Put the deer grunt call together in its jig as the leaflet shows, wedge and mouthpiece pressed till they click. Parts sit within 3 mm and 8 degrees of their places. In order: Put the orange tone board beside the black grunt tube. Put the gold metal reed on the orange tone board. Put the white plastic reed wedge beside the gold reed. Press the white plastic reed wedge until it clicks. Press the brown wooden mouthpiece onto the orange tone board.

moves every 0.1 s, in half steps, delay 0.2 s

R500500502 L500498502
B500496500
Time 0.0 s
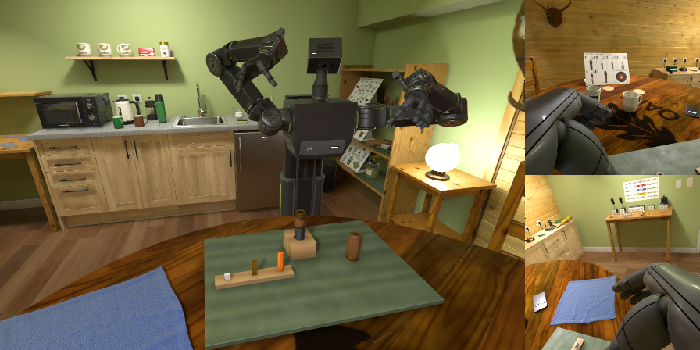C522 R497515444519564426403503478080t513490603i518589604m503590605r489590602l476588586e461498536 L599539433434568467473519594081t513510603i518411604m503411605r489410602l476412586e682544504

B501484501
R494500503 B502469502
B503457503
L480498498 B503450503
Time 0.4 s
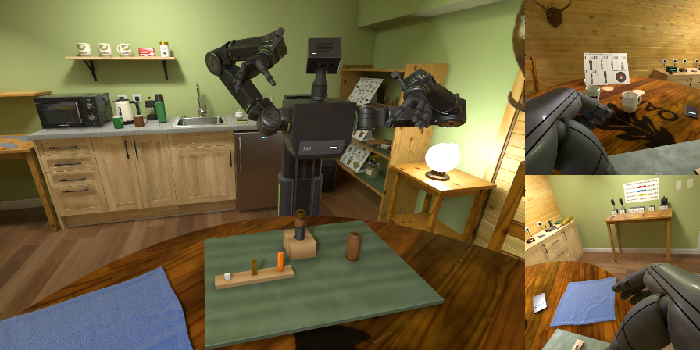C522 R494514443519564426403503477080t513490603i518589604m503590605r489590602l476588586e454498534 L596539432433567467473519594081t513510603i518411604m503411605r489410602l476412586e676544503

B503447503
B503450503
B502459503
B501471502
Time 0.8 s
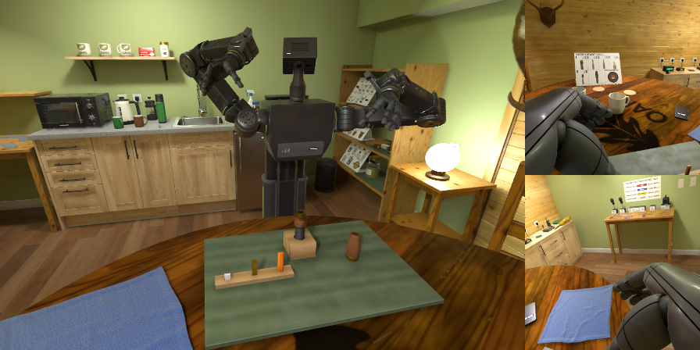C522 R467515435521564426403504476080t513490603i518589604m503590605r489590602l476588586e432498527 L569539425435568467472519594081t513510603i518411604m503411605r489410602l476412586e655544499

B501485501
hold
hold
hold
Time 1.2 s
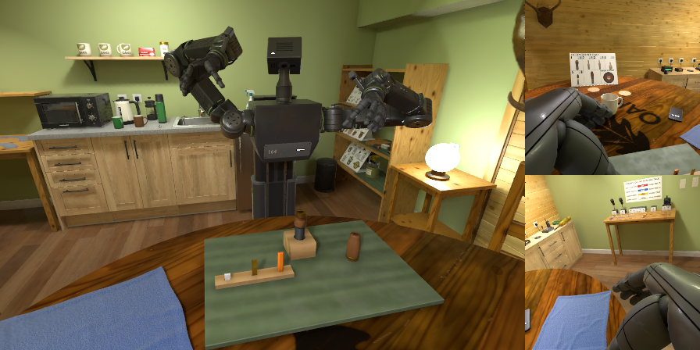C522 R463515434521564426403503476080t513490603i518589604m503590605r489590602l476588586e425498525 L565539424434568466472519594081t513510603i518411604m503411605r489410602l476412586e647545498

hold
hold
hold
hold
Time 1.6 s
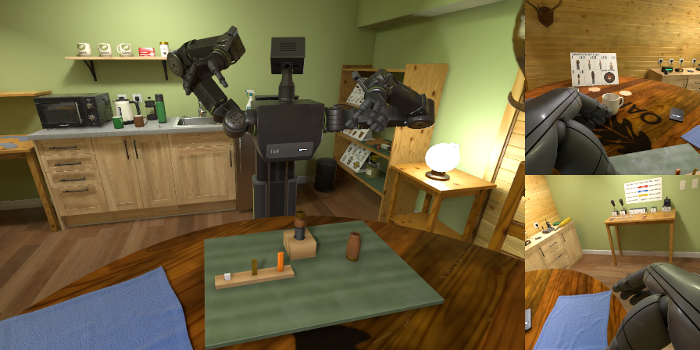C522 R463515434521564426403503476080t513490603i518589604m503590605r489590602l476588586e425498525 L565539424434568466472519594081t513510603i518411604m503411605r489410602l476412586e647544497

hold
hold
hold
hold
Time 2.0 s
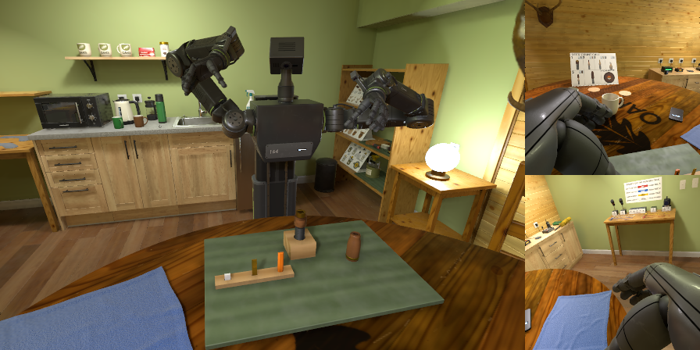C522 R463515434521564426403503476080t513490603i518589604m503590605r489590602l476588586e425498525 L565539425434568466472519594081t513510603i518411604m503411605r489410602l476412586e647544497

hold
Rm500498500
Ri498500500m500483498r500489501l500497502
Ri496500500m500460486r500467495l501480506
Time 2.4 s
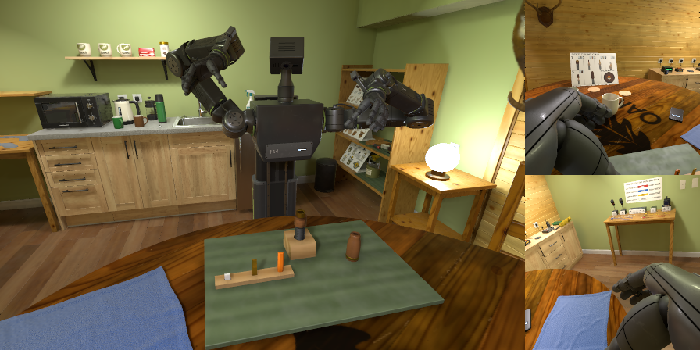C522 R463515434521564426403503476080t513490603i518589604m503588605r489590602l476588586e425498525 L565539424434568466472519594081t513510603i518411604m503411605r489410602l476412586e647544497

Ri496500500m501453466r501449473l505453495
Ri497500500m502467462r502457459l506449471
Rm502487472r502479460l504468461
Rm501497488r501495481l501492473
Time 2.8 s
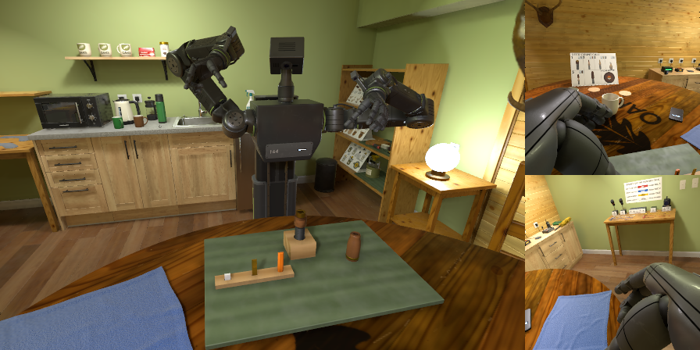C522 R463515434521564426403503476061t513490603i513589604m505538570r491535570l482534571e425498525 L565539425434568466472519594081t513510603i518411604m503411605r489410602l476412586e647544497

Rl500501487
Rr500500498l500501496
R500502502500500498500r500501497l500500497
R502508502503498490500
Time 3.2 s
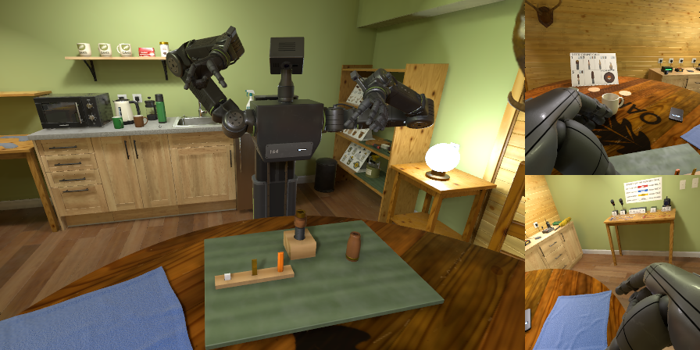C522 R463515434521564426403503476060t513489603i513589604m505536563r492533558l482533552e425498525 L565539425434568466472519594081t513510603i518411604m503411605r489410602l476412586e647544497

R508518501508492477500e485512495
R516528498512488461500e475522494
R526534499516484442500e465532491
R540536500519480424500e454544484
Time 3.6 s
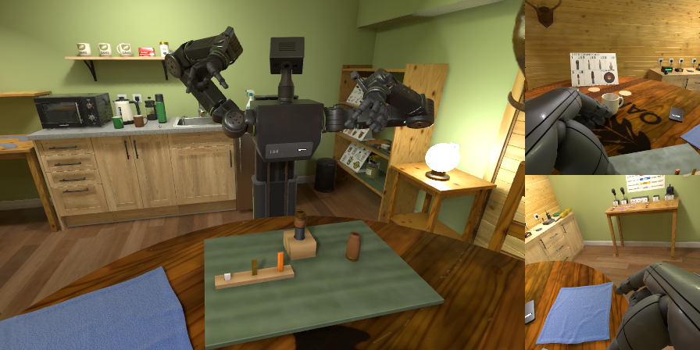C522 R466519434535563431406521472060t513489603i513589604m505536563r492534556l482533550e422500524 L565539425434568466472519594081t513510603i518411604m503411605r489410602l476412586e647544497

R554528501523476405500e446554479
R567514503525472389500e441564472
R573488505528472373500e436576464
R571458503532474358500e437586454
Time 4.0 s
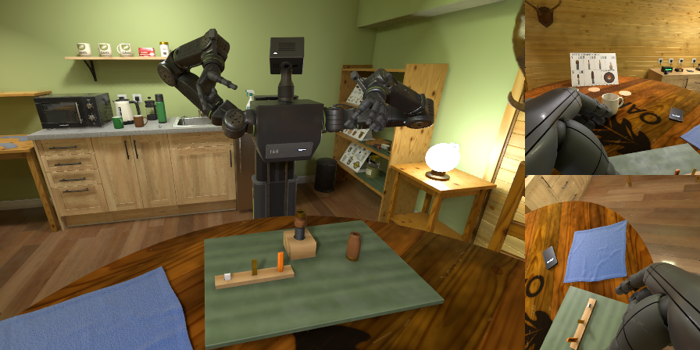C522 R477522434576538447440573467060t513489603i513589604m505536563r492534556l482533550e414509521 L565539425434568466472519594081t513510603i518411604m503411605r489410602l476412586e647544497

R556426494537478346500e440596442
R530402481546482337500e445604431
R498392458556488332500e454610420
R467400427570492330500e465612409
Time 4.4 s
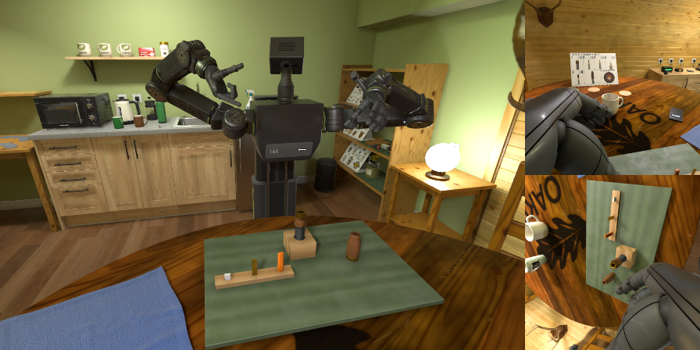C522 R487510433588477458518597483060t513489603i513589604m505536563r492534556l482533550e403525512 L565539425434568466472519594081t513510603i518411604m503411605r489410602l476412586e647544497

R443430393586496337500e478612400
R438478361605498347500
R454534340621496361500
R492592334635490382500
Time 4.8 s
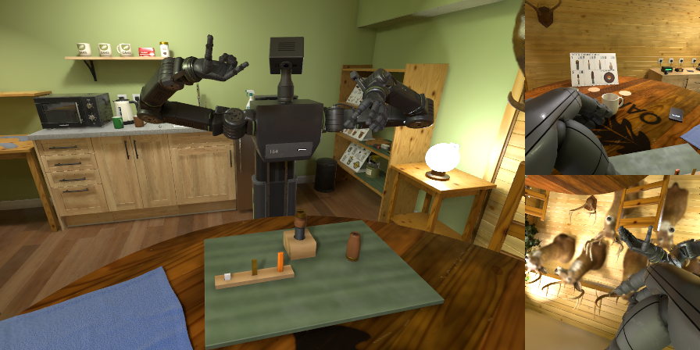C522 R475495412532439428595521524060t513489603i513589604m505536563r492534556l482533550e399544495 L565539424434568466472519594081t513510603i518411604m503411605r489410602l476412586e647544497

R541642345643484405500
R590674373646478429500e550568380
R624694409643478460500e559552386
R631702447632480497500
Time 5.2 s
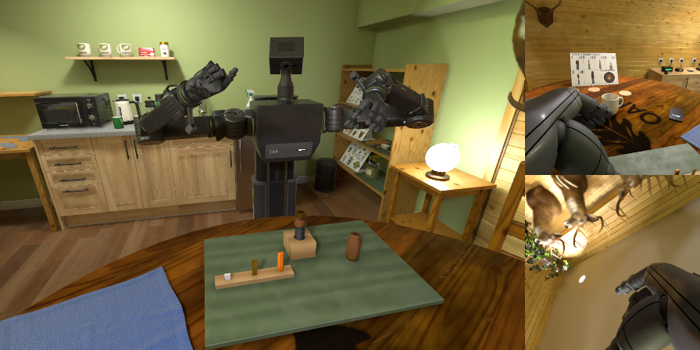C522 R480518386519494402585452520060t513489603i513589604m505536563r492534556l482533550e404558475 L565539424435568466472519594081t513510603i518411604m503411605r489410602l476412586e647544497

R615684481610478533500e561506410
R587656507584474556500e559484422
R561624528565468564500e554472434
R540596540550464561500e549466445
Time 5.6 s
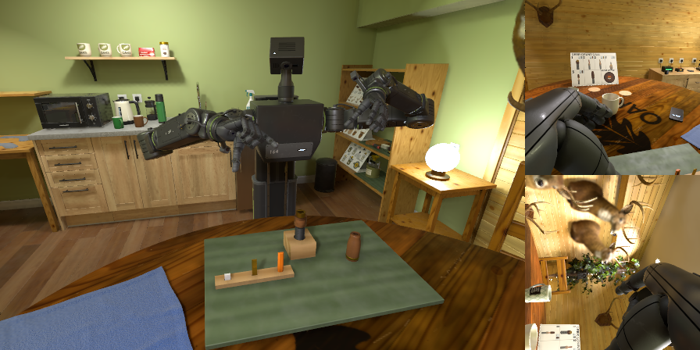C522 R501554379526561425589456495060t513489603i513589604m505536563r492534556l482533550e415561458 L565539424434568466472519594081t513510603i518411604m503411605r489410602l476412586e647544497

R527572546540462554500e542466456
R516550545533464545500e535470464
R510532541526468536500e531472473 Le500500500
R505520532519476526500e524478480
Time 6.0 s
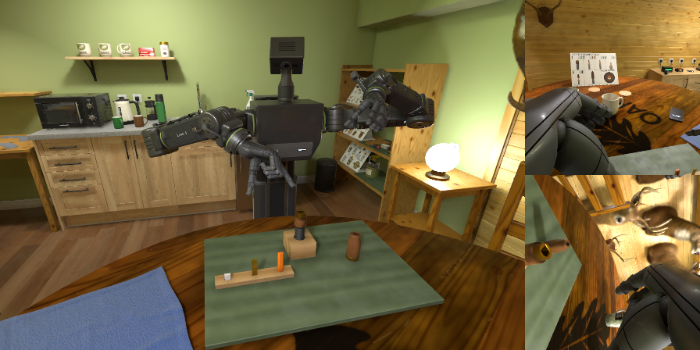C522 R506570387514585449599489509060t513489603i513589604m505536563r492534556l482533550e422555450 L565539424434568466472519594081t513510603i518411604m503411605r489410602l476412586e647544498

R502512522512484517500
hold
hold
hold
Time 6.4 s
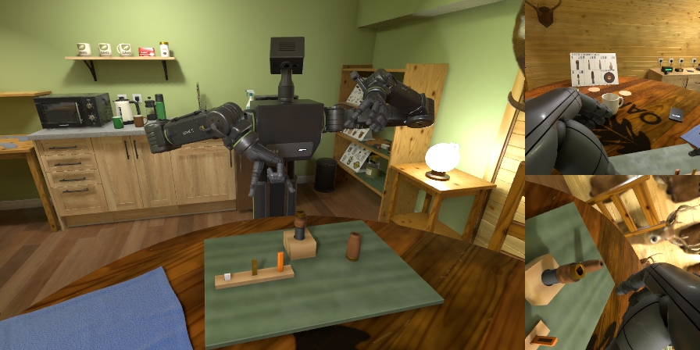C522 R507573392509591459598500520060t513489603i513589604m505536563r492534556l482533550e425553447 L565539424434568466472519594081t513510603i518411604m503411605r489410602l476412586e647544498

hold
hold
hold
R498498504
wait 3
R509538485t500502501i500498501
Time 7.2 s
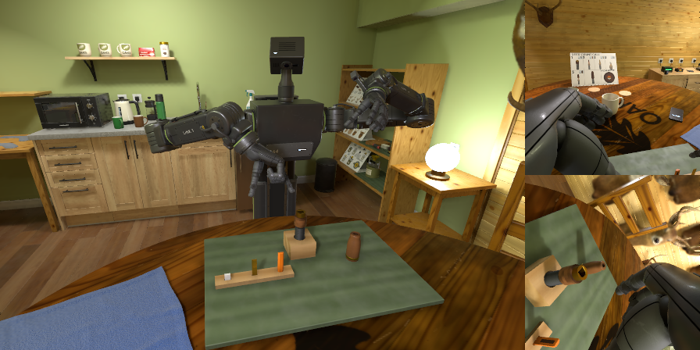C522 R506573392509591459598500520060t513489603i513589604m505536563r492534556l482533550e425553448 L565539424434568466472519594081t513510603i518411604m503411605r489410602l476412586e647544498

R517580468t500507501i500493501
R522610456t500512501i500489501
R522614454t500512501i500488501
R516600458i500492499e530536481
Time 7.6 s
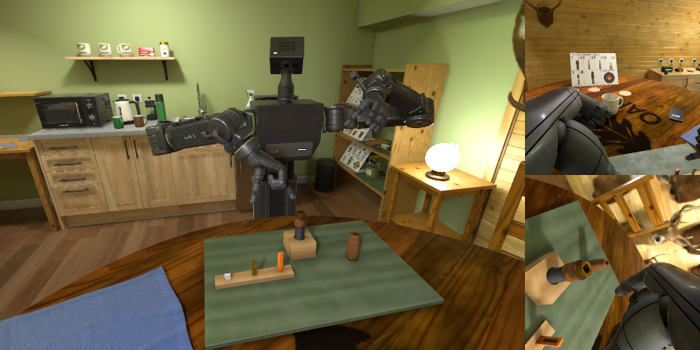C522 R508581388509591459598500520054t513493604i513583606m505536563r492534556l482533550e428557445 L565539425434568466472519594081t513510603i518411604m503411605r489410602l476412586e647544498

R511580467t500504499i500491499
R504550481t500503498i500490499
Rt500508499i500488500
Rt500510499i500493500
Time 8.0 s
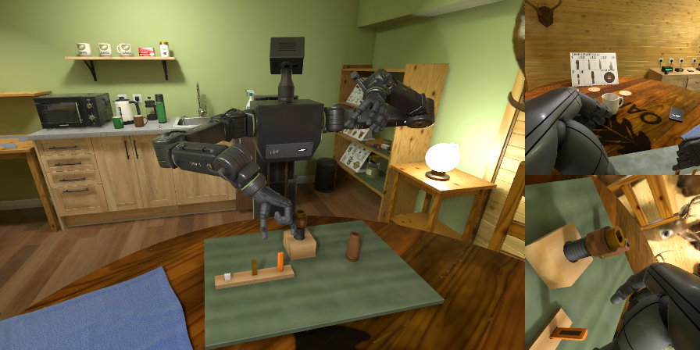C522 R511600380509591459598500520035t513505605i513568605m505536563r492534556l482533550e432563443 L565539424434568466472519594081t513510603i518411604m503411605r489410602l476412586e647544498

Rt500511500i500496500
Rt499500500i500499500
Rt500509499i501488498m500500498r500500499l501500499
Rt500501500i500498500m500500499r500499500l501500500
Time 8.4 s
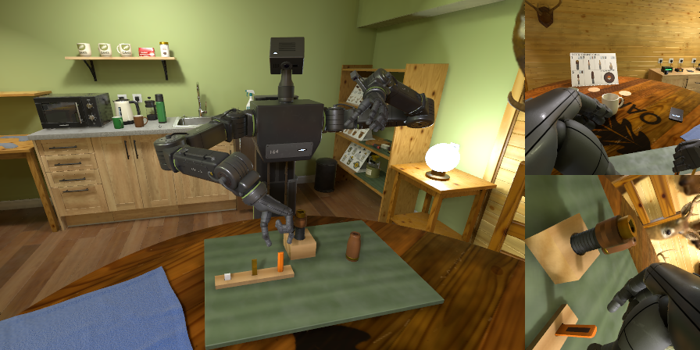C522 R511600380509591459598500520021t513515604i513561605m505536563r492534556l482533550e432563443 L565539425434568466472519594081t513510603i518411604m503411605r489410602l476412586e647544498

R500502500t500504500i499500500
R501516494t500506499i500496499r500500499
R503528488498500500500t500499500i500502500m500500501r500501500
R503530486t500501500i500499500
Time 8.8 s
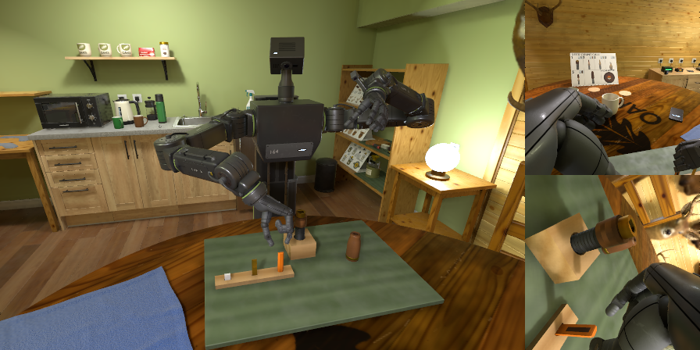C522 R511601380509591459598500520015t513519604i513557605m505536562r492533555l483533550e433564443 L565539425434568466472519594081t513510603i518411604m503411605r489410602l476412586e647544498

R503524490t501507499i501495499m500500498r500500498l500500498
R501516494t500502501i500499501m499500500r500499500l499500500
R502508498t500503501i500498501m500500501r500500501l500500501
Rt499502501i499499501r500500501l500500501
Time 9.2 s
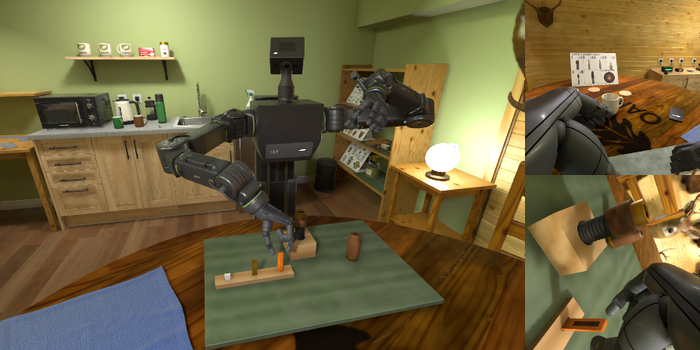C522 R512606377508590458598500520008t513524604i514553604m505536561r492534554l482533549e435566442 L565539424434568466472519594081t513510603i518411604m503411605r489410602l476412586e647544498

R500500502t500505500i500496500
Rt500506500i500495500
Rt500505500i501495500
Ri500496500
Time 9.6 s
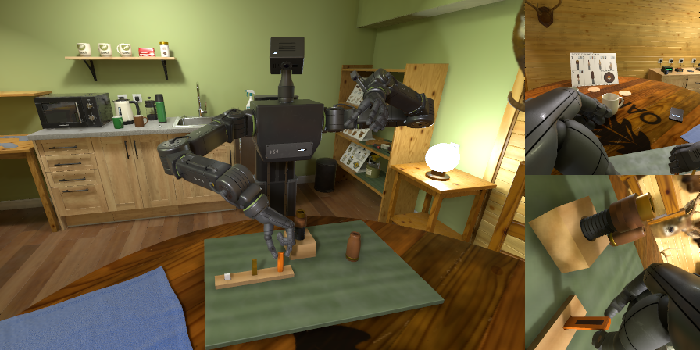C522 R512607377508590458598500520004t513527605i513551606m506536563r492534555l482533550e435566442 L565539424434568466472519594081t513510603i518411604m503411605r489410602l476412586e647544498

Rt500504498i500495498m500500499
Rt501510497i502490497m500500498r500500498l500500498
Rt501511496i502490496m500500497l501500498
R500492502t500505499i500496499m500500497r500500497
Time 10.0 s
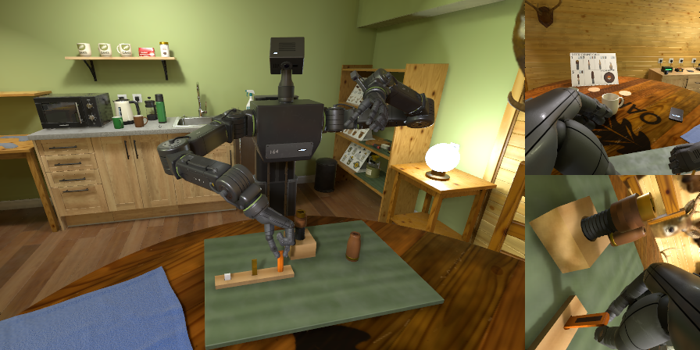C522 R512607377508590458598500520000t513531604i514546605m506536562r492534555l482533550e435566442 L565539424434568466472519594081t513510603i518411604m503411605r489410602l476412586e647544498

R500472504t501503499i500497499m500500497l501500498
R501442508t501504499i500496499m500500497r500500498
R503410512t501502500i500498500r500500498l500500498
R505390514t500496501i499503501m499500500r500501500l500501500e501448494
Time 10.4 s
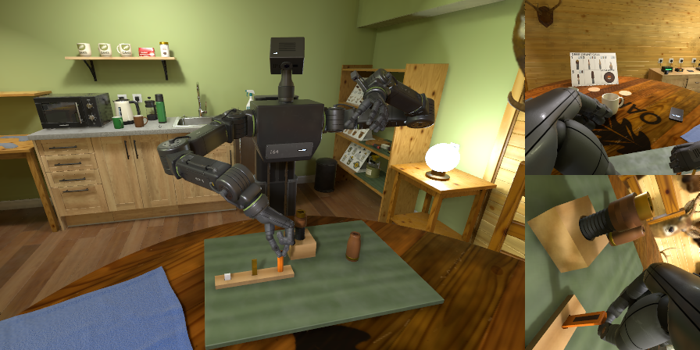C522 R512603377508590458598500520000t513534603i514544604m506536558r492533552l483533547e435565442 L565539424434568466472519594081t513510603i518411604m503411605r489410602l476412586e647544498

R510386519t500501501i500498500m500500505r500500504l500500503e503444494
R517392530t500502501e504450496
R529406551i500497500
R541422570t500502499l500500501
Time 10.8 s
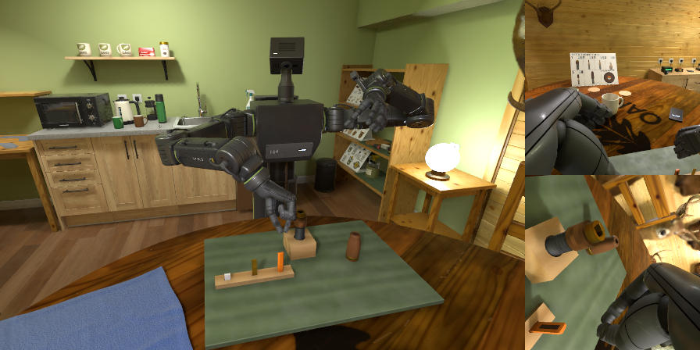C522 R513586379508590458598500520000t512533604i514544605m505536560r492534554l482533548e435556441 L565539424434568466472519594081t513510603i518411604m503411605r489410602l476412586e647544498

R546448580t501508497i501493497m500500499r500501499l500500499
R532472557500500500500t501513495i502488495m500500497r500500497l500500498
R515490529t501507498i501494498l501500498
Rt501505499i501496499m500500497r500500498l501500498
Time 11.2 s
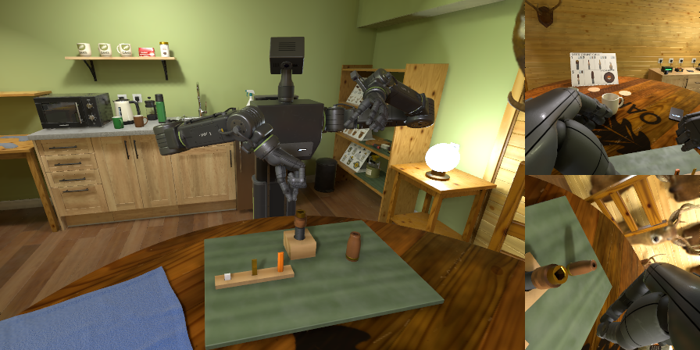C522 R520573391508590458598500520000t512534604i514543605m506536561r492534555l482533549e434551441 L565539425434568466472519594081t513510603i518411604m503411605r489410602l476412586e647544498

Rt501504499m500500497r500500498l500500498
R498500500500500500500l500500499
R487524491t501501499i500499499m499500500
R474556478t500493500i499508501m500500503r500500502l500500501
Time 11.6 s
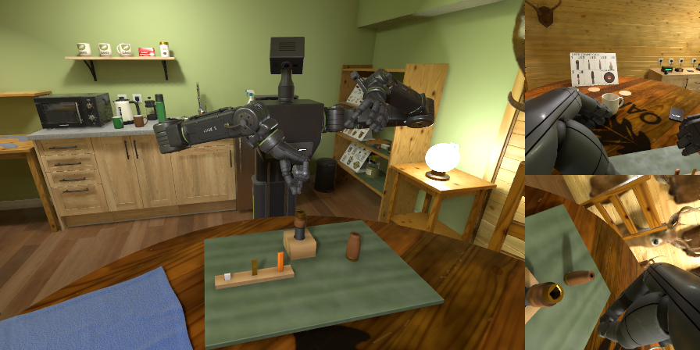C522 R521572393508590458598500520000t512535605i514543606m506537557r492534551l482533547e434551441 L565539424434568467472519594081t513510603i518411604m503411605r489410602l476412586e647544498

R462582466t500486500i498515500m500500505l500500503
R458592460t500486500i499514500
R460590462r500500502
R464586465500500500500m500500501l500500501
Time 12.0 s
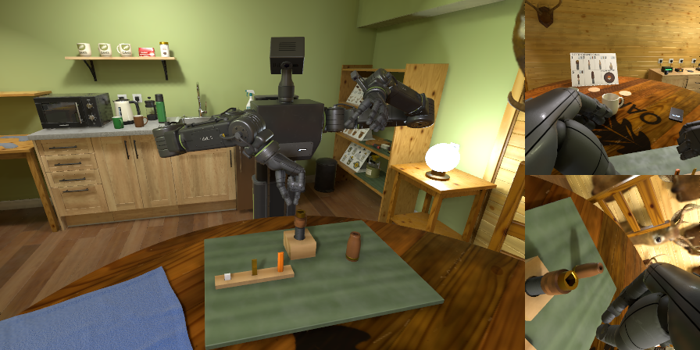C522 R516585387508590458598500520010t512524605i513555606m505536561r492533553l482533549e432557443 L565539424434568466472519594081t513510603i518411604m503411605r489410602l476412586e647544498

R475572472e500524502
R488556477500500500500i499501500r499500501e508520497
R497534486
hold
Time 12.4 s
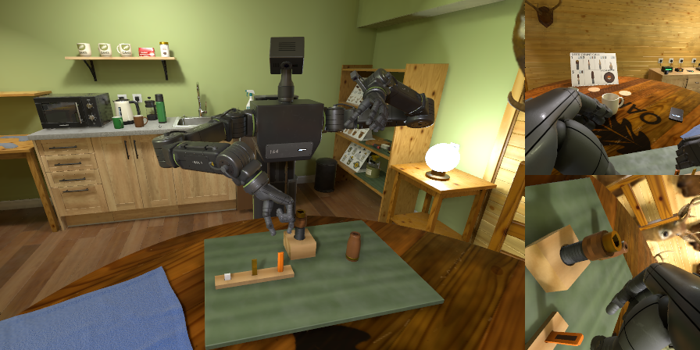C522 R511599381508590458598500520016t512519604i513559605m505536562r492533555l482533550e432562443 L565539424434568466472519594081t513510603i518411604m503411605r489410602l476412586e647544498

R500504500500500500500t500501500
hold
hold
R502512496
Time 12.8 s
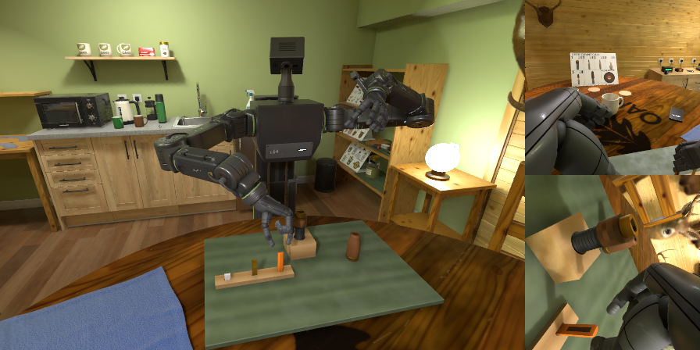C522 R511601380509591459598500520015t512520604i512559605m505536562r491533555l482533550e432564443 L565539425434568466472519594081t513510603i518411604m503411605r489410602l476412586e647544498

R503524490
R503530488
R503524490t500502500i500497500
R501516494t500504500i500495500
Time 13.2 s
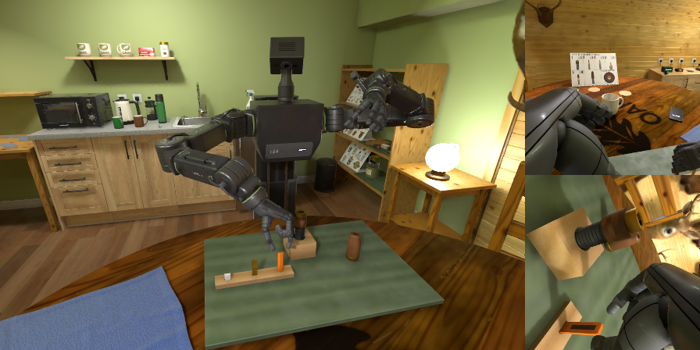C522 R512605378509591459598500520015t512520604i512559605m505536562r491533555l482533550e434565442 L565539424434568466472519594081t513510603i518411604m503411605r489410602l476412586e647544498

R500510498t500504500i500495500
R500504500t500504500i500494500
Rt500503500i501494500
Rt500503500i501494500
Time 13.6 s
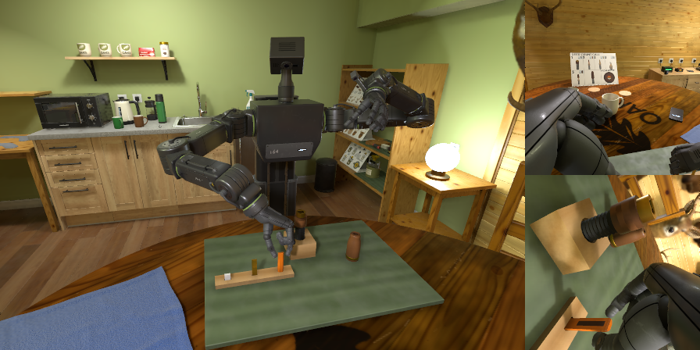C522 R512607377508591459598500520007t513525604i513553606m505536562r491533555l482533550e435567442 L565539425434568466472519594081t513510603i518411604m503411605r489410602l476412586e647544498

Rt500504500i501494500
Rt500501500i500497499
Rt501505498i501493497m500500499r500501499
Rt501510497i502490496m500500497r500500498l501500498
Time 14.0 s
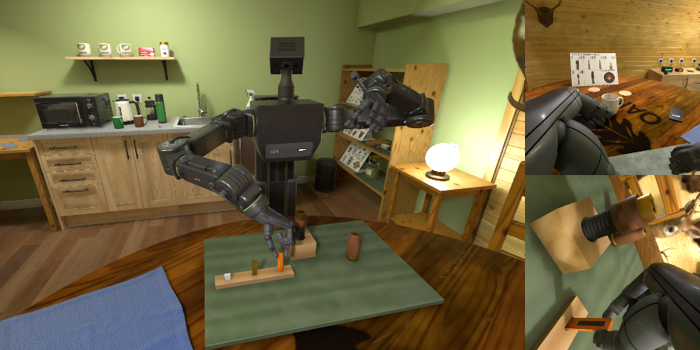C522 R512607377508591459598500520005t512525605i513549606m505536562r491533555l482533550e435567442 L565539425434568466472519594081t513510603i518411604m503411605r489410602l476412586e647544498

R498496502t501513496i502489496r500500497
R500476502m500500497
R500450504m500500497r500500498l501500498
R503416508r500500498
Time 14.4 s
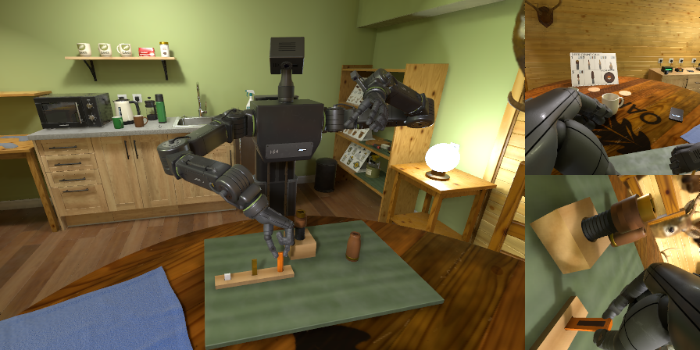C522 R512606377508591459598500520003t513527604i514548605m505537559r491533553l482533548e435566442 L565539424434568466472519594081t513510603i518411604m503411605r489410602l476412586e647544498

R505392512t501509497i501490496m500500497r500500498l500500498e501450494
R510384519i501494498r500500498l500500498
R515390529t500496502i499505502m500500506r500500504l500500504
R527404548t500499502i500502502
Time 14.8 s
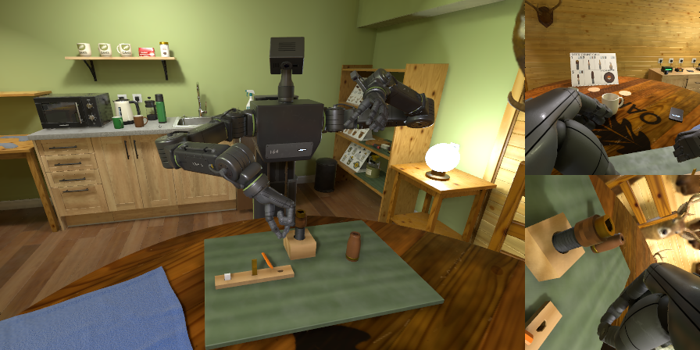C522 R513587379508590458598500520000t513533602i514542603m506537556r492533550l482533546e435559441 L565539425434568466472519594081t513510603i518411604m503411605r489410602l476412586e647544498

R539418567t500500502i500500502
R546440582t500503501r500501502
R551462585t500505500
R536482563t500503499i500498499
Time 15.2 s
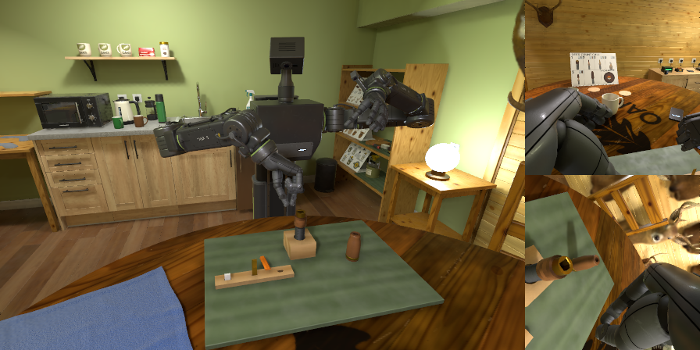C522 R519574389508590458598500520000t513532605i514544606m506537563r492533555l482533550e434552441 L565539424434568467472519594081t513510603i518411604m503411605r489410602l476412586e647544498

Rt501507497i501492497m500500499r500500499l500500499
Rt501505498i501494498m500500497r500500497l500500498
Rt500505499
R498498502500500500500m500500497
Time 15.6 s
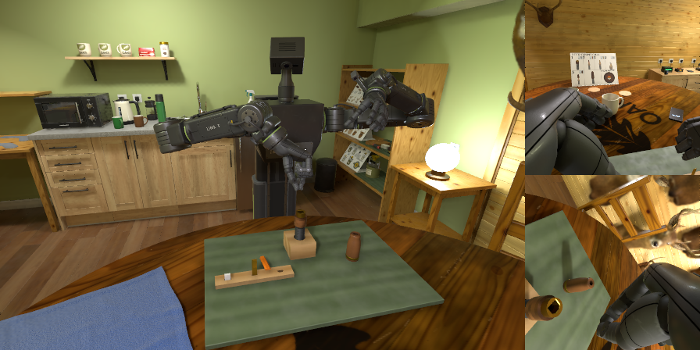C522 R524572396508591458598500520000t513534604i514543605m506537561r492534554l482533549e435551441 L565539424434568466472519594081t513510603i518411604m503411605r489410602l476412586e647544498

Rt500503499i500498499m500500499r500500499l501500499
Rt500492502i499512503
Rt500475502i498529502m500500502r500500501
Rt501466501i499539499m500500503r500500502l500500501
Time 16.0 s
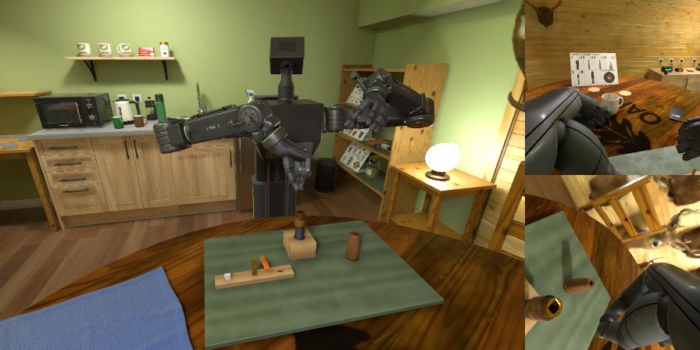C522 R523572397508591458598500520000t512530606i514549607m506537559r492534553l483533548e435551441 L565539425434568466472519594081t513510603i518411604m503411605r489410602l476412586e647544498

Rt501466497i500534496
Rt500476496r500500502
Ri500512497l500500501
Rl500500501
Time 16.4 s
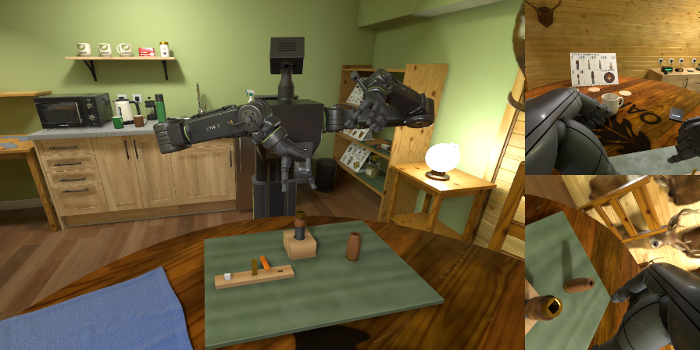C522 R523572396508591458598500520055t513493604i513585605m506537562r492534555l482533549e435551441 L565539424434568466472519594081t513510603i518411604m503411605r489410602l476412586e647544498

hold
Rt500502501i500499500
R478514498502500500500t500509500i499494501
R445538493506498501500t500512497i499489496
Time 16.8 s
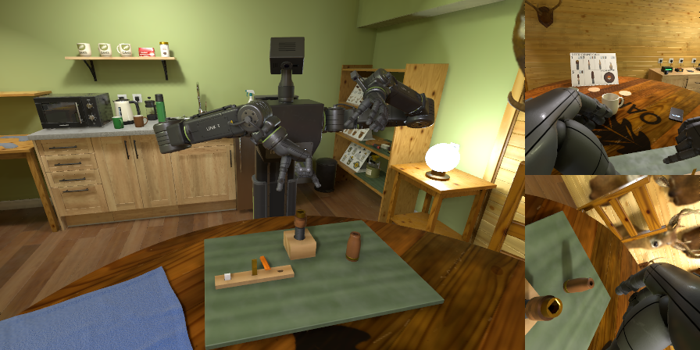C522 R523572396508591458598500520059t512490604i513587604m506537562r492534555l482533550e435551441 L565539424434568466472519594081t513510603i518411604m503411605r489410602l476412586e647544498

R425560489510498503500t500511494i500485489
R424570487512498503500i501487487
R441572490512498503500i501490491
R457570492512498503500i501490496
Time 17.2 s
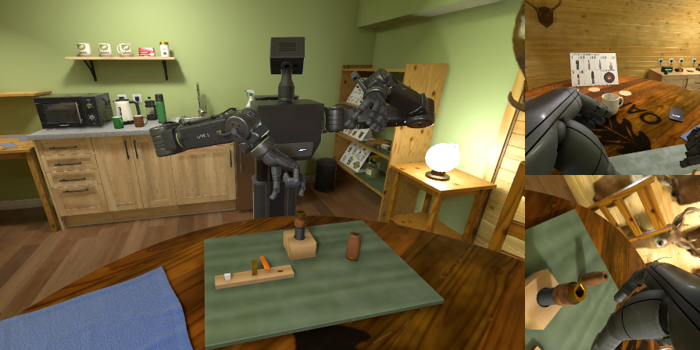C522 R513581395508593463598500521032t516509603i513570595m506537562r492534555l482533550e428556445 L565539425434568466472519594081t513510603i518411604m503411605r489410602l476412586e647544498

R471568493510498503500t499496490i501491499
R475568494512498503500t499501488i500495500
R477570494512498503500t500509491i500496500e500520502
R477572494512498503500t501511494i500498500
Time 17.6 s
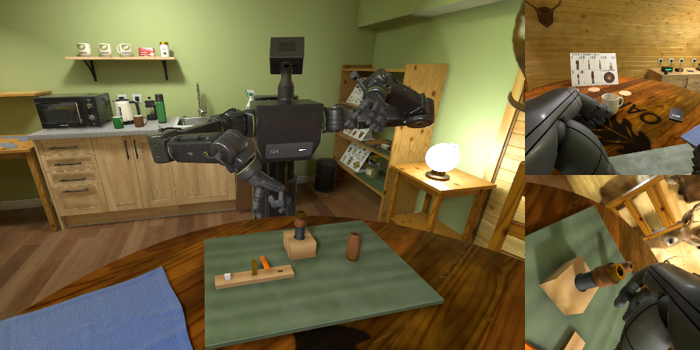C522 R506594393507595470597500522030t513506596i514560591m506537562r492534555l482533550e426561447 L565539424434568466472519594081t513510603i518411604m503411605r489410602l476412586e647544498

R479572494510498503500t501510497
R479572494510498503500t501504499
R483554496508498503500t500502500
R490530499t500502500
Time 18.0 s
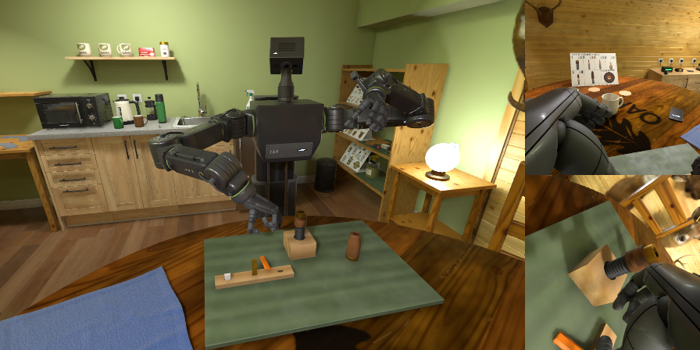C522 R502607392506597478597500524017t514517590i514558591m506537562r492534555l482533550e427565447 L565539424434568466472519594081t513510603i518411604m503411605r489410602l476412586e647544498

Rt500501500i500499500
Rt500502499i500496499m500500499r500500499l500500499
Rt501502500i500500501m500500501r499500500l500500501
Rt501501500i500501500r499500500
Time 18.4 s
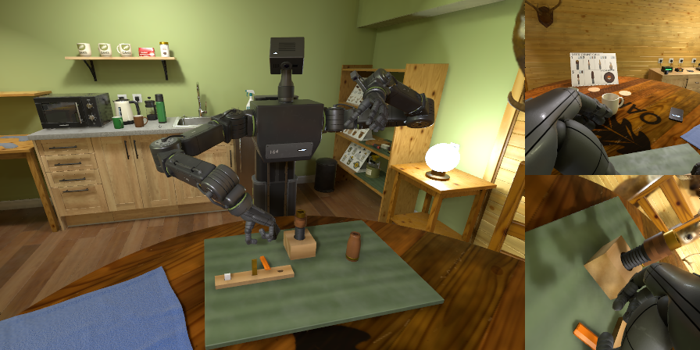C522 R501611392505598480597500524014t514519590i514556591m506537562r492534555l482533549e427567447 L565539425434568466472519594081t513510603i518411604m503411605r489410602l476412586e647544498

R502514498t501501500m500500501r500500501l500500501
R503538494t500501500
R503552492
R503552492500502500500
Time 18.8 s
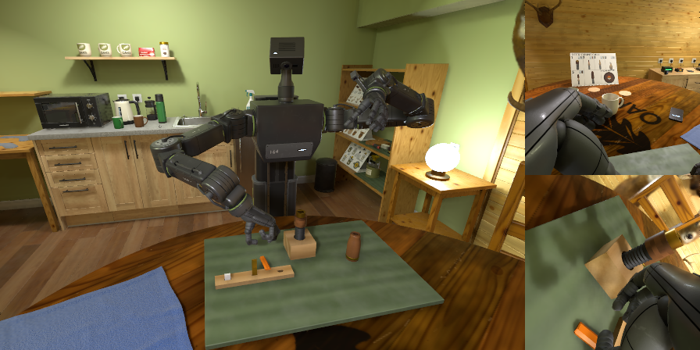C522 R501615391505598480597500524013t514521590i514558591m506537563r492534556l482533550e428568447 L565539425434568466472519594081t513510603i518411604m503411605r489410602l476412586e647544498

R503542494
R502532496
R502522498
R500516500
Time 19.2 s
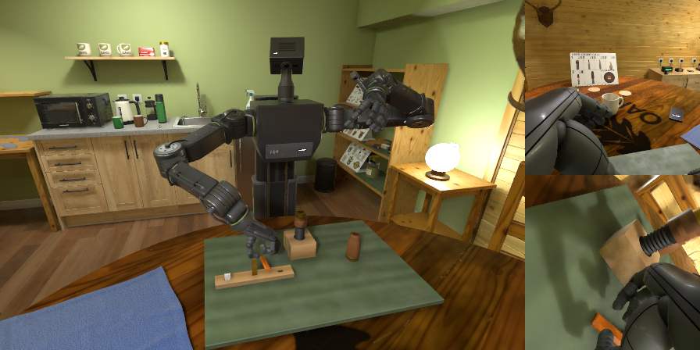C522 R502623389505598480597500524013t514521590i514558591m506537563r492534556l482533550e430571446 L565539424434568466472519594081t513510603i518411604m503411605r489410602l476412586e647544498

hold
R500504502
hold
Rt500504500i500496501
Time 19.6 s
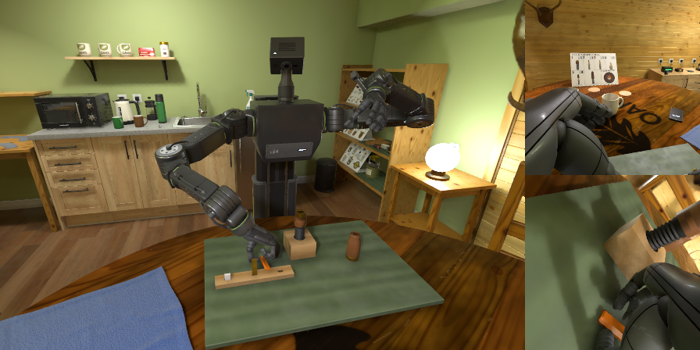C522 R502624389505598480597500524013t514521590i514558590m506537563r492534556l482533550e431572446 L565539425434568466472519594081t513510603i518411604m503411605r489410602l476412586e647544498

hold
hold
Rt500501500i500499500m500500499r500500499l500500499
R496504500t500503499i500498499m500500497r500500497l501500498
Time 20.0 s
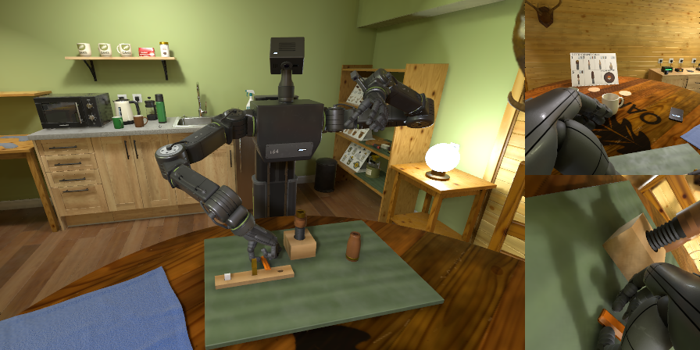C522 R502624389505598480597500524008t514525590i515554591m506537563r492534556l482533550e431572446 L566539425434568466472519594081t513510603i518411604m503411605r489410602l476412586e647544498

hold
Ri500498500m500500497l501500498
Ri500498501m500500497r500500498l501500498
Rt500501500r500500498
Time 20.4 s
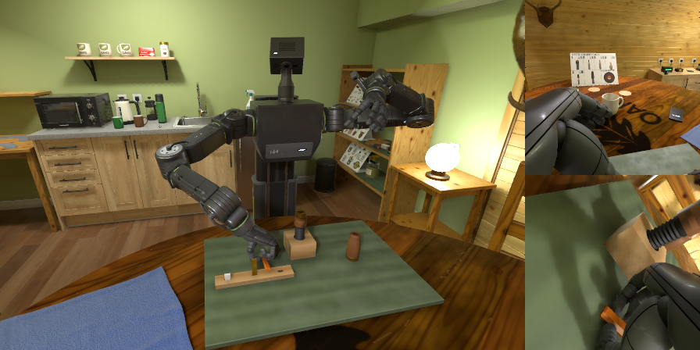C522 R502624389505598480597500524005t514527589i515553589m506537559r492534553l483533548e431572446 L565539425434568466472519594081t513510603i518411604m503411605r489410602l476412586e647544498

Rm500500497r500500498l500500498
Rt501502500i500498501r500500498l500500498
Rm500500497r500500498
Ri500498500r500501498l500501499
Rt500503499i500497500m500501499l500501499
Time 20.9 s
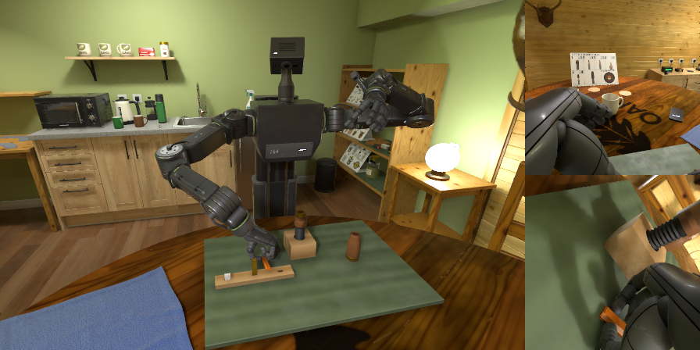C522 R502624389505598480597500524004t514528589i515552590m506537556r492533551l482533546e431572446 L565539425434568466472519594081t513510603i518411604m503411605r489410602l476412586e647544498

hold
Rr500501499l500501499
R498498502e500490498
R498492502e500490498
R498486502r499501499
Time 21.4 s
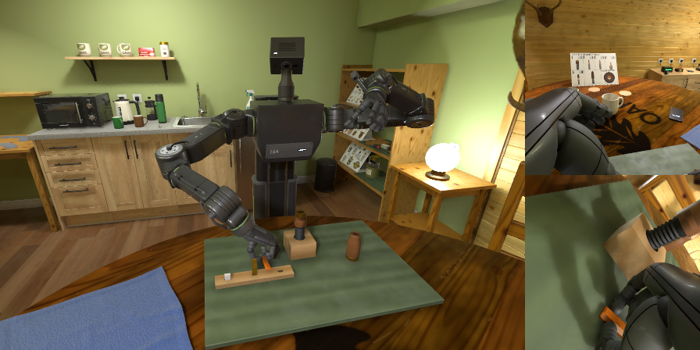C522 R502624389505598480597500524003t514528589i515551590m506538554r492535549l482534544e431572446 L565539425434568466472519594081t513510603i518411604m503411605r489410602l476412586e647544498

R500480502t500503500
R500478502t500501500m500499501r500500501l500500501
R500476504i500498499
R500476502t500502499m500499502r500499502l500499502
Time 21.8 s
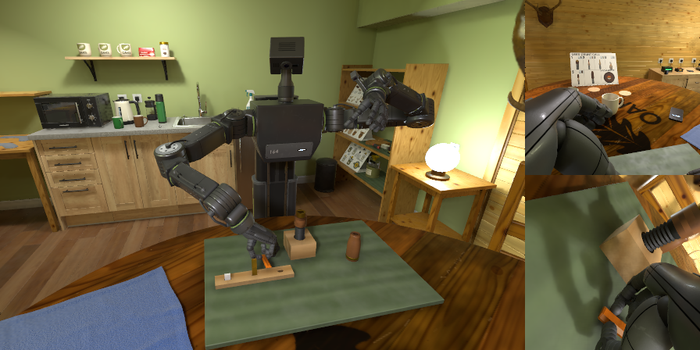C522 R502621389505598480597500524003t514528590i515551591m506537555r492535549l482535544e430570446 L565539424434568466472519594081t513510603i518411604m503411605r489410602l476412586e647544498

R500476502
R500482502
R498488502
hold
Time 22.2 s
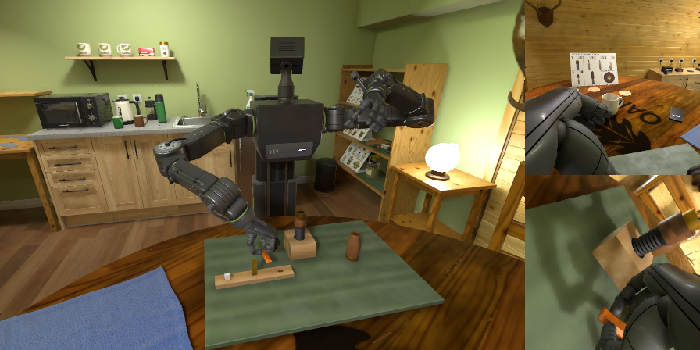C522 R502617389505598480597500524003t514528590i515551591m506536556r491534550l482534546e430569446 L565539424434568466472519594081t513510603i518411604m503411605r489410602l476412586e647544498

hold
hold
R500472504
R500446504
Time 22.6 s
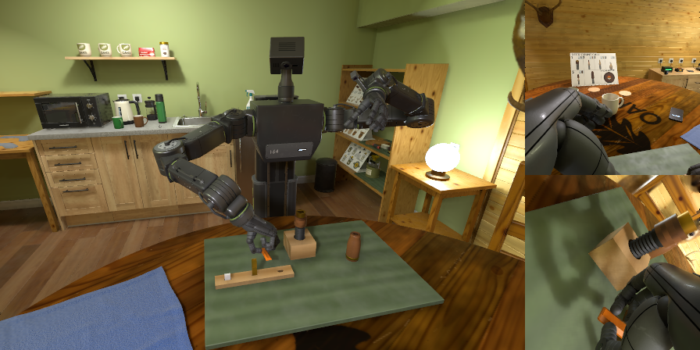C522 R502617389505598480597500524003t514528590i515551591m506536556r491534550l482534546e430569446 L565539424434568466472519594081t513510603i518411604m503411605r489410602l476412586e647544498

R499428506
R495424507
R485422510e488464503
R475420511
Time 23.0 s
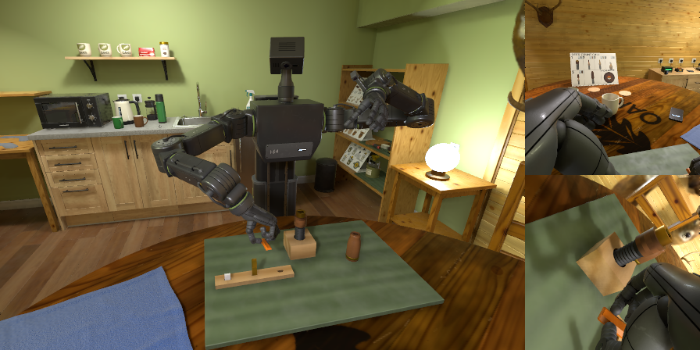C522 R501604389505598480597500524003t514528590i515551591m506536557r491534550l482534546e429565446 L565539425434568466472519594081t513510603i518411604m503411605r489410602l476412586e647544498

R467420511
R467424511
R477448508
R488476505t501503499i500498499
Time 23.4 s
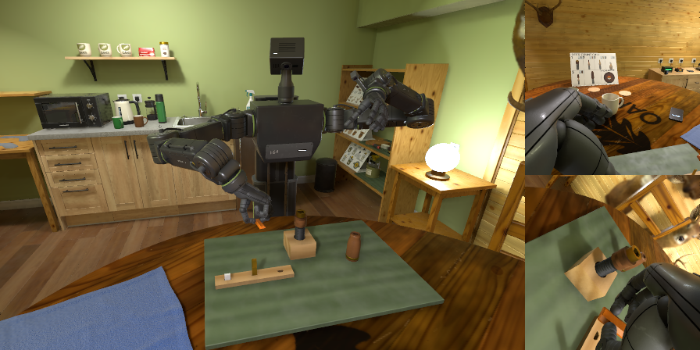C522 R496591391505598479597500523003t514528590i515551591m506536557r491534550l482534546e425559448 L565539425434568466472519594081t513510603i518411604m503411605r489410602l476412586e647544498

hold
Rt501502499
hold
R500498502502500500500
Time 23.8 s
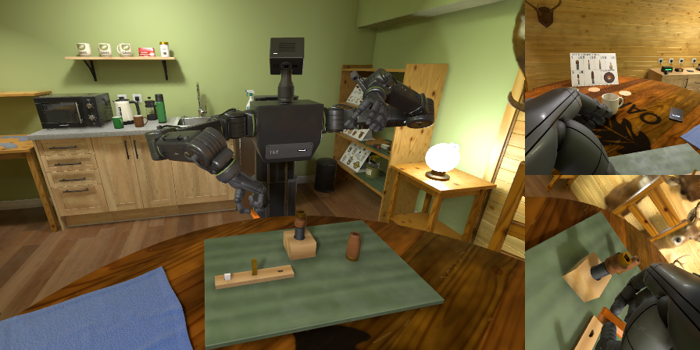C522 R495589391505598480597500524003t515528590i515551591m506536557r491534550l482534546e425558448 L565539424434568466472519594081t513510603i518411604m503411605r489410602l476412586e647544498

R496500502514506495500
R494500503525514489500
R490502501533518487500
R490502501537520484500e506498495
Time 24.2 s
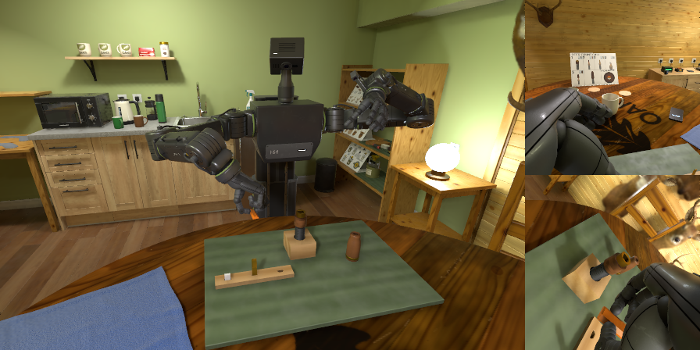C522 R494589391508599489598494518003t515528590i515551591m506536557r491534550l482534546e425559448 L565539425434568466472519594081t513510603i518411604m503411605r489410602l476412586e647544498

R490504501537520484500e505492493
R490504503537520484500
R490502503537520486500
R490502503537520486500
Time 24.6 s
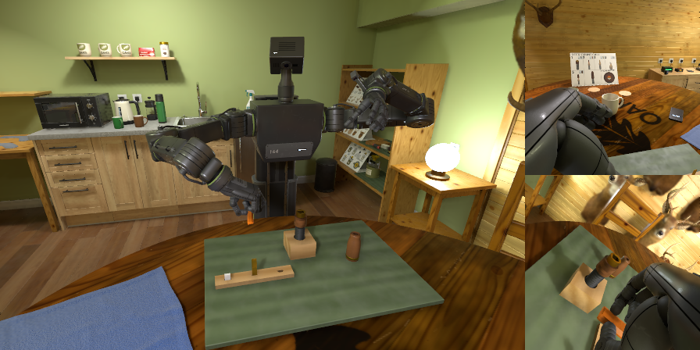C522 R493590392516598508598483505003t515528590i515551591m506536557r491534550l482534546e425558447 L565539424434568466472519594081t513510603i518411604m503411605r489410602l476412586e647544498

R490504503537518484500
R488504503537518484500
R488506503537520484500
R488506503537520486500
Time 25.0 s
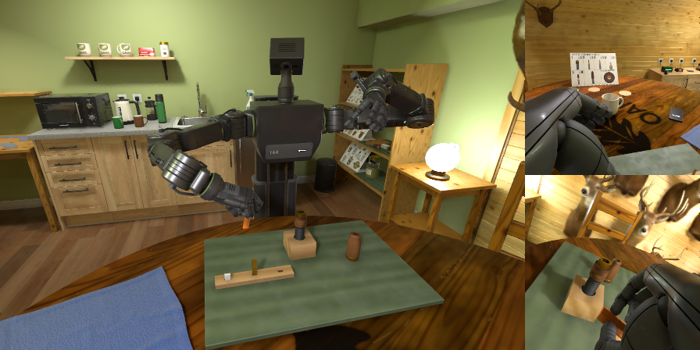C522 R492590393527592528596475489003t515528590i515551591m506536557r491534550l482534546e426561447 L565539424434568466472519594081t513510603i518411604m503411605r489410602l476412586e647544498

R490506503537520486500
R490504503537520484500
R490506503537520484500
R488506505537520484500
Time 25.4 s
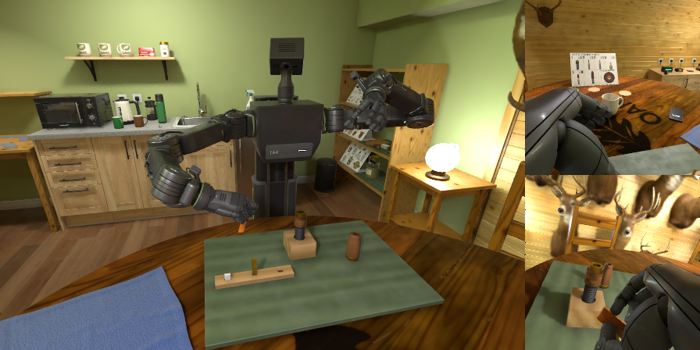C522 R490591393540581544591471471003t515528590i515551591m506536557r491534550l482534546e425564448 L565539424434568466472519594081t513510603i518411604m503411605r489410602l476412586e647544498

R488506505539518486500
R488506505539518486500
R490506505537520484500
R490508505537520484500t500501500i500500501m500500501l501500500
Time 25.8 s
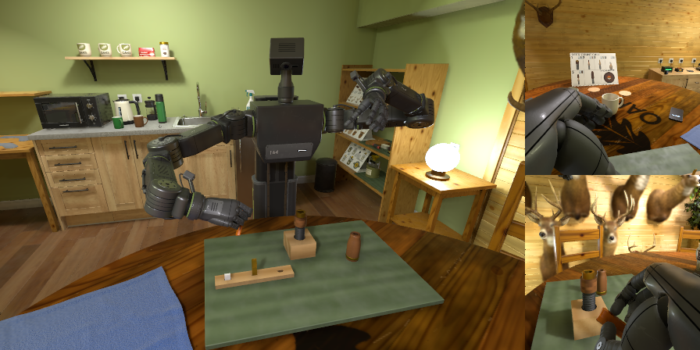C522 R488592394554562557583473451001t515530589i515549590m506536557r491534550l482534546e424567449 L565539424434568466472519594081t513510603i518411604m503411605r489410602l476412586e647544498

R490506505537520484500t500500502i500500502m500500506r500499505l501499504
R491506507537518484500t500500501i500500501e492526517
R493508507537520484500t500503499i501497499m500500501r500500502l500500501e492534519
R493510507537520484500t499500500i500499500m500500501r500500502l500500501e492540523
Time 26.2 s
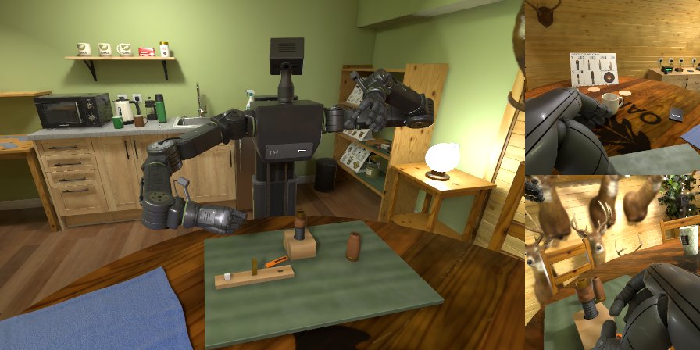C522 R487593395566542562574478436000t515530590i515549591m506536562r492533554l482533549e422571452 L565539424434568466472519594081t513510603i518411604m503411605r489410602l476412586e647544498

R493510507537520486500r500500501e492542523
R494506505527514489500i499501501
hold
hold
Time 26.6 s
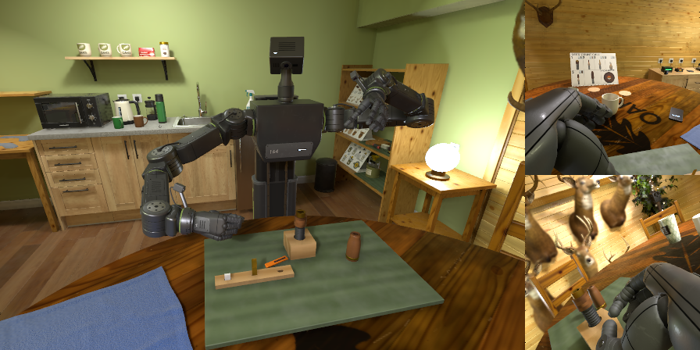C522 R486594395575526561565486425000t514530590i515548592m506536562r492534555l482533550e420578457 L565539424434568466472519594081t513510603i518411604m503411605r489410602l476412586e647544498

hold
R522500500491502513500t500497500i499503500e502500500
R544500496482506526500t500491501i499509500e502496496
R558502494475508535500
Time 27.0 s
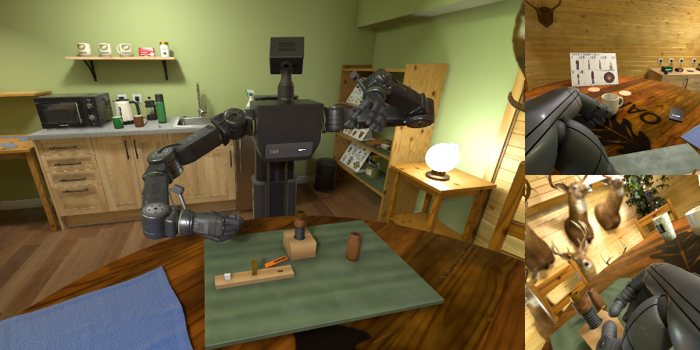C522 R488594395575529560564488425002t514529590i515550592m506536562r492534555l482533550e420578457 L565539424434568466472519594081t513510603i518411604m503411605r489410602l476412586e647544498

R560502492473510535500
R554506493473510535500t500498500
R546510495473508537500t500499499
R538512496473508537500
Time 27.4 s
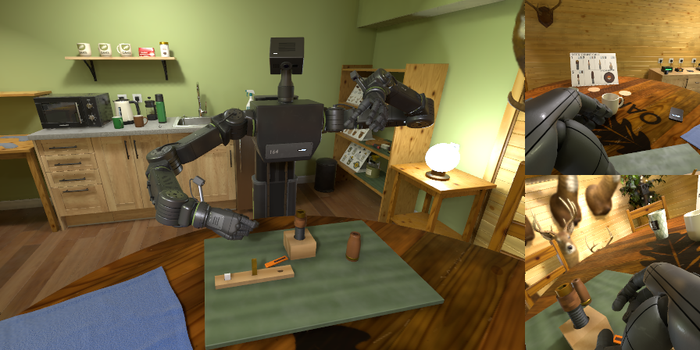C522 R498596393569553549563490423013t514521591i514558592m506536562r492534555l482533550e420575456 L565539424434568466472519594081t513510603i518411604m503411605r489410602l476412586e647544498

R530512497473508537500
R526512497473510535500
R524514498473510535500
R524516500475510537500
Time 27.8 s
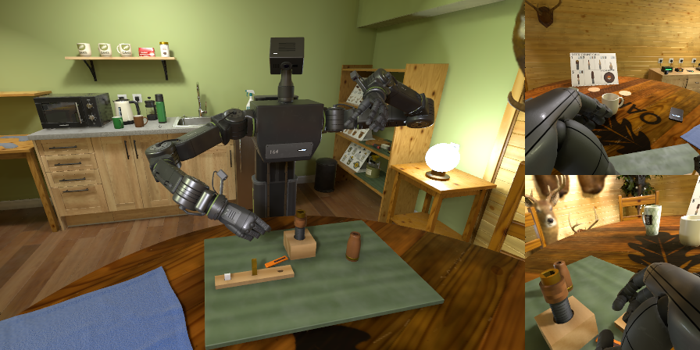C522 R502599392558572538561491422013t514521590i514558592m506536562r492534555l482533550e420571455 L565539424434568466472519594081t513510603i518411604m503411605r489410602l476412586e647544498

R524518500475508537500
R522518498473508537500
R522520498473508537500e516478480
R524520498473508537500e520480478
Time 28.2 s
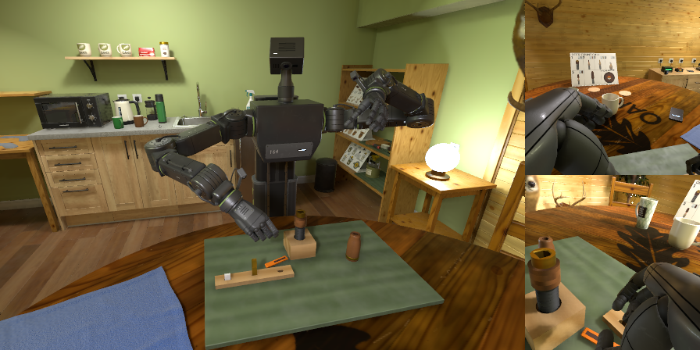C522 R506604390540590520559492419013t514521590i514558592m506536562r492534555l482533550e421567453 L565539424434568466472519594081t513510603i518411604m503411605r489410602l476412586e647544498

R524520500475508537500
R524520500473508537500
R524522498473508537500
R524522498473510535500
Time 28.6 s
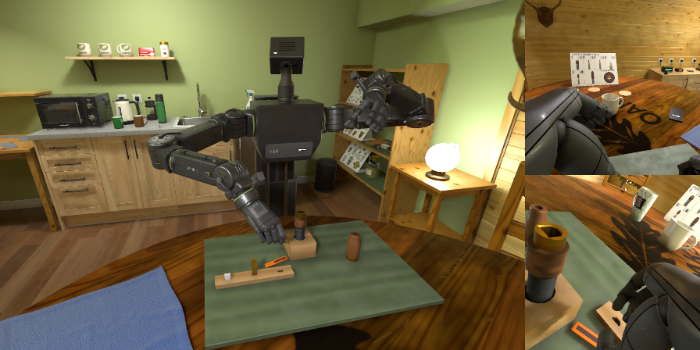C522 R510608389521597506557493418013t514521590i514558592m506536562r492534555l482533550e425565449 L565539424434568466472519594081t513510603i518411604m503411605r489410602l476412586e647544498

R524520498475508533500
R516512500482506524500
R508506501
hold
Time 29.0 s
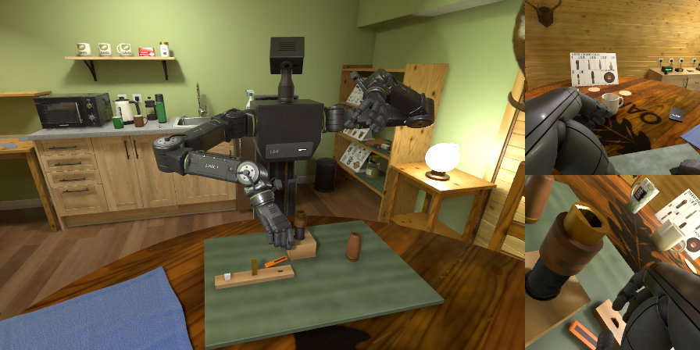C522 R513612388501600491554492416013t514521590i514558592m506536562r492534555l482533550e431566444 L565539424434568466472519594081t513510603i518411604m503411605r489410602l476412586e647544498

hold
hold
R500526504500504500500
R502552504500506500500
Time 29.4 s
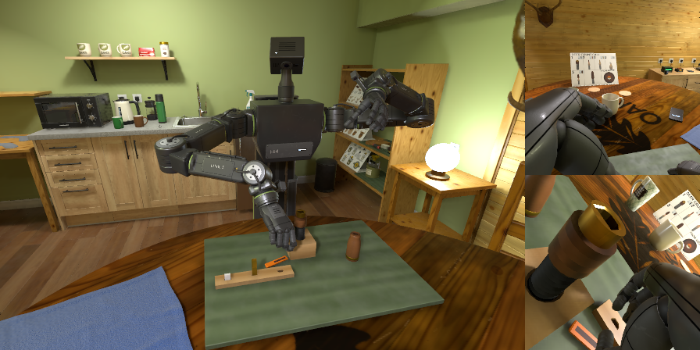C522 R513612388500600490554492416013t514521590i514558592m506536562r492534555l482533550e432566444 L565539425434568466472519594081t513510603i518411604m503411605r489410602l476412586e647544498

R505558506
R507546505
R505532506e508512497
R502524504e506506497
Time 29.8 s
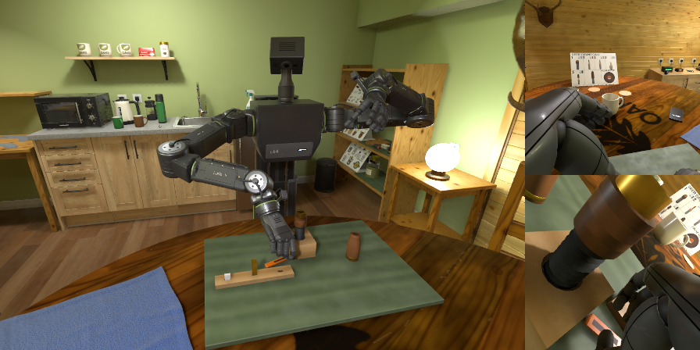C522 R514621389500600490551492415013t514521590i514558592m506536562r492534555l482533550e433570444 L565539424434568466472519594081t513510603i518411604m503411605r489410602l476412586e647544498

R500514502
hold
R498508500500502500500
Rt500503500i500498500
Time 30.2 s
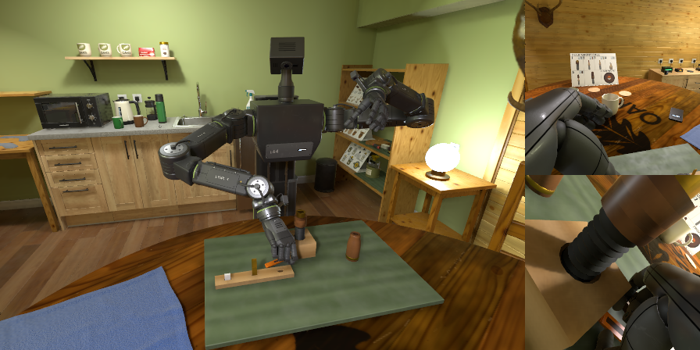C522 R515623389500599489552491415013t514521590i515557591m506536562r492534555l482533550e434571444 L565539425434567466472519594081t513510603i518411604m503411605r489410602l476412586e647544498

Rt500501500i500499500
Rt500503500i500497499m500500498r500500498l500501499
Rl501500498
Rm500500497r500500497
R496502500t500502500i500499500m500500497l500500498
Ri500499500r500500498
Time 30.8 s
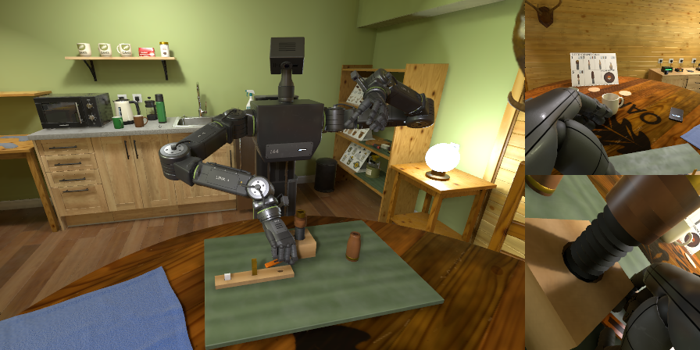C522 R515624389500599490551491414009t514524589i515554590m506536560r492534553l482533548e434571444 L565539425434568466472519594081t513510603i518411604m503411605r489410602l476412586e647544498

Rt500502500m500500498r500501498l500501498
Ri500499500m500501499
Rm500501499
Rt500501501i500499500r500501499
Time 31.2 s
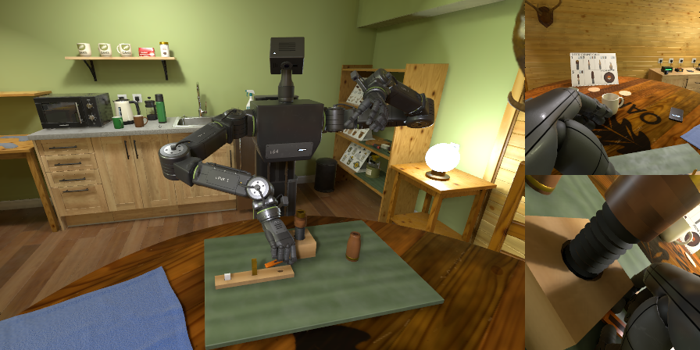C522 R514624389500599490551491414006t514526589i515552590m506537557r492535550l482534546e434571444 L565539425434568466472519594081t513510603i518411604m503411605r489410602l476412586e647544498

Rt500501501i500499500
hold
Rt500502500i500499500
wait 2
R498494502i500498500
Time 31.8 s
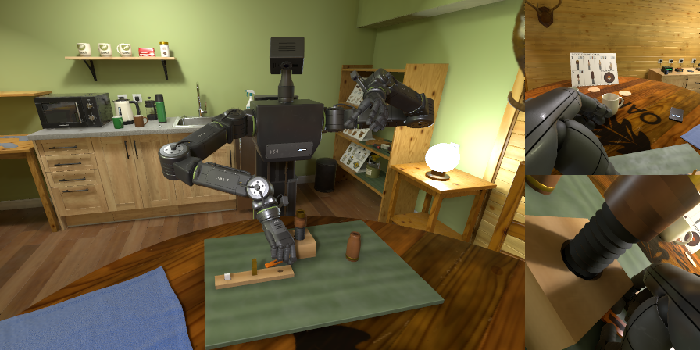C522 R514624389500599490551491414005t514527589i515552590m506537557r492535550l482534546e434571444 L565539425434568466472519594081t513510603i518411604m503411605r489410602l476412586e647544498

R496488502
R496482500
R494476503
R486466505
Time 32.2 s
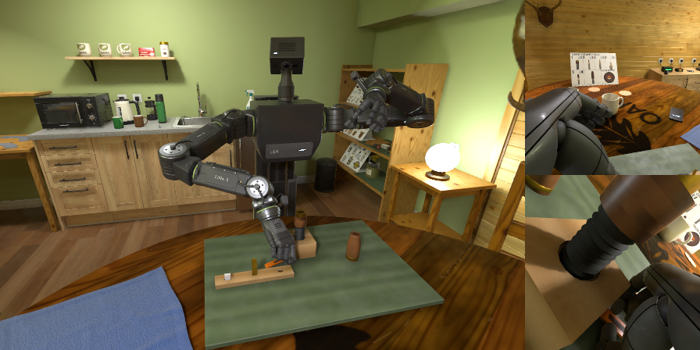C522 R514622389500599490551491414004t514527589i515551591m506537557r492535550l482534546e433570444 L565539424434568466472519594081t513510603i518411604m503411605r489410602l476412586e647544498

R479458508500500498500r500500501
R475462509503502488500
R473472509508506475500
R473482507511510465500i500498499
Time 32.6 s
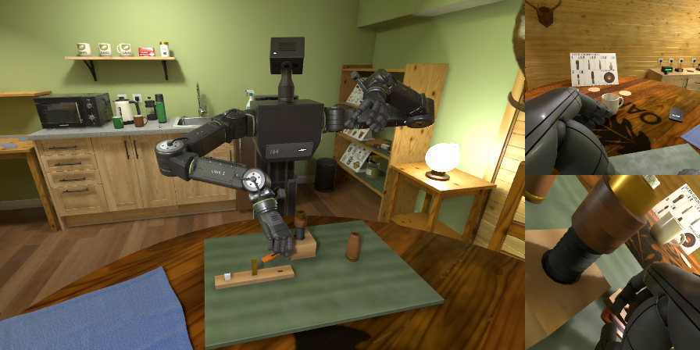C522 R511616390504599490550490414004t514527589i515551591m506537557r492535551l482534546e430568446 L565539425434568466472519594081t513510603i518411604m503411605r489410602l476412586e647544498

R471486507510512461500
R471488507510512459500
R471490507510512459500
R473490507512512459500
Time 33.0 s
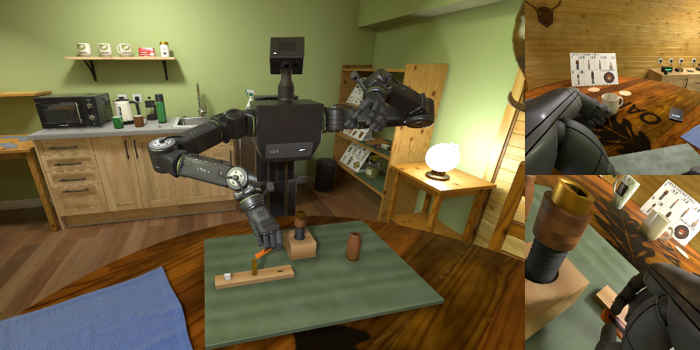C522 R507613391524597495542485410004t514527589i515551591m506537557r492535551l482534546e422568452 L565539424434568467472519594081t513510603i518411604m503411605r489410602l476412586e647544498

R473492507512512459500
R473490507510512459500
R473492509510512459500
R473492509510512457500
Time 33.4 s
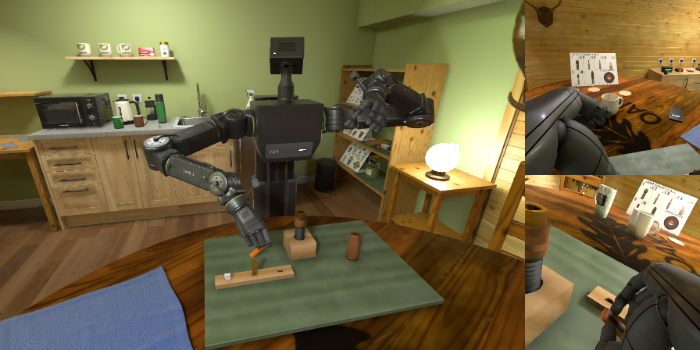C522 R502611392550586499529482406004t514527589i515551591m506537557r492535551l482534546e415569460 L565539424434568467472519594081t513510603i518411604m503411605r489410602l476412586e647544498

R473492509510510457500
R473492509510510459500
R475492509512510459500e482488524
R475492509512512459500
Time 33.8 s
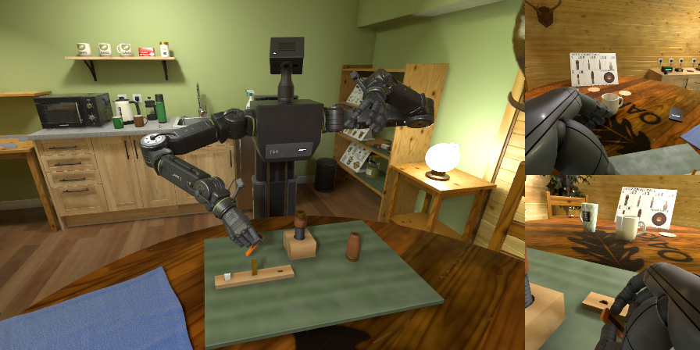C522 R499610393569572501520482404004t514527589i515551591m506537557r492535551l482534546e410568466 L565539425434568467472519594081t513510603i518411604m503411605r489410602l476412586e647544498

R475494509510514459500e487516529
R477494508510514459500e490550539
R475494509510512459500
R475492509510512457500
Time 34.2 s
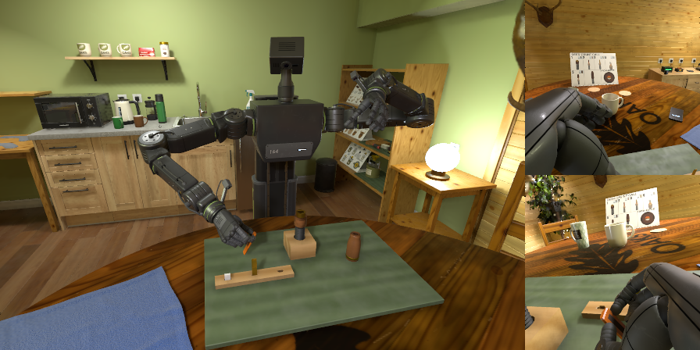C522 R494608394587550499506486401004t514527589i515551591m506537557r492535551l482534546e408570471 L565539424434568467472519594081t513510603i518411604m503411605r489410602l476412586e647544498

R473492509510512457500
R473492509512512457500
R475494511512512457500t501502500
R477494510510512457500e530588557
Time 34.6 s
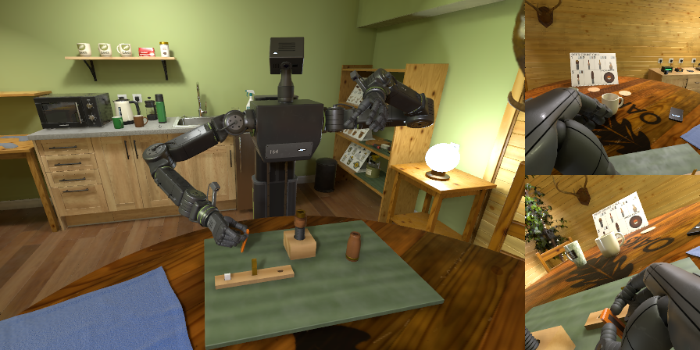C522 R490606395595530495498492400004t514527589i515551591m506537557r492535551l482534546e408585481 L565539424434568467472519594081t513510603i518411604m503411605r489410602l476412586e647544498

R477494510508512459500r500500499e534584555
R483496508507508471500i500498499e528560537
hold
hold
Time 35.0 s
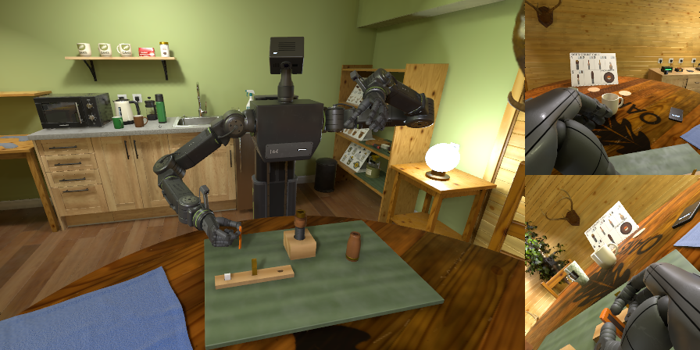C522 R486604396599506489489500401004t515528590i515551591m506537557r492535550l482534546e412598490 L565539425434568467472519594081t513510603i518411604m503411605r489410602l476412586e647544498

hold
hold
R500512504496500498500
R500524504494500497500
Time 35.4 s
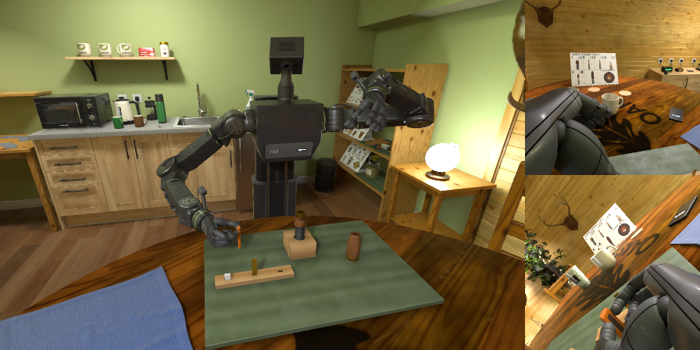C522 R486604396599505489489500401004t515528590i515551591m506537557r492535550l482534546e413599491 L565539424434568467472519594081t513510603i518411604m503411605r489410602l476412586e647544498

R500528504
R502522502
R500514502
R500508502i500499500
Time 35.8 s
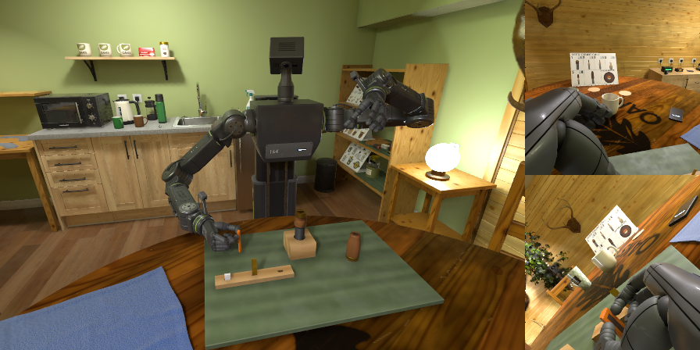C522 R486609396599503489489498401004t515528590i515551591m506537557r492535550l482534546e417605493 L565539424434568466472519594081t513510603i518411604m503411605r489410602l476412586e647544498

Rt500501500
Rt500499500i500501500
Rt500498500
Rt500497500i500503500
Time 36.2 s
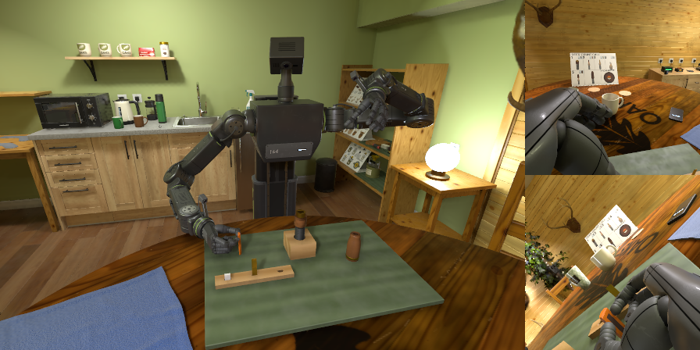C522 R486610396599503489489498401004t515527590i515551591m506537557r492535550l482534546e418606493 L565539425434568466472519594081t513510603i518411604m503411605r489410602l476412586e647544498

Rt499494500i499506500m500500502r500500501l500500501
Rt499494500i499506500m500499504r500499502
Rr500498503l500500502
Rm500500503r500499503l500500502
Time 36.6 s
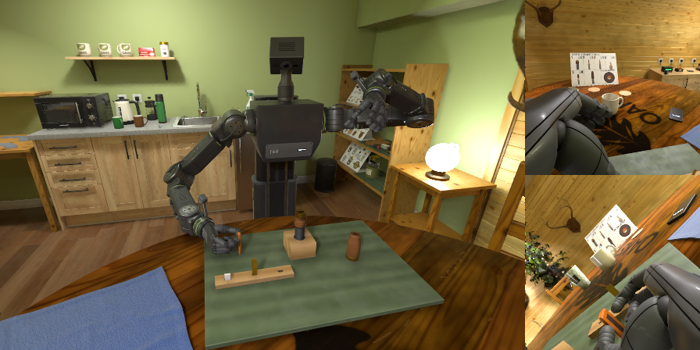C522 R486610396599503489489498401013t514521590i514557591m506536559r492534552l482534546e418606493 L565539424434568466472519594081t513510603i518411604m503411605r489410602l476412586e647544498

Rt500499501
Rm500500502l500500501
Rr500500501l500500501
Rr500500501
Rr500500501l501499502
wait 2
R490498503
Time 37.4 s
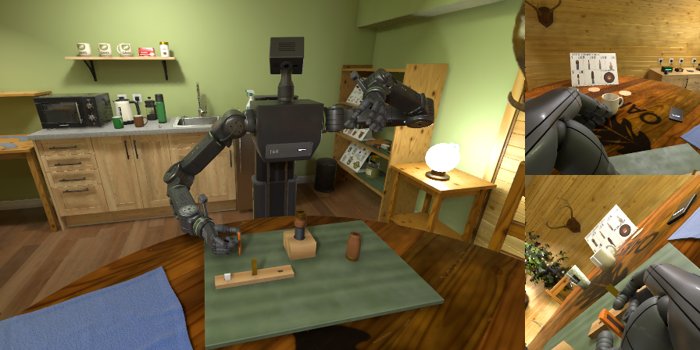C522 R486610396599503489489498401015t514520591i514558591m506536563r492533555l482533550e418606493 L565539424434568466472519594081t513510603i518411604m503411605r489410602l476412586e647544498

R478494504
R465486508
R457478508
R451472509e486488517
R448468507
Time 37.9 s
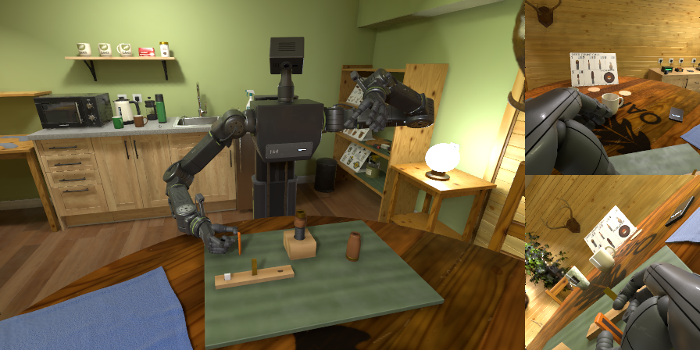C522 R481608397599503489489498401015t514520591i514558591m506536563r492533555l483533550e416604495 L565539424434568466472519594081t513510603i518411604m503411605r489410602l476412586e647544498

R464476506
R482488504
hold
hold
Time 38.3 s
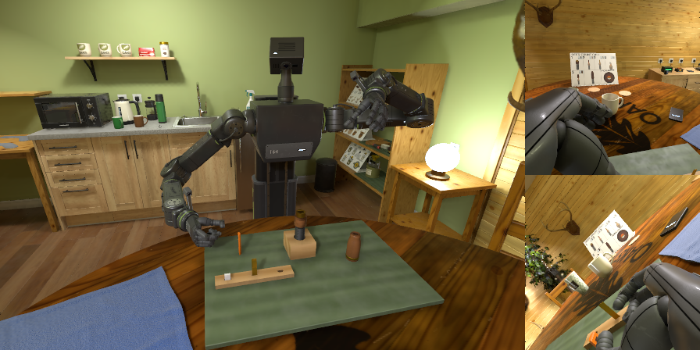C522 R474604398599504489489498401015t514520591i514558591m506536563r492533555l483533550e414602498 L565539425434568466472519594081t513510603i518411604m503411605r489410602l476412586e647544498

hold
Rt500500501i500502502
Rt501495507i499508509
Rt500484512i498519513
Rt502474511i499524510
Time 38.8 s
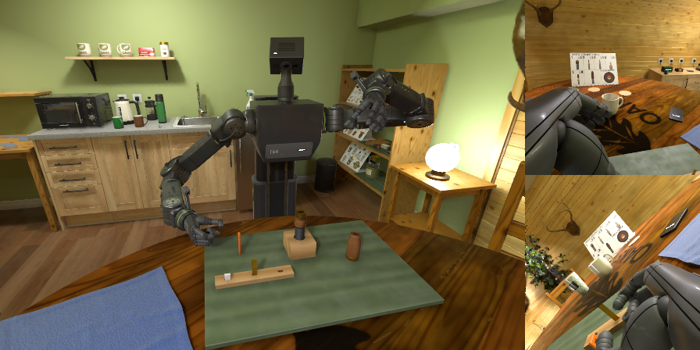C522 R474604398599503489489498401020t514517595i513564598m506536563r492533555l483533550e414602498 L565539424434568466472519594081t513510603i518411604m503411605r489410602l476412586e647544498

Rt500475505i500519504
Rt498485500i501511499
hold
Rt498498500
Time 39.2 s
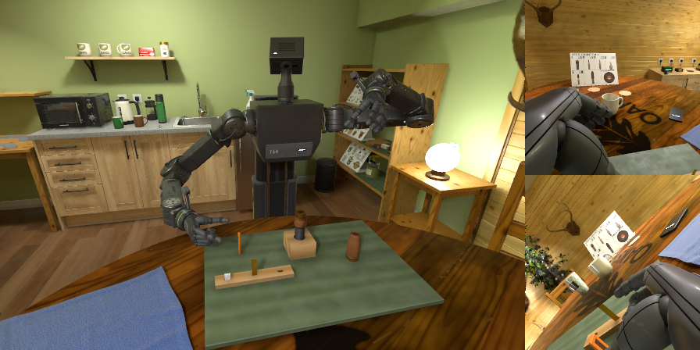C522 R474604398599503489489498401058t514491603i513587604m506536563r492533555l483533550e414602498 L565539424434568466472519594081t513510603i518411604m503411605r489410602l476412586e647544498

hold
hold
R500488502493490509500t500509501i499496500
R500476502484482518500t500515501i499491500
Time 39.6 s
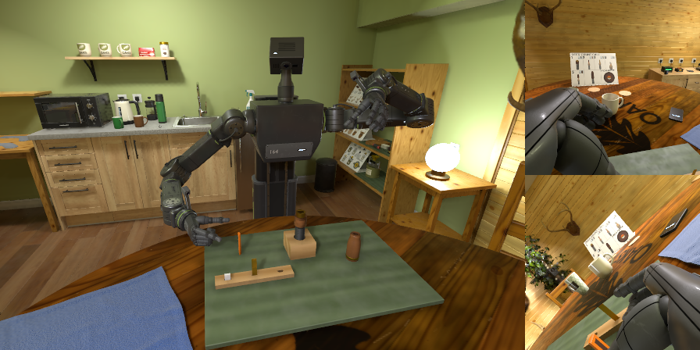C522 R474604398599504489490497401058t512490603i513585605m506536563r492533555l483533550e414602498 L565539424434568466472519594081t513510603i518411604m503411605r489410602l476412586e647544498

R500470500478474522500t500515501i500490500
R500468500476472524500t500512500
R500468500476472524500t500513500i500492499
R502468502476472524500t500513500i500489500
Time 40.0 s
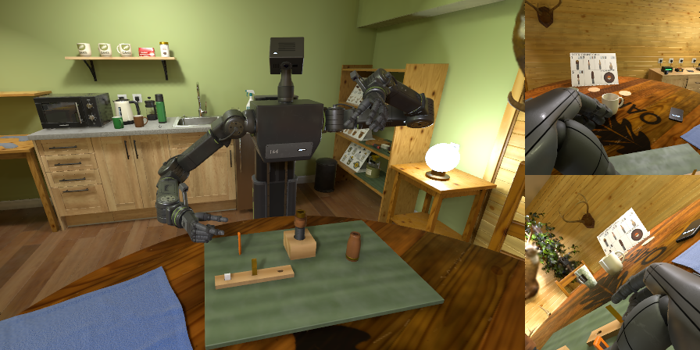C522 R474599398599517504506484401035t513507605i513574606m506536563r492533555l483533550e413600493 L565539424434568466472519594081t513510603i518411604m503411605r489410602l476412586e647544498

R504470502476472524500t500511500i500489500
R506472499476472526500t500509500i500488500
R508474499476472526500t500500499i500497500
R512478499476472524500t500504499i500494499m500500498r500501498l500500498
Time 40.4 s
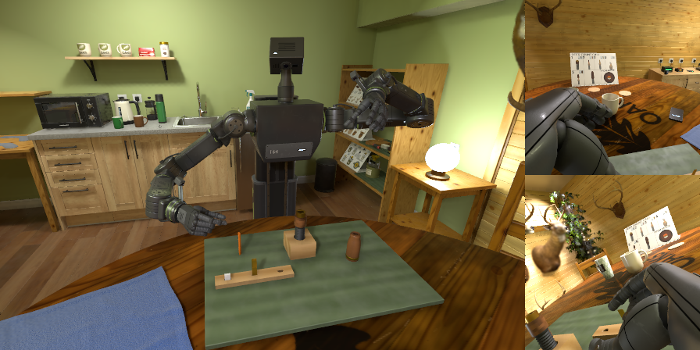C522 R474596398594531515524474407017t513519605i513561606m506536563r492533555l483533550e412596485 L565539424434568466472519594081t513510603i518411604m503411605r489410602l476412586e647544498

R514484499476472524500t500502500i500496500m499500500r499500500l500500499
R518486496476474524500t500502500i500496499
R522490496476474526500t500503499i500495499m500500498r500500499l500500499
R526494495476474526500t500499500i500499500m500501500r500500501l500500501
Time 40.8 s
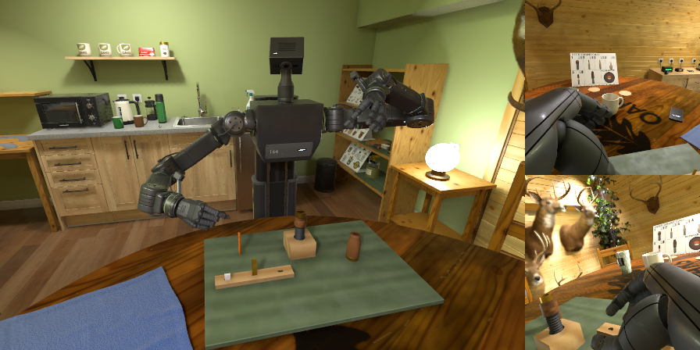C522 R477593397583550526546465418011t513522604i513555605m505536562r491533555l482533549e414593477 L565539424434568466472519594081t513510603i518411604m503411605r489410602l476412586e647544498

R528498495476472526500t500504500i500496500m500500499r500501500l500501500
R528500495476472524500t500499501i500502501m500500502r500500501l500500501e523484451
R526502495476472524500t500502500i500498500m500500501e520478454
R524504496476474524500t500499500i500502500e514470456
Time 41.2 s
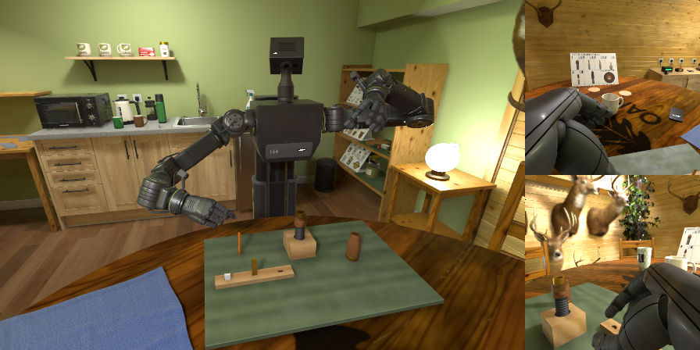C522 R480593397570564530563463431008t513524604i513553605m505536561r491534555l482533550e418591468 L565539424434568466472519594081t513510603i518411604m503411605r489410602l476412586e647544498

R520506498476474524500e510468461
R514504501476474524500e509466465
R510504503476472526500e509466467
R508504503476472526500e509466469
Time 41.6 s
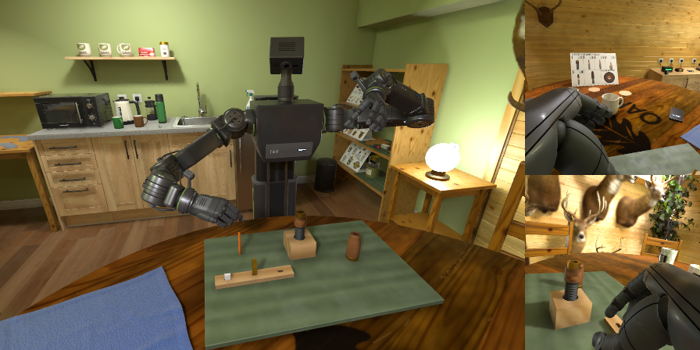C522 R484595396554578531579465449010t513523604i513555605m505537562r492534555l482533550e420585462 L565539424434568466472519594081t513510603i518411604m503411605r489410602l476412586e647544498

R506506503476472524500e507466473
R506506503476474524500
R506506503476474524500e508468477
R507508505476472524500e508468477
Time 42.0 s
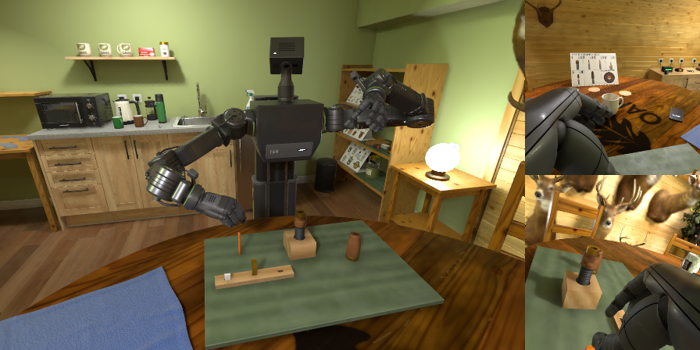C522 R484597396534591525592474471010t513523604i513555605m505537562r492534555l482533550e421579457 L565539424434568466472519594081t513510603i518411604m503411605r489410602l476412586e647544498

R505508506476472526500e506466479
R505508506478472526500e508470481
R505508506476472524500e508474483
R505508506478474522500e507474485
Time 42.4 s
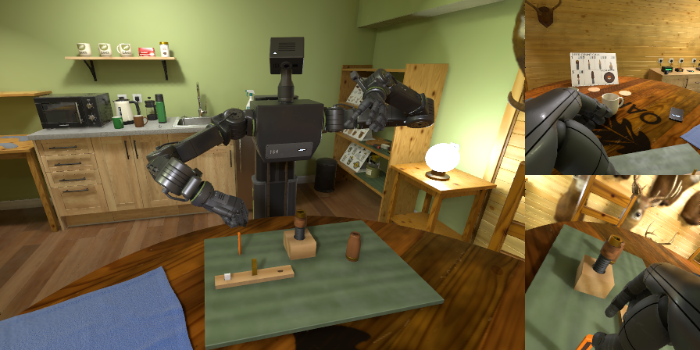C522 R485599396515598516599486490010t513523604i513555605m505537562r492534555l482533550e422574454 L565539424434568466472519594081t513510603i518411604m503411605r489410602l476412586e647544498

R503506506485482516500e503480492
R500502504493492509500
hold
hold
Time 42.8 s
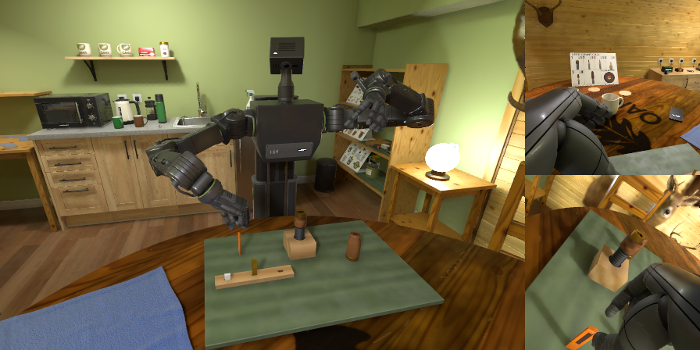C522 R485600396505599509600495501010t513523604i513555605m505537562r492534555l482533550e422570452 L565539424434568466472519594081t513510603i518411604m503411605r489410602l476412586e647544498

R500512504500502500500
R502526504500504500500e496498502
R502532504e494494505
R502528504e496494502
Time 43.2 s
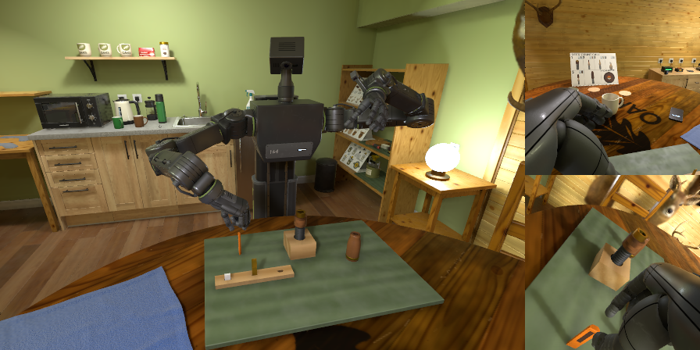C522 R485603396505599509600495500010t513523604i513555605m505537562r492534555l482533550e422570452 L565539424434568466472519594081t513510603i518411604m503411605r489410602l476412586e647544498

R500520504e498494500
R500512502e500492498
R500504502e502498498
Re502498498
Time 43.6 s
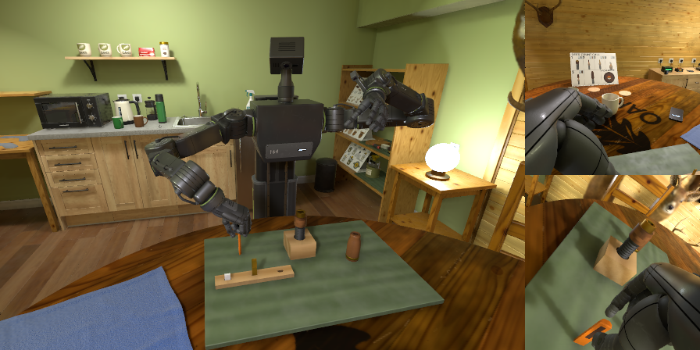C522 R485607396505599509600495499010t513523604i513555605m505537562r492534555l482533550e421568453 L565539424434568466472519594081t513510603i518411604m503411605r489410602l476412586e647544498

hold
Rt500502500i500499500
Rt500504500i500496500
hold
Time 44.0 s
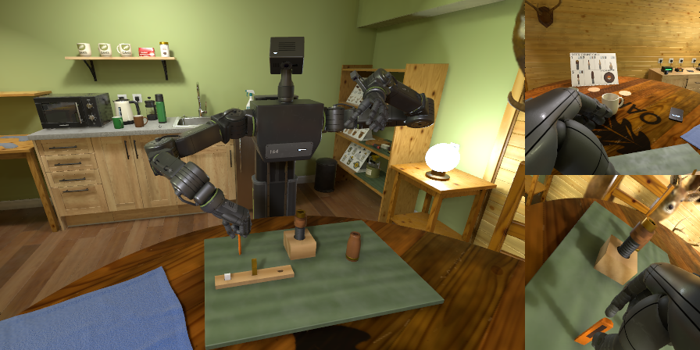C522 R485607396505599509600495499009t513524604i513554605m505537562r492534555l482533550e421568453 L565539424434568466472519594081t513510603i518411604m503411605r489410602l476412586e647544498

Rt500504500i500496500
Rt500503500i500496500
Rt500503500i501496500
Rt500503500i501496500
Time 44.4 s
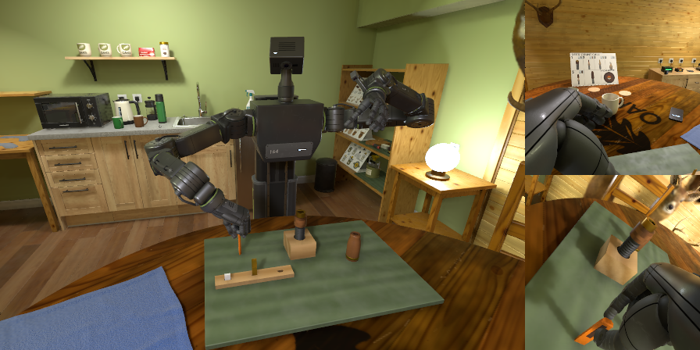C522 R485607396505599509600495499003t513528604i513550605m505537562r492534555l482533550e421568453 L565539424434568466472519594081t513510603i518411604m503411605r489410602l476412586e647544498

Rt500503500i501496500
Rt500504500i500496500
Rt500501500i500499500
Rt500505498i500494497m500500499r500500499l500500499
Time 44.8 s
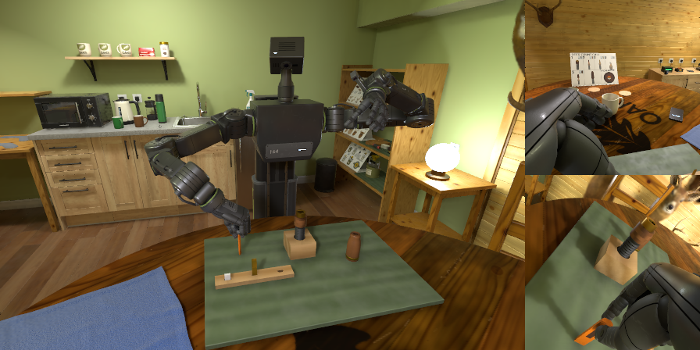C522 R485607396505599509600495499000t513530605i514547606m505537562r492534555l482533550e421568453 L565539424434568466472519594081t513510603i518411604m503411605r489410602l476412586e647544498

Ri501494497m500500497r500500497l501500498
Rt500507498i501493498
Ri501494499m500500497l501500498
Rm500500497r500500498l500500498
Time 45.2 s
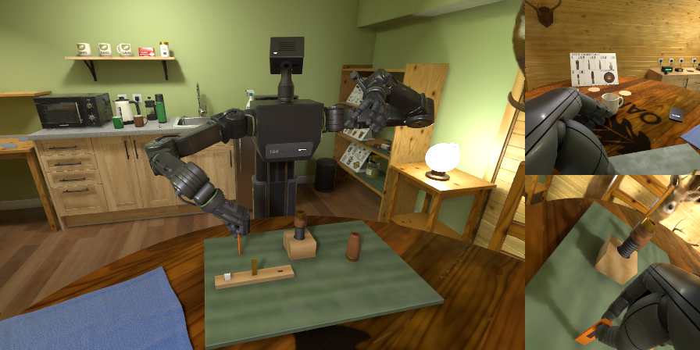C522 R485607396505599509600495499000t513531604i514546605m505537560r492534553l482533548e421568453 L565539424434568466472519594081t513510603i518411604m503411605r489410602l476412586e647544498

hold
hold
R502480502500504500500t501506498m500500499r500501499l500501499
R504460504500510500500
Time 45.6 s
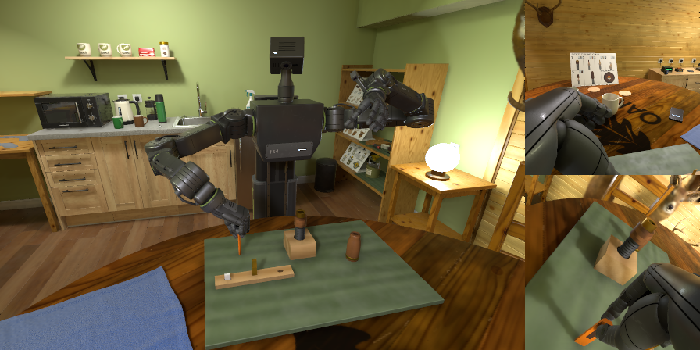C522 R485607396505599509600495499000t512531604i514546606m505537557r492533551l482533546e421568453 L565539424434568466472519594081t513510603i518411604m503411605r489410602l476412586e647544498

R512442503500522500500
R520434504500534500500
R525430506500540500500
R527430505500544500500
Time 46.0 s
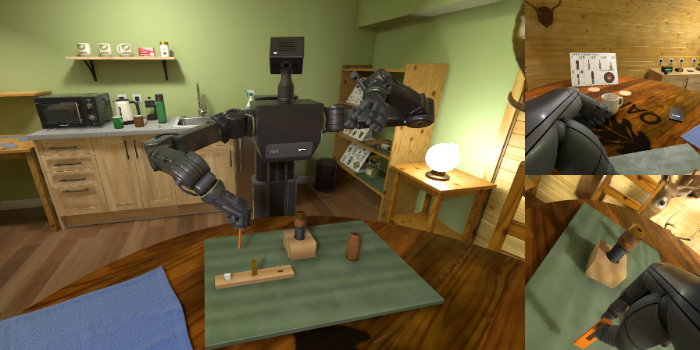C522 R487599396506600508599495488000t513531604i514546606m505537556r492534551l482534546e420565454 L565539424434568466472519594081t513510603i518411604m503411605r489410602l476412586e647544498

R529432505502544498500
R531436505502544498500
R535442505500544498500
R541446506500544500500
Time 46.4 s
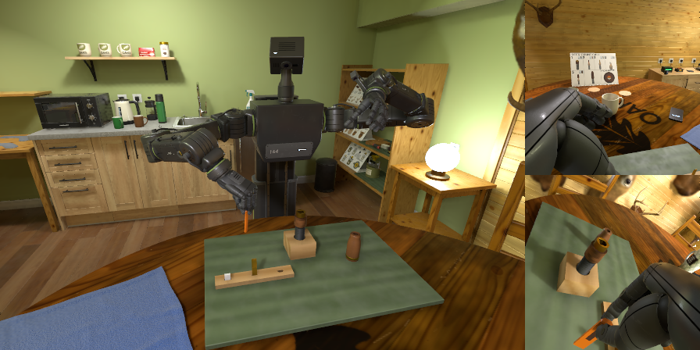C522 R492587397508599507592495461000t513531604i514546606m505537556r492534551l482534546e418561455 L565539424434568466472519594081t513510603i518411604m503411605r489410602l476412586e647544498

R547452507500544500500
R553458507502544500500
R559464506502546500500m500500499r500501499l500500499e529474469
R563470508500546500500
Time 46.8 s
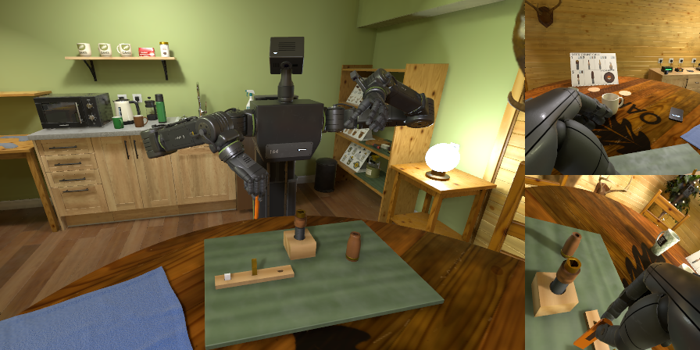C522 R500578398509599505578496438000t513531604i514546606m505537556r492534551l482534546e420557452 L565539424434568466472519594081t513510603i518411604m503411605r489410602l476412586e647544498

R567474509500544500500
R567476509500544498500e551460463
R567480507500544500500e553450465
R563484508500544500500e555442468
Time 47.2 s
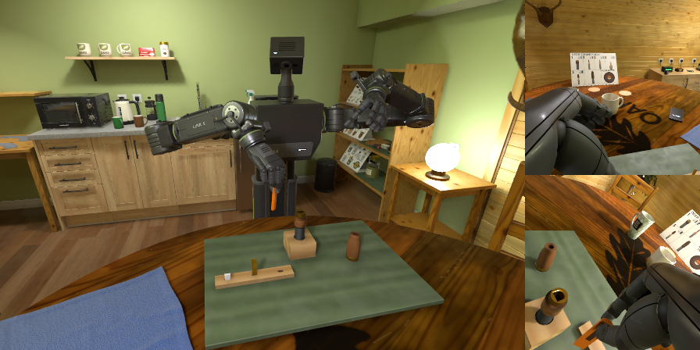C522 R513573399510599503555497416000t513531604i514546606m505537555r492535550l482534545e428552446 L565539424434568466472519594081t513510603i518411604m503411605r489410602l476412586e647544498

R555494507500546500500e554448473
R543502506500546500500e552454477
R535510507500546500500e550458481
R531512505500542500500e551462483
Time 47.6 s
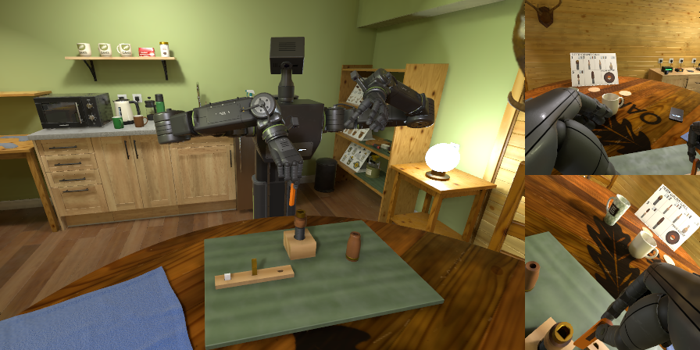C522 R523572399510599500529497404000t513531604i514546606m505537555r492535550l482534545e437542441 L565539424434568466472519594081t513510603i518411604m503411605r489410602l476412586e647544498

R520508504500528500500e533470491
R508502503500514500500e520488494
Re508498497
hold
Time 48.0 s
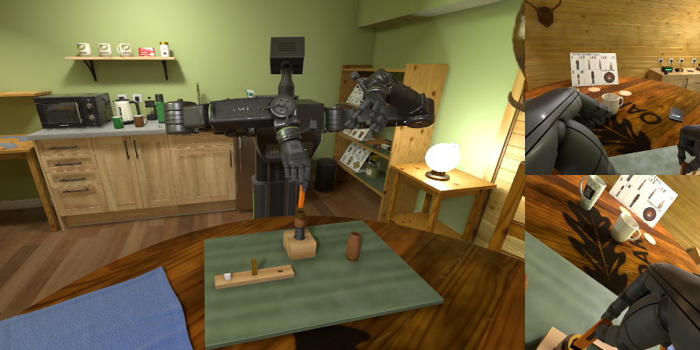C522 R526573400510599499513497401000t513531604i514546606m505537555r492535550l482534545e444537439 L566539425434568466472519594081t513510603i518411604m503411605r489410602l476412586e647544498

R498500502
hold
hold
R498504504490496497500e489492507
R495510507481494496500e481488512
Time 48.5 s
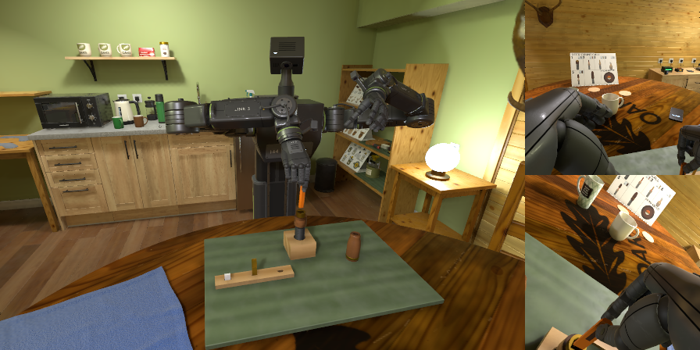C522 R526574400510599499513497401000t513531604i514546606m505537555r492535550l482534545e444537439 L565539424434568466472519594081t513510603i518411604m503411605r489410602l476412586e647544498

R493516509477494494500e481492512
R493518511480498496500e485494510
R497524508483500496500e492498505
R498526504488500497500e496498502
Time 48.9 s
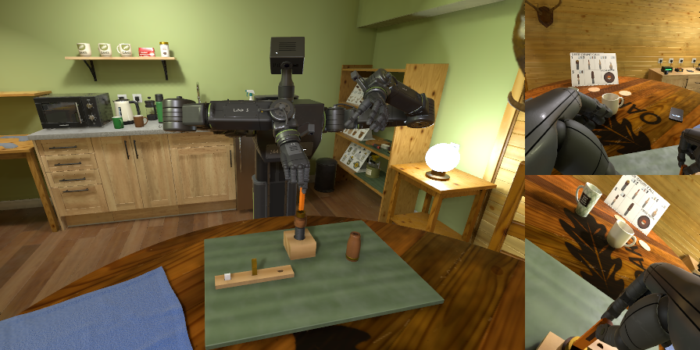C522 R526576400513599489516487402000t513531604i514546606m505537555r492535550l482534545e441535441 L565539425434568466472519594081t513510603i518411604m503411605r489410602l476412586e647544498

R500528500
R500528498
R500522498502500500500
R500516498504500502500
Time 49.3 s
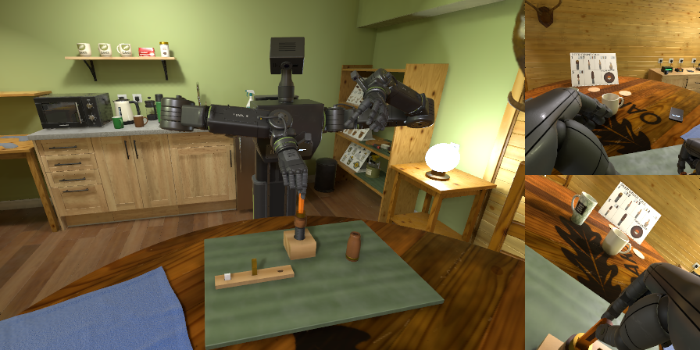C522 R526581400514597482516480403000t513531604i514546606m505537555r492535550l482534545e440536441 L565539424434568466472519594081t513510603i518411604m503411605r489410602l476412586e647544498

R500510496510500503500
R500506496512500503500
R500502498510500501500
hold
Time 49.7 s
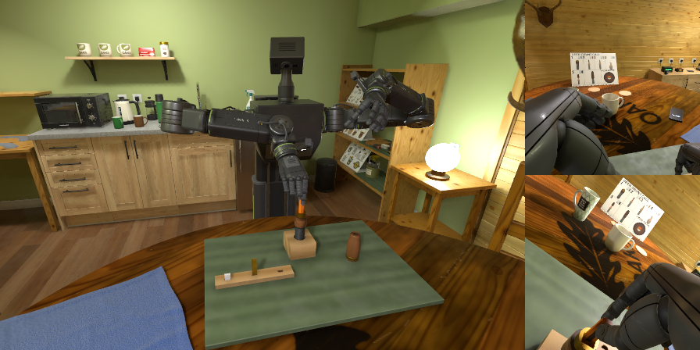C522 R526584399513598487516485402000t513531604i514546606m505537555r492535550l482534545e441537440 L565539425434568466472519594081t513510603i518411604m503411605r489410602l476412586e647544498

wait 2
R498500502t501503500i501496499
Rt500501500i500499500
Rt500499500i500501500
Rt500498500i500502500
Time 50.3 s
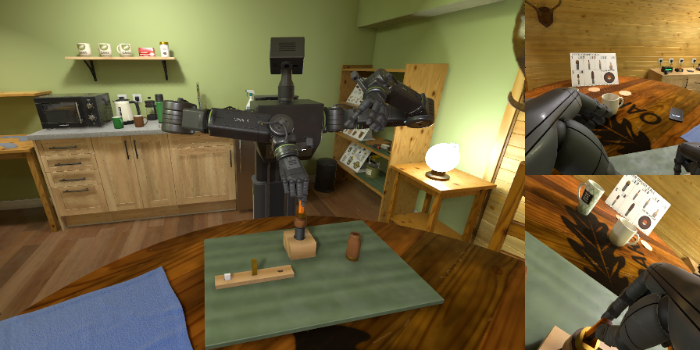C522 R526584399513599489516487402000t513531605i514546606m505537555r492535550l482534545e441537440 L565539425434568466472519594081t513510603i518411604m503411605r489410602l476412586e647544498

Rt500498499i500502499
Rt500497500i499503500
Rt500494500i499508500m500500502r500500502l500500501
Rt500496500i499507500m500499503r500499504
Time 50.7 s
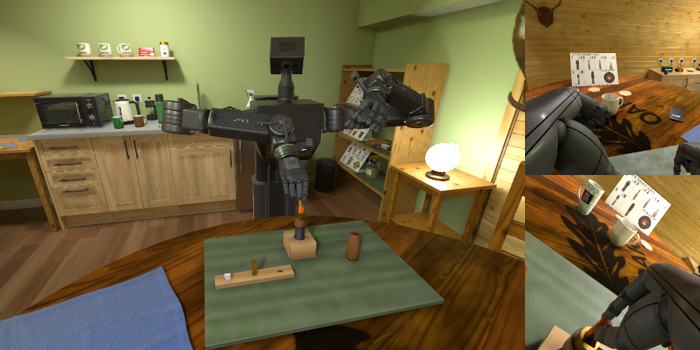C522 R526584399513599489516487402001t513528604i514548606m505537555r492535550l482534545e441537440 L565539424434568466472519594081t513510603i518411604m503411605r489410602l476412586e647544498

Rm500498504l500500501
Rt500499500i500501500m500499503r500499503l500500501
Rm500500502l500500501
Rm500500502r500500502l500500501
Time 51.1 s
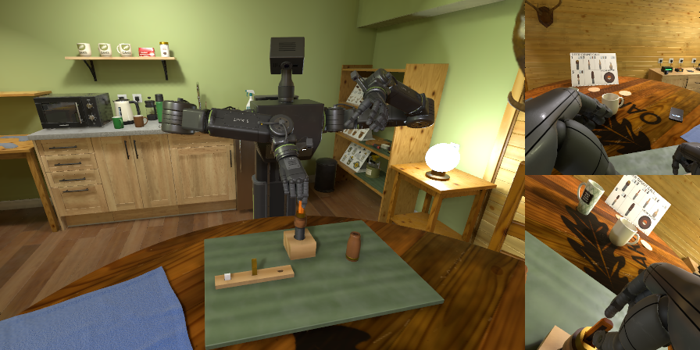C522 R526584399513599489516487402008t513525604i513555606m505535559r492534553l482534546e441537440 L565539425434568466472519594081t513510603i518411604m503411605r489410602l476412586e647544498

Rm500501502l500500501
Rl500500501
Rl501499503
Rm500501501
R498488502
R497466506e499474508
R480454496502500498500t500501500e482472518
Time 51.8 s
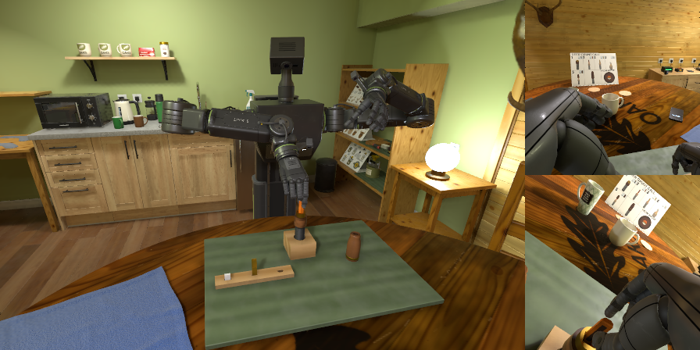C522 R526584399513599489516487402009t513524604i513555606m505537562r492534556l482533550e441537440 L565539424434568466472519594081t513510603i518411604m503411605r489410602l476412586e647544498

R451458477505498493500e455486529
R425478457507498487500
R410500443509496485500
R409524437508496483500
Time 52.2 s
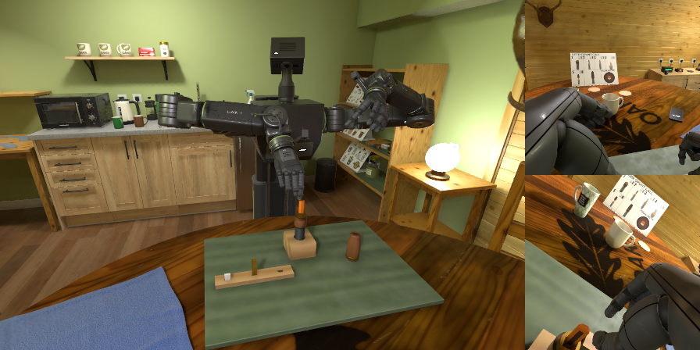C522 R517577394518598493516490402008t513525604i513555606m505537563r492534556l482533550e435534444 L566539425434567466472519594081t513510603i518411604m503411605r489410602l476412586e647544498

R417542438510498483500
R424556441508498483500
R428564441509498485500
R430568443509498485500e479536512
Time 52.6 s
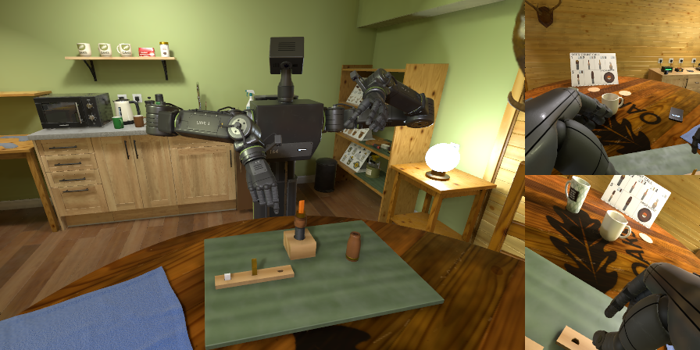C522 R503585383528596500518494402008t513525604i513555606m505537563r492534556l482533550e425542449 L565539424434568466472519594081t513510603i518411604m503411605r489410602l476412586e647544498

R432570442509498485500e488536505
R447568455508498483500e498532498
R473564471508498483500
R493548487507498487500
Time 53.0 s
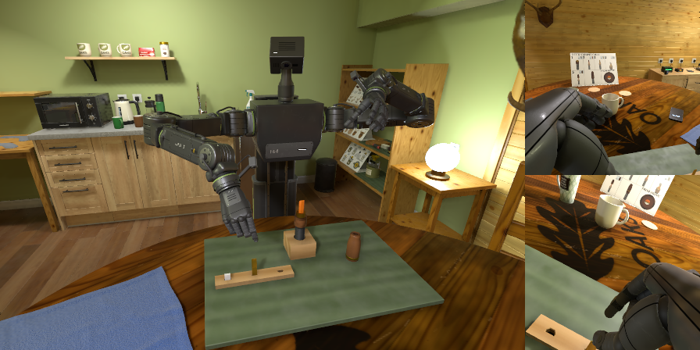C522 R492598373537593506519499402008t513525604i513555606m505537563r492534556l482533550e422549451 L565539424434568466472519594081t513510603i518411604m503411605r489410602l476412586e647544498

R502526498
hold
hold
hold
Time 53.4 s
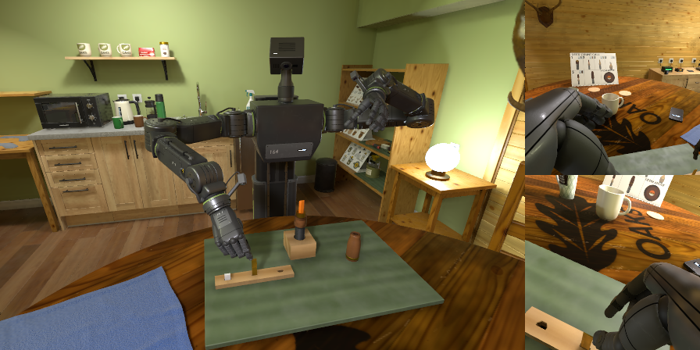C522 R492602372541591509520500402008t513525604i513555606m505537563r492534556l482533550e423552450 L565539424434568466472519594081t513510603i518411604m503411605r489410602l476412586e647544498

hold
R507512507
R513526511500500498500
R515530511
R513526509t500502500i500496500
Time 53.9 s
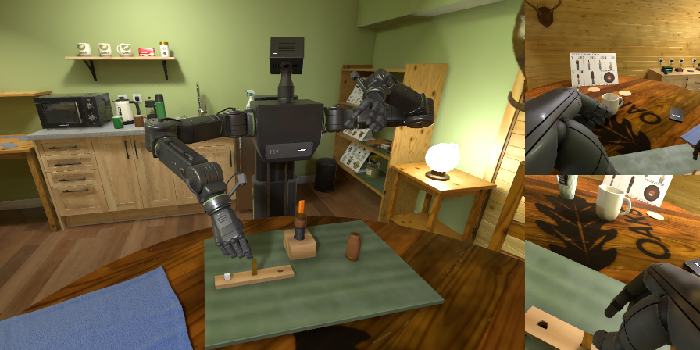C522 R493604373541591509520500402008t513525604i513555606m505537563r492534556l482533550e423553450 L565539424434568466472519594081t513510603i518411604m503411605r489410602l476412586e647544498

R509518505t500504500i500494500
R507512505t500504500i500493500
Rt500504500i501493500
Rt500504500i501493499
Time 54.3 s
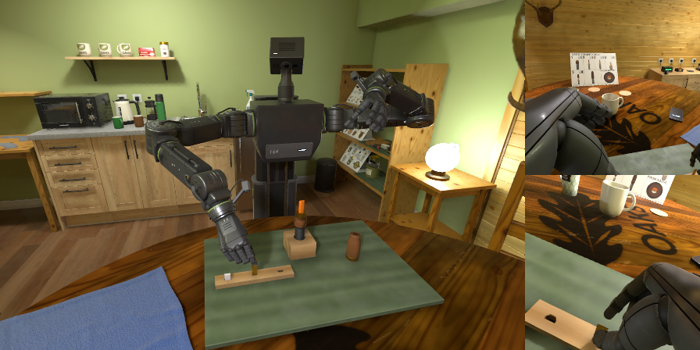C522 R495609374542590509520500402003t513528604i513549606m505537563r492534556l482533550e423554449 L565539424434568466472519594081t513510603i518411604m503411605r489410602l476412586e647544498

R500498502t500504500i501494499
Rt500504500
Rt500505500i500499500
Rt500503499i501496499
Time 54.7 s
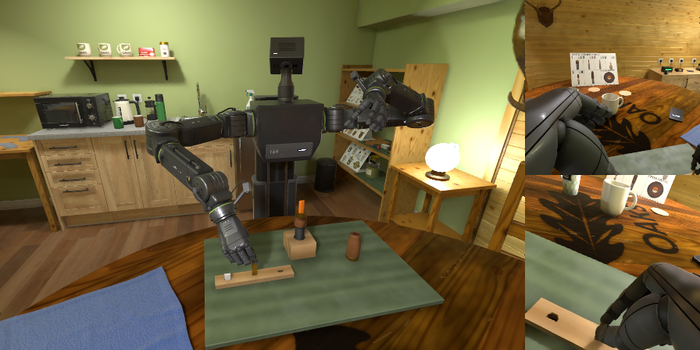C522 R495609374542590509520500402000t513532605i514544606m505537563r492534556l482533550e424554449 L565539424434568466472519594081t513510603i518411604m503411605r489410602l476412586e647544498

Rt500507497i501491496m500500498r500500498l500500499
R500496502t501509496i502487495m500500497l500500498
R500478504t501508497i502491497r500500497l501500498
R503456508498504500500t501507498i501493498m500500497l501500498
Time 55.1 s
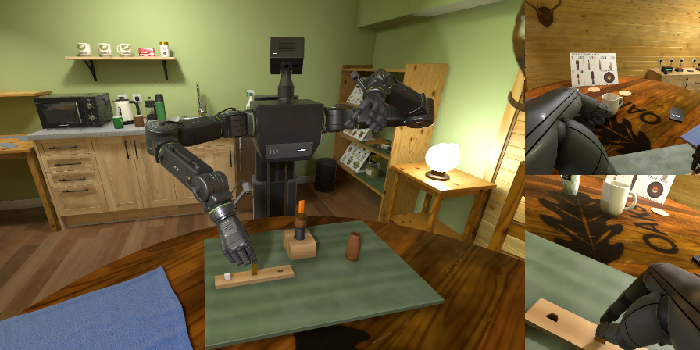C522 R495609374542590509520500402000t513532604i514542605m505537561r492534555l482533549e424554449 L565539424434568466472519594081t513510603i518411604m503411605r489410602l476412586e647544498

R508424517498512500500t501506498i501494498r500500498l501500498
R515404529498518500500t500505498i500495498m500500497r500500498l500500498e489458513
R526396544500520500500t501505498i501496498r500500498
R538404557500516500500i501497499m500500498l500501499
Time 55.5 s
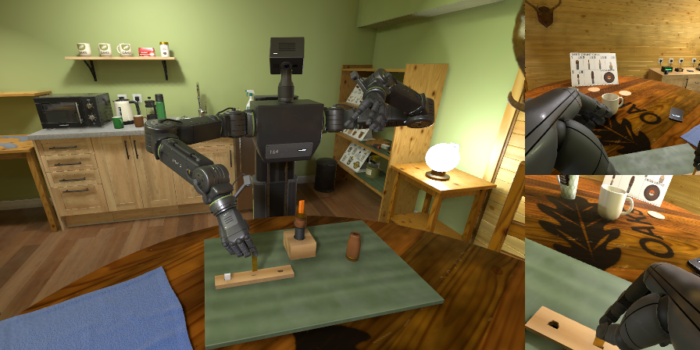C522 R496598376542590505514499401000t513532604i514541605m505537558r492534552l483533546e422550451 L565539424434568467472519594081t513510603i518411604m503411605r489410602l476412586e647544498

R549418568500510500500i500498499r499501499
R555428573i500499500
R560436578t501505499
R562444578m500500501
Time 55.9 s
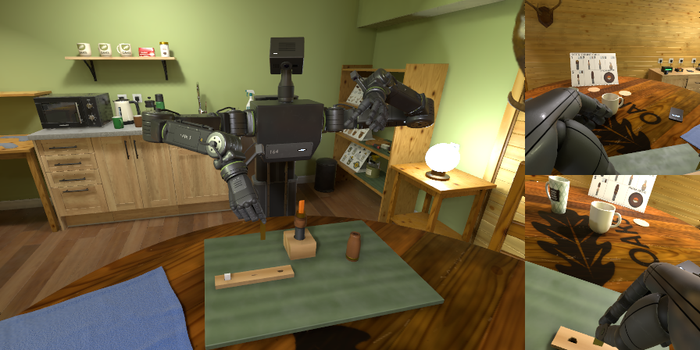C522 R504582387543590501506498400000t513531604i514541605m505537556r491535550l482534545e421544452 L565539425434568467472519594081t513510603i518411604m503411605r489410602l476412586e647544498

R563460570e523470486
R558478555e524474484
R540490534i500497499
hold
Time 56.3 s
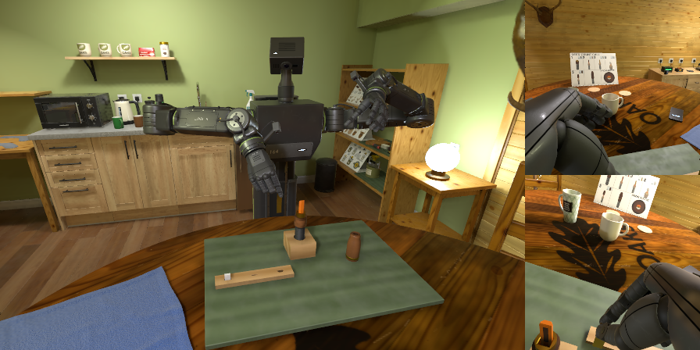C522 R514575398543590501506498400000t513532604i514542605m505537557r491535550l482534545e424539451 L565539425434568466472519594081t513510603i518411604m503411605r489410602l476412586e647544498

hold
hold
R523502506497500512500
R547506507493502527500
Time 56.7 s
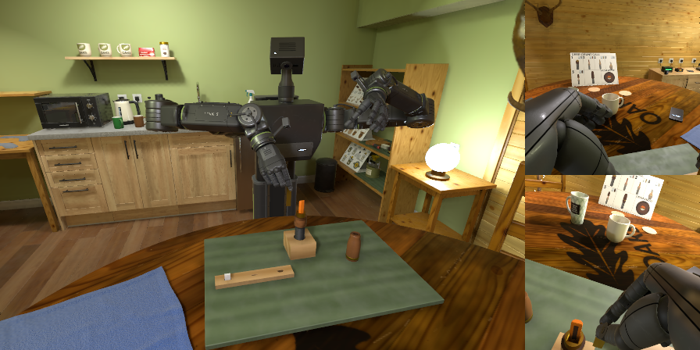C522 R518574400543590502506499400000t513532604i514542605m505537557r491535550l482534545e426538450 L565539424434568467472519594081t513510603i518411604m503411605r489410602l476412586e647544498

R563510508488502539500
R561512508486502540500e598452458
R543512506489500529500e576454476
R522512504e545468490
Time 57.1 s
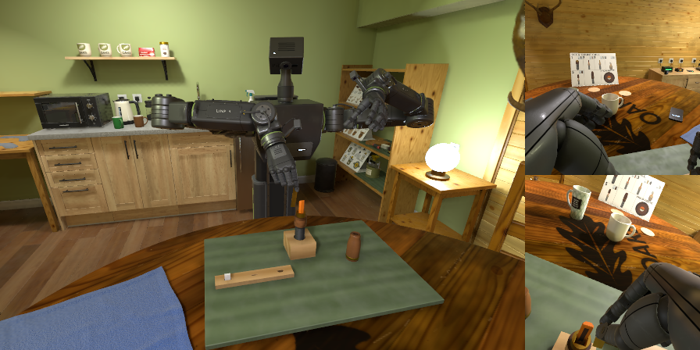C522 R525576401527596497506495400000t513532604i514542605m505537557r491535550l482534545e439532443 L565539424434568466472519594081t513510603i518411604m503411605r489410602l476412586e647544498

R508510503
R504508504
R504508504
R504506502500500498500
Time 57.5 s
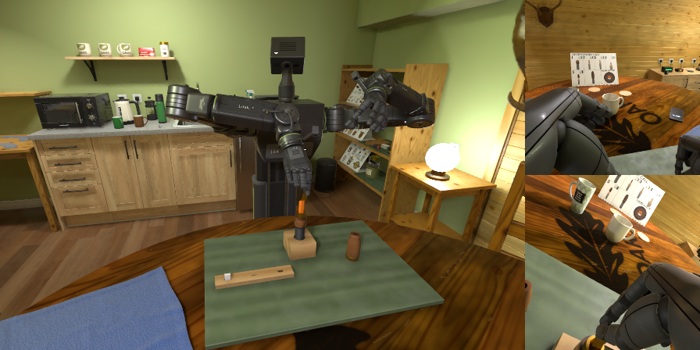C522 R529578401518598494507492401000t513532604i514542605m505537557r491535550l482534545e445528441 L565539425434568466472519594081t513510603i518411604m503411605r489410602l476412586e647544498

R494506499502500484500
R481506496507500469500
R471508495508498459500
R467508493508498457500
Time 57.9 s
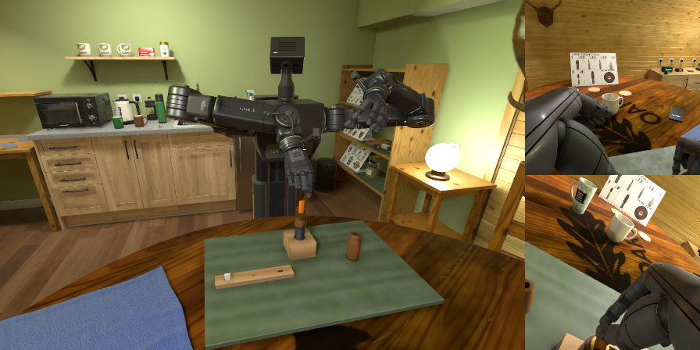C522 R529579401526596495506493400000t513532604i514542605m505537557r491535550l482534545e442531442 L566539425434567466472519594081t513510603i518411604m503411605r489410602l476412586e647544498

R477506494505500469500
hold
R498500500502500496500
hold
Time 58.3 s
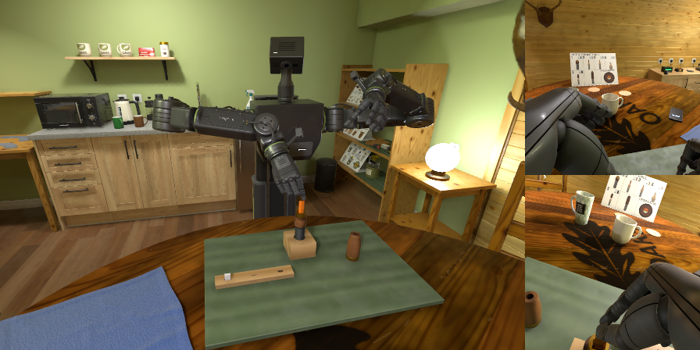C522 R526580400544590499506496400000t513532604i514542605m505537557r491535550l482534545e432537445 L565539424434568466472519594081t513510603i518411604m503411605r489410602l476412586e647544498

hold
R498500502i500498499
R498502502t500501500i500499500
Rt500499500i500501500
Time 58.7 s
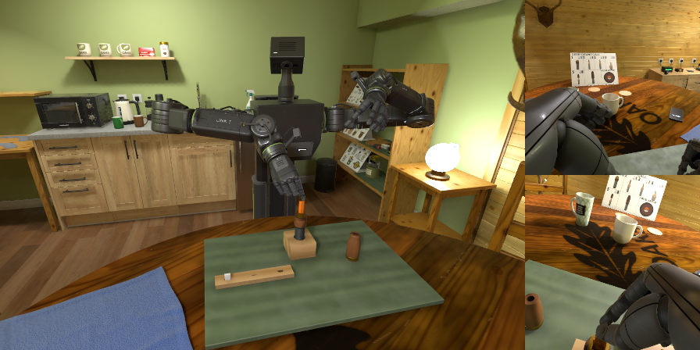C522 R526581400545590499506497400000t513532604i514542605m505537557r491535550l482534545e432538445 L565539424434568466472519594081t513510603i518411604m503411605r489410602l476412586e647544498

Rt500499500
Rt500498500i499503501
Rt500498500i499505501
Rt500495500i498511501m500500501r500500501l500500501
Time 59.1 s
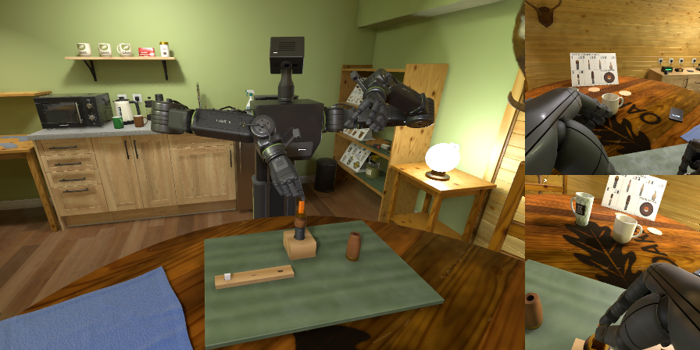C522 R526581400545590499506496400000t512529605i514542605m505537557r491535550l482534545e432538445 L565539425434568466472519594081t513510603i518411604m503411605r489410602l476412586e647544498

Ri498515500m500500503r500499502l500499502
R500500502t500498500i498517499m500500504r500499503l500499503
R500496502498496502500i499506498m500500504l500499503
R498484504491484507500i500499499m500500502r500500502
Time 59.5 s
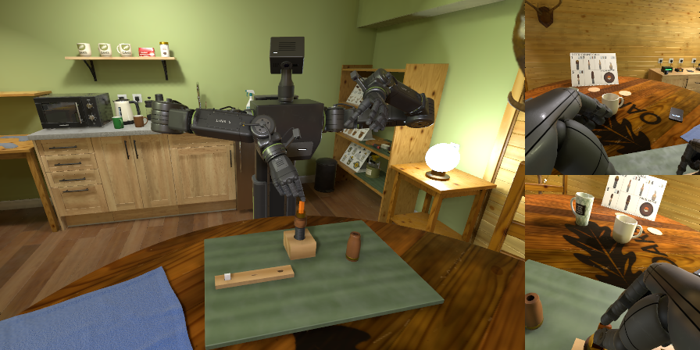C522 R526581400544590499506497400006t512525605i513551607m505537559r491534552l482533547e432538445 L565539425434568466472519594081t513510603i518411604m503411605r489410602l476412586e647544498

R490472503485472512500t500496499i500501500m500500501r500500502
R475474494481464514500t500495499i500503500m500500501l501500501
R462480480481462516500t500495500
R451490471481462516500r500500501
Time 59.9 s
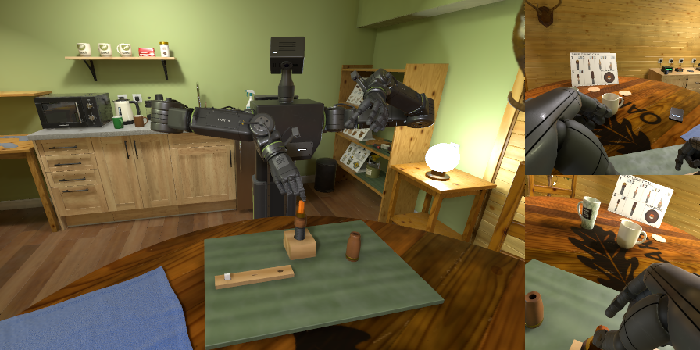C522 R525578400540592499517491402010t512524604i513556605m506537561r491534554l482533549e430537447 L565539424434568466472519594081t513510603i518411604m503411605r489410602l476412586e647544498

R446496465481462516500
R444504465479462516500
R445512467479462516500
R449518473479462516500
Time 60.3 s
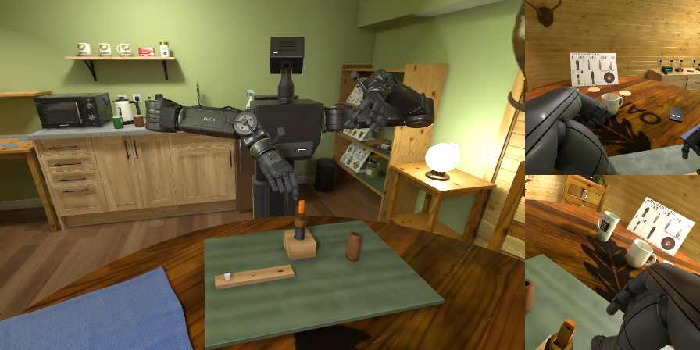C522 R516577394531595497541483410015t512520605i513558605m506537562r491534555l482533550e424539451 L565539424434568466472519594081t513510603i518411604m503411605r489410602l476412586e647544498

R453524476479462516500
R454530478479462516500
R454536480479462516500
R454540480479462516500
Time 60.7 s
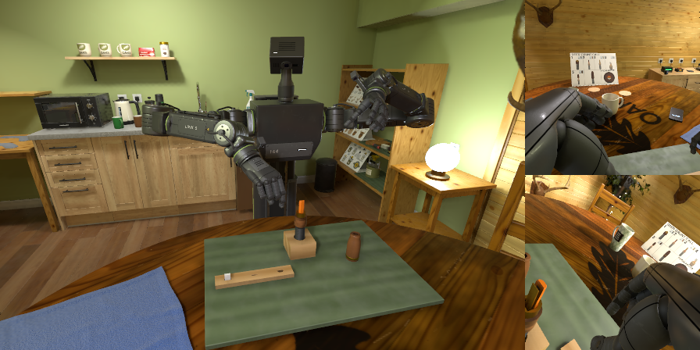C522 R507581389523597491563478425015t512520605i513559605m506537562r491534556l482533550e420542453 L565539425434568466472519594081t513510603i518411604m503411605r489410602l476412586e647544498

R454542482479462516500
R452544483481462516500
R454544482481460516500
R454544482479460516500
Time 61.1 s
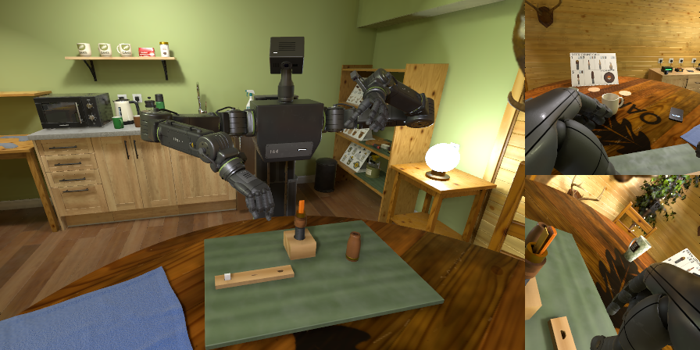C522 R497589384516597483582477448015t512520605i513559605m506537562r491534556l482533550e418548455 L565539424434568466472519594081t513510603i518411604m503411605r489410602l476412586e647544498

R454544482479462516500
R452542483479462516500
R452542483480462518500
R454542482480462518500
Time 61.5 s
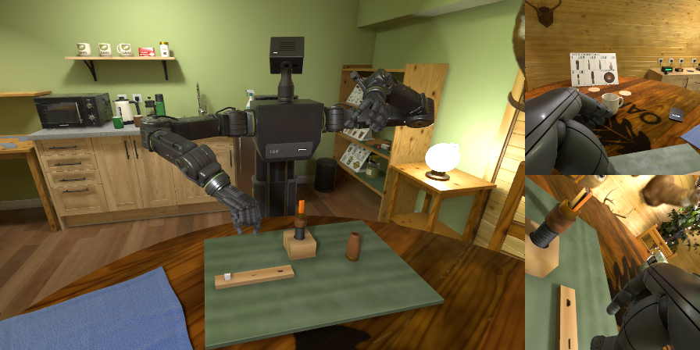C522 R489597380512596475594481472015t512520605i513559605m506537562r491534556l482533550e417553455 L565539424434568466472519594081t513510603i518411604m503411605r489410602l476412586e647544498

R458542482479462516500e509516489
R466542483479462516500
R477538486479462516500
R489534487480462518500
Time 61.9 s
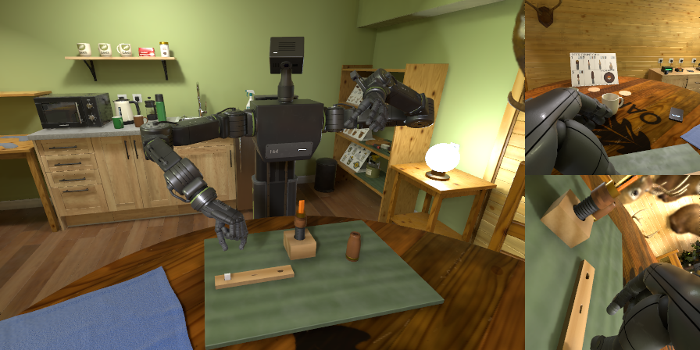C522 R481605376510593465599489497015t512520605i513559605m506537562r491534556l482533550e418557454 L565539424434568466472519594081t513510603i518411604m503411605r489410602l476412586e647544498

R497528490481466516500
R499516494487478511500
R500508500494490505500
R500500502
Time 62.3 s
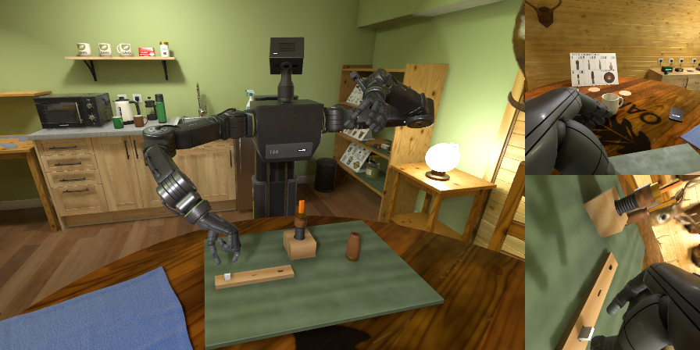C522 R479610374509590457598499519015t512520605i513559605m506537562r491534556l482533550e421559451 L565539424434568466472519594081t513510603i518411604m503411605r489410602l476412586e647544498

hold
hold
R502512496500504502500
R503524490500508502500
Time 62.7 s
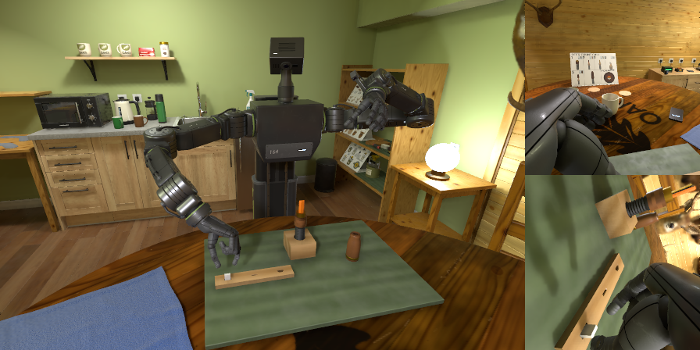C522 R479611374509590457598499520015t512520605i513559605m506537562r491534556l482533550e421559451 L565539425434568466472519594081t513510603i518411604m503411605r489410602l476412586e647544498

R505528487500508500500
R503524490
R501516494
R502510498
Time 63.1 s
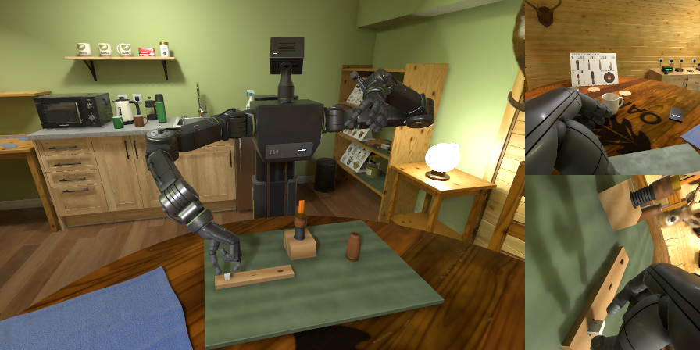C522 R480615371507590457599500516015t512520605i513559605m506537562r491534556l482533550e423561450 L565539424434568466472519594081t513510603i518411604m503411605r489410602l476412586e647544498

R502504500
hold
hold
R500498502t500504500i500498500
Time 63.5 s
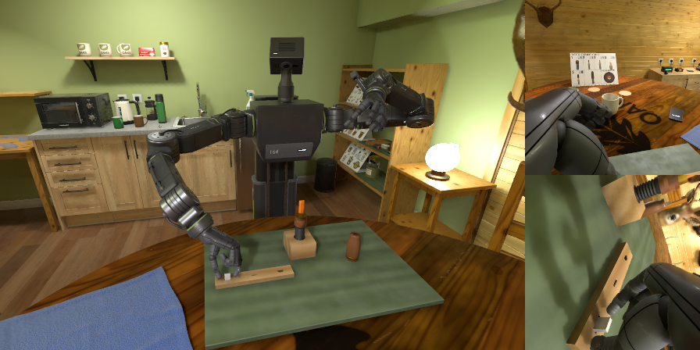C522 R480617371507590457599499516015t512520605i513559605m506537562r491534556l482533550e424562449 L565539424434568466472519594081t513510603i518411604m503411605r489410602l476412586e647544498

Rt500507500i500496500
hold
Rt500505500i500496500
Rt500505500i500496500
Rt500505500i500496500
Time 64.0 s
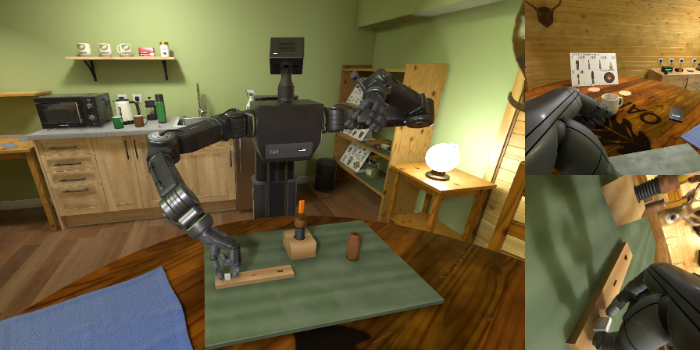C522 R480617371507590457599500516007t512526605i513555605m506537562r491534556l482533550e424562449 L565539424434568466472519594081t513510603i518411604m503411605r489410602l476412586e647544498

Rt500505500i500496500
Rt500503499i500498500
Rt501507497i501494498m500500498r500500498l500501499
Rt501508497i501493497m500500497l500500498
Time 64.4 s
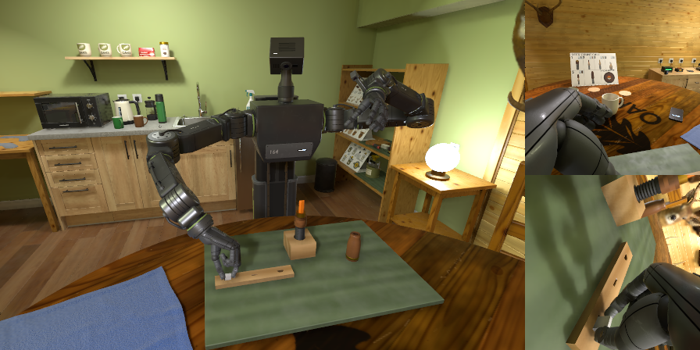C522 R480617371507590457599500516003t512529605i513553606m506537562r491534556l482533550e424562449 L565539424434568466472519594081t513510603i518411604m503411605r489410602l476412586e647544498

Rt501509497i501491497r500500497
Ri501492498m500500497l501500498
Rr500500498l501500498
Rm500500497r500500498
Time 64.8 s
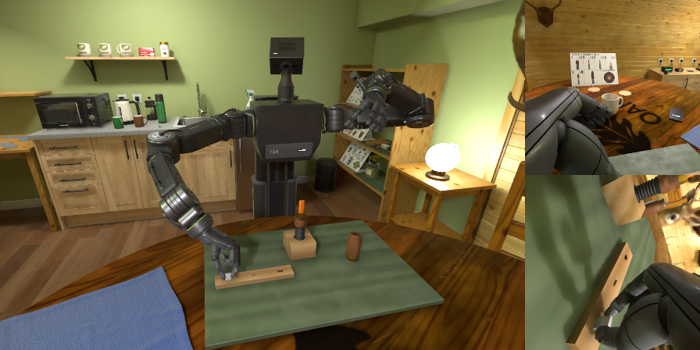C522 R480617371507590457599500516002t512530604i513552605m506537560r492534553l482533548e424562449 L565539424434568466472519594081t513510603i518411604m503411605r489410602l476412586e647544498

Rr500500498l500500498
hold
R500494502m500500498r500501498
R500478504
R505456508
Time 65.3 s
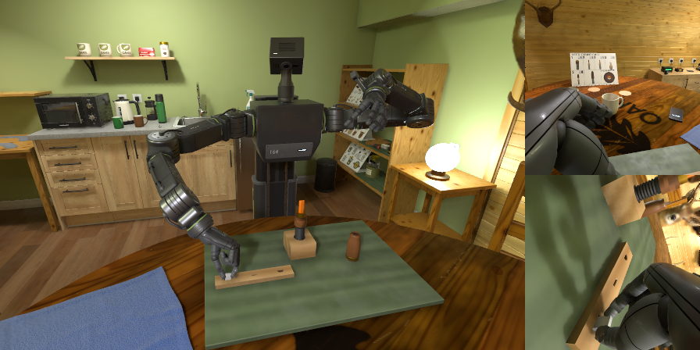C522 R480617371507590457599500516002t512530604i513552605m506537556r492534550l482533545e424562449 L565539424434568466472519594081t513510603i518411604m503411605r489410602l476412586e647544498

R514430521498500500500t501508498r500501499l500501499e487466509
R524410538e479458516
R539406552498500500500e478456522
R552414561498500500500
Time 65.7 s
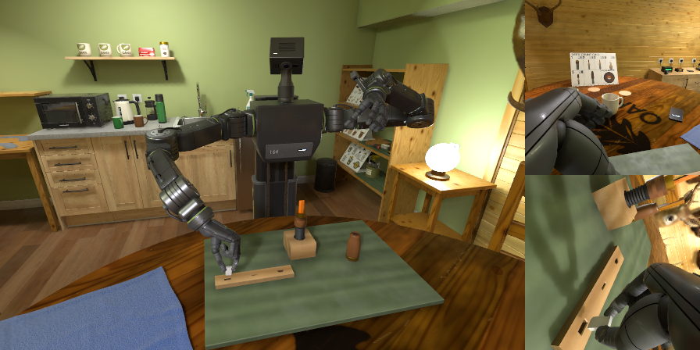C522 R482606374507589456599500516002t512530605i513552605m506537555r492535549l482534544e421557451 L565539424434568467472519594081t513510603i518411604m503411605r489410602l476412586e647544498

R567430564
R573444565
R581454568
R586460574500498498500
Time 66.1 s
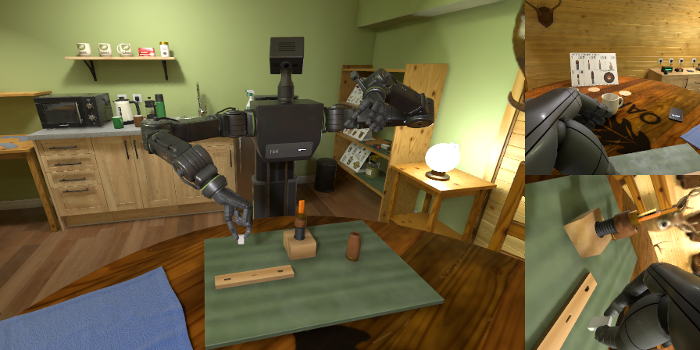C522 R491594383507589455599500515002t512530605i513552605m506537555r492535549l482534544e419551454 L565539425434568466472519594081t513510603i518411604m503411605r489410602l476412586e647544498

R590462576e515470488
R590462574
R589468566
R586476554
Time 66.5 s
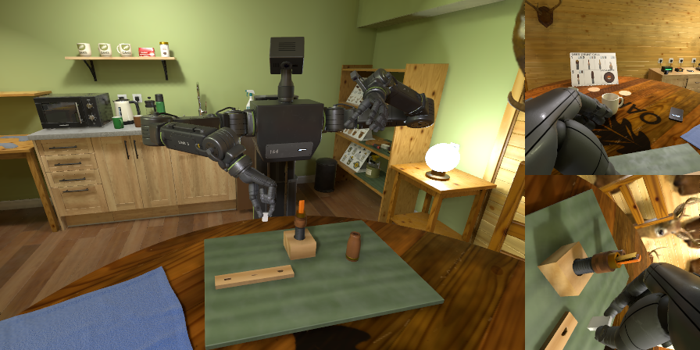C522 R506586395507589454599500516002t512530605i513552605m506537555r492535549l482534544e421546452 L565539424434568467472519594081t513510603i518411604m503411605r489410602l476412586e647544498

R579492530
R569504509
R544508500
hold
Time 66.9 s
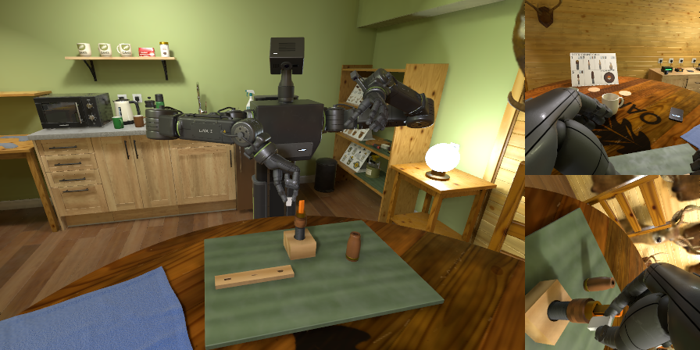C522 R523583403507589455599500516002t512530605i513552605m506537555r492535549l482534544e429542446 L565539425434568466472519594081t513510603i518411604m503411605r489410602l476412586e647544498

hold
hold
hold
R502502496
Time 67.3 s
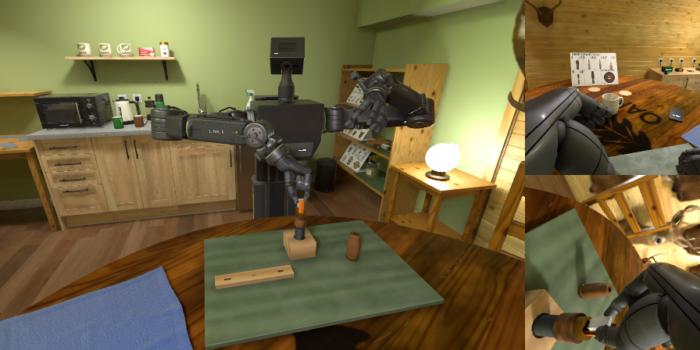C522 R525584403508589455599500516002t512530605i513552605m506537555r492535549l482534544e431542445 L565539425434568466472519594081t513510603i518411604m503411605r489410602l476412586e647544498

R503504492498502500500
R503508492
R500510496
R498514500
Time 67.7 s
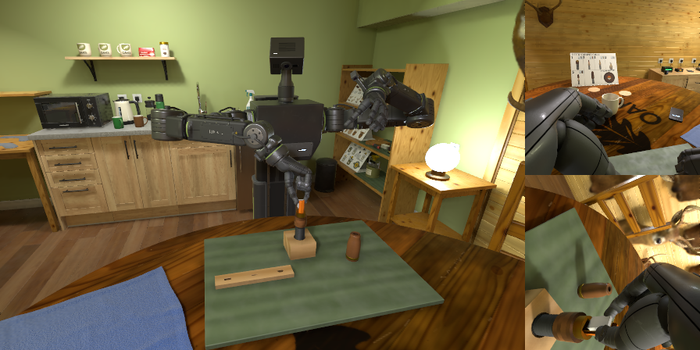C522 R526585402507589454599500516002t512530605i513552605m506537555r492535549l482534544e431543444 L565539424434568466472519594081t513510603i518411604m503411605r489410602l476412586e647544498

R498514502e504500498
R498514504
R500510504
hold
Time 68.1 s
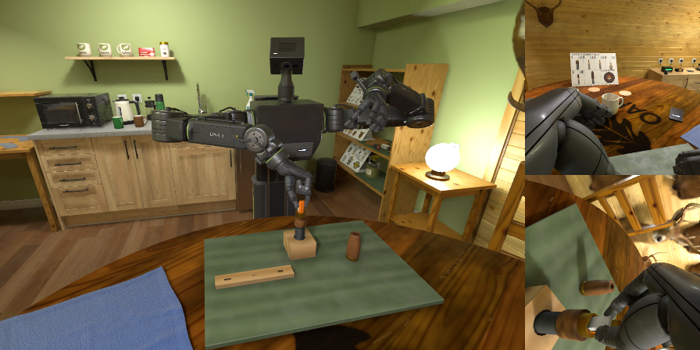C522 R526588401507588454599500515002t512530605i513552605m506537555r492535549l482534544e431543444 L565539425434568466472519594081t513510603i518411604m503411605r489410602l476412586e647544498

hold
hold
R498500502t501506499i501494499
R498502502t500502500i500498500
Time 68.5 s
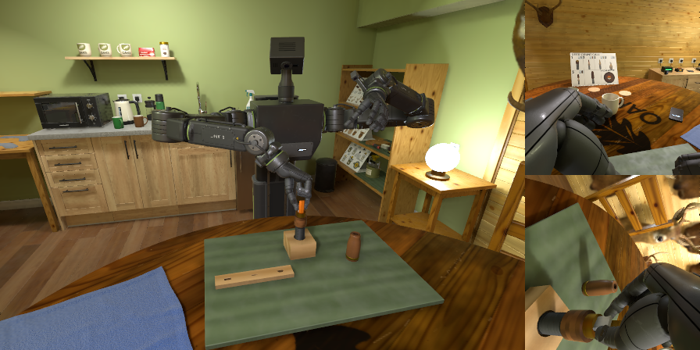C522 R526588402507588454599500515002t512530605i513552605m506537555r492535549l482534544e431543444 L565539424434568466472519594081t513510603i518411604m503411605r489410602l476412586e647544498

Rt500499500i500501500
hold
Rt500498499i500502499
Rt500498500i500502500
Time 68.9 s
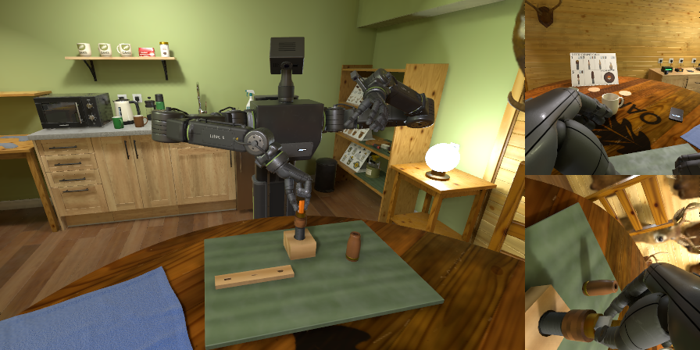C522 R526589402507588454599500515004t512528605i513553606m506537555r492535549l482534544e431544444 L565539425434568466472519594081t513510603i518411604m503411605r489410602l476412586e647544498

Rt500497500i500503500
Rt500496500i500501500m500500502r500500502l500500501
Rl501498502
R500498502i500499500m500498504r500498503l500499504
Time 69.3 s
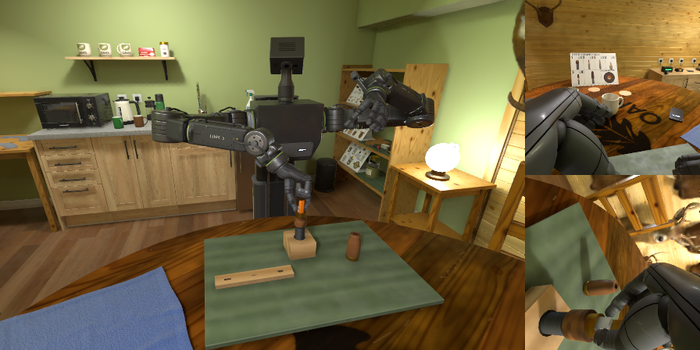C522 R526589402507588454599500515008t512525605i513556605m506537555r492535549l482534544e431544444 L565539424434568466472519594081t513510603i518411604m503411605r489410602l476412586e647544498

R502490502502504500500m500498504r500498503
R504482504506510501500t501504500i500498500m499500505r500499505l500500504
R502478504506518501500t500506500i500495500
R500482504504522500500i500495500
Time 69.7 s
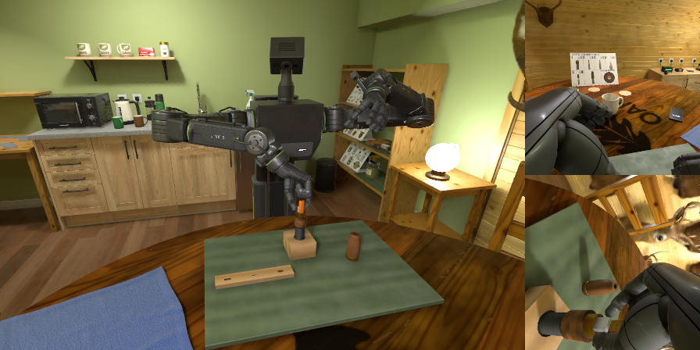C522 R526587402505589456599500512007t512525605i513554605m505536561r492533554l482532549e432543444 L565539424434568466472519594081t513510603i518411604m503411605r489410602l476412586e647544498

R498490504500518500500t500505500i500495500m500501501
Rt500502499
R500498502500502500500t501508497i501491497m500500499r500501499l500501499
R500500498t500502499i500497499m500500501
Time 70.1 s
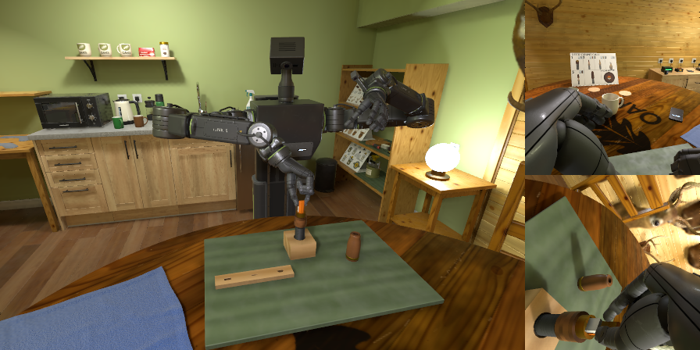C522 R526585402501590456600500502000t512531604i513549605m505537562r492533556l482532550e433541444 L565539425434568466472519594081t513510603i518411604m503411605r489410602l476412586e647544498

R502500496t501508498i501492497m500500499r500500499
R501502494t501513495i502487494m500500497r500500497l500500498
R502506496t502517493i503484492m500500497l501500498
R500512498t501509496i502491496m500500497
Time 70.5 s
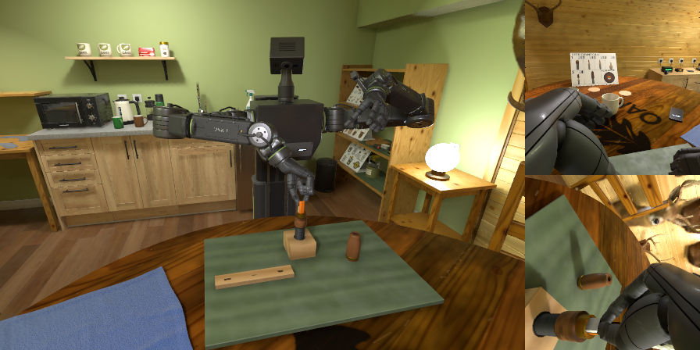C522 R526586401501590456600500503000t513535603i514544604m505537561r492534554l482533549e433541443 L565539424434568466472519594081t513510603i518411604m503411605r489410602l476412586e647544498

R498516496t499498501i499503501m500500503r500500503l500500502
R498520496t500504499i501496499m500500502r500500502l500500501
R495522494t501511495i502489495m500500499r500501499l500500499
R495522494t502516493i503485493r500500498
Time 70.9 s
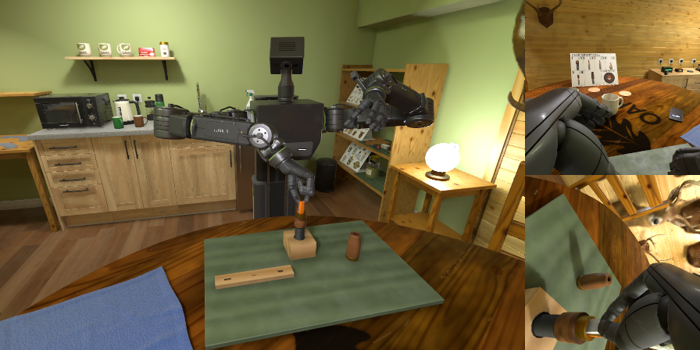C522 R526586401502590456600499503000t513535603i514544604m505537561r492534554l482533549e433542443 L565539425434567466472519594081t513510603i518411604m503411605r489410602l476412586e647544498

Ri503484492r500500498
Ri503485493m500500497r500500498l500500498
Rr500500498
Rr500500498l501501498
Rm500500498r500500498l501501498
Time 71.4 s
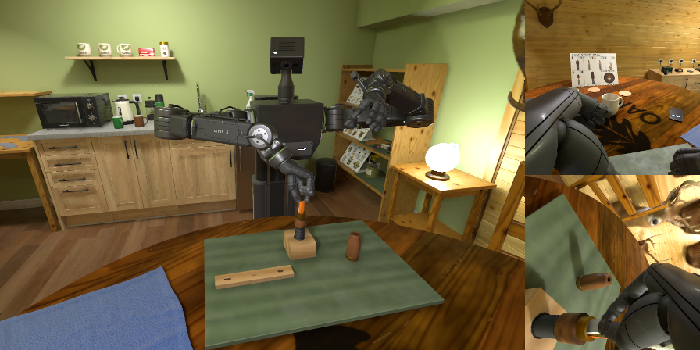C522 R527586401502590456600499503000t514536603i514544604m505537557r492534551l482533546e433542443 L565539425434567466472519594081t513510603i518411604m503411605r489410602l476412586e647544498

R495520494t501514494i503486493m500500498r500500498
R496514498502498502500t501512495i502488495m500500498r499500498l500500498
R496506502502496502500t501511495i502489495m500500498
R496500504502490502500t500505498i501494498m500500501r500500501l500500501
R497496506500484502500t500495500i500504500m500500504r500500503l500499502
R497496506t499487502i499511502m500498505r500500507l500499504e498496502
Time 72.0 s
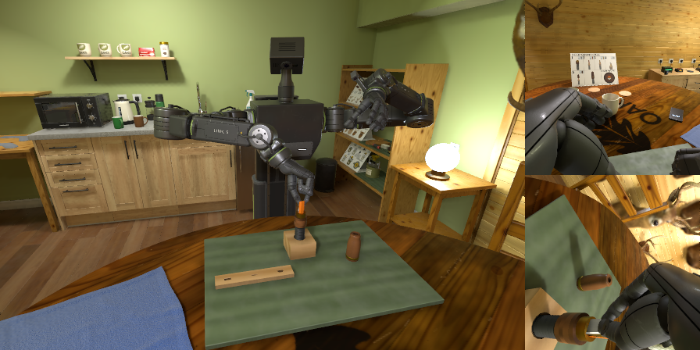C522 R526586401502590456600499504000t514536603i514544604m505537554r491534548l482534543e433542443 L565539425434568466472519594081t513510603i518411604m503411605r489410602l476412586e647544498

Rt499488502i498512502m500500506
R498496504500498500500i498510501
R498498504500498500500t500496500i500504500m500501503l500500501
R498502500500490500500i500501500l500500501
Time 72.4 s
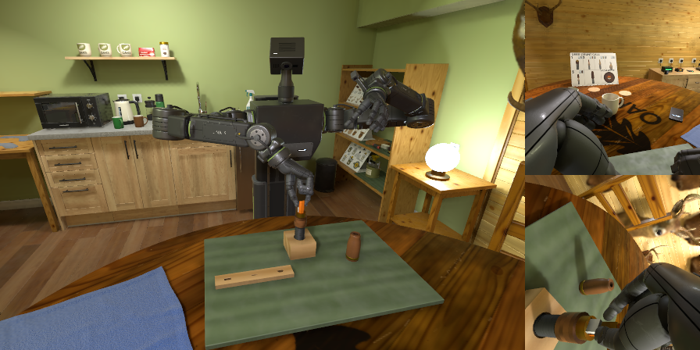C522 R526586402505590456599500511009t513524605i513555606m505536561r492534555l482533547e432541444 L565539425434568466472519594081t513510603i518411604m503411605r489410602l476412586e647544498

R498508498500482500500t500505500i500497500l500500503
R498514496500484500500i500495500
R498518498i500494500
Rt500505500i501494500
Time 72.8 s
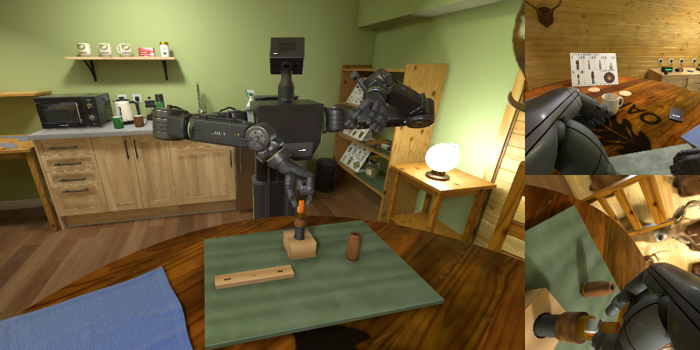C522 R526587401508590457598500519006t513526605i513554605m505537562r492534555l482533550e432543443 L565539424434568466472519594081t513510603i518411604m503411605r489410602l476412586e647544498

R500506502t500501500
Rt501505498i501495498l501500499
Rt501510497i501492497m500500498r500500498l501500498
R498498502t502514495i502489495m500500497
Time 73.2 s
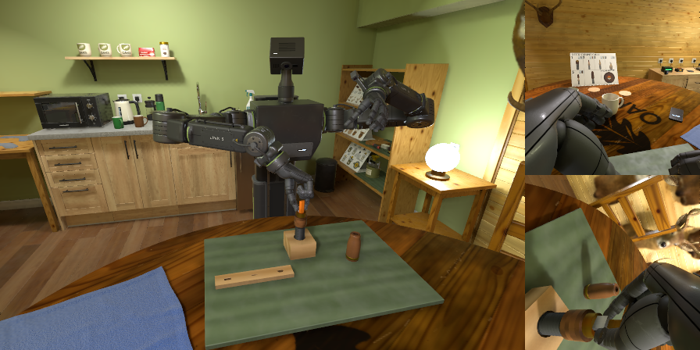C522 R526588401509590457598500520004t512527605i513551606m505537562r492534555l482533550e432544443 L565539425434568466472519594081t513510603i518411604m503411605r489410602l476412586e647544498

R498492502t502513496i502489496r500500498l501500498
Rm500500497r500500498l500500498
Rr500500498
Rm500500497r500500498l500500498
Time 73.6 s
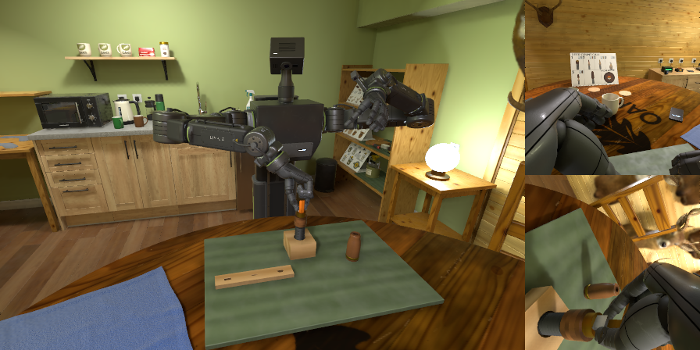C522 R526588401508590457598500520002t513529604i514550605m505537560r492534553l483533548e432544443 L565539424434568467472519594081t513510603i518411604m503411605r489410602l476412586e647544498

hold
Rm500500497r500500498l501501498
Rt501509497i501491497l500500499
R500502504t500503499i500497499m500500501r500501500
R498506504500498500500t500499500i500501500r500500501l500499501
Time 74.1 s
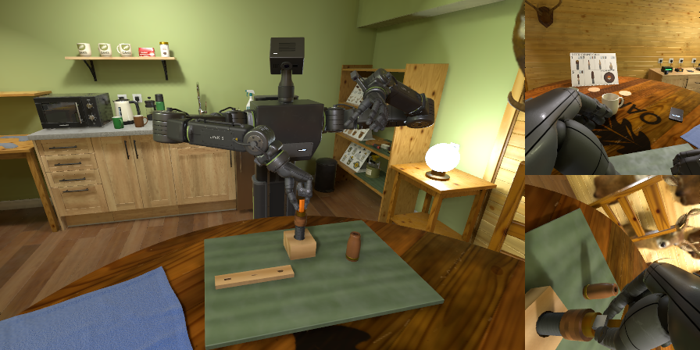C522 R526588401508590457598500520002t513529604i514550605m505537555r492534550l482534545e432544443 L565539424434568466472519594081t513510603i518411604m503411605r489410602l476412586e647544498

Rt500499500i500501500l500500501
R498502502t500498500i500502500
Rt500498500i500502500
R500500502t500494500i500506500m500500501r500500501l500500501
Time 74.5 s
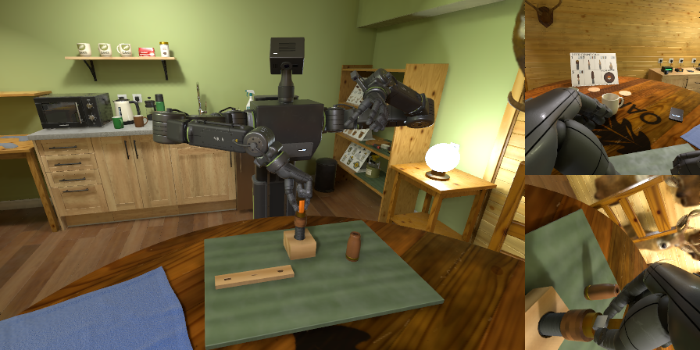C522 R526589401509590457598500521005t512527604i514552605m505537557r492534551l482533546e432544443 L565539425434568466472519594081t513510603i518411604m503411605r489410602l476412586e647544498

Rt500494500m500499503r500500502
Ri499504500l500500501
R500496504m500500504r500500502l500500501
R502484516498504498500m500500502r500500502l500500501
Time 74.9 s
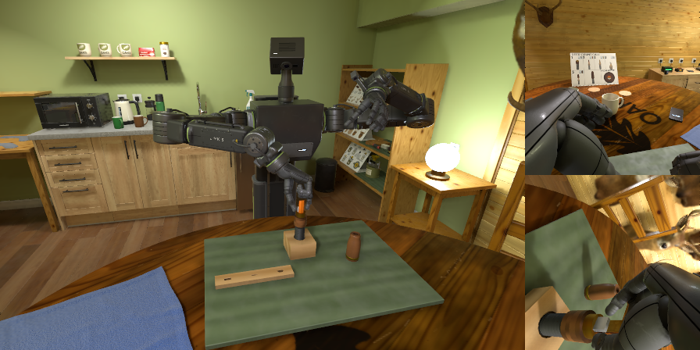C522 R526589401509590457598500521014t512521604i513558605m506536560r492534553l482533547e432544443 L565539424434568466472519594081t513510603i518411604m503411605r489410602l476412586e647544498

R509470527498506498500t501498500i500502500m500500502l500500501
R537464528496508498500t501492500i500508500r500500502l501500502
R570466519496510500500t500487500i500513500e556462474
R593484505496510500500t500483500i500516500e583466462
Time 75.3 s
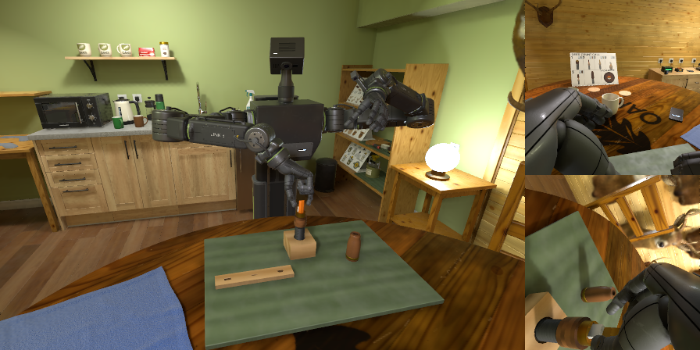C522 R528585404508589456598500518018t513518604i513561605m506536562r492534555l482533548e433542443 L565539425434568466472519594081t513510603i518411604m503411605r489410602l476412586e647544498

R600504494496510500500t500484500i500515500l500500501e591476461
R597526486496510498500
R593540483496510498500
R586550479496508498500
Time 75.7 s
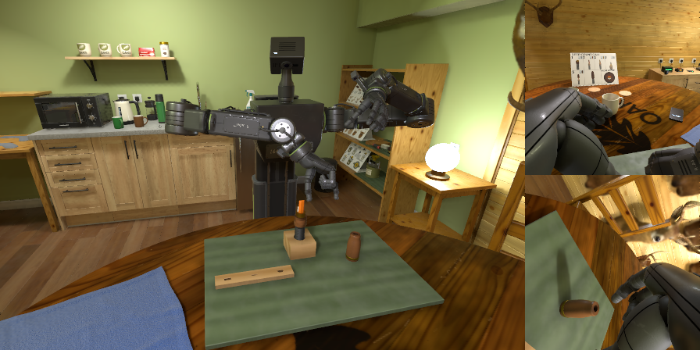C522 R547585403504588453599501510047t513499605i513580606m506536562r492534556l482533550e448537437 L566539424434568466472519594081t513510603i518411604m503411605r489410602l476412586e647544498

R580554478496508498500
R558554476494510499500
R534550477494510499500
R513534485
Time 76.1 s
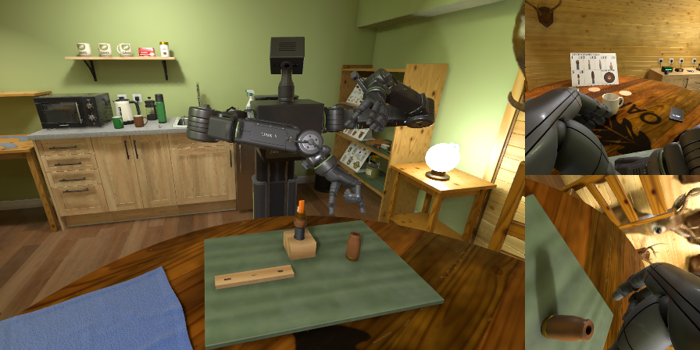C522 R560594399502588452600501505048t513498605i513580605m506536562r492534556l482533550e464542432 L566539424434568466472519594081t513510603i518411604m503411605r489410602l476412586e647544498

hold
hold
hold
hold
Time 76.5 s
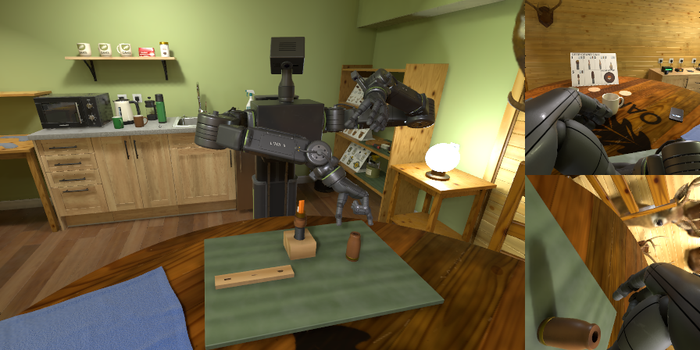C522 R561598397501587450600500503048t513498605i513580605m506536562r492534556l482533550e466544431 L565539425434568466472519594081t513510603i518411604m503411605r489410602l476412586e647544498

hold
hold
hold
R496498500
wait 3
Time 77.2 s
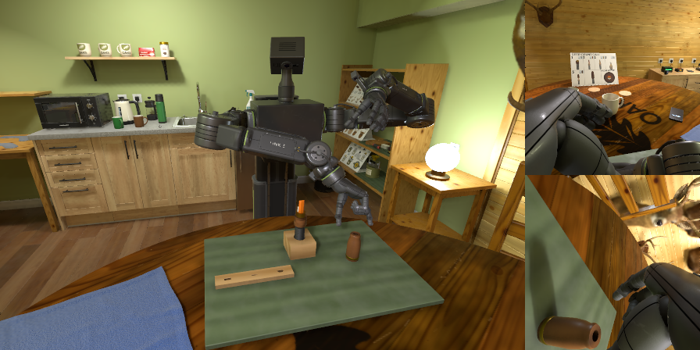C522 R561598397501587450600500503048t513498605i513580605m506536562r492534556l482533550e466545431 L565539425434568466472519594081t513510603i518411604m503411605r489410602l476412586e647544498

hold
Rt500499500i501502500m499500504
Rt500497500i503504500m499505519
Rt500494499i505507499m499524537
Rt500493499i506506499m499544537
Rm500544522
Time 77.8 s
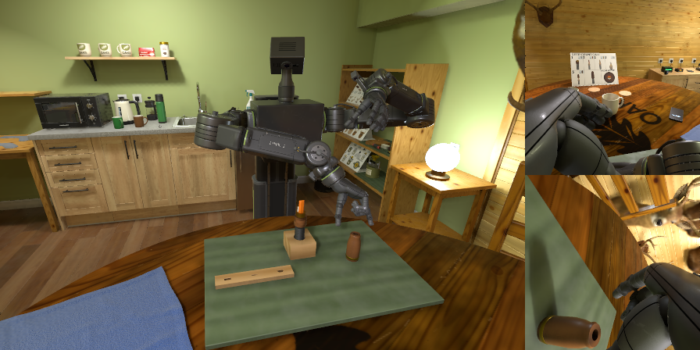C522 R561598397501587450600500503056t513495604i516585605m504541583r492534556l482533550e466545431 L565539425434568466472519594081t513510603i518411604m503411605r489410602l476412586e647544498

Rm502532506
Rm501515500
hold
R498502502t500502501i500498501m501497500
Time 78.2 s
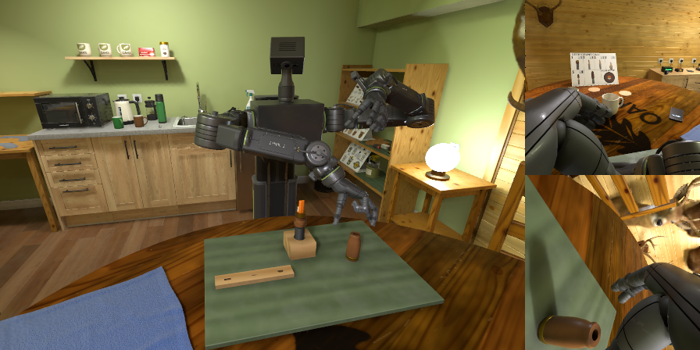C522 R561598397501587450600500503080t513490603i520589604m505588605r492534556l482533550e466545431 L565539425434568466472519594081t513510603i518411604m503411605r489410602l476412586e647544498

R497518494t500508501i500492501m501490500
R496534484t500511501i500488501m500488500
R498540478t500511501i500489500m500489500e510520497
R498536480i500490500m500488500
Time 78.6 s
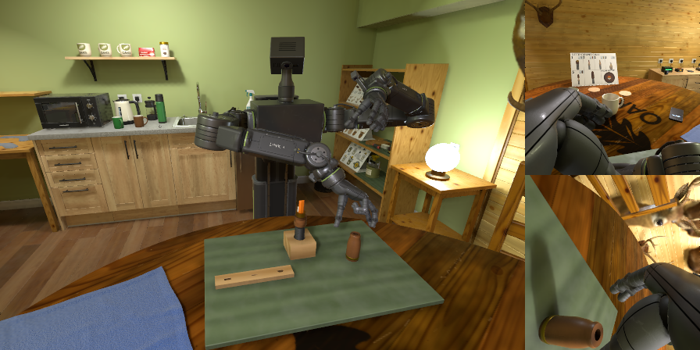C522 R561602395501587450600500503068t513497604i520578606m505578605r492534556l482533550e466546431 L566539425434568466472519594081t513510603i518411604m503411605r489410602l476412586e647544498

R499524488t500505499i500489500m500488500
R499512494t500504499i500489500m500495500
R498504500t500507499i500496500m500495500
Rt500509500i500497500
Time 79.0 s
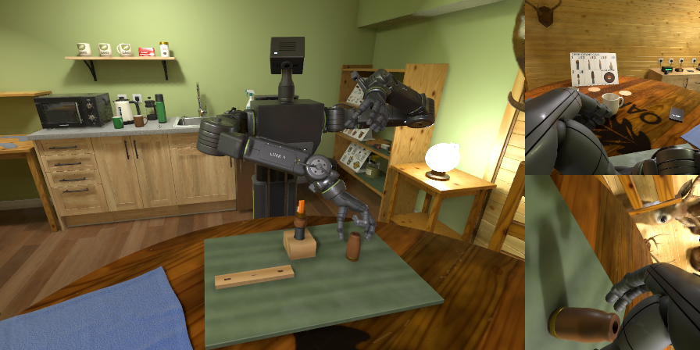C522 R561606392501587450600500503049t513505605i520567606m505567606r492534556l482533550e468549431 L566539424434568466472519594081t513510603i518411604m503411605r489410602l476412586e647544498

Rt500501500m500499500
Rt500504500i500495499m500496499r500500499l500500499
Rt500501500i500497500m500497500r499500500l500499500
Rt500504500i500495500m500495500
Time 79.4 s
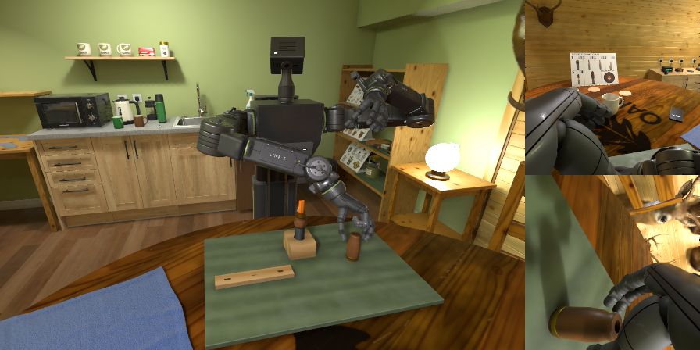C522 R561606392501587450600500503041t513510605i520563605m505564605r492534556l482533550e468549431 L565539425434568466472519594081t513510603i518411604m503411605r489410602l476412586e647544498

Rt500505499i500495500m500495500
Rt500505500i500494500m500495500
Rt500505500i500495500m500495500r501500500l500501500
Rt500504500i500495500m500495500
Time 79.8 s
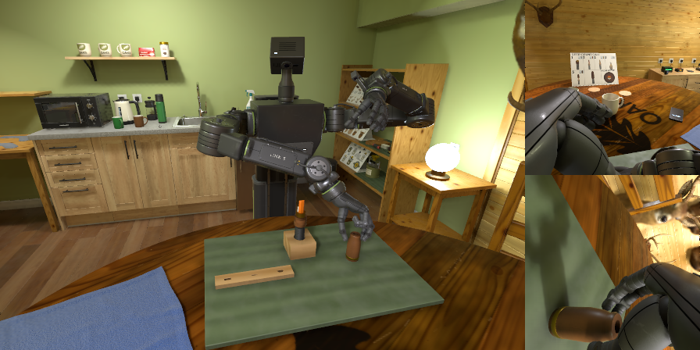C522 R561606392501587450600500503028t513516605i520557605m505557605r491534556l482532550e468549431 L566539425434568466472519594081t513510603i518411604m503411605r489410602l476412586e647544498

Rt500501500i500499500m500495500
Rt500503499i500498499m500499499
Rt501512497i499494498m500497498r500500499l501500499
Rt501520495i499491497m500493497r500500497l501500498
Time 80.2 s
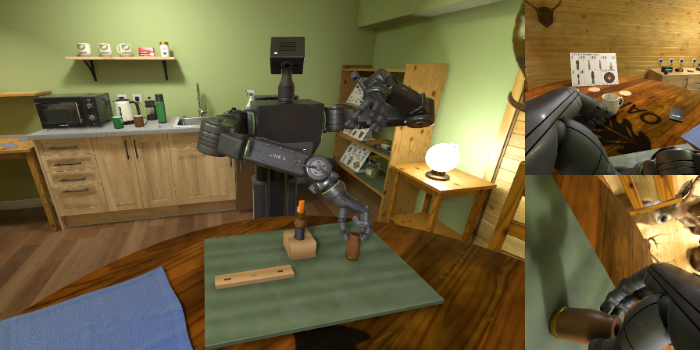C522 R561606392501587450600500503026t513516605i520555606m505554606r492534556l482533550e468549431 L566539425434568466472519594081t513510603i518411604m503411605r489410602l476412586e647544498

Rt502523494i499489497m499490496
Rt502521494l500500498
Ri498488497r500500498l500500498
Rr500500498
Rm500490496r500500498l500500498
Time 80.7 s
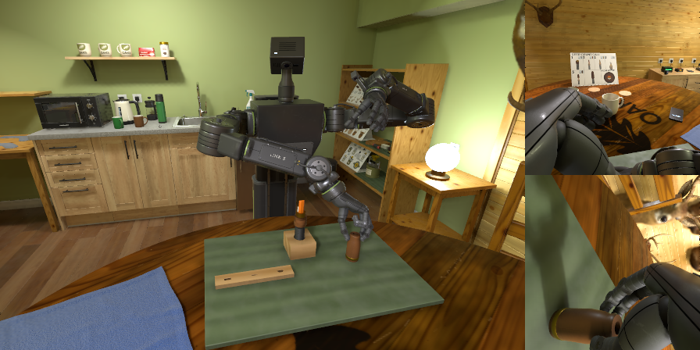C522 R561606392501587450600500503022t513519604i521554605m505555605r492534553l482533548e468549431 L565539425434568466472519594081t513510603i518411604m503411605r489410602l476412586e647544498

hold
Ri498488496r500500498l500501498
hold
R498490502r500500498l500501498
R498472502
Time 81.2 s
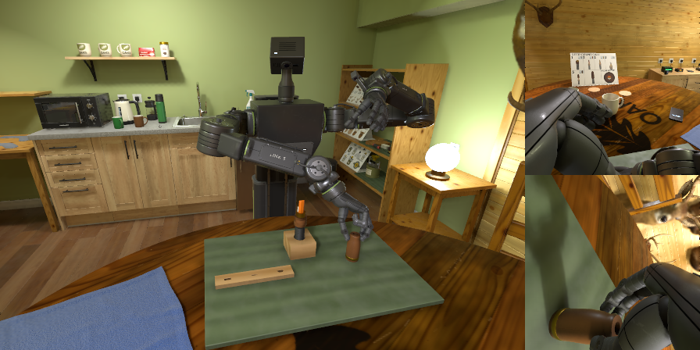C522 R561606392501587450600500503022t513519604i520554606m505555605r492534550l482534545e468549431 L565539425434568466472519594081t513510603i518411604m503411605r489410602l476412586e647544498

R494444501
R488414501504500498500t501521494r499501499l500501499
R482394504506500497500
R478386502508500499500e479448512
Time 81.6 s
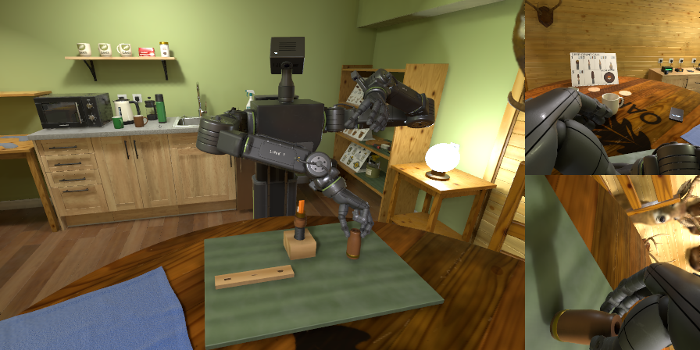C522 R561600392501587450600500503022t513519604i520554606m505554605r492534548l482534543e466545431 L566539424434568466472519594081t513510603i518411604m503411605r489410602l476412586e647544498

R476388504506498499500e479448514
R472396505506498499500r500501499
R461408510506500499500
R447416513506500499500
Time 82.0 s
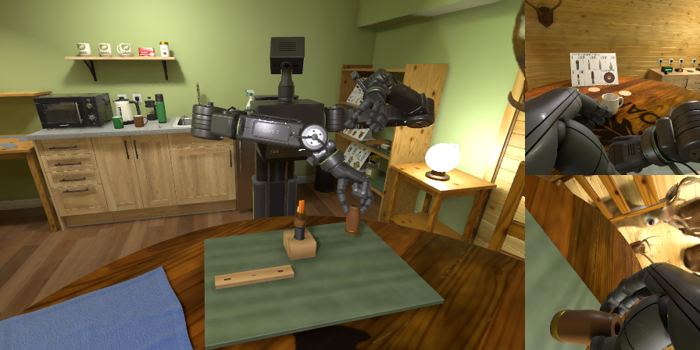C522 R557581393502589454600499503022t512519604i519554606m505554605r491534548l482535543e462536434 L565539425434567466472519594081t513510603i518411604m503411605r489410602l476412586e647544498

R428428519
R410446527e421484530
R402462530e413490535
R402480530
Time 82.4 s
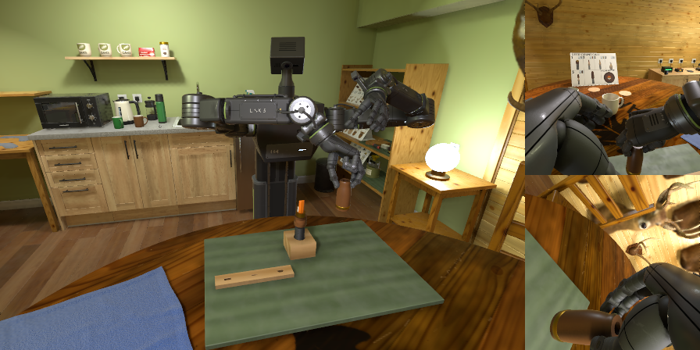C522 R545565396503590456600498503022t512519604i519554606m505554605r492535547l482535543e451531437 L566539424434567467472519594081t513510603i518411604m503411605r489410602l476412586e647544498

R414494525
R428510519
R449516513
R473512507
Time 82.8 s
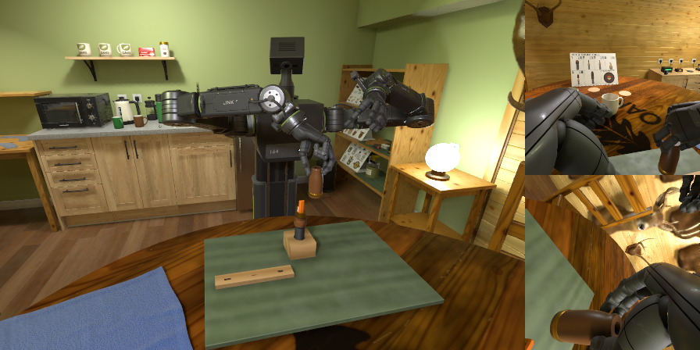C522 R530563400503590456600498504022t512519604i519554606m505554605r492535547l482535543e437533444 L565539425434568466472519594081t513510603i518411604m503411605r489410602l476412586e647544498

hold
hold
hold
hold
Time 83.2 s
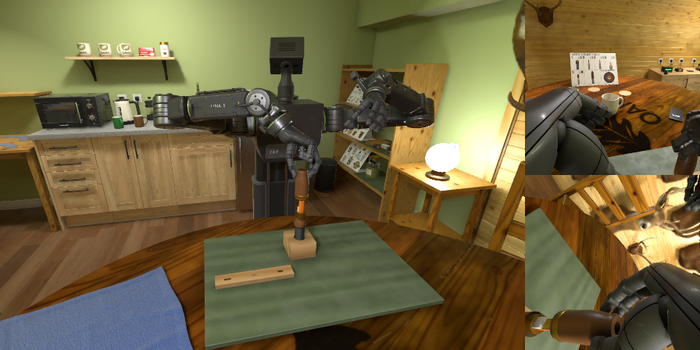C522 R526565401503590456600499503022t512519604i519554606m505554605r492535547l482535543e434534445 L565539424434568466472519594081t513510603i518411604m503411605r489410602l476412586e647544498

R500504504498498500500
R500512504498494502500
R502526500502494504500
R501534494511498505500
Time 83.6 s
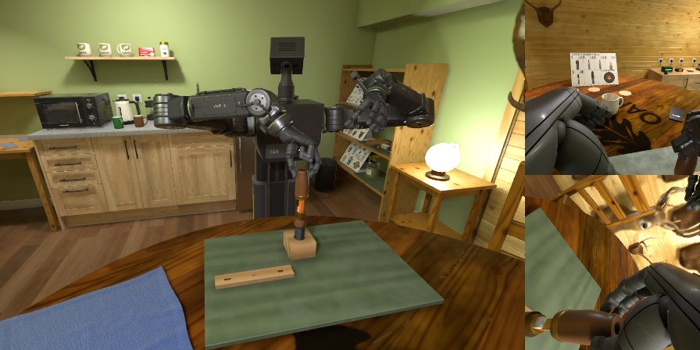C522 R526565401503590456600499504022t512519604i519554606m505554605r492535547l482535543e434534445 L565539425434568466472519594081t513510603i518411604m503411605r489410602l476412586e647544498

R503538490515500505500
R503536492514500503500
R502528496510500501500
R498520500
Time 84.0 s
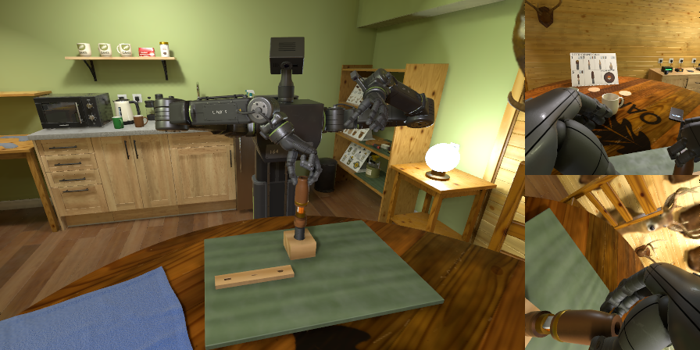C522 R527572399501592462600501506022t512519604i519554606m505554605r492535547l482535543e436537442 L565539424434568466472519594081t513510603i518411604m503411605r489410602l476412586e647544498

R497510506500500500500e500500500
R497504510494500499500e494496505
R497502512490500499500
R497504512488500497500
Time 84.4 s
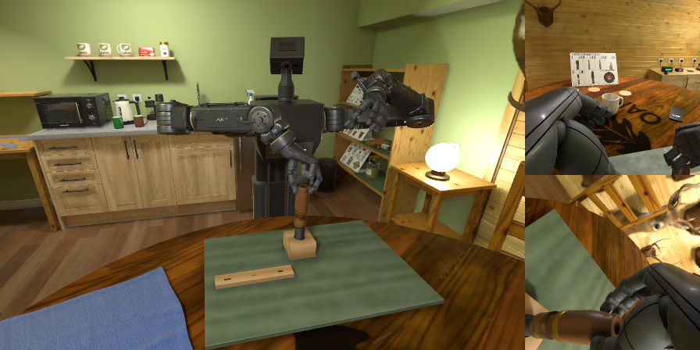C522 R527575399501593464600501506022t512519604i519554606m505554605r492535547l482535543e436538442 L565539424434568466472519594081t513510603i518411604m503411605r489410602l476412586e647544498

R497508510486500497500
R497512510485500495500
R497510508490500497500
hold
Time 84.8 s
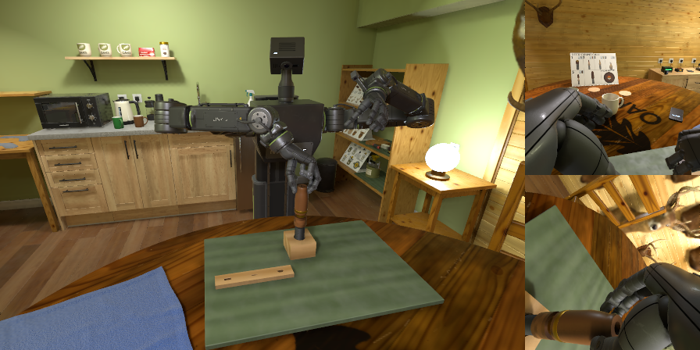C522 R527576401503590456600500506022t512519604i519554606m505554605r492535547l482535543e433538444 L565539425434568466472519594081t513510603i518411604m503411605r489410602l476412586e647544498

hold
hold
R500506500t504525492i499486495m500488495r500501500
R500508502t506535486i498481492m499483492
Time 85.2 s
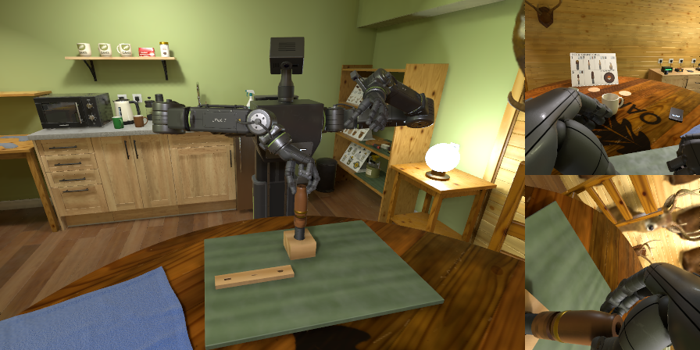C522 R526577401503589454600499506022t512519604i519554606m505555605r492535547l482535543e433538444 L565539425434568466472519594081t513510603i518411604m503411605r489410602l476412586e647544498

R498514500t506536485i497480492
R496516500t506538483i496479491m499481491
R496520498
R496524498
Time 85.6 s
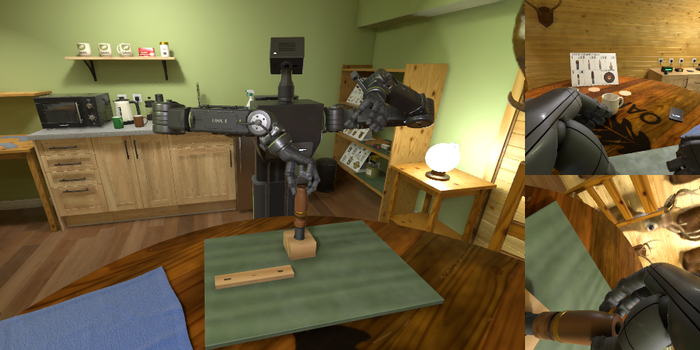C522 R526577401503589454600499506021t511519604i519553605m503553605r492536547l482535543e432539444 L565539425434568466472519594081t513510603i518411604m503411605r489410602l476412586e647544498

R498524496
R498522496
R498518496
hold
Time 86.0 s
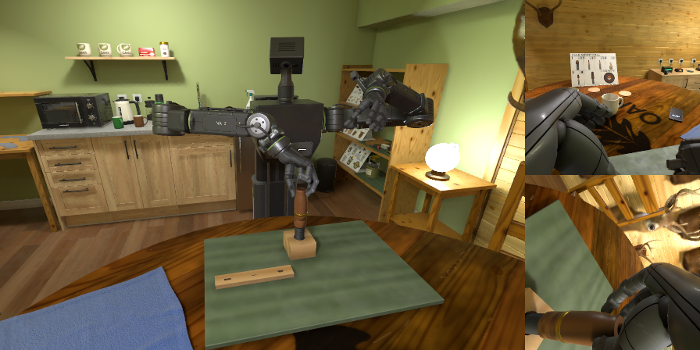C522 R526579401503588454600499506021t510520604i518553605m499552604r492536547l482535543e432540444 L565539425434568466472519594081t513510603i518411604m503411605r489410602l476412586e647544498

hold
hold
R498506498t507536485i499481493m505484493
R500498500t506532488i499483494m506486494
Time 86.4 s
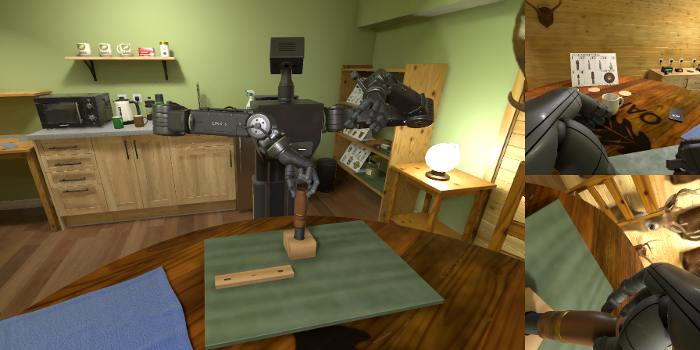C522 R526579401503588453600499506021t509520604i518553605m499553605r492536547l482535543e432540444 L565539425434567466472519594081t513510603i518411604m503411605r489410602l476412586e647544498

R500494500t506530489i499484494m505487494
R500492502t505528491i498485495
Rt504526491i498486495m500487494
Rt503523493i498488496m500489495
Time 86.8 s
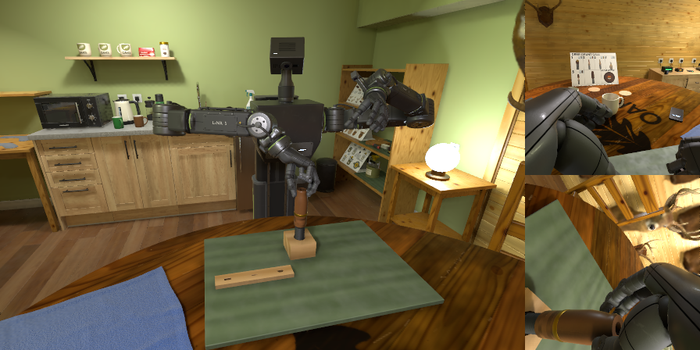C522 R526578401503589454600499506021t512519604i520553605m504554605r492536547l482535543e433539444 L565539424434568467472519594081t513510603i518411604m503411605r489410602l476412586e647544498

R498496504t502518495i498490497m501491496
Ri498491497
hold
hold
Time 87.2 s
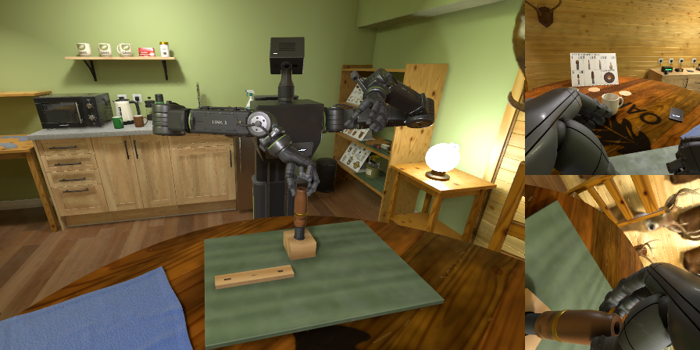C522 R526578401503589454600499506022t512519604i521554606m505554606r492536547l482535543e432539444 L565539425434568466472519594081t513510603i518411604m503411605r489410602l476412586e647544498

R498502502t501513497i499493498m500493497
R498506502t500505499i500498499m500498499
R500506502t500499500i500501500m500501500
Rt500499500i499502500m500501500
Rt500499500i499502500m500502500
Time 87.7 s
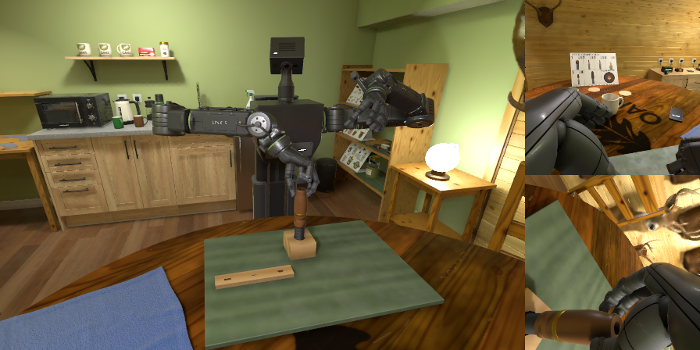C522 R526578401503589454600499506024t512517605i521554605m505555606r492536547l482535543e432539444 L565539425434568466472519594081t513510603i518411604m503411605r489410602l476412586e647544498

Rt500498500i500503500m500502500
R498498502t501496500i500507500m500507500r500499501l500499501
R498492504t501492500i500511500m500512500
R497476512t501488500i500515500m500515500r500499505l500498504e495484507
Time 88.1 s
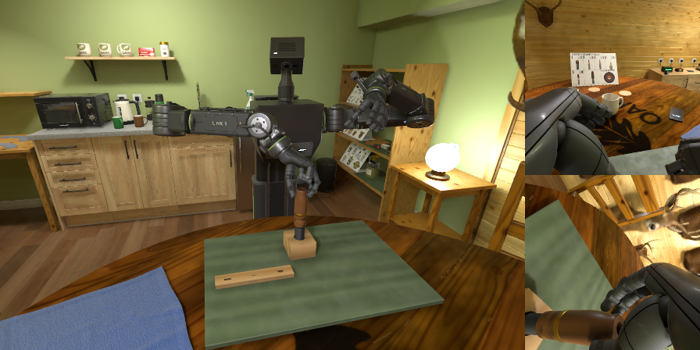C522 R526579401503589454600500506031t512515605i521558605m505558606r492536547l482535543e433540444 L565539424434568466472519594081t513510603i518411604m503411605r489410602l476412586e647544498

R494460523t500492500i499511500r500499504l500499503
R492444537t500497500l501499505
R491434549r500498503
R488428559r500499503l501500503
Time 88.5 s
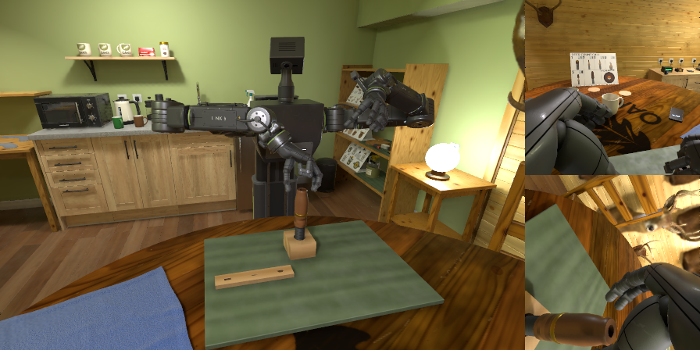C522 R526573404503589454600499506055t513505605i520573606m505573606r492534552l482533547e431536446 L565539424434568466472519594081t513510603i518411604m503411605r489410602l476412586e647544498

R488430561r500500502
R490450545l500500501
Rr500501501
hold
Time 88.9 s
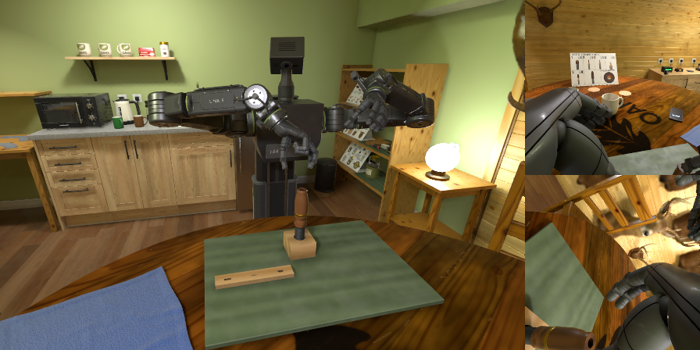C522 R524561415503589454600499506055t513506605i520573605m505573606r492533554l482533550e428532450 L565539425434568466472519594081t513510603i518411604m503411605r489410602l476412586e647544498

R500498502r500500501
hold
hold
hold
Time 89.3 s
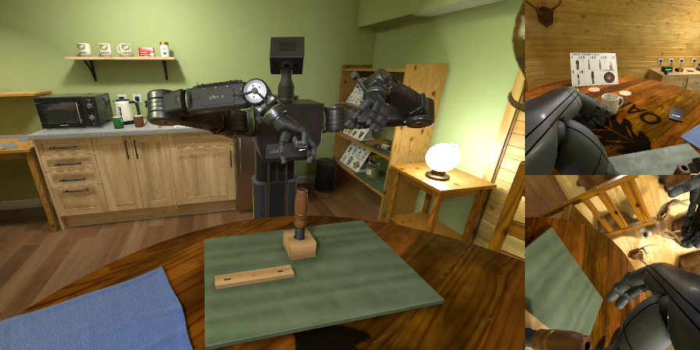C522 R524560415503589454600500506055t513506605i520573605m505573606r492534555l482533550e428532450 L565539424434568467472519594081t513510603i518411604m503411605r489410602l476412586e647544498

R500498504
R500498504
hold
hold
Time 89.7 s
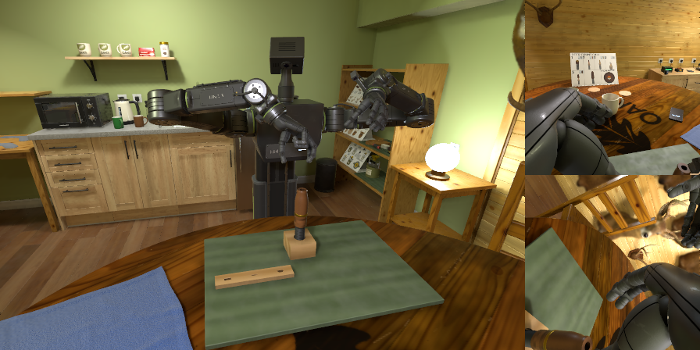C522 R524560415503589454600499506055t513506605i520573605m505573606r492534555l482533550e428531450 L565539425434568466472519594081t513510603i518411604m503411605r489410602l476412586e647544498

hold
hold
hold
hold
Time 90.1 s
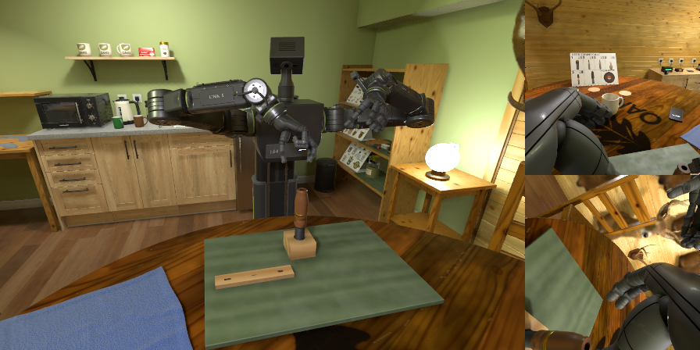C522 R524560415503589454600499506055t513506605i520573605m505573606r492534555l482533550e428531450 L565539425434568466472519594081t513510603i518411604m503411605r489410602l476412586e647544498

hold
hold
hold
hold
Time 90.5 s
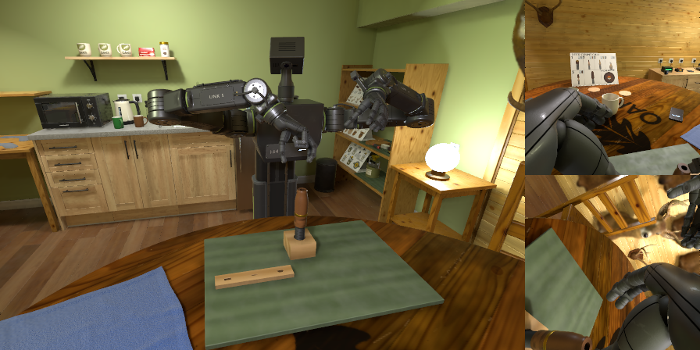C522 R524560415503589454600499506055t513506605i520573605m505573606r492534555l482533550e428531450 L565539425434568466472519594081t513510603i518411604m503411605r489410602l476412586e647544498

done
